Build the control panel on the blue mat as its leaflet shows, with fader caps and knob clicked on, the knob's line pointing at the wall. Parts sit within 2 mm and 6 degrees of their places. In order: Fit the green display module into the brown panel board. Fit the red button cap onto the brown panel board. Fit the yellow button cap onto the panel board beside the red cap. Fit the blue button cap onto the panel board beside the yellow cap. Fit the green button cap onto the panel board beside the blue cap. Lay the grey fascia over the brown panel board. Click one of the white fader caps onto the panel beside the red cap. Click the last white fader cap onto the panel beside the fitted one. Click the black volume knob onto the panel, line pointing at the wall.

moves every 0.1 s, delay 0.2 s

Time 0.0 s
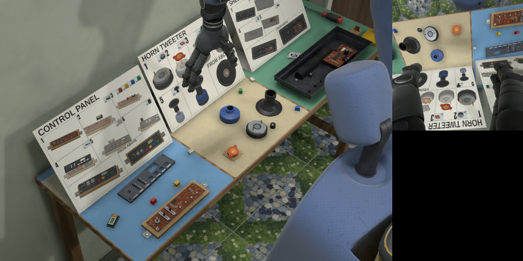C545 R510770586501600499421500439152t500408677i515590678m485590678e617658582

R500499498
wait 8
Rt500501500i500499500m500499500
R498499496500498500500t500509500i500491500m500491500
R496501494500497500500t500512500i500488500m500488500
R493502491500495500500t500511499i500489499m500489499
R491503488501493500500t500508499i500490499m500490499
R490505486501492500500t500506500i500489500m500489500
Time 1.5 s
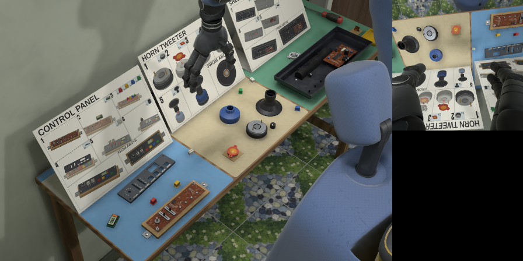C545 R508771584501600499424500435135t500420677i515578678m485578678e615658582

R489506484500490500500t500506500i500488500m500488500
R486507481500488500500t500506500i500488500m500488500
R484507479500487500500t500507500i500488500m500488500e482500497
R484508478500487500500t500508500i500488500m500488500e482499496
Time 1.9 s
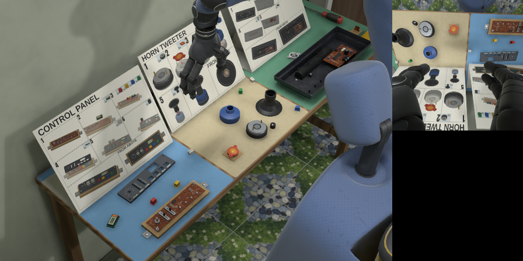C545 R503774577501600500434501425113t500428677i515564678m485564678e609658581

R484508478500487500500t500509500i500488500m500488500e482501497
R484508479500487501500t500509500i500488497m500488497e482503497
R483508479500486501500t500509500i500488492m500488492
R484508479500487500500t500510500i500487486m500487486
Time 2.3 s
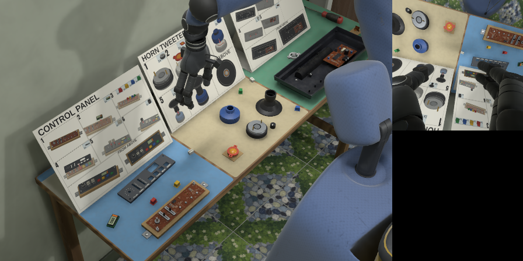C545 R495779567501600500453501412085t500440677i515547676m485547676e600657578

R484508478500487500500t500510500i500488486m500488486
R484508479500487501500t500510496i500489490m500489490
R484508479500487501500t500512489i500490495m500490495e481502495
R484507479500487500500t500512485i500491499m500491499e479501493
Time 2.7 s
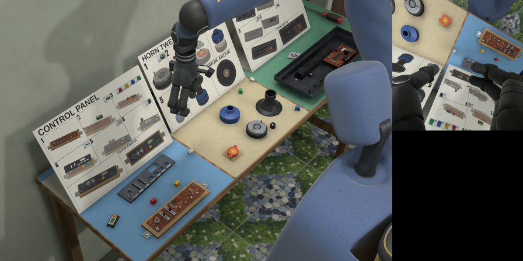C545 R489783560501600500470501405059t500451676i515532662m485532662e591658576

R483507478500486500500t500512486i500495500m500495500e478502493
R484508478500486500500t500510492i500495500m500495500e480504494
R484509478500487500500t500507497e480504494
R484508479500487501500t500506500e480504493
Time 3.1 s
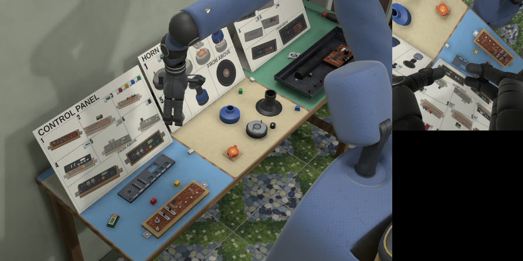C545 R482786551501600501491501400035t500467659i515524660m485524660e582658572

R484508479500486501500t500505500e480503493
R484508479500487500500e479504492
R484508478500487500500t500504498i500498499m500498499e479504491
R484508478500487500500t500503500i500499500m500499500e480504491
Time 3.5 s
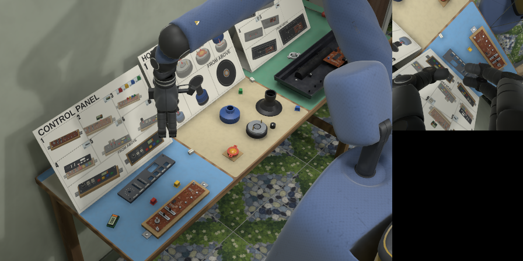C545 R474791542501600501511500401026t500473659i515522660m485522660e572658568

R484508480500487501500t500503499i500498499m500498499e480504491
R484508480500487501500t500506498i500495498m500495498
R484508479500486500500t500501501i500501501m500501501
R484509478500486500500i500502501m500502501
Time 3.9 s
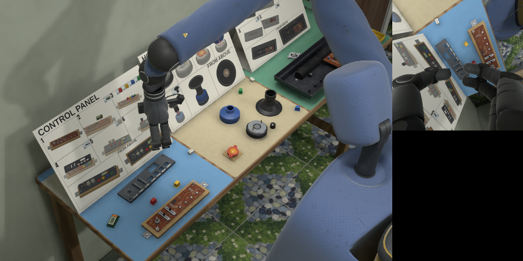C545 R466795532500600501533500406017t500479657i515518659m485518659e563659562

R484509478500487501500
R484508479500487501500
R484508479500487500500e480504485
R484508479500487500500e480503484
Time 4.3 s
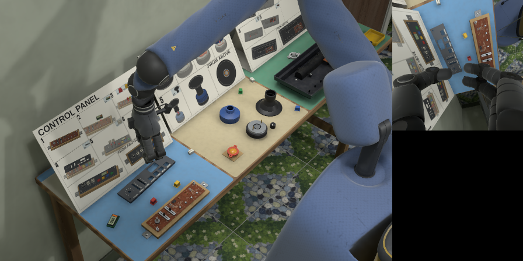C545 R460799525500600500550500414021t500477659i515521660m485521660e554661557

R484507479500487500500e481504486
R484508479500486501500e480506486
R484509479500487501500e481506485
R484508479500487500500
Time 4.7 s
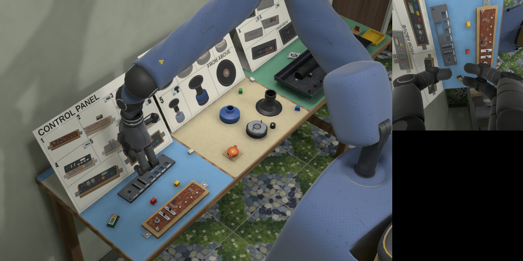C545 R453803516500600500567500426021t500477659i515521660m485521660e545662549

R484508479500487500500
R484508479500487501500
R485509479500487501500
R485510479500487501500
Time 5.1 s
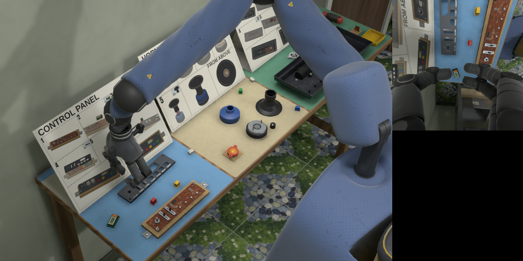C545 R446807507500600500581500441022t500477659i515521660m485521660e537665541

R485511480500487500500
R486513481500488500500
R487515482500489501500e483516492
R489517485500490501500e483524502
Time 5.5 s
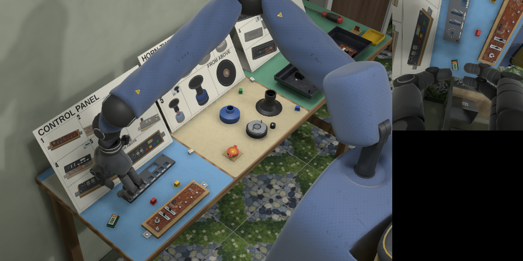C545 R438813498501600500591500460022t500477659i515521660m485521660e528668534

R492518489500492501500e485527507
R496512494e491518505
R499504497500499500500e496508502
hold
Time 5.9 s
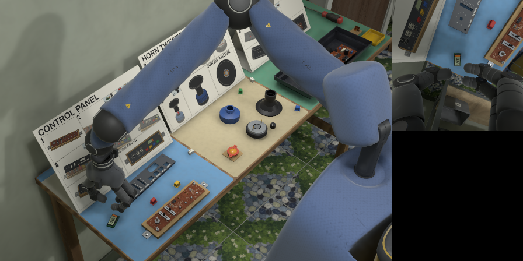C545 R435820494500600500595500468022t500477659i515521660m485521660e523677535

hold
hold
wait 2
R501498499
hold
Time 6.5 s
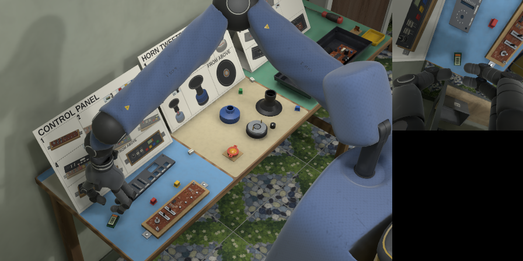C545 R435820494500600500595500469022t500477659i515521660m485521660e522677535

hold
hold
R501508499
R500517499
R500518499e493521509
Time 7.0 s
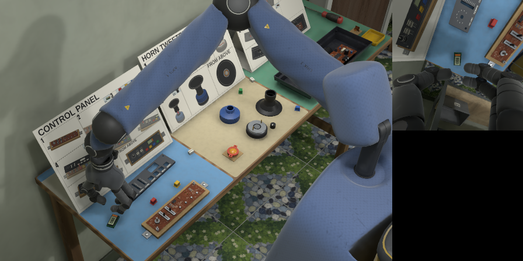C545 R435821494500600500595500468022t500477659i515521660m485521660e522678535

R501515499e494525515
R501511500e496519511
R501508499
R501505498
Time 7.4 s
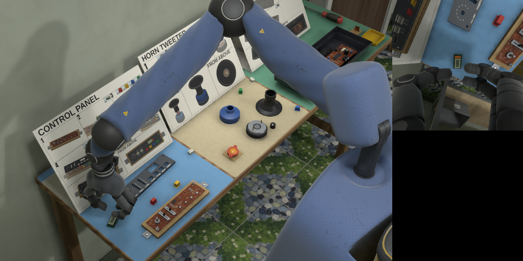C545 R435828494500600500595500468022t500477659i515521660m485521660e520686539

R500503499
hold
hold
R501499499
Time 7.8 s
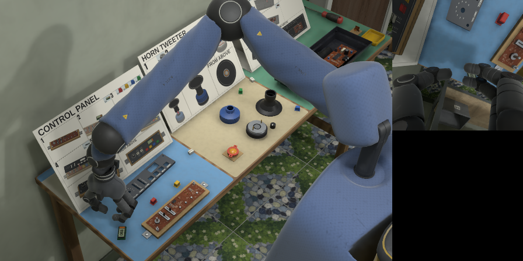C545 R435830494500600500595500468022t500477659i515521660m485521660e519688539

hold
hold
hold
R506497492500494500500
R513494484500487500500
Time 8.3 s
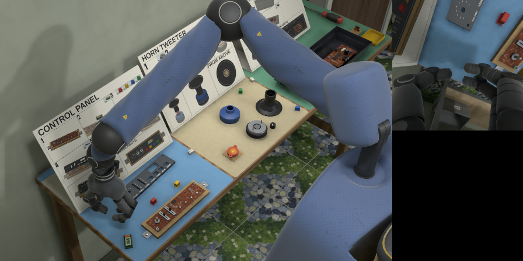C545 R435831493500600500595500469022t500477659i515521660m485521660e519688539

R520491473500480501500
R526490466500474501500
R526493466501473500500
R522499471500477500500e499487485
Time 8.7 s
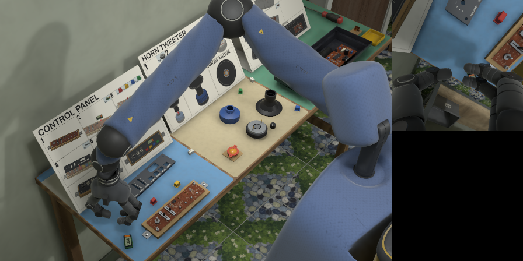C545 R441828485499600500600501492022t500477659i515521660m485521660e521681535

R512506483499487500500e497498493
R504510496e495514506
R501508500500500499500e496516509
hold
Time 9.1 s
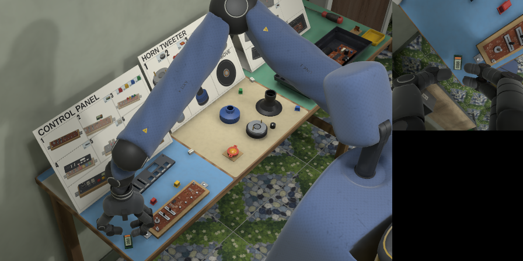C545 R448829475499600500598501519022t500477659i515521660m485521660e520679532

R500498499500500500500
hold
hold
hold
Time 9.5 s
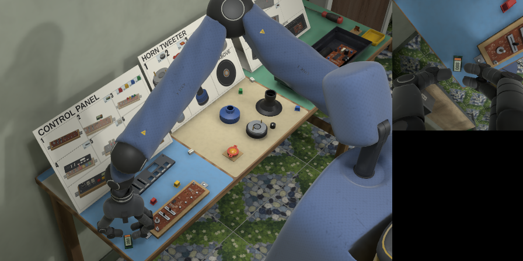C545 R448830475499600500598500519022t500477659i515521660m485521660e519681533

R501508501
R501516503e494520510
R500517502e494525514
R500512501500500500500e495521511
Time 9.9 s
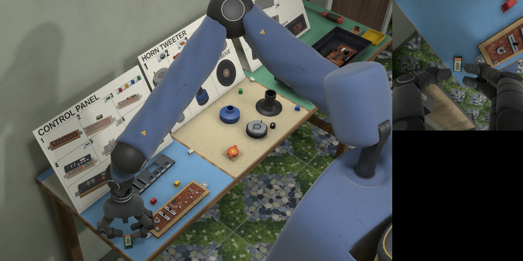C545 R449833476500600500598500519022t500477659i515521660m485521660e518685535

R501505499e497512506
R501501499
hold
hold
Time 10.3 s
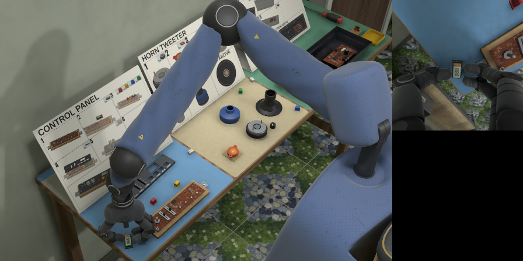C545 R448838476500600500598500519022t500477659i515521660m485521660e517690538

R501502500
R500506500t500505500i500496500m500496500
Rt500506500i500495500m500495500
R501501499i500495500m500495500
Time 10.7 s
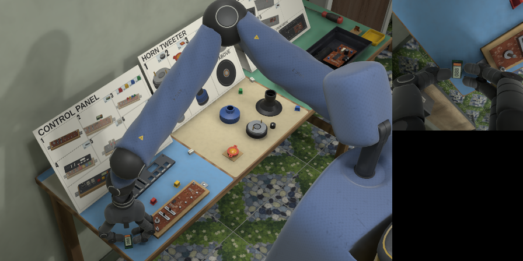C545 R448839476500600500598500519020t500478659i515521660m485521660e516691538

Rt500504500i500495500m500495500
Rt500499499i500499500m500499500
Rt500501498i500499499m500499499
hold
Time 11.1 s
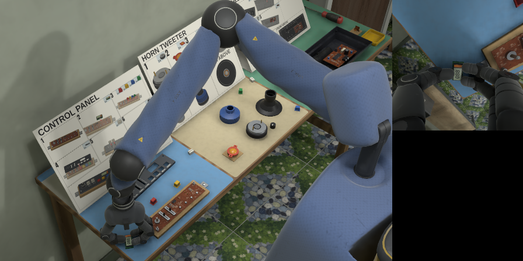C545 R448840476500600500598500519013t500482660i515517661m485517661e516692538

Rt500503499i500498499m500498499
R500498499
R500497499
R501496499t500502499
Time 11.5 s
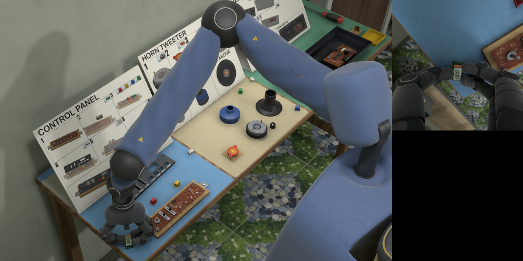C545 R448840476500600500598500519013t500482659i515517660m485517660e516692538

R501494500
R501491500
R501488500
R500486499
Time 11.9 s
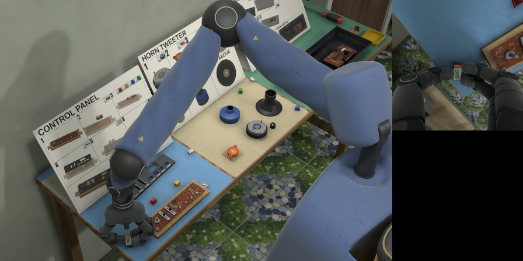C545 R448837476500600500598500519013t500481659i515517660m485517660e517690538

R500488499
R500492499
R501496499
hold
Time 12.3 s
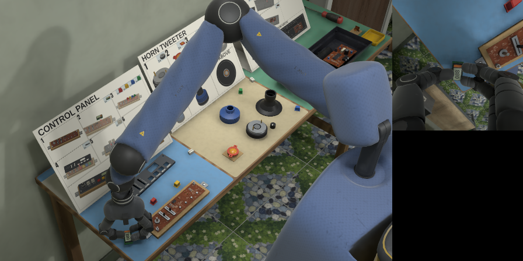C545 R448833476500600500598500519013t500481659i515517660m485517660e518687538

hold
hold
R503488502500502500500
R508478507500505500500
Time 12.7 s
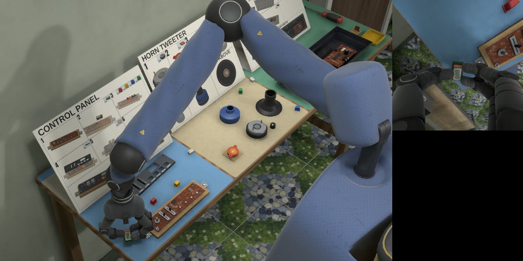C545 R449833476500600500598500519013t500481659i515517660m485517660e518687538

R523480522500514500500e523488525
R538488536500524500500e532494541
R545494544500530500500e538501550
R547498546500531500500e541504550
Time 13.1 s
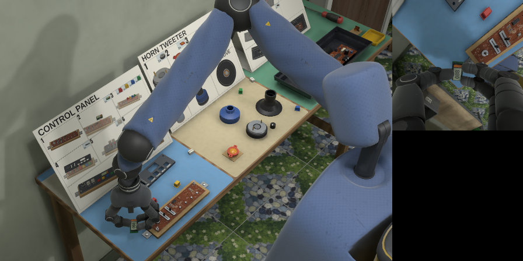C545 R458826485499600500600501498013t500481659i515517660m485517660e528682549

R546499545500531499500e542504547
R545499544500530499500e543504543
R541503540500528499500e541506538
R535507534500524499500e534509531
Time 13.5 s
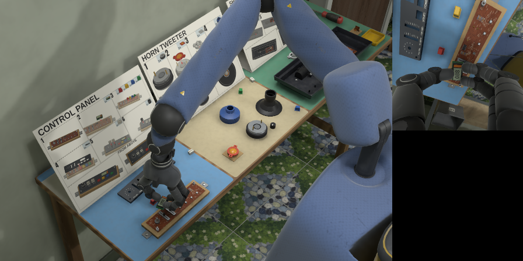C545 R478825506499600500588501452013t500481659i515517660m485517660e548684570

R521512520501514499500
R507514505
R499509498
R499502498500500499500
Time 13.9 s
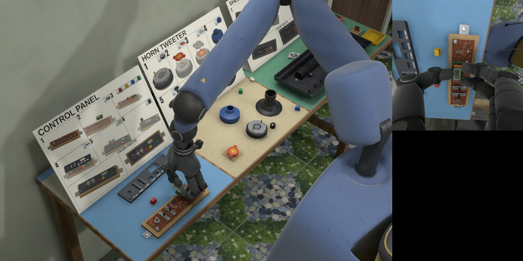C545 R488830516499600500574501433013t500481659i515517660m485517660e557688579

hold
hold
R500502500
R499505501
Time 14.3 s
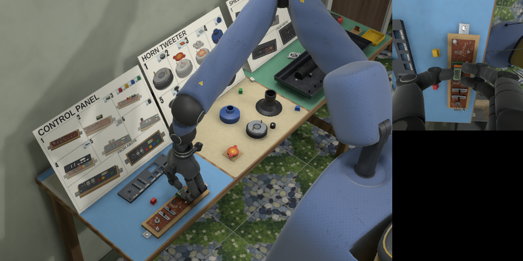C545 R488831516500600500574500433013t500481659i515517660m485517660e556688579

R499507501
R500506500
R500505499
R500503499
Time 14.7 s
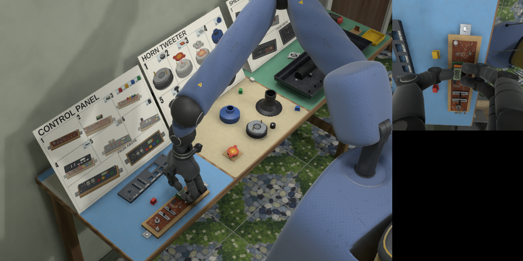C545 R488834516500600500574500433013t500481659i515517660m485517660e555691580

R500503499
R500503499
hold
hold
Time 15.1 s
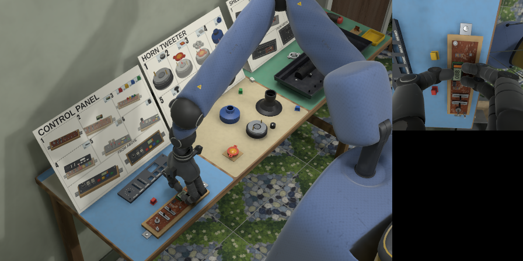C545 R488836516500600500574500433013t500481659i515517660m485517660e555692580

hold
Rt500501500i500499500m500499500
Rt500501500i500499500m500499500
Rt500498500i500502500m500502500
Rt500497500i500503500m500503500
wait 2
R498495499500502500500
R496489498500506500500
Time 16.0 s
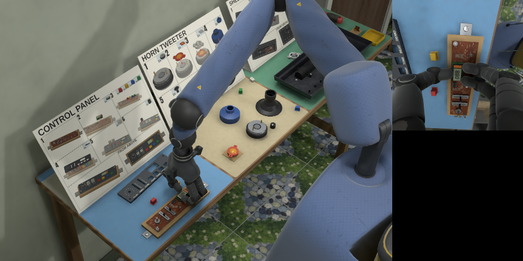C545 R488836517500600500574500433018t500479659i515519660m485519660e555692580

R492487498500514500500
R487490498500525500500e496501498
R484494497500533500500e492506497
R482496497500535500500t500500499e491510498
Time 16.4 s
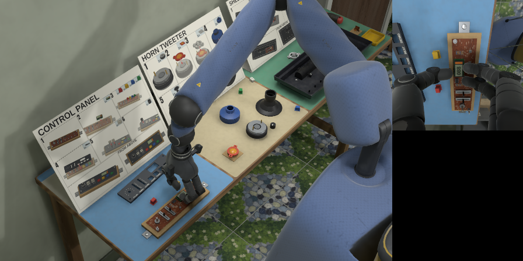C545 R486832516500600500563500422018t500478659i515519660m485519660e555691579

R481498497500535500500e490513499
R481498497500536500500e490514500
R482498497500536500500e490514499
R482498498500536500500e490514499
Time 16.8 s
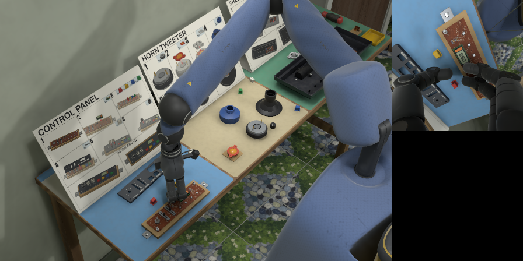C545 R478831516500600500514500401018t500479659i515519660m485519660e550696578

R482499497500535501500e490515499
R481499497500536501500e489514497
R482501497500534500500
R484503497500531500500
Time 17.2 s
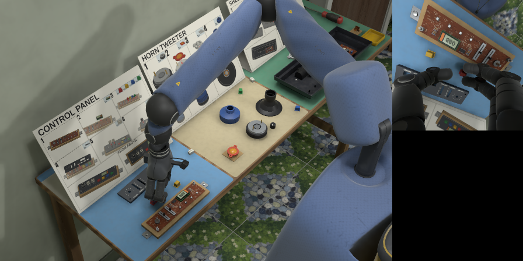C545 R470831515500600500460500409018t500479658i515519660m485519660e546701577

R488507498501523500500
R495512499501511500500
R499511498
R500505499500500501500
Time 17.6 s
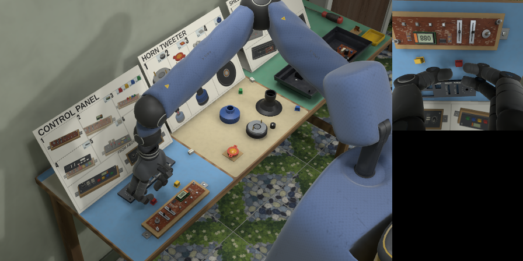C545 R464834515501600500426501432018t500479658i515519660m485519660e542707577

hold
hold
hold
hold
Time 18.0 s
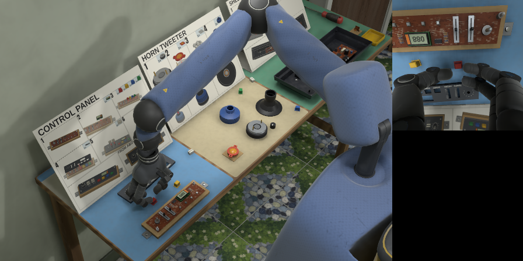C545 R463836515500600500426500432018t500479658i515519660m485519660e542709577

hold
R499499498
hold
R500499498
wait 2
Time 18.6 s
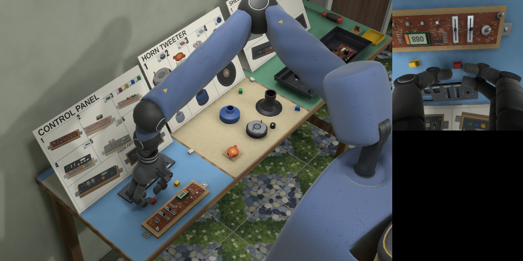C545 R463836514500600500426500432018t500479658i515519660m485519660e542709577

R500502499
R500505498
R500506498
R500506499
hold
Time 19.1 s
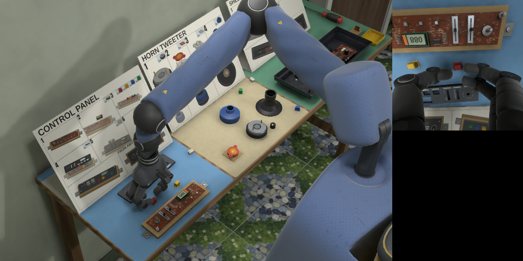C545 R463838514500600500426500432018t500479658i515519660m485519660e541710577

R500500499
Rt500504500i500495500m500495500
Rt500505500
Ri500495500m500495500
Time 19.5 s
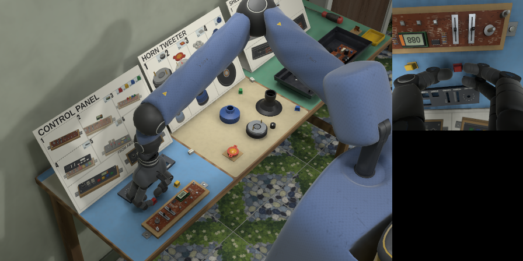C545 R464839514500600500426500432017t500479658i515519660m485519660e541711577

Rt500504500i500495500m500495500
Rt500503500i500495500m500495500
Rt500498500i500499499m500495500
Rm500494500
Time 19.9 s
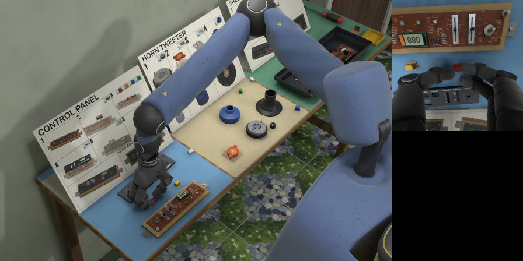C545 R464839514500600500426500432007t500483659i515514662m485511660e541711577

Rt500502498i500497498m500499499
Rt500504499i500497499
hold
hold
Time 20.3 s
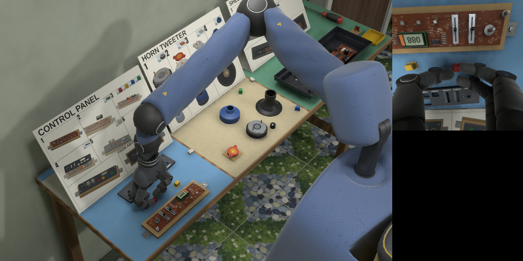C545 R464839514500600500426500432006t500483659i515514660m485509660e541711577

R500498499
R500496499
R500494499
R500492498e502494500
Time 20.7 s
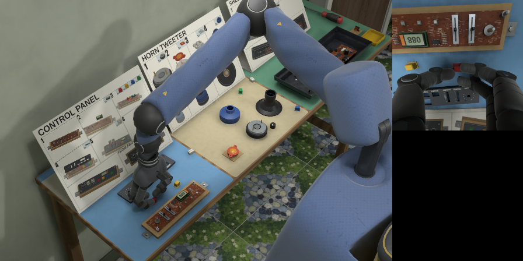C545 R464838514500600500426500432006t500483659i515514661m485509660e541711577

R500488498e502492499
R500486499e503492500
R500489499
R500492499
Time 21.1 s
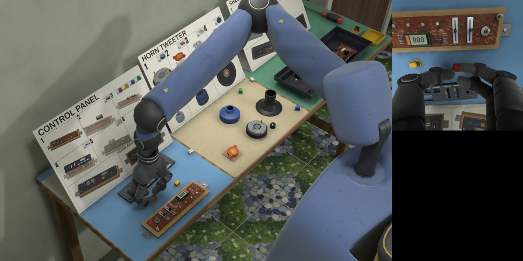C545 R464833514500600500426500432006t500483659i515514661m485509660e542707577

hold
hold
R500499498
hold
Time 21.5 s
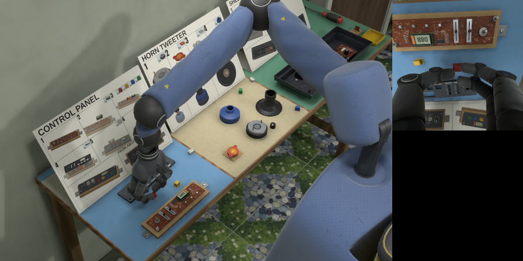C545 R464832514500600500426500432006t500483659i515514661m485509660e543706577

R501498498
R506494496
R514489494
R528488488500501500500
R540491484499502500500e518494511
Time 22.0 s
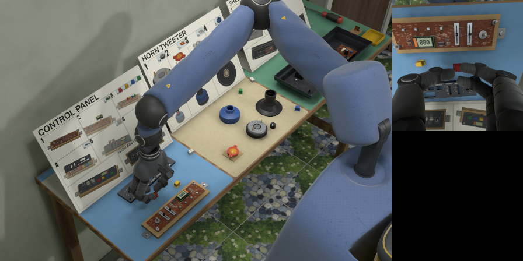C545 R468829512500600500426500433006t500483659i515514661m485509660e544704578

R541497484499502500500
R535502486
R519508491500501499500
R506511496
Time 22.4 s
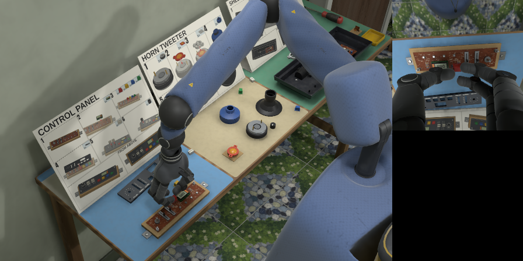C545 R483828507499600500425499434006t500483659i515514661m485509660e551703582

R500507498
hold
R500499499
hold
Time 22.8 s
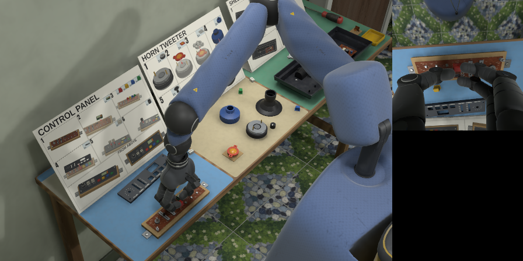C545 R485831506500600500424499435006t500483659i515514661m485509660e550705582

R500500499
R500503499
R500506498501499501500
R499505498
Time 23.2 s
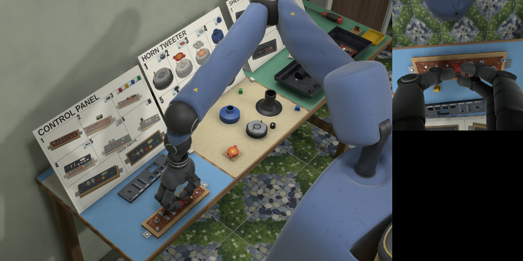C545 R485832506499600500424499434006t500483659i515514661m485509660e550706583

R500504499
R500503499t500502499i500495497
R500503499
hold
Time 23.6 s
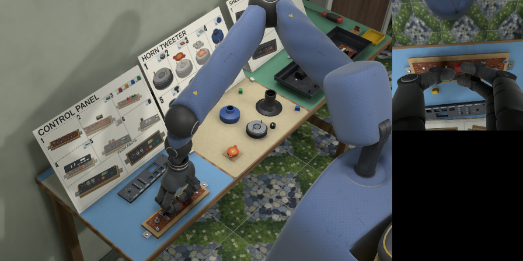C545 R485834506499600500425499434006t500483659i515514661m485509660e549707582

R500500499
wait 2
Rt500501499i500498499
Rt500499500i500500501
Rt500498500i500502500m500502500
Rt500497500i500503500m500503500
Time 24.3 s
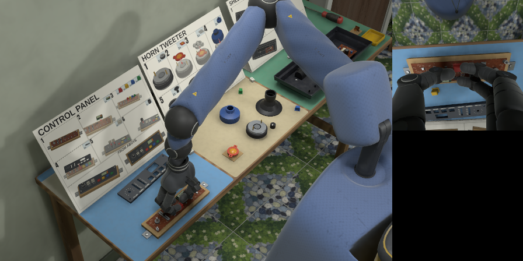C545 R485835506499600500425499434006t500483659i515514661m485509660e549707583

Rt500496500i500504499m500504500
Rt500499500m500506501
Ri500501500
Rm500504500
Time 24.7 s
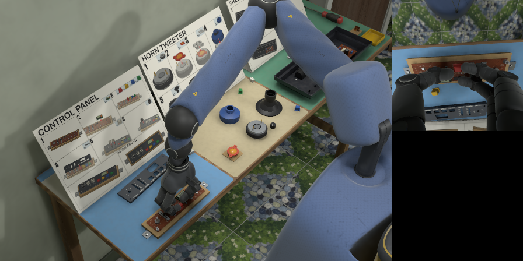C545 R485835506499600500425499434013t500480659i515517660m485513660e549708583

R499496502500500501500t500499500i500502500m500504500
R499489509499500502500
R498487523496498504500e532483515
R496491540493497507500e550475522
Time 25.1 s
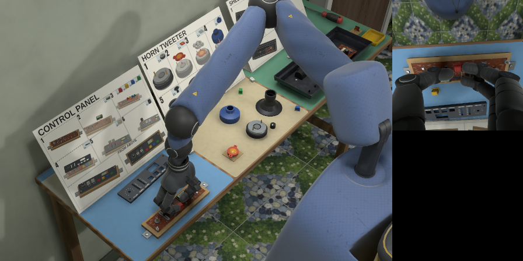C545 R484833508497600500425498434017t500480659i515519660m485519660e552707584

R495496550491496508500e561492532
R496501550490496508500e560514535
R497508539492497507500e546522528
R498512518
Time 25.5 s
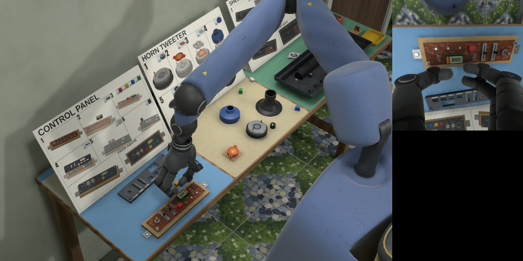C545 R483831525488599489429484431018t500479659i515520660m485519660e575703595

R499510501
R499505497
hold
hold
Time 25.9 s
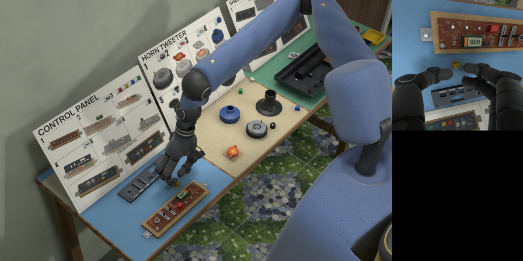C545 R482836532484597483431477431018t500479659i515520660m485519660e579707599

hold
R500502499
R500506498
R500507498
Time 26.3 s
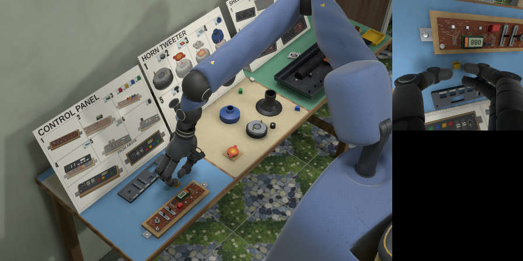C545 R482836532484597484431477431018t500479659i515520660m485519660e580708599

R500505499
R500502499
hold
Rt500505500i500496500m500496500
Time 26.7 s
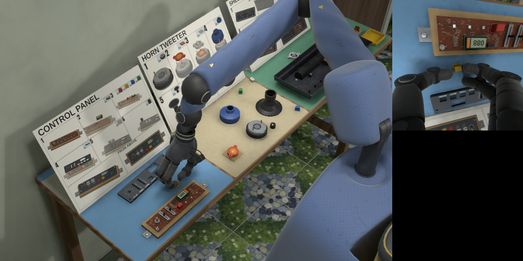C545 R482839532484597484431477431018t500479659i515520660m485519660e579710600

Rt500506500i500495500m500495500
Ri500495500m500495500
Rt500504500i500495500m500495500
Rt500499500i500499500m500495500
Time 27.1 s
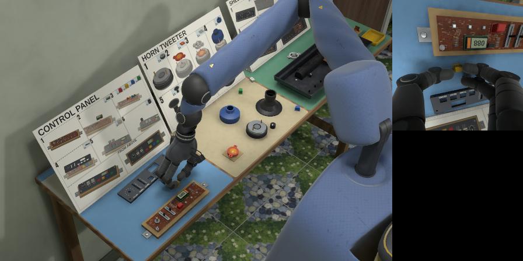C545 R482839532484597484431477431009t500484659i515516660m485515660e579710599

Rm500495500
Rt500498499m500495500
Rt500502499i500498499m500500499
Rt500503499i500497499m500500499
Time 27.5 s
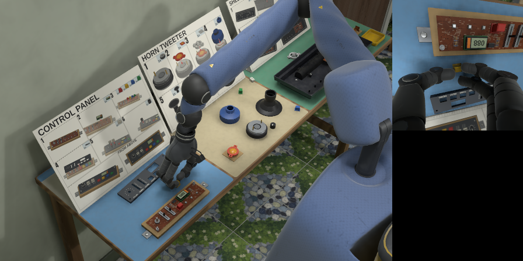C545 R482839532484597484431477431007t500483659i515515661m485509660e579710599

Rt500502500m500498500
Rt500502499m500498500
R499498499
R499496499
R500494498
R500492498
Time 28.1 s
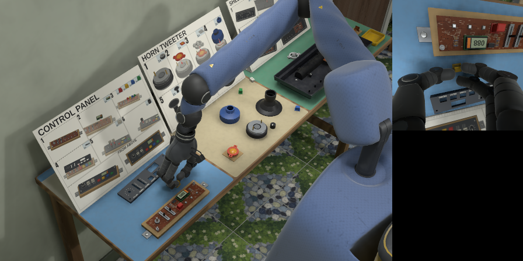C545 R482839532484597484431477431005t500484659i515515661m485508660e579710599

R500488499
R500486499
R500488499
R500492498
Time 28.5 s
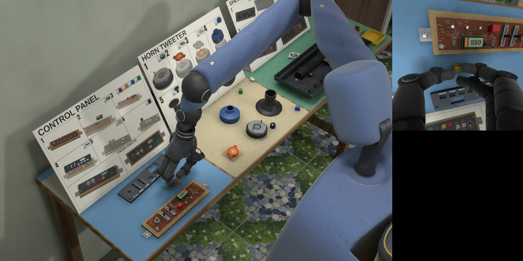C545 R482835532484597484431477431005t500484659i515515661m485508660e580707599

hold
hold
hold
R502493493e500494498
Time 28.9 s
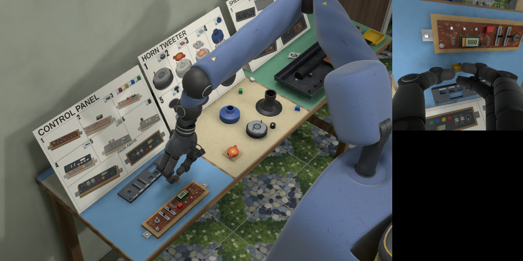C545 R482832532484597484431477431005t500484659i515515661m485508660e581706599

R505488485500501500500
R510487470501504501500
R514492459501505501500e491496495
R514499458500505500500e486499494
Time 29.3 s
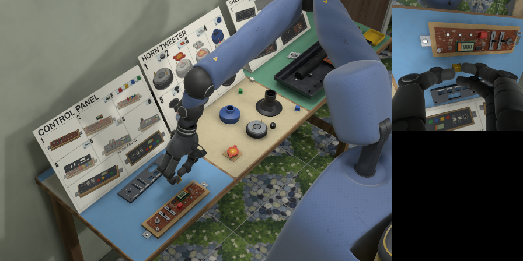C545 R485828523482597485429477434005t500484659i515515661m485508660e580703598

R511504464500504500500e486503496
R507508480500502500500e491508499
R503510493e497510502
R501507499e500508503
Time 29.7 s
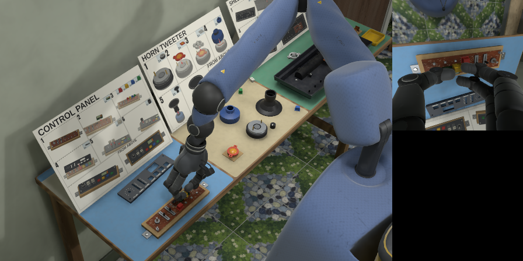C545 R489831511481597486426477437005t500484659i515515661m485508660e573703595

R500502499e501504502
hold
hold
R499501499
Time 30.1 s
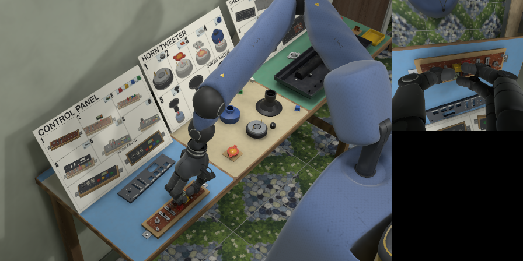C545 R489832511482597486426477437005t500484659i515515661m485508660e573705595

R499504499500500499500
R500504498
R500503498
R500503499
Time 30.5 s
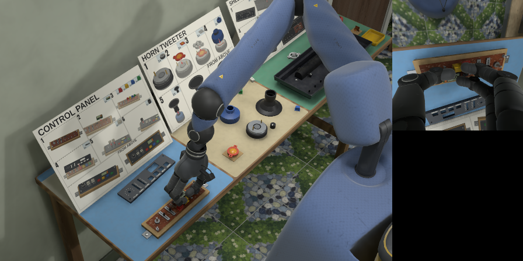C545 R489834511482597486426477437005t500484659i515515661m485508660e572706595

R500503499
R500502499
hold
hold
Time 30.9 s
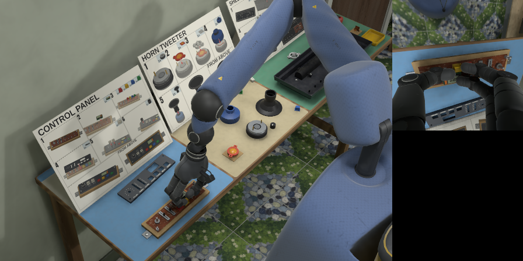C545 R489835511482597486426477437005t500484659i515515661m485508660e571707595

hold
Rt500501500i500499500
Rt500499500i500501500m500501500
Rt500497500i500502500m500503500
Rt500496500i500504500m500504500
Ri500505500m500504500
hold
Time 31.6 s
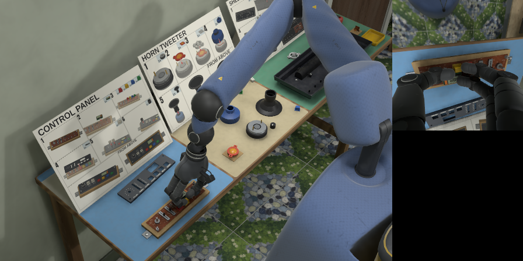C545 R489835511482597486426477437009t500482659i515516661m485510660e572707595

Ri500504501
R499497498i500504501
R499488498
R502478501i500499500m500505500
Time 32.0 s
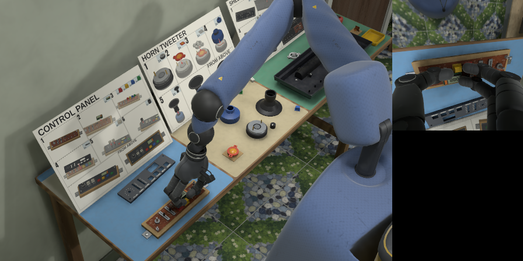C545 R489834511482597486426477437014t500480659i515521661m485513660e572707595

R514473514502497498500t500501500i500497500e524479504
R527475527503493497500i500496499e537476507
R536484536503491497500e547481511
R541494542503491496500e548490512
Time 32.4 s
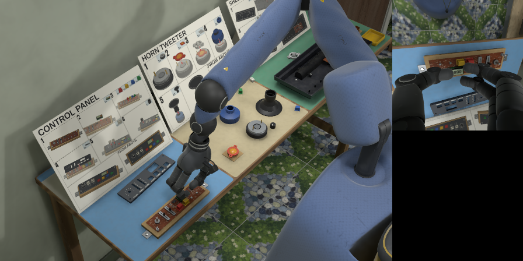C545 R495825517485598487429480433015t500481659i515519661m485517660e581698596

R542498544504490495500e547494511
R542500544505490495500e546495510
R542499543505490496500e546495507
R543499543505490496500e547495506
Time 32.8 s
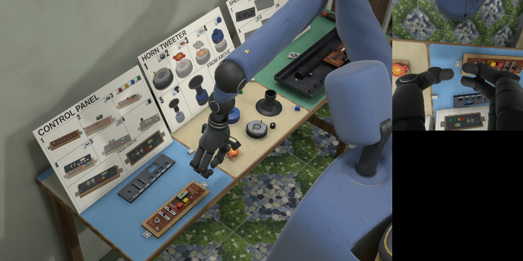C545 R514824536491599490439487422014t500481659i515518660m485517660e603694601

R543500544505490496500e546496504
R542500543505490496500e544497502
R542499543506490496500e546499502
R542499544506490496500e545501500
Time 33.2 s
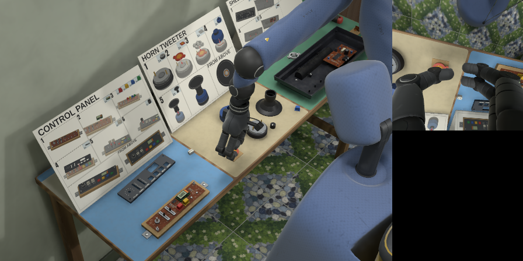C545 R535824559497600496453496412014t500481659i515518660m485517660e624692603

R542499544506490497500e546501498
R542499543506490497500e546503497
R543499543506490497500e546505496
R543499544507490497500e548508495
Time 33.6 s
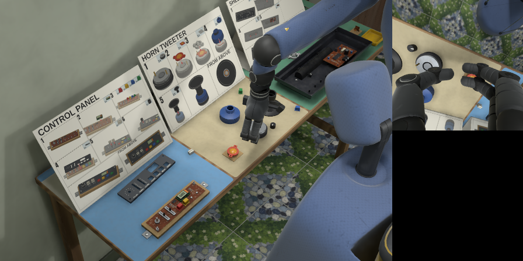C545 R554824578500600503467503406014t500481659i515518660m485517660e646693602

R543499544507490498500e549510493
R543499543506491498500e550511491
R543498543506491498500
R543500543507490498500
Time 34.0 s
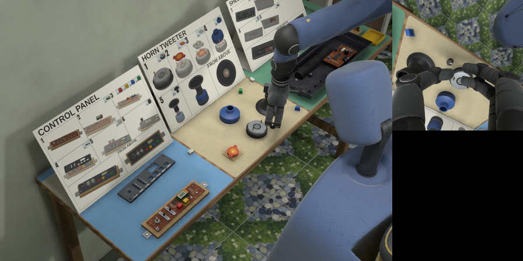C545 R571824596501599510480510403014t500481659i515518660m485517660e669697598

R542502544507490498500e550520487
R542505542507491498500e546522486
R532515532506493499500e536529491
R521525521504495499500e524536498
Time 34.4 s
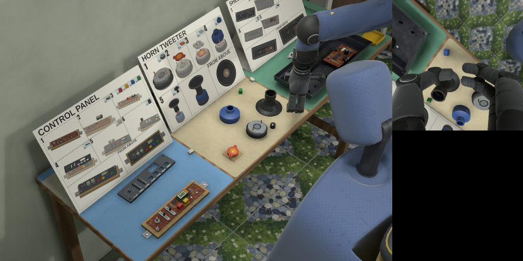C545 R591826617500598519496519402014t500481659i515518660m485517660e691706593

R510524510e511527502
R503518503
R499508499
hold
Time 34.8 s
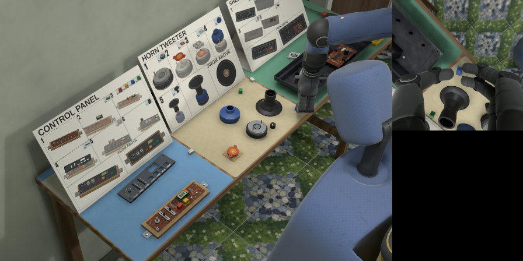C545 R595835621500598521499521402014t500481659i515518660m485517660e696716593

hold
hold
R499502498501499500500
R497505498e502511502
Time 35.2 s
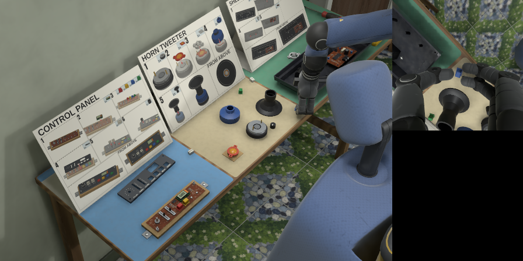C545 R596836621500598522499522402014t500481659i515518660m485517660e696716593

R497505498e504514502
R499505499e504512501
R500502499
hold
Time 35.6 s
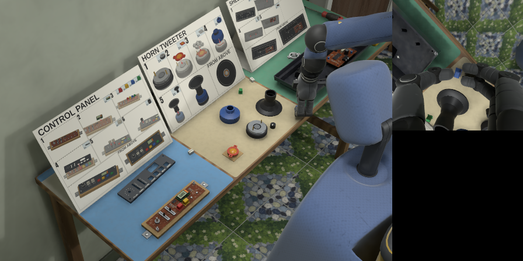C545 R595839621500597522500522403014t500481659i515518660m485517660e696720594

Rt500504500i500496500m500496500
Rt500505500i500495500m500495500
Ri500495500
Rt500504500i500495500m500495500
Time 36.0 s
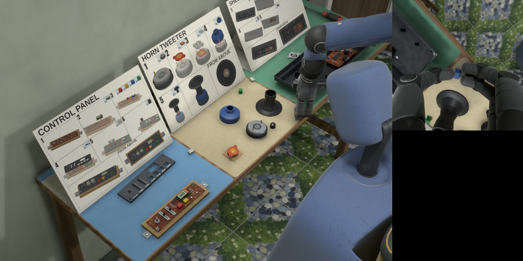C545 R595839621500597523500523403008t500484659i515515660m485515660e696720594

Rt500501500i500495500m500499500
Rt500499499i500495500m500501500
Rt500501498i500500499m500499499
Rt500503498i500500499m500497499
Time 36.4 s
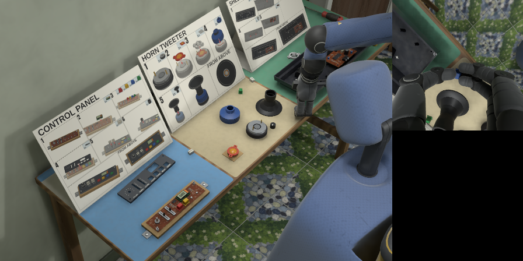C545 R595839621500597523500523403003t500486659i515509660m485513660e696720594

hold
hold
Rt500502499
R500498499
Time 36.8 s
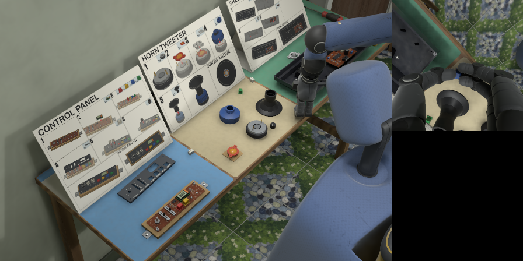C545 R595839621500597523500523403003t500486659i515509659m485513661e696720594

R500496499
R500493499
R499491498
R499488498
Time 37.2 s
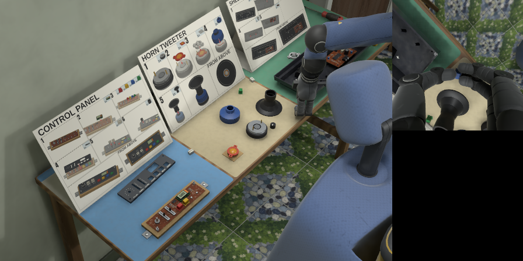C545 R595838621500597522500522403003t500486659i515509659m485513661e696720594

R500485499
R500487499
R500491499
hold
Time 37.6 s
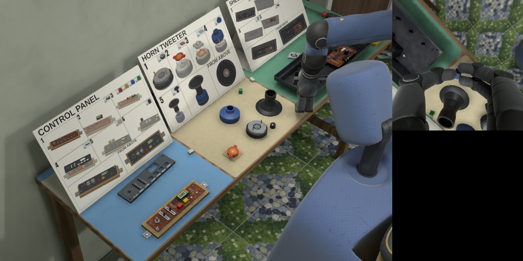C545 R595832621500597523500523403003t500486659i515509659m485513661e697719593

hold
hold
R499487497
R496476494500499500500
R483477480500495500500e492488502
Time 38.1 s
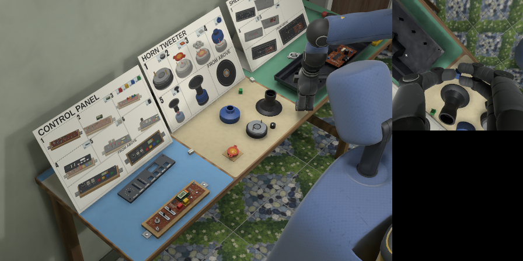C545 R595832621500597522500522403003t500486659i515509659m485513661e697718592

R468483465500490500500e478482508
R460491457499488500500e466482512
R457496454499488500500e462485514
R457499453498487500500e458484513
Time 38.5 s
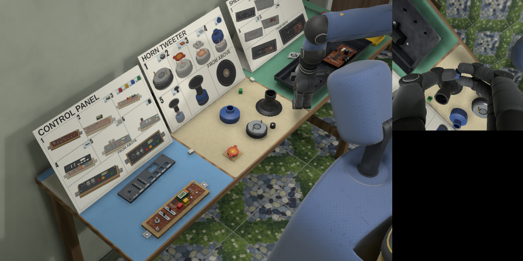C545 R585823610497597523510523403003t500486659i515509659m485513661e688710596

R458499453498487500500e454484512
R457498453498487500500e452487512
R457498453498487500500e450489511
R457499452498487500500e447489509
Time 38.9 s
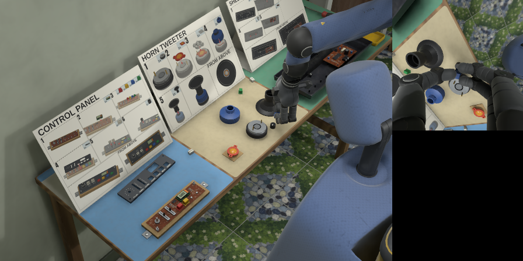C545 R567823591494598521528521406003t500486659i515509659m485513661e665702601

R457499453498487501500e445490505
R457500453498487501500e444492503
R457499453498487500500e441493501
R456499453498487500500e440495498
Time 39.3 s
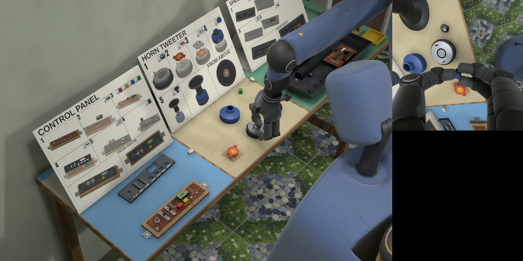C545 R546823568491598517548519414003t500486659i515509659m485513661e638695604

R456499453498487500500e441496496
R456499452498487500500e441497493
R458499453499487500500e443499491
R459499454499487500500e445500488
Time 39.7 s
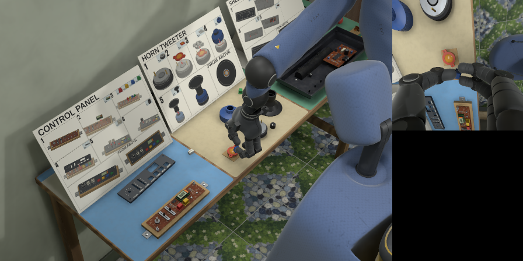C545 R526823548489599513564517425003t500486659i515509659m485513661e608691601

R457499454498487500500e446500485
R457500453498488500500e446502483
R459502455499488500500e448505482
R466510462499489500500t500502500m500496498e456512485
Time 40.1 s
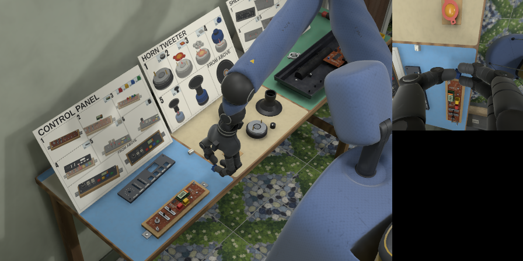C545 R510823531488599510576516437003t500486659i515509659m485513661e581690593

R474518471499492500500e464519490
R486519485499496501500e480518497
R496516495
R501508500
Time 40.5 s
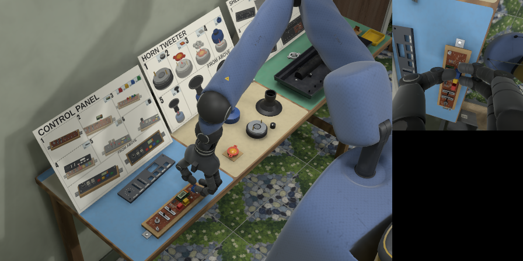C545 R496829516488599507584514448003t500486659i515509659m485513661e564695587

hold
hold
hold
R499500498504500504500
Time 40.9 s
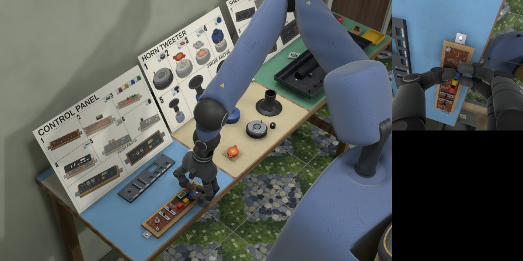C545 R496832516487599506584515448003t500486660i515509659m485513661e563697588

R498502498507501507500
R499503498505501505500
R500503499
R501504500
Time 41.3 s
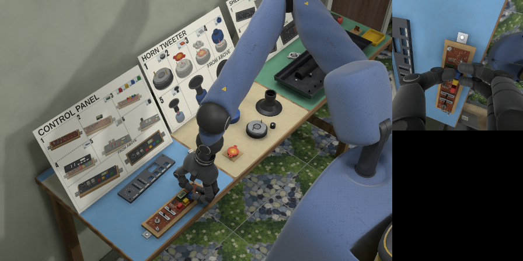C545 R495833516480597513582523448003t500486660i515509659m485513661e560697586

R500504499
hold
hold
R500499499
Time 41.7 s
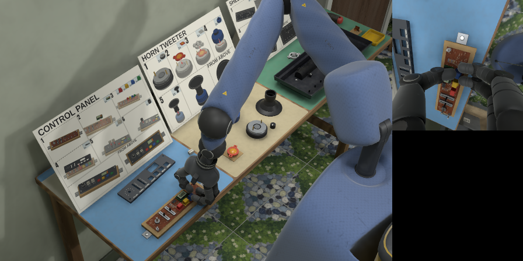C545 R496835516480597513582524448003t500486660i515509659m485513660e559698586

hold
Rm500498499
Rt500501500m500499500
Rt500499500i500501500m500501500
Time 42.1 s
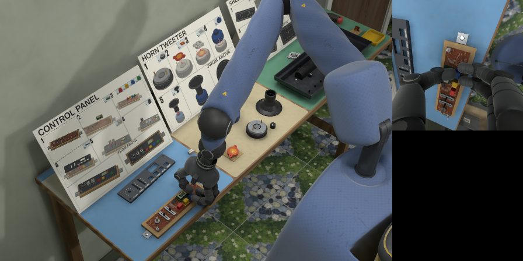C545 R496835516480597513582524448003t500486660i515509659m485513660e560698586

Rt500497500i500503500m500502500
Rt500496500i500504500m500504500
Rt500497499i500505500m500502500
Rt500499499
Ri500502501
R500497498t500501500
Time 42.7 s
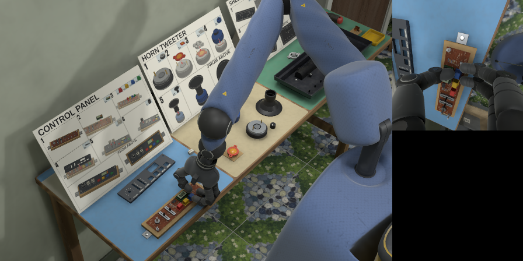C545 R496835516480597513582524448010t500482659i515514659m485516660e560698586

R500488498t500501500
R501478502t500499500i500502500m500502500
R507474518500497500500e535483512
R513476537500494499500i500502500
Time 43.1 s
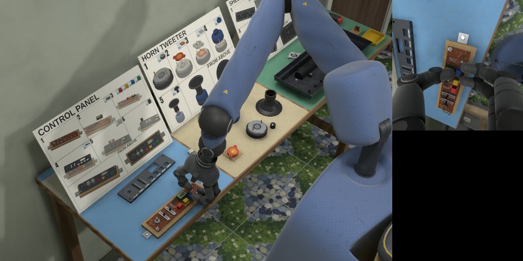C545 R496830516480597513582524448011t500483659i515515660m485516660e562695586

R518484550499493499500
R519493556499492499500
R519498558500491498500e566509525
R520499557500492498500e563508519
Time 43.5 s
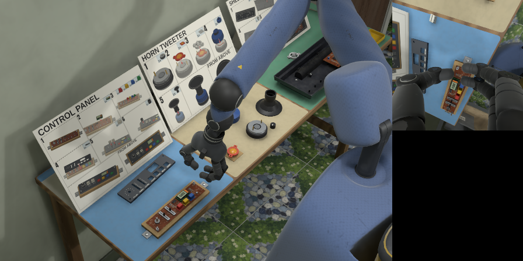C545 R503823537480597510588522457013t500481659i515517660m485517660e589693597

R519498556500492498500e560509516
R520498556500492499500e557510512
R520499558501492499500
R520499557501492498500
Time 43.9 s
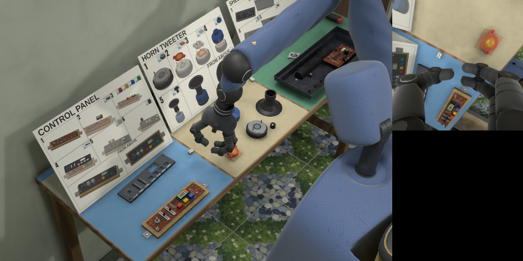C545 R513823566481598506593520470014t500481659i515517660m485517660e616696604

R520498558500492498500
R519498557500492499500e540507502
R520499557501491499500e533505500
R520498557501491498500e528505500
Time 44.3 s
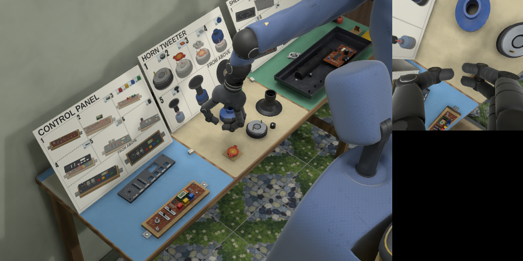C545 R522824592483598502597518483014t500481659i515517660m485517660e635700606

R520498557501492498500e523506500
R520498558501492498500e518505500
R520498557501492498500e515509501
R519498556501492499500e513519504
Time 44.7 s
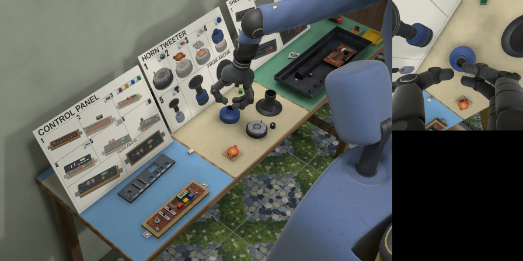C545 R530823614485599500599515494014t500481659i515517660m485517660e646702605

R520501556501492498500
R519505553502493498500
R514515541502494499500
R509525527501496499500e495521506
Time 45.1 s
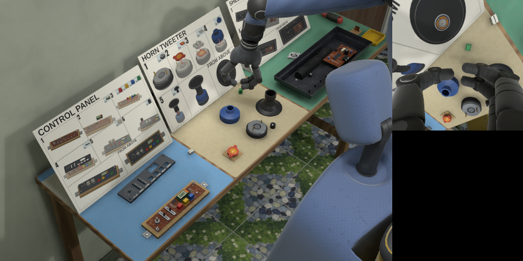C545 R540825642487599499599513508014t500481659i515517660m485517660e650707607

R504524512e497526507
R501517502e499521505
R499507499
hold
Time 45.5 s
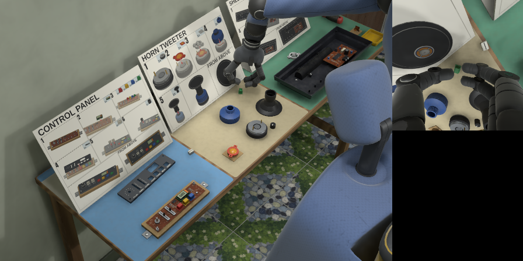C545 R542835647488599498599512510014t500481659i515517660m485517660e649715609

R499498498501500500500
hold
hold
R499502498
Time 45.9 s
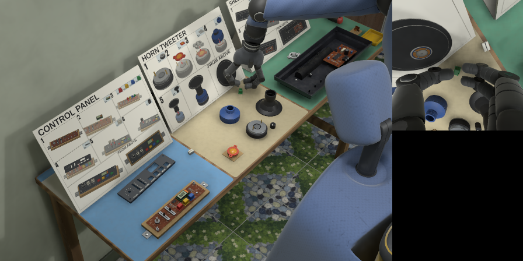C545 R542835647488599499599512510014t500481659i515517660m485517660e649716609

R498506498500499500500
R498507498
R499506499
hold
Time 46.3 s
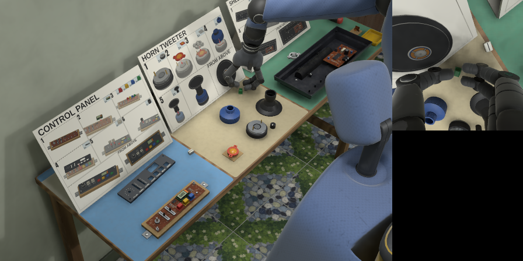C545 R541838647488599499599512511014t500481659i515517660m485517660e648717609

hold
R500498498t500505500i500496500m500495500
Rt500506500i500495500
Ri500495500m500494500
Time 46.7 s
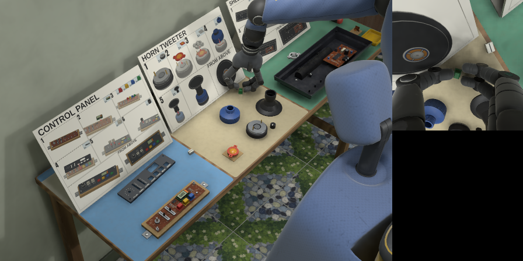C545 R541839647488599499599512511012t500482659i515517660m485517660e648718609

Rt500504500i500495500m500494500
Rt500499499i500495500m500499499
Ri500495500
Rt500502498i500500499m500497498
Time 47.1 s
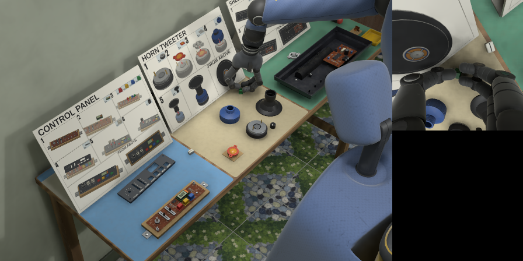C545 R541839647488599499599512511003t500486660i515510660m485513662e648718609

Ri500501499
Rt500503499
hold
Rm500496498
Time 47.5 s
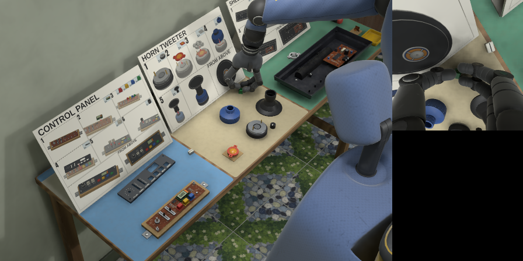C545 R541839647488599499599512511003t500486659i515510659m485513661e648718609

R500496499
R500495499
R500493499
R500491498
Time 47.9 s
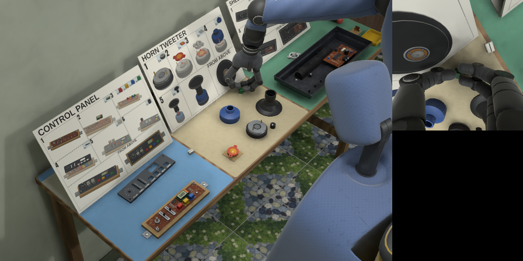C545 R541838647488599499599512511003t500486659i515510659m485513661e648717609

R500488498
R500486499
R499487499
R499491499
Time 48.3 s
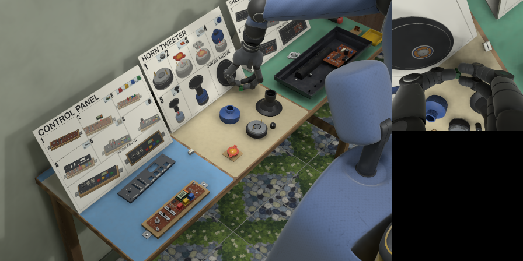C545 R541834647488599499599512511003t500486659i515510659m485513661e649715609

R500495499
R500497498
hold
hold
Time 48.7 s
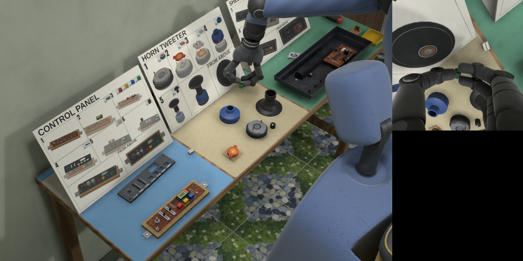C545 R541832647488599499599512511003t500486659i515510659m485513661e649715608

hold
hold
R500498499
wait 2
R500485499
R498474495
R492473476500503500500e500488497
R486479455500507499500e498490498
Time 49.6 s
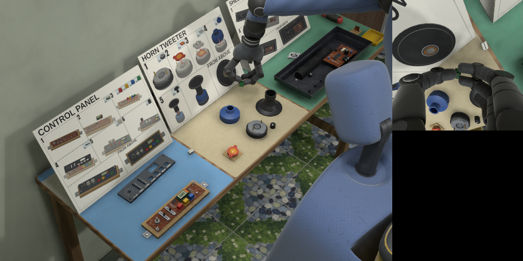C545 R540825645487599499599513511003t500486659i515510659m485513661e650712608

R482486443500508499500e493495500
R480495438499509499500e489497501
R480499437499509499500e484500502
R480499437499509499500e481499502
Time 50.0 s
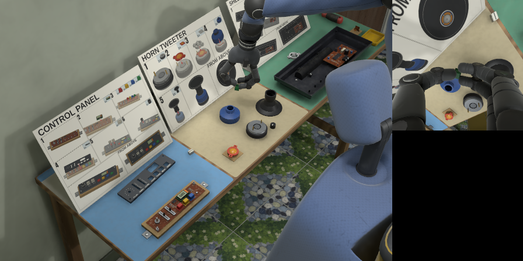C545 R534821624488599501599512499003t500486659i515510659m485513661e648708607

R480499437499509499500e477498502
R480499437498509499500e472497501
R480500436498509499500
R480500437499509500500
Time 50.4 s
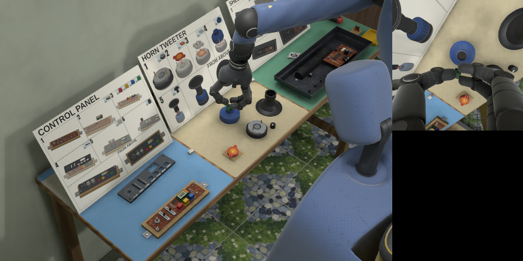C545 R524821594490599502598510484003t500486659i515510659m485513661e637706608

R480499438499509500500e463498499
R480499438498509499500e458495497
R480499437498509499500e454496495
R480499437498509499500e453498494
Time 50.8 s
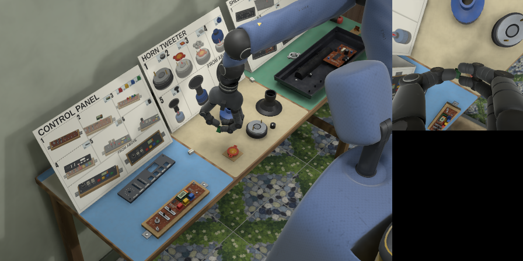C545 R515821567491600503595509470003t500486659i515510659m485513661e619704607

R480499438498509500500e451498491
R480499438499509500500
R480501437499509499500
R481504440498508499500
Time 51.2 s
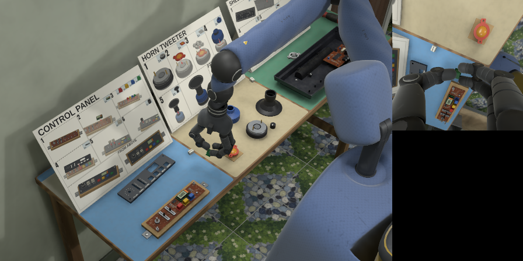C545 R508821543492600503590508458003t500486659i515510659m485513661e595701602

R485514452499507500500e454511486
R489523465499505500500e464516490
R495523481
R499516494
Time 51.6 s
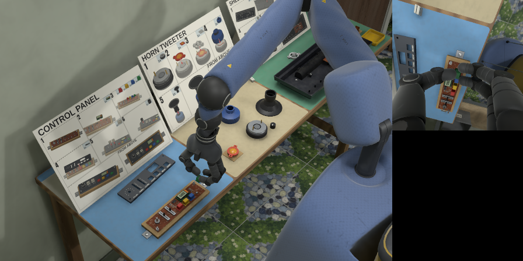C545 R500829521494600503585507448003t500486659i515510659m485513661e573704595

R500508499
hold
R500499499
hold
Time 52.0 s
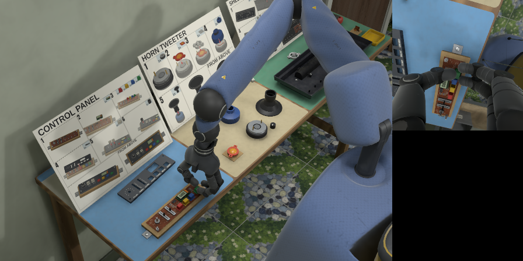C545 R500832521493600502585507448003t500486659i515510659m485513661e571708595

hold
hold
hold
R500500499
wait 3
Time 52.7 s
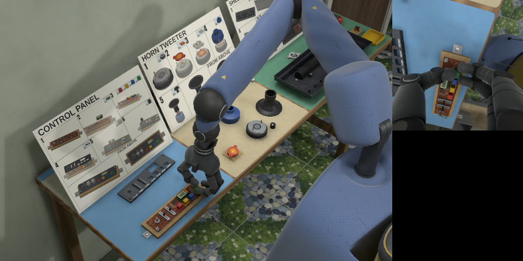C545 R500832521493600502585507448003t500486659i515510659m485513661e571708596

R499500499
R499502500499500499500
R499503500
R500503499
R500503498
R500503498
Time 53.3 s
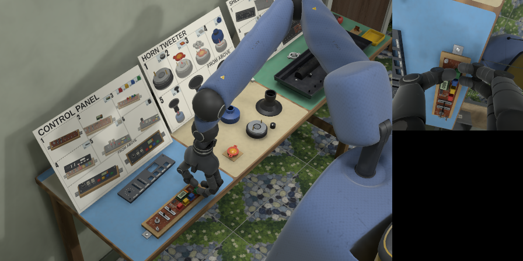C545 R500834521494600501585505448003t500486659i515510659m485513661e571710596

R500502499
hold
hold
Rt500501500m500497498
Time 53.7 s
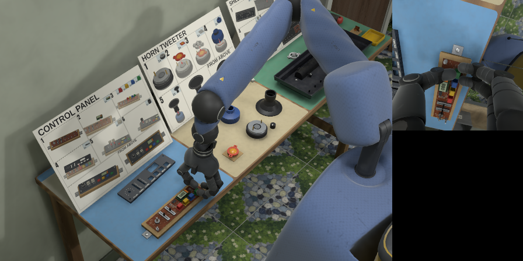C545 R500835521494600501585505448003t500486659i515510659m485513661e571711596

Rm500499499
Rt500499500i500501500m500501500
Rt500498499i500503500m500503500
Rt500496499i500504500m500504500
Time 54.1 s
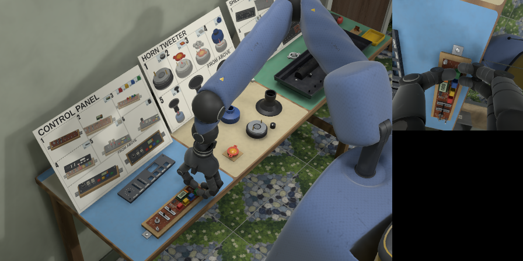C545 R500835521494600501585506448003t500486659i515510659m485513661e571711596

Rt500498500i500504500m500503500
Rm500501499
Ri500502500
R499497498i500501501
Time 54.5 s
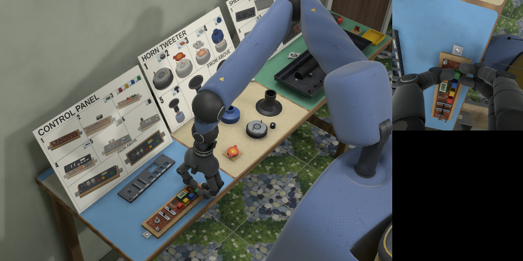C545 R500835521494600501585506448010t500483659i515514659m485516660e571711596

R498490499
R495483502t500496500i500505501m500504501
R482484510500502499500t500490500i500511500m500510500
R467489519500504498500e493494495
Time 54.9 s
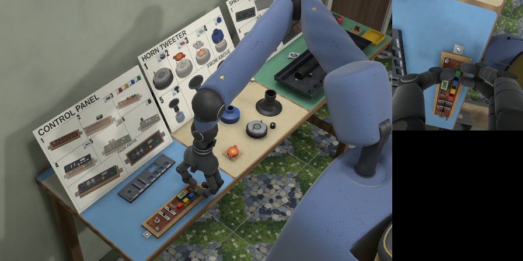C545 R498830522494600501585506448014t500481659i515517660m485518660e571708596

R457494524500505498500m500506500e487497493
R454497526500505498500e483501492
R454500527500505498500e480502490
R456503526500505498500e477490484
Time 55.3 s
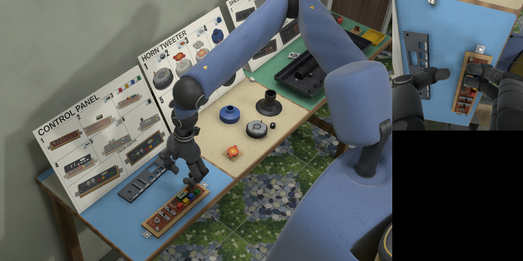C545 R482829532498600500582502442030t500473659i515526660m485525660e566707592

R467510519500504499500e480493486
R478517512e485507493
R490518505501501501500
R498513501
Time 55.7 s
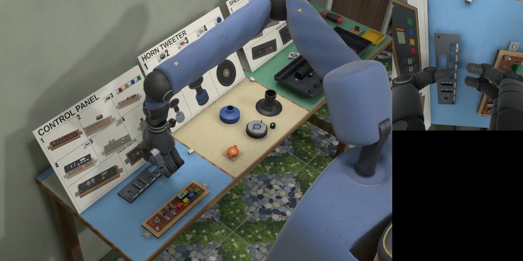C545 R467835541501600499578499438030t500473659i515526660m485525660e557706587

R500506499
hold
hold
hold
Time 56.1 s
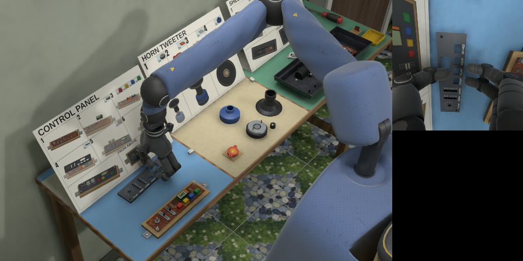C545 R466837542500600500578500438030t500473659i515526660m485525660e555708587

R500502499
R500505499
R500506498
R499505498500499500500
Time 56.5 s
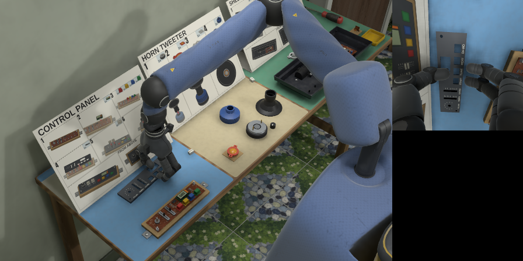C545 R466838542500600500578500438030t500473659i515526660m485525660e555709587

hold
R500500499
Rt500506500i500496500m500496500
Ri500495500m500495500
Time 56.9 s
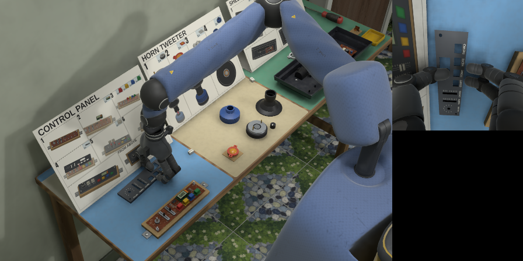C545 R466840541500600500579500438030t500473659i515526660m485525660e555710587

Rt500506500i500495500m500495500
Ri500495500m500495500
Rt500499499i500499499m500499499
Rt500501497i500497498m500497498
Rt500504497i500497498m500497498
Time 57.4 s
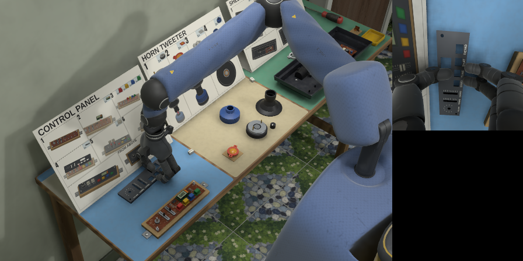C545 R466840541500600500579500438023t500477659i515522660m485522660e555710587

hold
Rt500506498i500496499m500496499
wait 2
R500497498i500496498
R500496498
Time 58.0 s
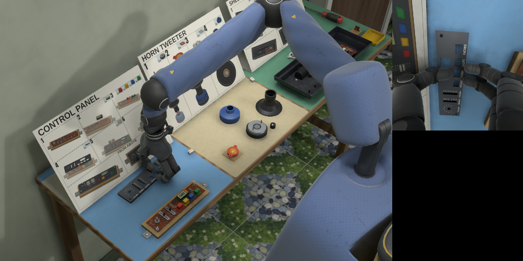C545 R466840541500600500579500438022t500477659i515522660m485522660e555710587

R500492499
R500489499
R500485499
R500483499
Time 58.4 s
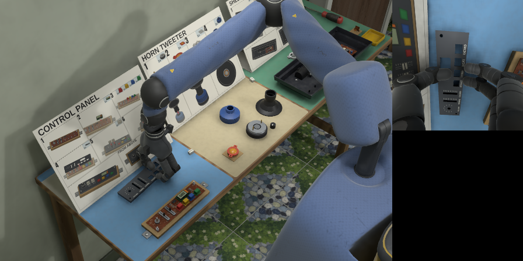C545 R466837541500600500579500438022t500477659i515522660m485521661e556709587

R500485499
R500490498
R500495498
hold
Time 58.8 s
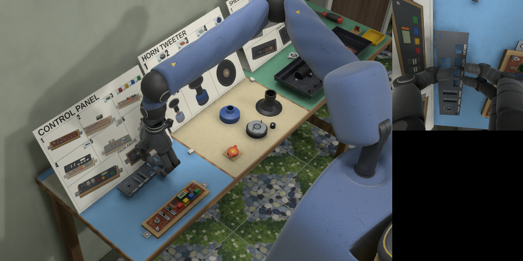C545 R466832541500600500579500438022t500477659i515522660m485521661e557705587

hold
R506499492500502500500
R512500484500503501500e503500502
R514505480500504501500
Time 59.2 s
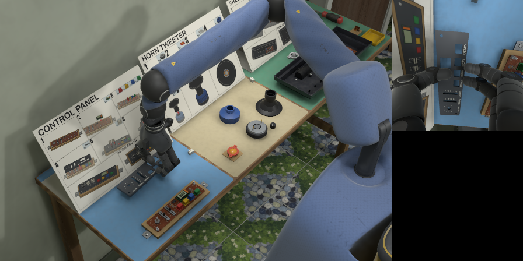C545 R468832539500600500577500437022t500477659i515522660m485521661e557705587

R514511480500504500500
R508514487
R502512495
R500508499
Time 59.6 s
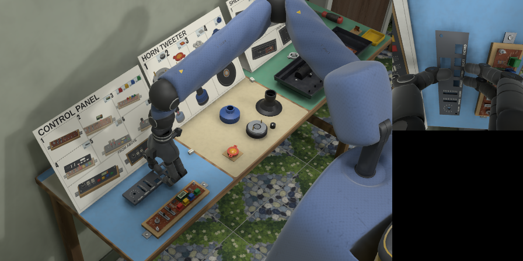C545 R473836533499600500575501434022t500477659i515522660m485521661e557708588

R500504499
R500503499
R500503498
R500503498
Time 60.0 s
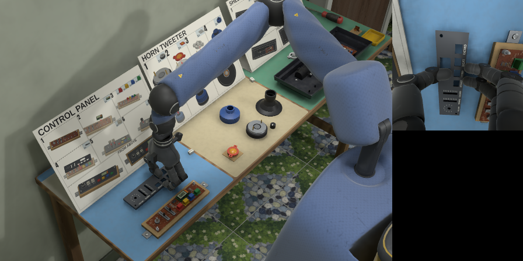C545 R473839533499600500575500434022t500477659i515522660m485521661e556710588

R500503499
hold
hold
Rt500504498i500497499m500496498
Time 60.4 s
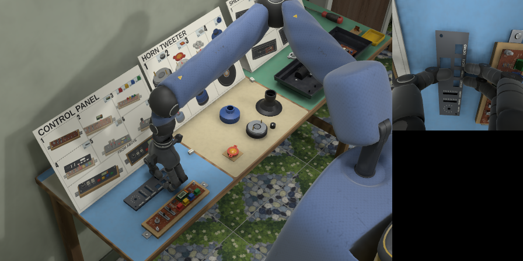C545 R473840533499600500575500434023t500477659i515522660m485522660e556711588

Rt500501499i500499499m500499499
Rt500499500i500501500m500501500
Rt500498500i500502500m500502500
Rt500497500i500503500m500503500
hold
Ri500501500
R500496499
R500493499
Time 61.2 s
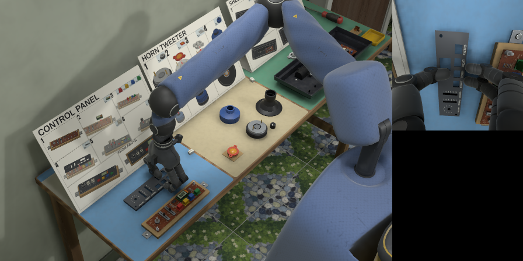C545 R473840533499600500575500434028t500474659i515524660m485524660e556711588

R500490498
R499487498t500497500i500504500m500504500
R496486497t500489502i500512503m500512503
R492486495t500487506i500514506m500514506
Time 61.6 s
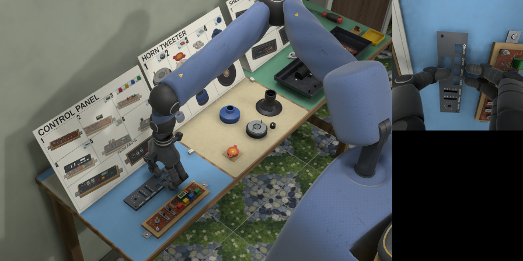C545 R472836533499600500575501434032t500472659i515526660m485527660e557709588

R488489492
R485494491e487497490
R486500493m500501501
R490503494
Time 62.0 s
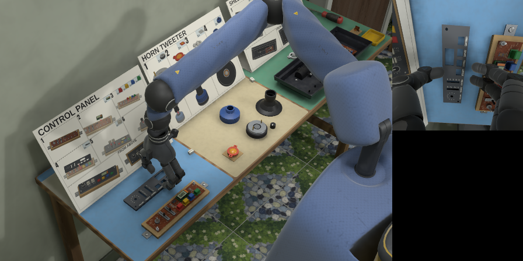C545 R468832530499600500575500434056t500460665i515538666m485539666e553706585

R495505497500501500500
R499505498
R500504499
R500503499
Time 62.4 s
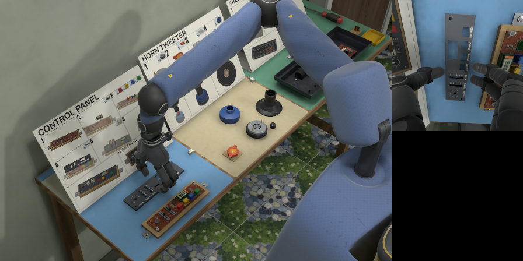C545 R465835529500600500574500433056t500460665i515539666m485539666e550708583

hold
R500500498
hold
hold
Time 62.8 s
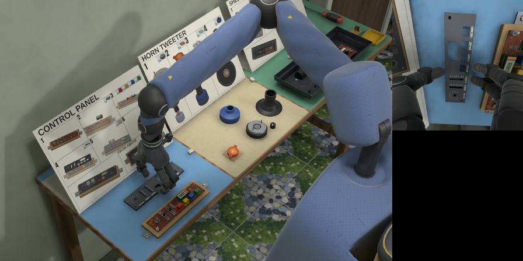C545 R465836529499600500574500433056t500460665i515539666m485539666e550708583

R500503499
R500507499
R500508499
R499507498501499499500
hold
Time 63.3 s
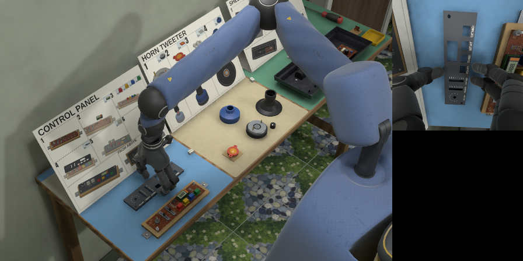C545 R465839529500600500574500433056t500460665i515539666m485539666e550710584

hold
hold
R501499500t500505494i500495494m500495493
Rm500495494
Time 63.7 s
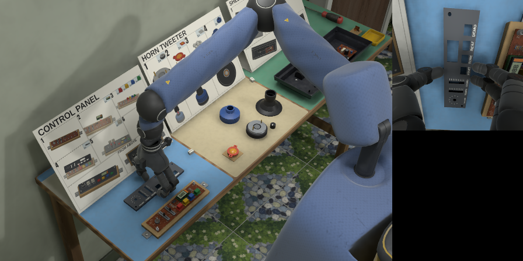C545 R465840529500600500575500434056t500460665i515539666m485539666e548711583

Ri500495495m500496495
Ri500496499m500496499
Rt500499502i500499500m500495500
Rt500498504m500499500
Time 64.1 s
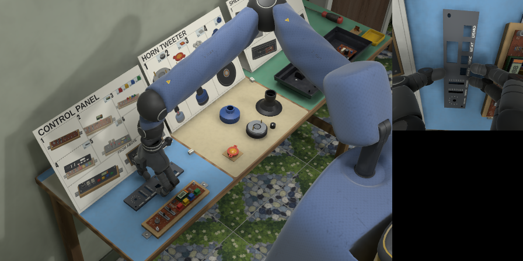C545 R465840529500600500575500434047t500464659i515533660m485533660e548711583

Rt500502503i500499499m500499499
Rt500505500i500497498m500498498
Rt500503500i500498499m500499499
hold
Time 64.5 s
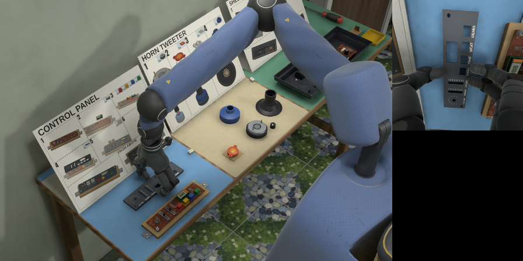C545 R465839529500600501575500434048t500463663i515533660m485533660e549711583

R500499498
R500498498t500503499
R500495499t500504497i500496500m500497500
R500491499
R500487499t500505496m500496499
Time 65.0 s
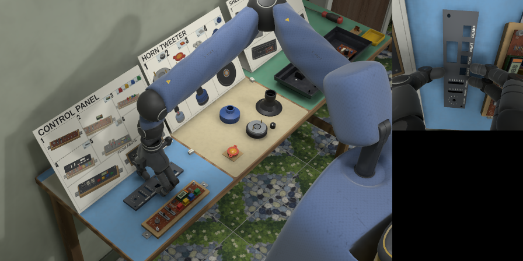C545 R465838529500600501575500434048t500463662i515533661m485533661e549710583

R500483498t500506496i500495498m500495498
R500484498
R499488499
R499492499
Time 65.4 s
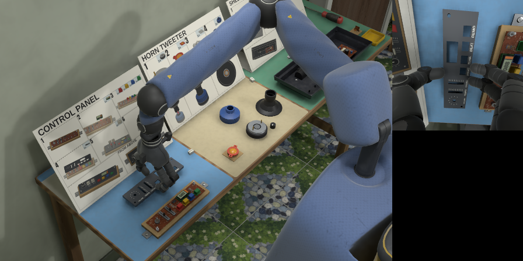C545 R465832529500600501575500434048t500462660i515533661m485533661e550707583

Re501497500
hold
hold
hold
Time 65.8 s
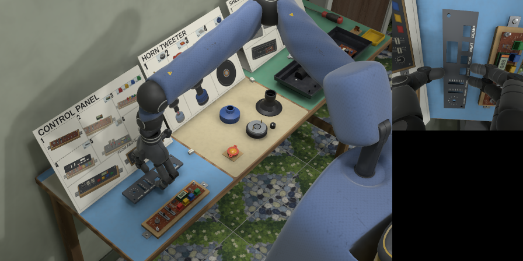C545 R465831529500600500575500434048t500462660i515533661m485533661e550705582

hold
R500499498
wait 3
R504496492
R509493484
R515490476500500499500e500494498
R519488471e499491496
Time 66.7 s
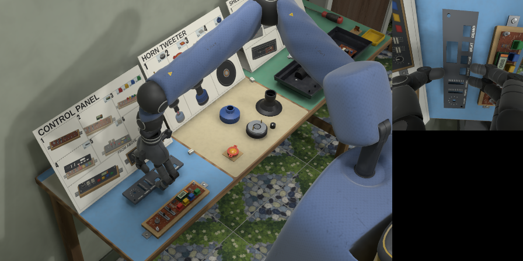C545 R466830527500600500575500434048t500462660i515533661m485533661e550704582

R518492472499500498500
R514498477
R507505487
R502508495
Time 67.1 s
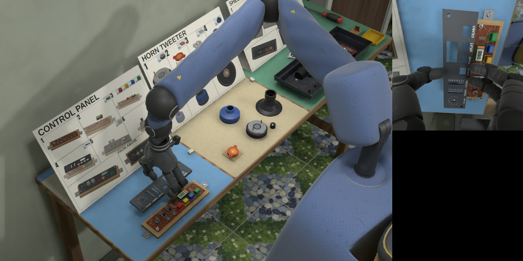C545 R474827516502600500575499434048t500462660i515533661m485533661e550702581

R500506499
R500501499
hold
hold
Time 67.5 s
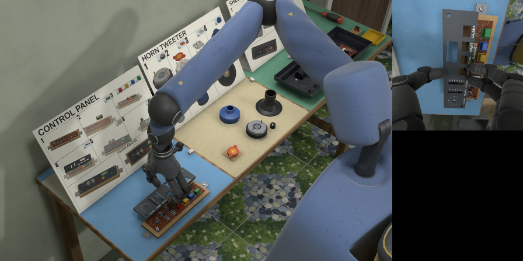C545 R475830514502600499575498434048t500462660i515533661m485533661e549704581

R505499494
R511499490t500506498i500496499m500496499
R514499487t500505498m500497499
R515499486i500497499
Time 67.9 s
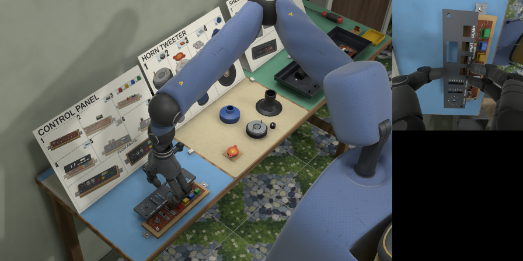C545 R477829512502600499575498434048t500462660i515533661m485533661e549704581

R513500487
R510500489500500499500t500504499e499499499
R506502493
R502504497
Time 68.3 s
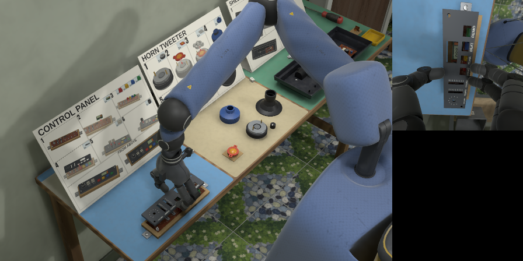C545 R483830507502600500575498434048t500462660i515533661m485533661e549704581

R500506499
R500506500
R500506499
R500505499
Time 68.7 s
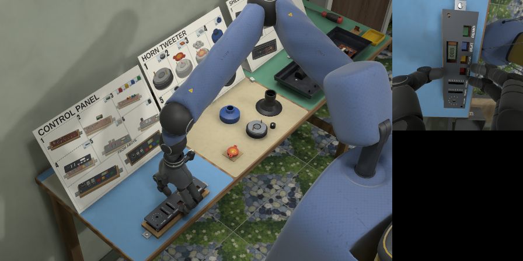C545 R484832506503600499575497434048t500462660i515533661m485533661e548705581

R500505499
R500505499m500498500
hold
R500500498
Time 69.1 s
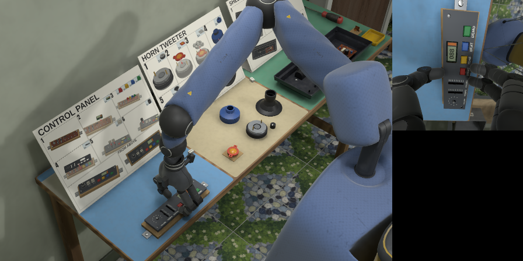C545 R484835506503600500575497434048t500462660i515533661m485533661e547708581

hold
R500500498t500503499m500497499
Rt500502499m500498499
Rt500501500m500499500
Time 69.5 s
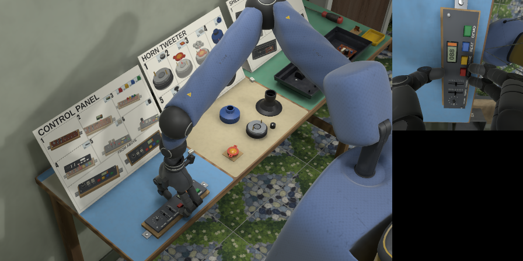C545 R484835506503600500575498434047t500463660i515530660m485533661e547708581

Rt500499501i500501500m500501501
Rt500498504i500503500m500502504
Rt500497505i500505501m500504506
Rt500497505
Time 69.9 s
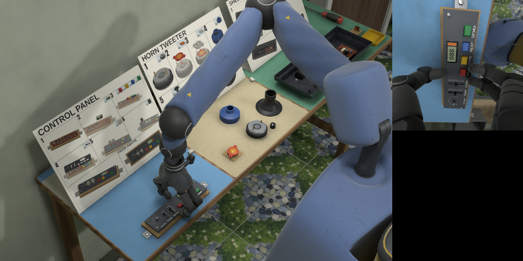C545 R484835506503600500575498434048t500462661i515530660m485534662e547708581

Rt500496504m500501502
Rt500499501m500499499
hold
Rt500502497i500504505m500500499
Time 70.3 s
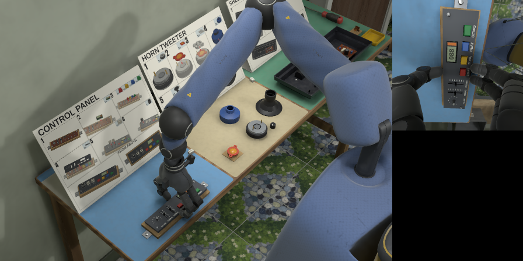C545 R484836506503600500575498434056t500457667i515535660m485537667e547708581

R500498499t500502498
R500491499i500502504
R500484500500501500500t500502498i500494495m500498494
R502479510499502501500t500502499i500487495m500490494
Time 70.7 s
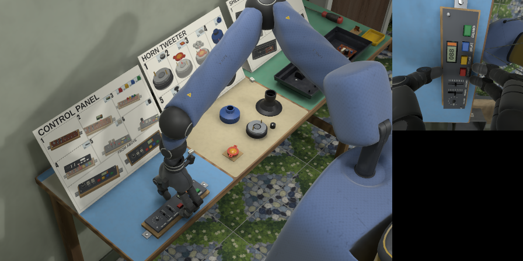C545 R484834506503600499575497434056t500459665i515539665m485537666e548707581

R503478522498504502500m500490496
R505484534496506502500i500490499m500491499e541497526
R507492543494507503500i500496500e549505530
R507497547494508503500t500504497i500499499m500499499
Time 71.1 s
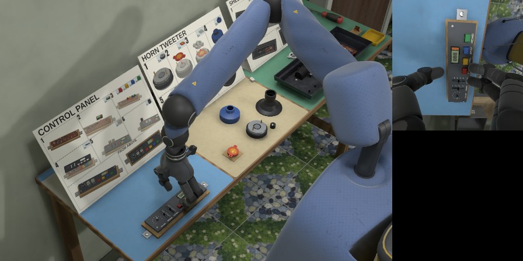C545 R485827513501600497572498431044t500461664i515527661m485528660e560703588

R508498547495509503500t500503495i500497500m500497500
R508499546495509504500t500512496i500495500m500495500
R507499546495508505500t500511497
R508499546495508504500t500509499i500495500m500495500e549513519
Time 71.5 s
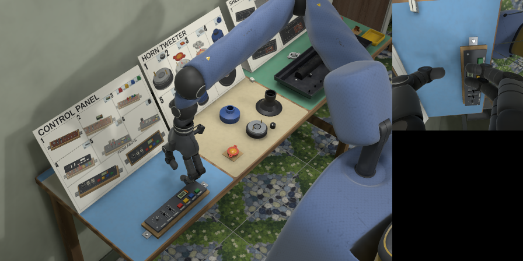C545 R488825534495599488563494422037t500464660i515523660m485524660e583708600

R508500546495508504500i500499500m500499500e548511516
R507504545496508505500t500500499i500498499m500498499
R506508541497507504500t500502500i500499500m500498500
R505515527498505503500t500505500
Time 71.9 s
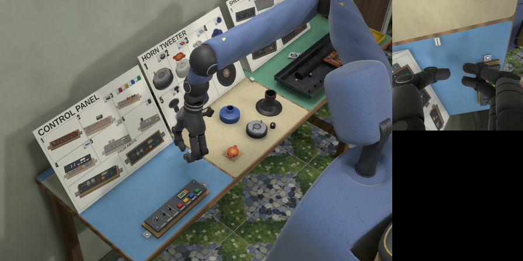C545 R492826557485597481552491415022t500475658i515519660m485519660e603714608

R502520512t500506500
R500518502500501501500t500502500i500499500m500499500
R499510499t500501499i500498499m500498499
R500504499i500499500m500499500
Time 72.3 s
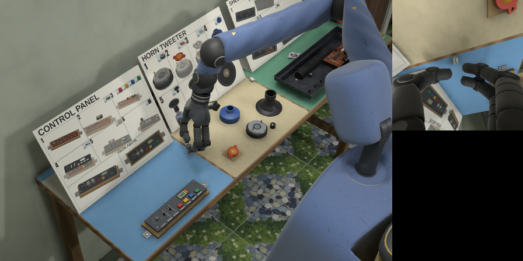C545 R493833565482596479549490413016t500479658i515518660m485517660e609721610

Rt500502500i500501500m500501500
hold
Rt500501501i500501500
R500499498
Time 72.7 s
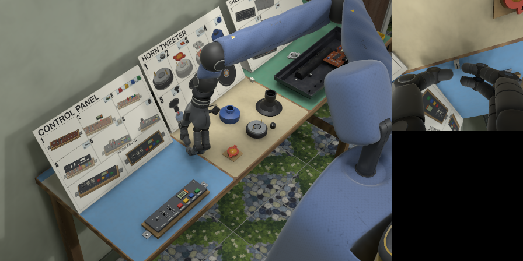C545 R493835565481596479548491413014t500481658i515518660m485517660e610722610

R499503498
R499506499
R499507499
R499506498500499500500
R500503498
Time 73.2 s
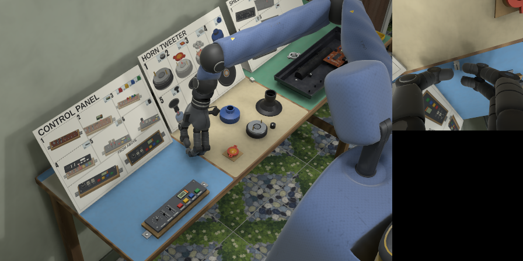C545 R493838565482596479548491413014t500481659i515518660m485518660e609724610

hold
Rt500504500i500496500m500496500
Rt500505500i500495500m500495500
R499499499t500505500i500495500m500495500
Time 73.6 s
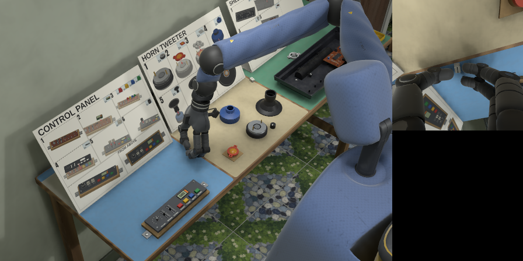C545 R493839565482596479549490413013t500482659i515517660m485517660e609724610

Rt500504500i500495500m500495500
Rt500503500i500495500m500495500
Rt500498500i500500499m500495500
Rt500500499i500499499m500500499
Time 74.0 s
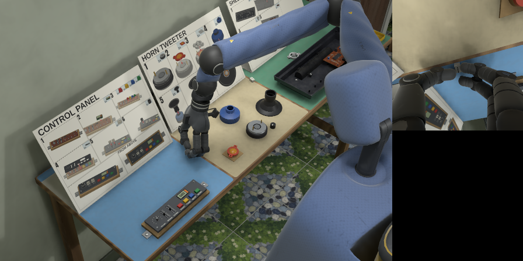C545 R492839565482596479549490413004t500486659i515513661m485511660e608724610

Rt500502498i500498498m500501499
Rm500501500
Ri500497499
hold
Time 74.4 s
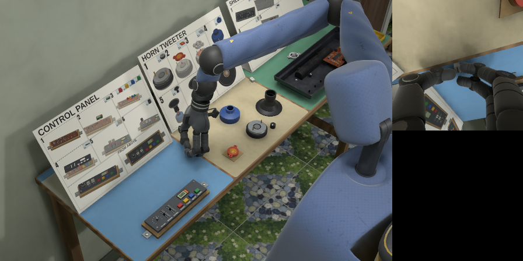C545 R492839565482596479549490413003t500485659i515513660m485510659e608724610

R500497498
R500496498
R500494499
R500491499e501493499
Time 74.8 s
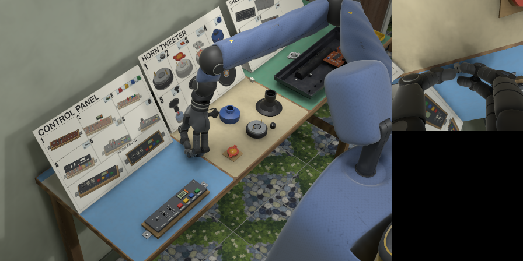C545 R493839565482596479549490413003t500485659i515513660m485510660e609724610

R500488499
R499486499
R500488499
R500491499
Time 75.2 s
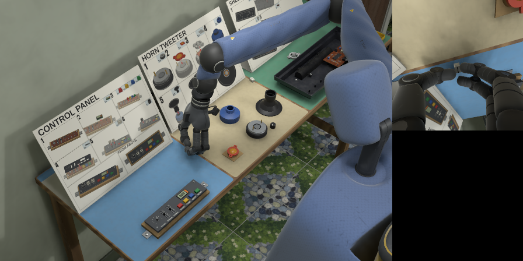C545 R493835565482596479549491413003t500485659i515513660m485510660e609721610

R500495499
hold
hold
R499489495
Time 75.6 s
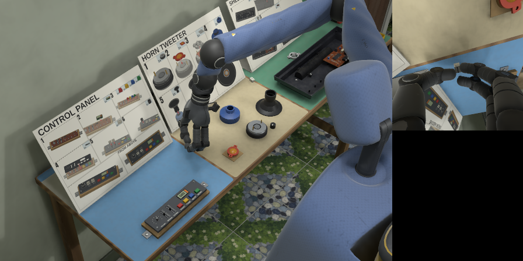C545 R493832565482596479549490413003t500485659i515513660m485510660e609720610

R498479489
R493480470500499499500
R488487450500498498500e470491493
R484493441500497498500e461495491
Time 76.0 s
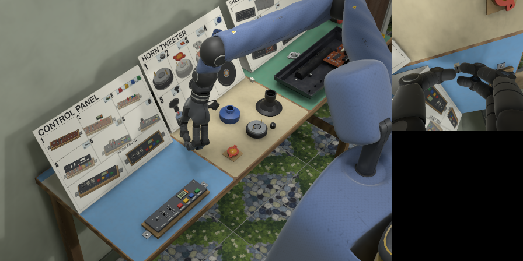C545 R492827562482596479549491413003t500485659i515513660m485510660e607716609

R484495438500497499500e460498490
R486496438499497499500e460499489
R487496438499497499500e458500487
R486497438499498499500e457501485
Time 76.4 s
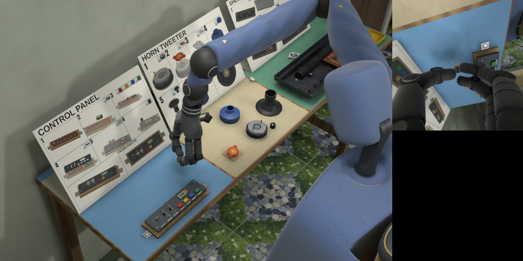C545 R485824536485596479552490415003t500485659i515513660m485510660e588714604

R485498439499498499500e455502482
R486502444499497499500e458504482
R489506453
R494511472
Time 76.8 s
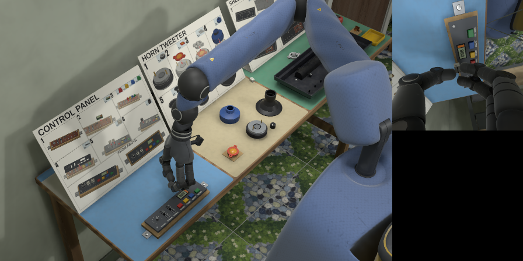C545 R478824507488597477555488418003t500485659i515513660m485510660e568713595

R498512491
R501508500
R501502500
hold
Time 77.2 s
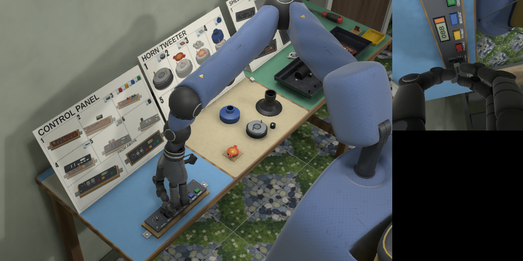C545 R477828500488597477556487418003t500485659i515513660m485510660e562717593

hold
R500502499501499501500
R500504499502499501500
R500504499
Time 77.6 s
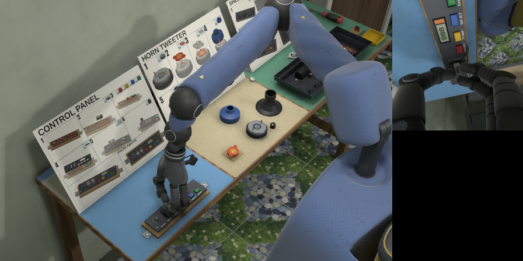C545 R477829500487596477556488418003t500485659i515513660m485510660e562717593

R500503499
R500502499
R500502499
R500503499
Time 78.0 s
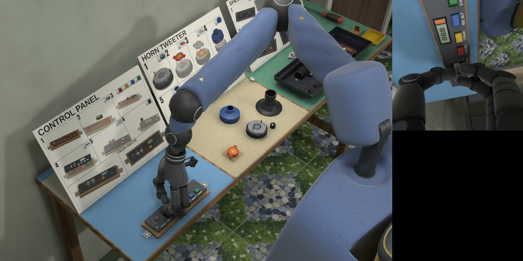C545 R477831500487597478557489418003t500485659i515513660m485510660e561718593

R500503499
hold
hold
Rt500503499i500496498m500499499
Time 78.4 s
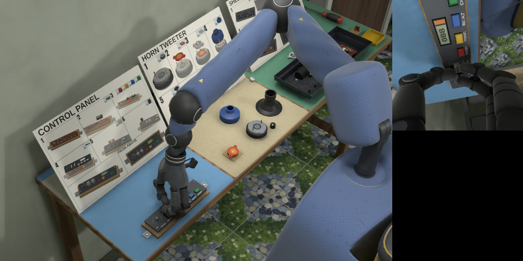C545 R477832500487597478557489418003t500485659i515513660m485510660e561719593

Rt500506497i500493496m500496497
R500500499t500510495i500490495m500493496
R499501499t500511494i500489494m500493497
R499503499t500511494i500488494
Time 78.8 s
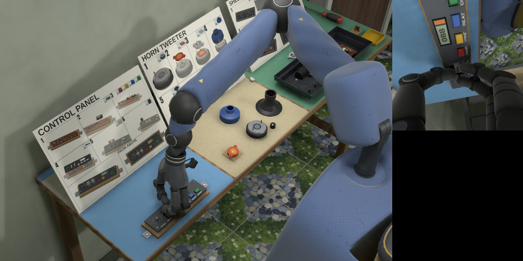C545 R477832500487597478557489418001t500486659i515513660m485506657e561719593

R500504499t500511494i500487493
R500505499
R500506499
hold
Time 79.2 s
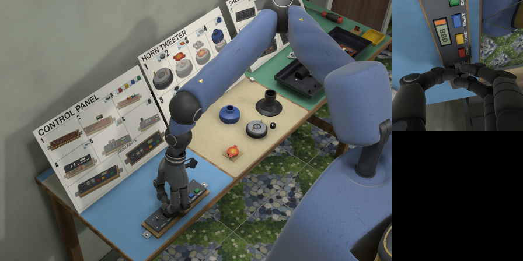C545 R477832501487597478557489418000t500487659i515514660m485502656e561719593

R500506498
hold
Rt500511494i500487495
R500504498
R500502498
R500501498
R501500497
R501499497
R501498497
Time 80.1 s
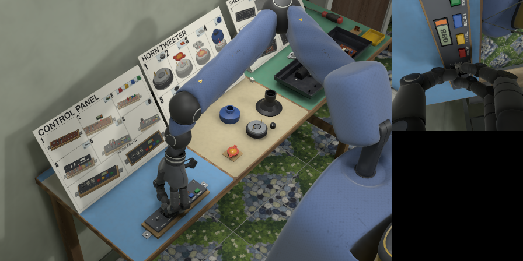C545 R477832501487597478557489418000t500488658i515514661m485502656e561719593

R501497497
R500496497
hold
Rt500513492i500486493m500498499
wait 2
Rt500510494i500490495
Rt500503498i500496498m500499500
Rt500499500i500501500m500501500
Rt500498500i500503500m500503500
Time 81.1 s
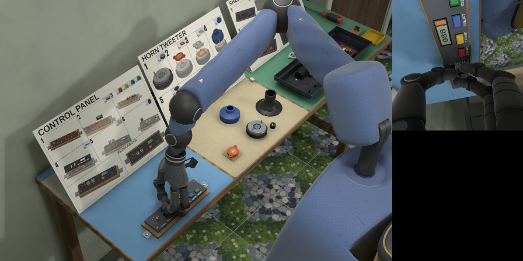C545 R477832501487597478557489418000t500487660i515513662m485502656e561719593

Rt500496499i500505500m500504500
Rt500495499i500505500m500505500
Rt500497499i500501499m500509502
Rm500509503
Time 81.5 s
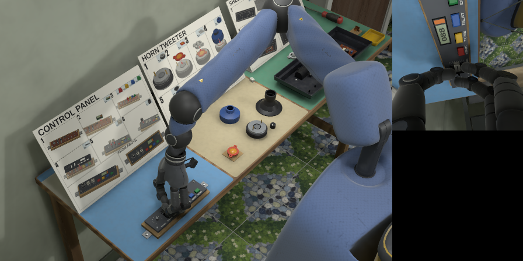C545 R477831500487597478557489418006t500483659i515517662m485505656e561719593

R500497499t500501500i500498499m500507503
R502488501500501500500t500501500m500504502e506491501
R504479507500502500500t500499500i500501499m500504501
R513480526500508500500i500501499
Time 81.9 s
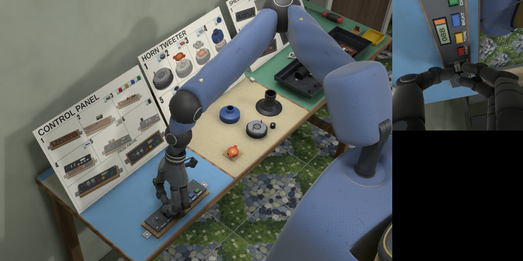C545 R477829501487597478556489418010t500483659i515516661m485514659e562717593

R521487545500514500500
R526494555500517500500e557502525
R527498557500517500500e560502523
R526499557500517500500e561503520
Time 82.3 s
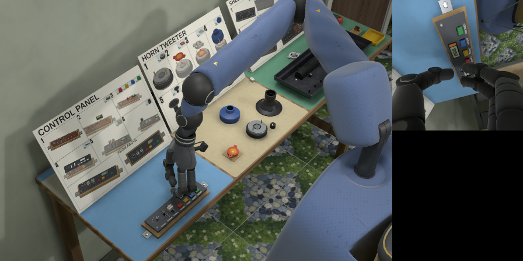C545 R485824518483597481540489409013t500481659i515517660m485517660e581714602

R527499557500518500500e560505516
R527499557501518500500e558506513
R526499557501518500500e556506510
R526499557501518500500e554506507
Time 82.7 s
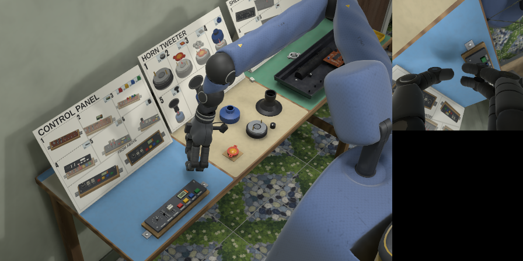C545 R497823544477596486515489402013t500481659i515517660m485517660e608716609

R527499558501518500500e552506504
R527499557501518500500e550506502
R527498558501518500500e547506500
R526498557501518500500e544506499
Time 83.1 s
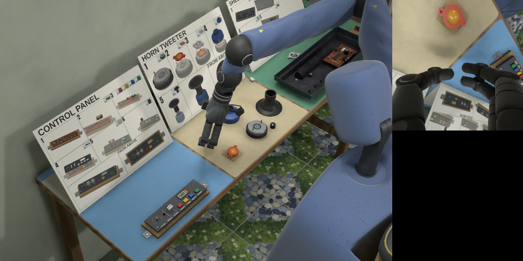C545 R511824574474596494484489402013t500481659i515517660m485517660e632718611

R526499557501518500500e541507498
R527499558501518500500e537506496
R527498557501518500500
R526498557501518500500
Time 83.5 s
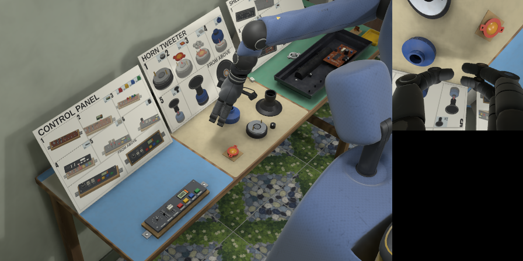C545 R521824597473596500461489409013t500481659i515517660m485517660e650720610

R526498558501518500500e525506496
R526499557502518499500e522503496
R526498557502518499500e518505497
R526498556501518500500e515506497
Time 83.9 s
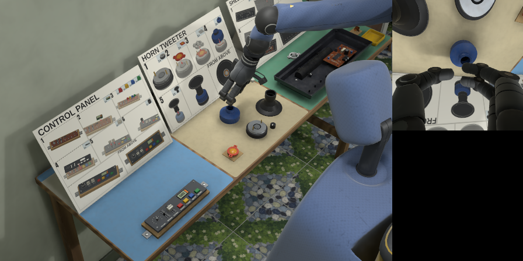C545 R533824623474596508437489423013t500481659i515517660m485517660e662723608

R526498558501518500500e513503497
R527500557502518500500e509505498
R525502555502518500500e504506500
R520514544502514499500
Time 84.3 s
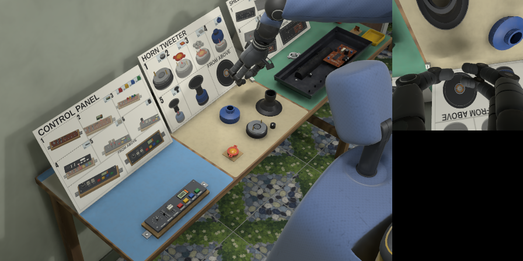C545 R545824649477596515419489443013t500481659i515517660m485517660e668724606

R513525531502510499500
R506526515
R501518503501502500500
R499508498
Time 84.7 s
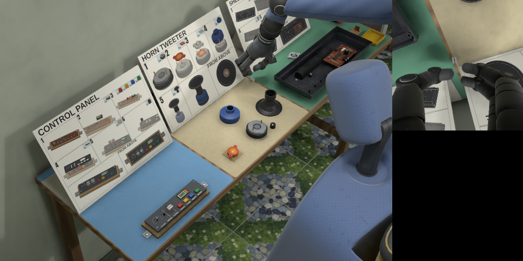C545 R552834664480596519411490456013t500481659i515517660m485517660e667729607

hold
hold
hold
R501503498
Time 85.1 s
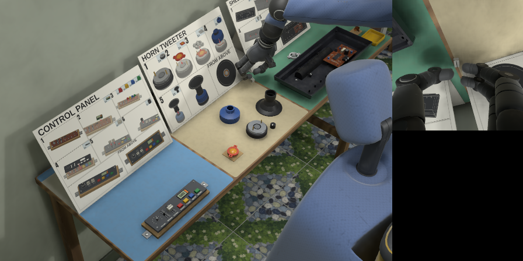C545 R552835664480596520410490457013t500481659i515517660m485517660e667730607

R502508497
R502508498
R500506499
hold
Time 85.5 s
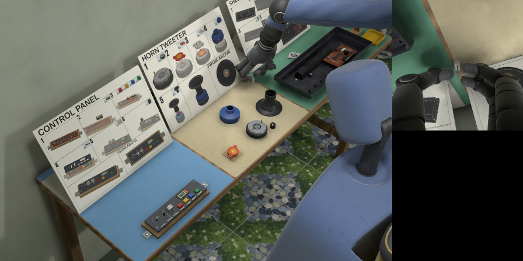C545 R553839664480596519410490456013t500481659i515517660m485517660e668731607

hold
R500498498t500505500i500496500m500496501
Rt500506500i500495500
Ri500495500m500495500
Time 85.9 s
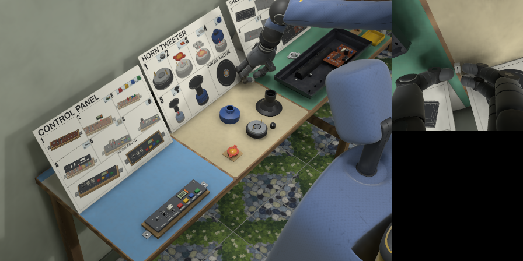C545 R552840664480596520411490456012t500482659i515517660m485516660e668732607

Rt500504500i500495500m500494500
Rt500499500i500500499m500494500
Rt500500499i500499499m500498500
Rt500502498i500498499m500500499
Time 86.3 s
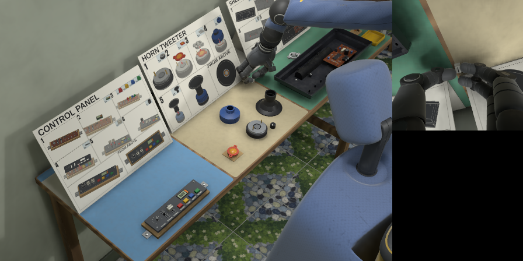C545 R553839664480596520410490456003t500486659i515513660m485509661e668732607

hold
Ri500497499
hold
R500498499
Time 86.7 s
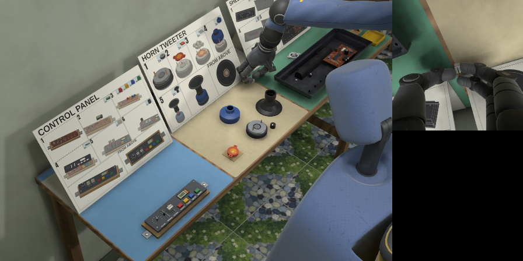C545 R552840664480596519410490456003t500486659i515513660m485509660e668732607

R500497499
R500495499
R500492499e498496500
R500490498
R499487498
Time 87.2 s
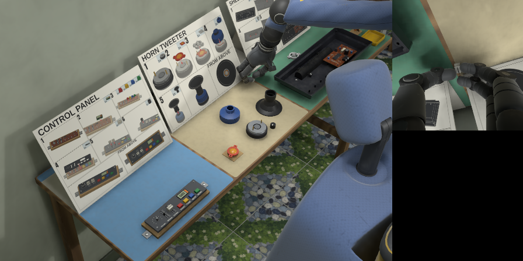C545 R553838664480596519410490457003t500486659i515513660m485509660e668731607

R500486499
R500488499
R500491499
R499494499
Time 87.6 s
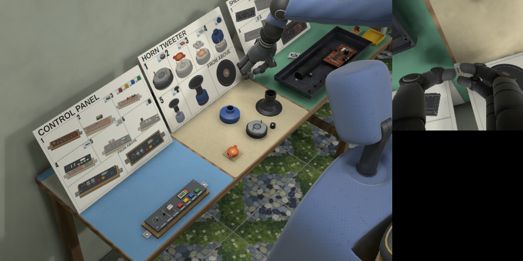C545 R553833664480596520410490456003t500486659i515513660m485509660e668729607

hold
hold
hold
R500487498
R499476495
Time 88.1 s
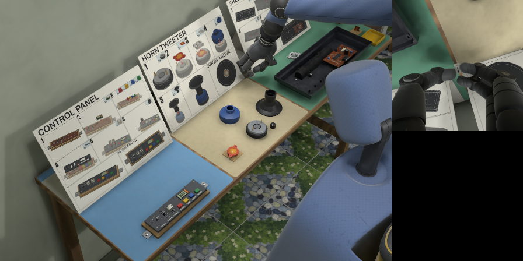C545 R552832664480596520410490456003t500486659i515513660m485509660e668729607

R491472479500495500500
R482477460500489500500e498489499
R476485449500485499500e495490500
R474494444499484499500e491496502
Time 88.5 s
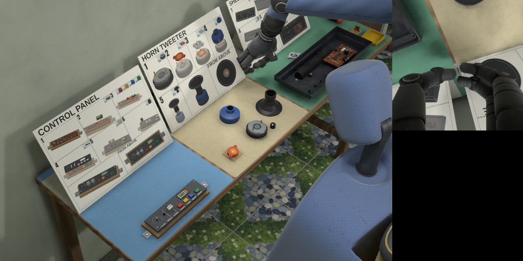C545 R549823655478596518414490449003t500486659i515513660m485509660e669724606

R473499443499483500500e489501503
R473499442499483500500e488498503
R473499442499483500500
R472498442499483500500
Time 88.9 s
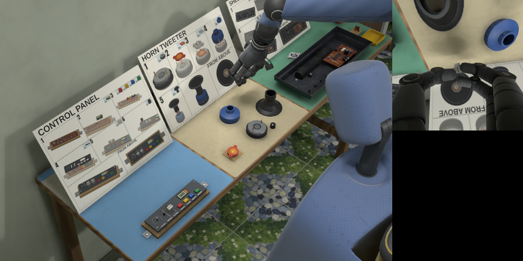C545 R539822634476596513427491432003t500486659i515513660m485509660e664722607

R473499443499484500500e478497504
R473499442499483500500
R473499441499483500500
R473499442499483500500e471499505
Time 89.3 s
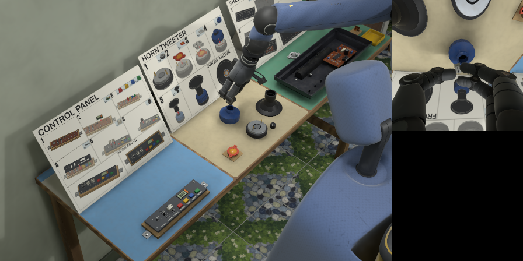C545 R525821606473596506449491414003t500486659i515513660m485509660e654720609

R473499443499483500500e468497504
R473499442500483500500e464496503
R474499442500483500500e463498502
R473498442499483500500e459497500
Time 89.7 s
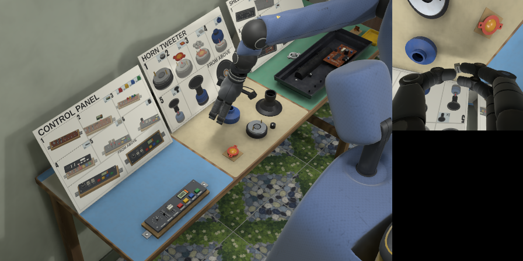C545 R515822584473596500469491405003t500486659i515513660m485509660e638717610

R473499443499484500500e457498499
R473499443499484500500e454498497
R474499443499484500500e454499496
R474499443500483500500e451498493
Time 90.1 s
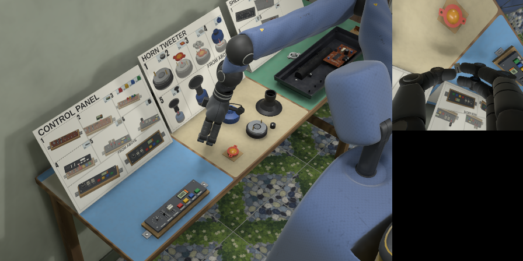C545 R503821559474596493494491401003t500486659i515513660m485509660e617715610

R474498444500483500500e451499491
R473498442499484500500e450500489
R473499442499484500500e448500486
R473499443500483500500e447500483
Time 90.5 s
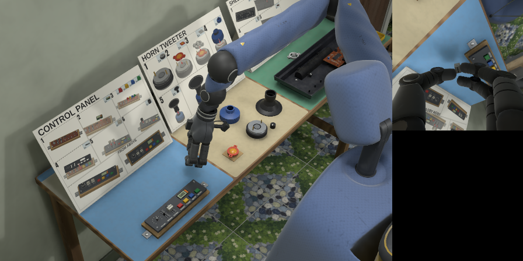C545 R492821534477597487519491402003t500486659i515513660m485509660e593713605

R473499443500483500500e448501481
R474501444500484501500e449503478
R478506452500487501500e456504479
R483512461500489500500
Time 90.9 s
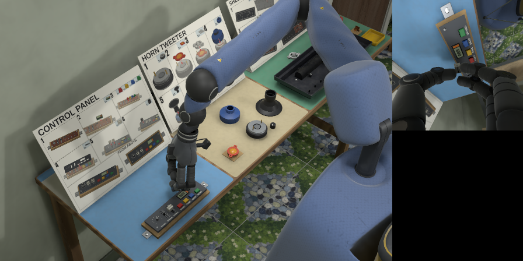C545 R478822506482597481546491412003t500486659i515513660m485509660e568712595

R490515477499493500500
R497514492
R501508500
hold
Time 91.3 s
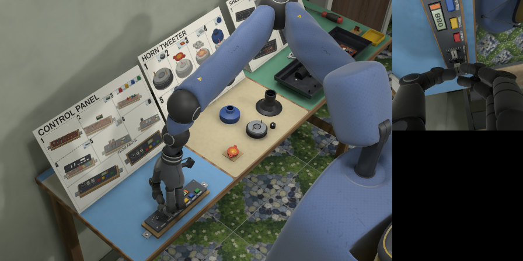C545 R473827495485597479555491417003t500486659i515513660m485509660e557716590

hold
R499499498
hold
hold
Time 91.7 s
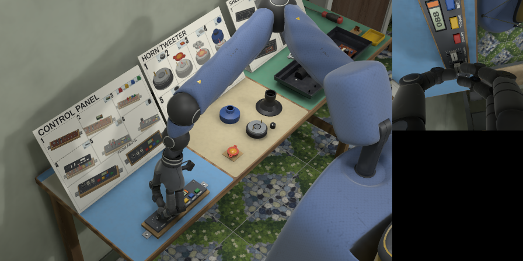C545 R473829496484596479555491417003t500486659i515513660m485509660e557717590

R499502499502501501500
R498504499503501501500
R498504499
R499503499
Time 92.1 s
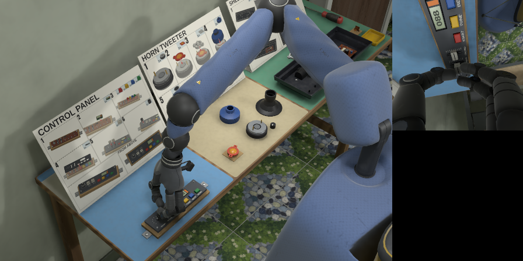C545 R473829496483597480554492416003t500486659i515513660m485509660e556717590

R500502499
R500502498
R500503498
R500503499
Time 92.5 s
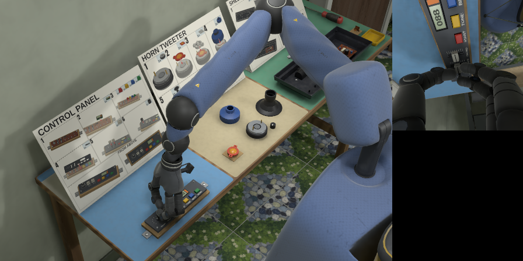C545 R473831496483597481554493416003t500486659i515513660m485509660e555718590

hold
hold
Ri500498499
Rt500501500i500499500
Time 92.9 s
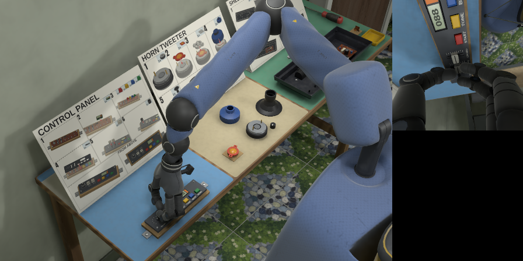C545 R473832496483597481554493416003t500486659i515513660m485509660e555718590

Rt500499500i500501500m500501500
Rt500497500i500502500m500503500
Rt500496500i500503500m500504500
Rt500498500i500502500m500505500
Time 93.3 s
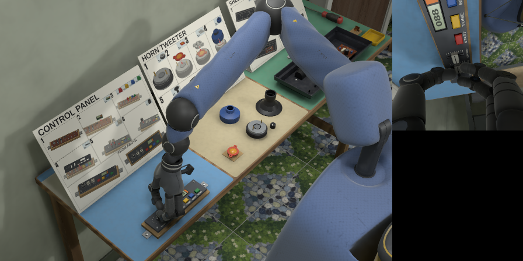C545 R473832496483597481554493416005t500485659i515514660m485510660e555718590

hold
hold
hold
hold
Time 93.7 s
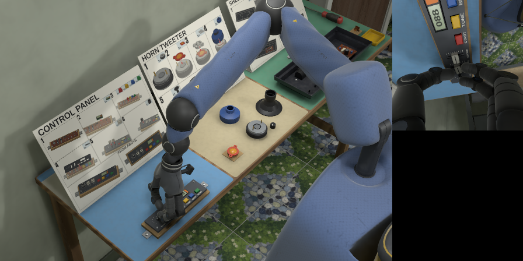C545 R473832496483597481554493416010t500483659i515516660m485515660e555718590

R500498499
hold
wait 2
R500499498499498500500
R500499498498496500500
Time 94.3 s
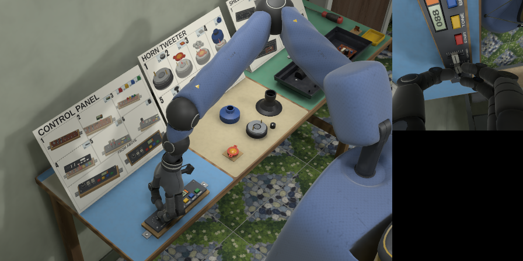C545 R473832496483597481554493416010t500483659i515516660m485515660e555718590

R500500498498495500500
R500500498499495500500
R499499498499497500500
hold
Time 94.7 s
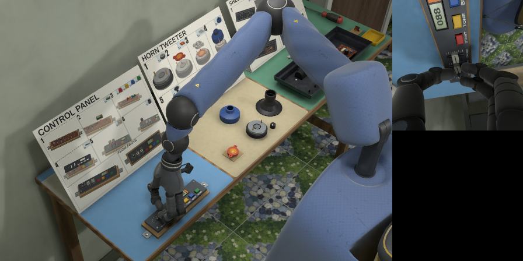C545 R473832495485596478559491420010t500483659i515516660m485515660e557719591

hold
Rt500505500i500495500m500496501
Rt500506500
Rt500506499i500494499m500495500
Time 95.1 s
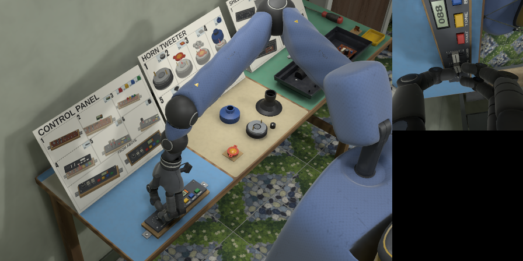C545 R473832495485596477561490421006t500485659i515514661m485514660e557720591

Rt500500499i500499499m500494499
Rt500501498i500498498m500499499
Rt500503498i500497498m500500499
hold
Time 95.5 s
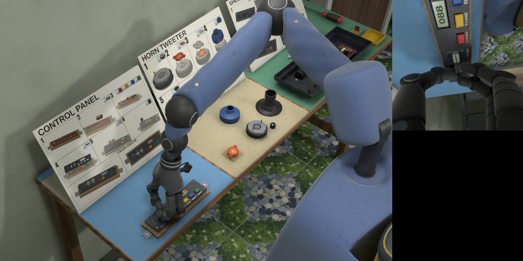C545 R473832495485596477561490421003t500486659i515513660m485509660e557720591

hold
Rt500503498
hold
hold
R500499499500503500500t500506497i500495498m500498499
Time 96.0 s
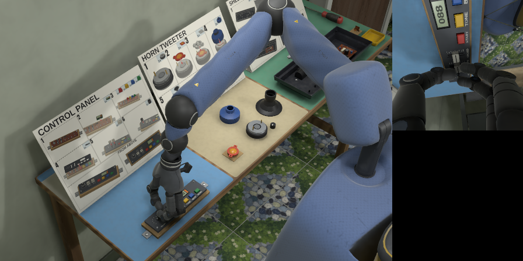C545 R473832495485596477561491421003t500486659i515513661m485510659e557720591

R500499499500506500500t500509494i500492496m500495497
R500500499t500512492i500489494m500493496
R500501499t500511493
R500503499t500512493i500488494
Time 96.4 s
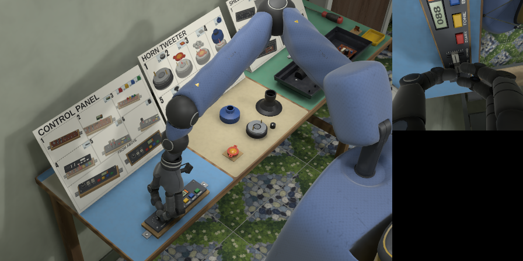C545 R473832495484596477557490418001t500487659i515513661m485507657e557720591

R500504499m500498500
R500505499
R500505499t500511493
R500506498
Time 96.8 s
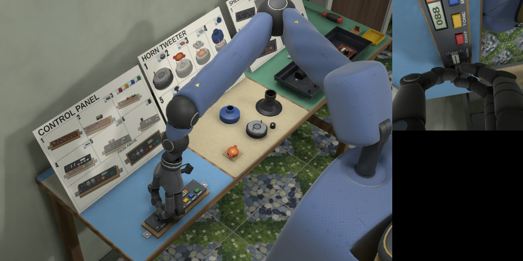C545 R472832496484596478557490418000t500488658i515514661m485502656e557721591

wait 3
R501504498
R501502498
R501500498
R501499498
R501498497e501497500
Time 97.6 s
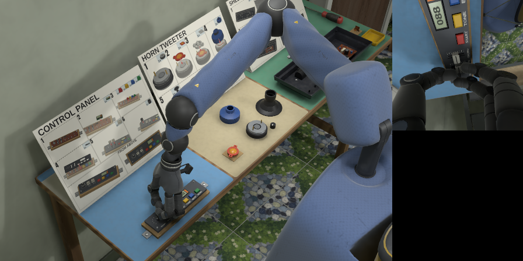C545 R472833496484596478557490418000t500488658i515515661m485502656e557721591

R501497497
R501497497
R501496498
hold
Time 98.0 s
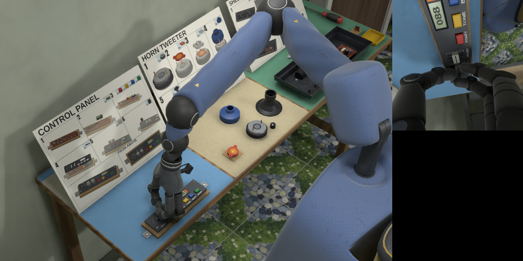C545 R473832496484596477557490418000t500487660i515513662m485502656e557719591

Rt500513492i500486492m500498499
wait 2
Rt500507496i500493496m500499500
Rt500500499i500500499m500501500
Rt500498500i500502500m500502500
Rt500497499i500504500m500504500
Rt500496499i500505500m500505500
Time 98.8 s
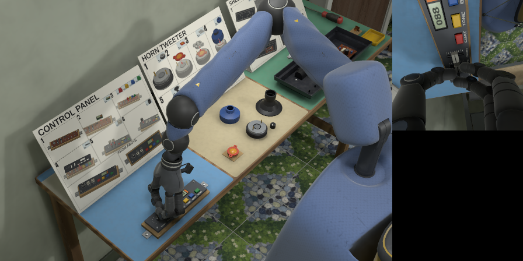C545 R473831495484596477557490418000t500485660i515514661m485503656e557719591

Rm500508501
Ri500500499m500508503
Rt500500499m500507503
R501493499m500505503
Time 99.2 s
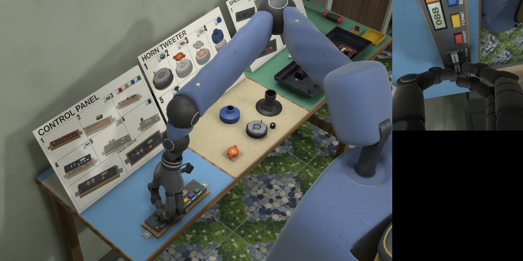C545 R473831495484596477557490418009t500482659i515517661m485510657e557719591

R502483501
R511480510501500499500t500493500i500507499m500510501
R526484526502500498500
R536491538503501498500i500506500e544488520
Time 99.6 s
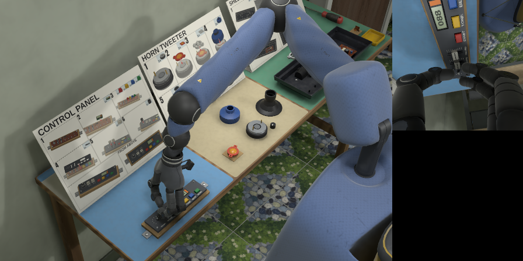C545 R475826498484596478556491418014t500481659i515518660m485516660e561715592

R541496543503501498500e549490520
R541499543503500497500e550494520
R541499543503500497500e551496518
R542499543503501497500e552496515
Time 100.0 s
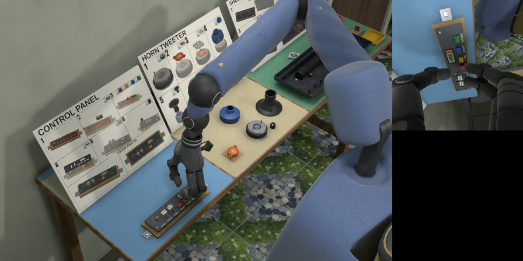C545 R494824518486598482555493417026t500475659i515523660m485523660e581711601

R542499544503501497500e553497513
R541499544504500497500e552498511
R541499543504500497500e551498508
R541499543503501497500e553498506
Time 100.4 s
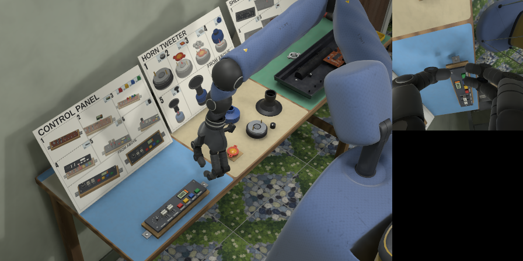C545 R513824538489599487555495416026t500475659i515523660m485523660e605709607

R541499544503501497500e554499504
R541499544504501497500e552501502
R541500543504500497500e550503500
R541499544504500497500e550503498
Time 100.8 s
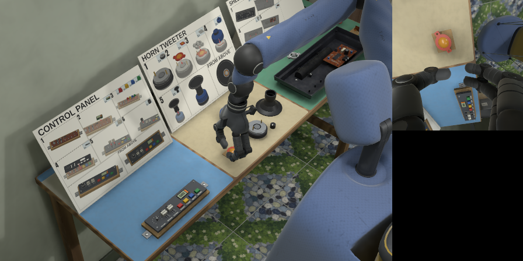C545 R532824558492599491553497415026t500475659i515523660m485523660e630709609

R542499544504501497500e550503496
R542499544504501497500e550505495
R542498545504501497500e547506493
R540500544503501497500e543507492
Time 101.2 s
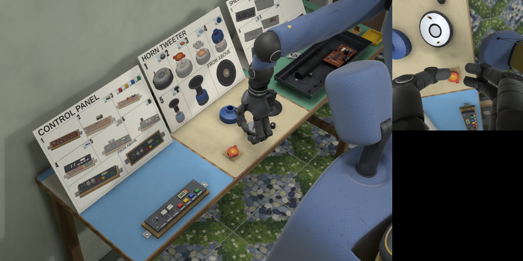C545 R550824578495600495553499415026t500475659i515523660m485523660e653710607

R541503544504500497500e541508491
R535510537504500497500e530506493
R526521527503501497500e516502496
R514526516e505502499
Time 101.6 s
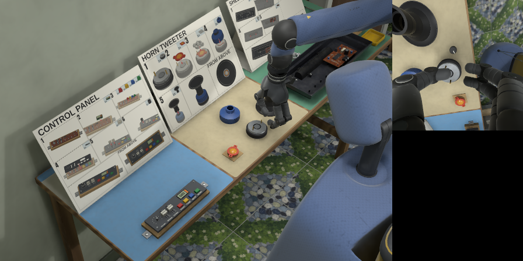C545 R567828595498600499552500415026t500475659i515523660m485523660e671713603

R505521506
R500512500
hold
R500499499
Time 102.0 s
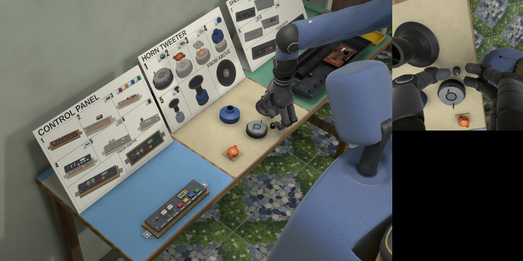C545 R569836598500600500552500414026t500475659i515523660m485523660e671714603

hold
hold
hold
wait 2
R499498499
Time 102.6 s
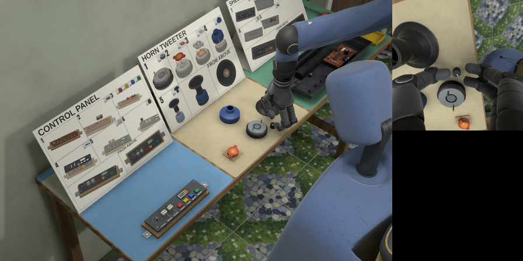C545 R569836599500600500552500414026t500475659i515523660m485523660e671714603

hold
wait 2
R500503499
R500506499
R500507499500499500500
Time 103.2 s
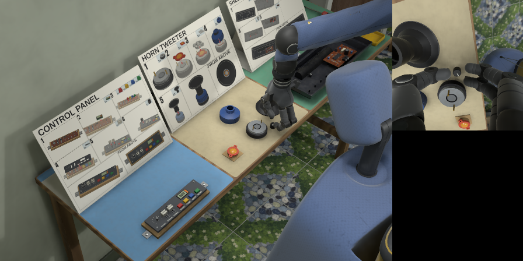C545 R569837599500600500552500414026t500475659i515523660m485523660e671715603

R499507499
hold
R500500498
Rt500506500i500496500m500496500
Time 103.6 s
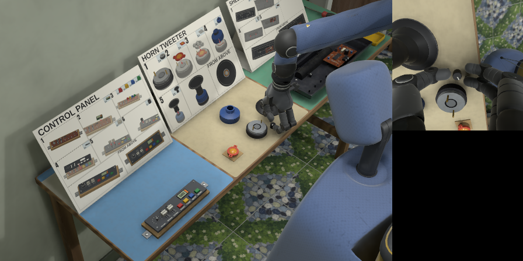C545 R569840599500600500552500415026t500475659i515523660m485523660e670716604

Ri500495500m500495500
Rt500506500i500495500
Ri500495500m500495500
Rt500503500i500495500m500495500
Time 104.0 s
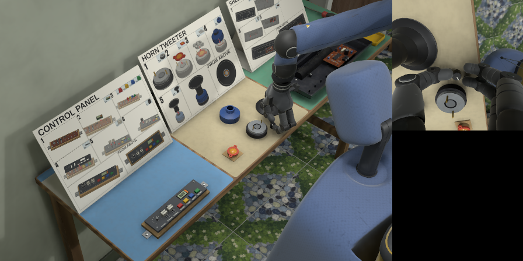C545 R569840599500600500552500415016t500481659i515519660m485519660e670717604

Ri500495500m500495500
Rt500498500i500495500m500501500
Ri500495500
Ri500495500
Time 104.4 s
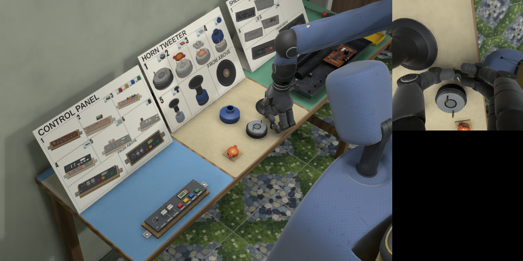C545 R569840599500600500552500415011t500481659i515513660m485517660e670716604

Ri500495500
Rt500503499i500500499m500498499
Rt500505500i500498500m500496500
Rt500506500i500498500m500495500
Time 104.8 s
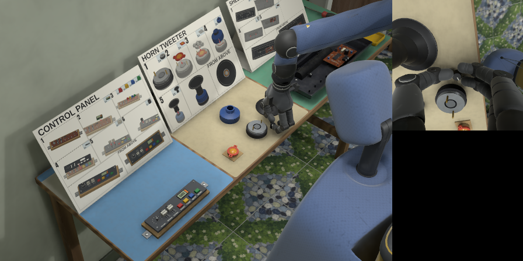C545 R569840599500600500552500415009t500481659i515509660m485517660e670717604

Rt500501500i500499500m500499500
Rt500501498i500500499m500499498
hold
Rt500503499i500499500m500497499
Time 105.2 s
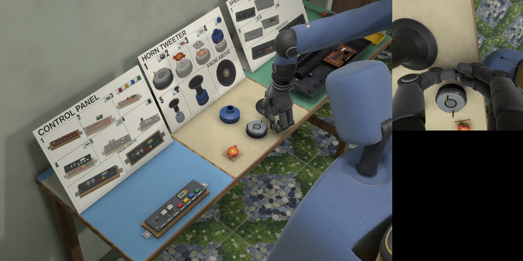C545 R569840599500600500552500415007t500483659i515507660m485517661e670716604

R500497499t500503499
R500495499
R499493499
R499491499
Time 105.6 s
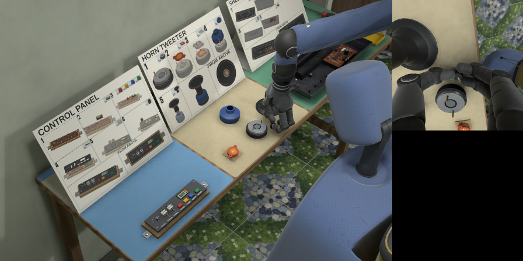C545 R569839599500600500552500415006t500483659i515507660m485517661e670716604

R500488499
R500486498
R500487498
R500491499
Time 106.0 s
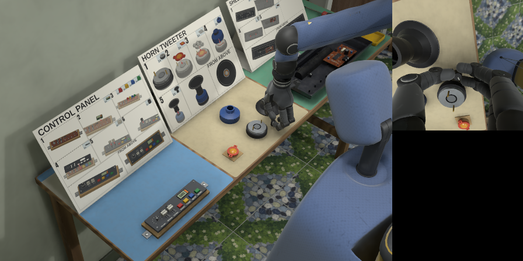C545 R569834599499600500552500415006t500483659i515506660m485517661e671715603

hold
hold
hold
R500486498e503492497
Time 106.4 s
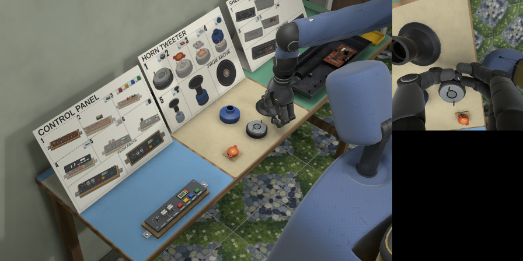C545 R569833599500600500552500415006t500483659i515506660m485517661e672714603

R497475495500501500500
R484473481500508500500
R470479466500515500500
R461487457500519500500e457487508
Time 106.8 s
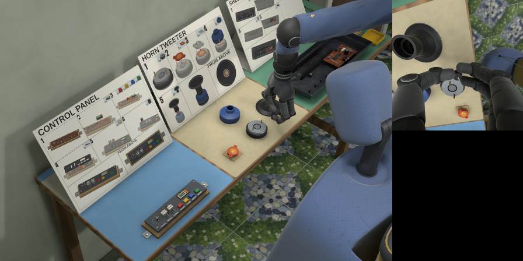C545 R566825595499600500548500412006t500483659i515506660m485517661e670709602

R459495453499521500500e450489508
R458498452499522500500e446491507
R457499451499522500500e443494506
R458499451499522501500e443496503
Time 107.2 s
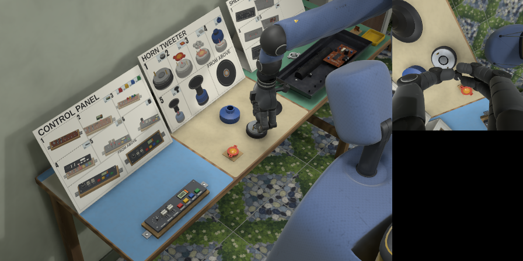C545 R546822573500600501514501401006t500483659i515506660m485517661e647703606

R458499452499522501500e444497501
R458499452498522501500e442499498
R457499451499522501500e441500496
R458499452499521501500e440500491
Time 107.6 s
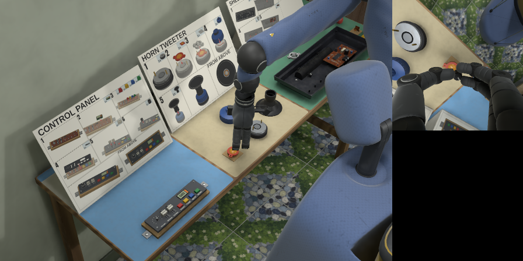C545 R528822553499600500480500402006t500483659i515506660m485517661e618700605

R458499452499521501500e440501488
R458498452499522501500e441503486
R458499452499522501500e442504483
R458500452499522501500e443505480
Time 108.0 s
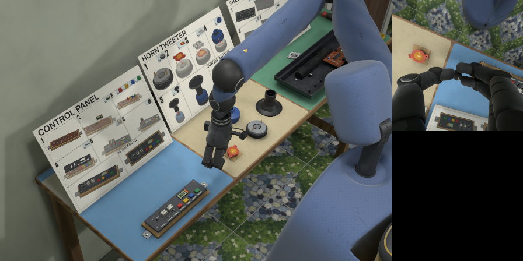C545 R509822532499600500449500414006t500483659i515506660m485517661e589699599

R458499452500522501500e443507477
R458498452500522501500e445506474
R459499453500521501500e448506472
R459500452500521502500e450499466
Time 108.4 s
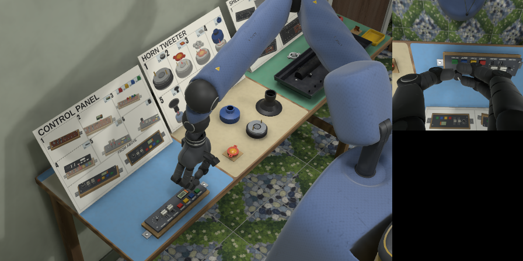C545 R490822511499600501423500436006t500483659i515506660m485517661e562700588

R459501452500521502500e453488460
R463505458500519501500e458495463
R470511466499515501500e466509473
R483515481499509501500
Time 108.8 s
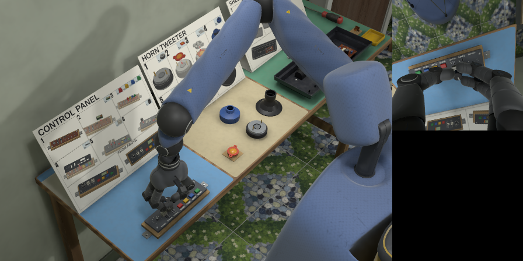C545 R475823494499600502409500459006t500483659i515506660m485517661e539698570

R495514495
R501508500
hold
R501499499
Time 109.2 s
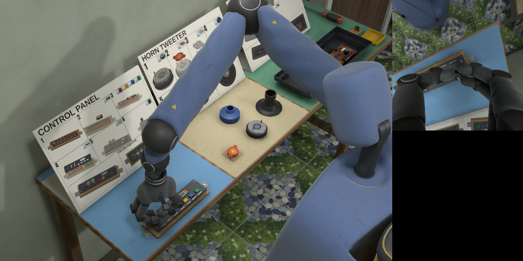C545 R470829489498600501406499467006t500483659i515506660m485517661e533702567

hold
hold
hold
hold
R501500500
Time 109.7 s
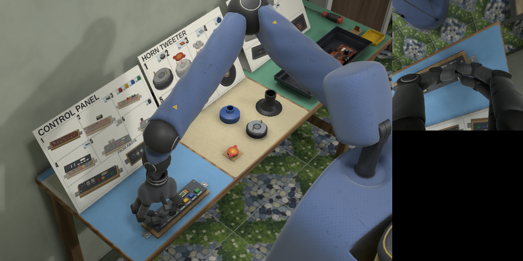C545 R470829489498600501406498467006t500483659i515506660m485517661e534702567

hold
R500499499
hold
Rm500496498
R499500499501500500500
R498502500
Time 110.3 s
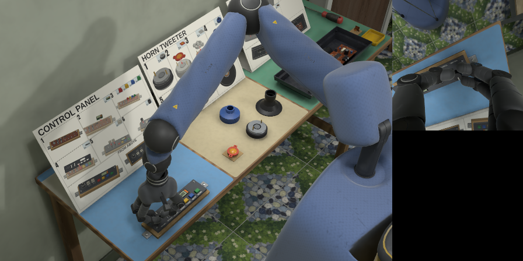C545 R470829489498600501406498467006t500483659i515506660m485517661e534702567

R498503500501500500500
R499503499
R500503499
R500503499
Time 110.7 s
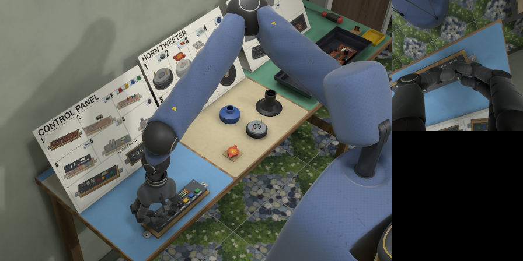C545 R470831490498600502406499467006t500483659i515506660m485517661e533703566

R500503499
R500503499
R500503499
hold
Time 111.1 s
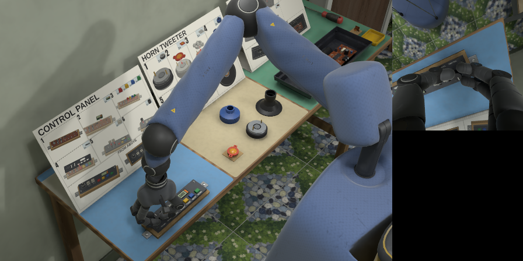C545 R470832490498600502406499467006t500483659i515506660m485517661e532704566

hold
Rt500503499i500499499m500495498
Rt500507497i500495498m500491496
R501501499t500512494i500491495m500487494
R501502499t500514492i500491494m500486492
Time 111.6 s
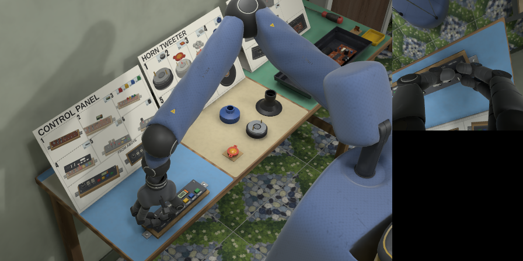C545 R470833490498600502406499467006t500483659i515506659m485517660e532704566

R501504499t500514492i500493496m500484492
R500507499t500514492
R500508499
R500509499t500514492i500498499m500484494
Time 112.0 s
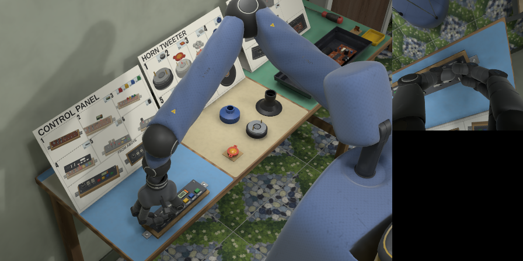C545 R470833490498600502406499467001t500485658i515498655m485519660e532705567

R500510499500500500500
R499510499
hold
R499508499
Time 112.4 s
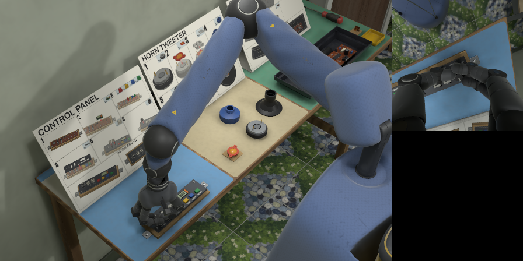C545 R470834490497600503406498466001t500485657i515498655m485519660e532705567

R499506499
R499503499
R499500499
R499499499
R499498499
R499497498
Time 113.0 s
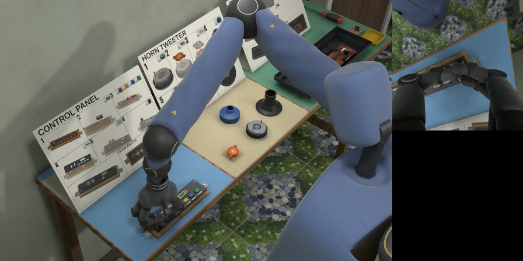C545 R470833490497600503406499466001t500485658i515498655m485518661e532705567

R499497498
R499497498
hold
hold
Rt500508495i500499499m500492496
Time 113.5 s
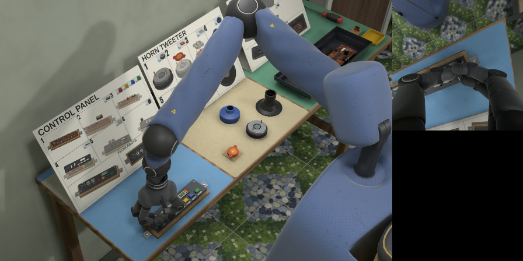C545 R470833490498600502406499466001t500485659i515498656m485518661e532705567

Rt500500499i500499500m500499500
Rt500498500i500502500m500501500
R499498499t500497500i500503500m500503500
Rt500496500i500505500m500505500
R500499499t500493500i500513502m500508500
Rt500494499i500519503m500506499
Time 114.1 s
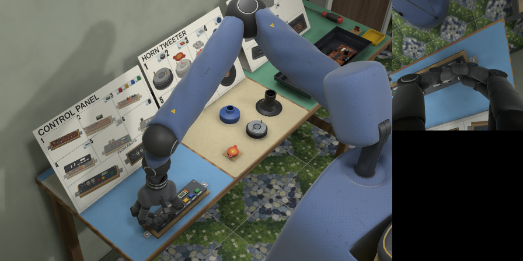C545 R470832490498600502406498467007t500482660i515501656m485520661e532705567

Rt500497499i500516503m500501499
Ri500510502m500497499
Ri500505501
R500493499
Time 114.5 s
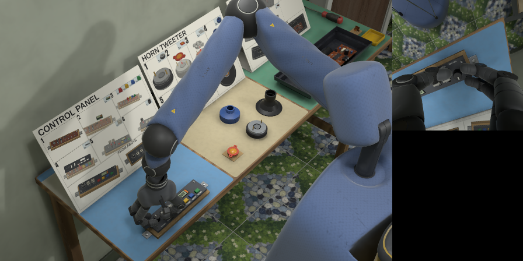C545 R470832490498600502406499467023t500476659i515519659m485524661e532705567

R500483499e504487498
R499471501t500493500i500509501m500507500
R497459506t500492501i500510501m500508500
R493455512499500499500t500493500
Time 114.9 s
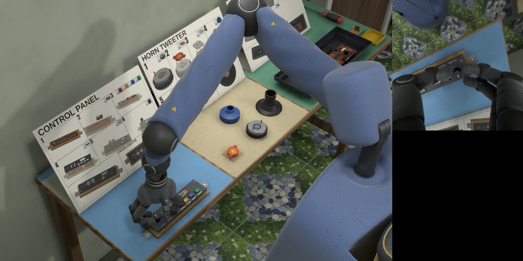C545 R470828490497600503406499467023t500476658i515521660m485523660e534699566

R489456519499500498500e518476504
R488464519498500498500e516474500
R491474514e513471494
R495484508e508477492
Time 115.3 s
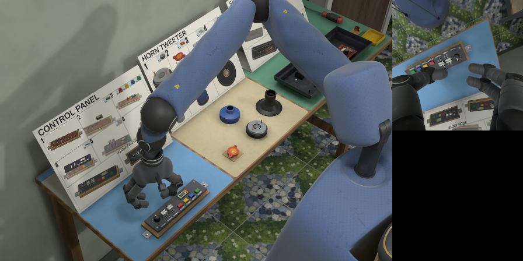C545 R466809496499600501406499466040t500468658i515531661m485530660e542688567

R498493502e503490496
R499498500
hold
hold
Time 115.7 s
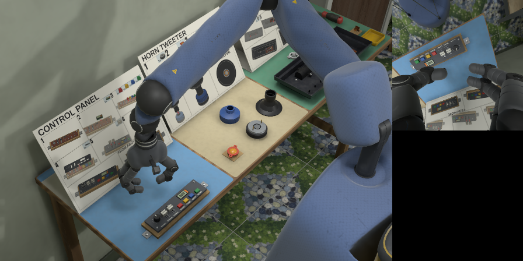C545 R464803500499600500406499466040t500468658i515531661m485530660e544681565

hold
hold
hold
hold
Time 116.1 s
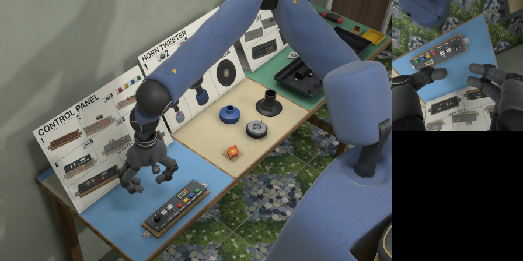C545 R464804500499600500406499467040t500468658i515531661m485530660e544681565

hold
hold
hold
hold
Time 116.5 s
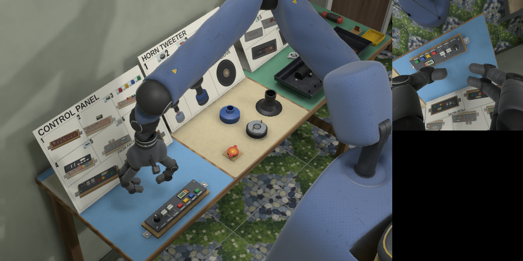C545 R464804500499600500406499467040t500468658i515531661m485530660e544681565

hold
hold
hold
hold
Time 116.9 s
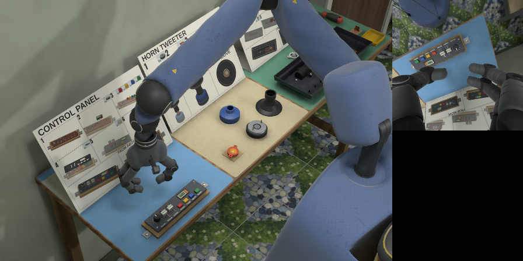C545 R464804500499600500406499467040t500468658i515531661m485530660e544681565

done
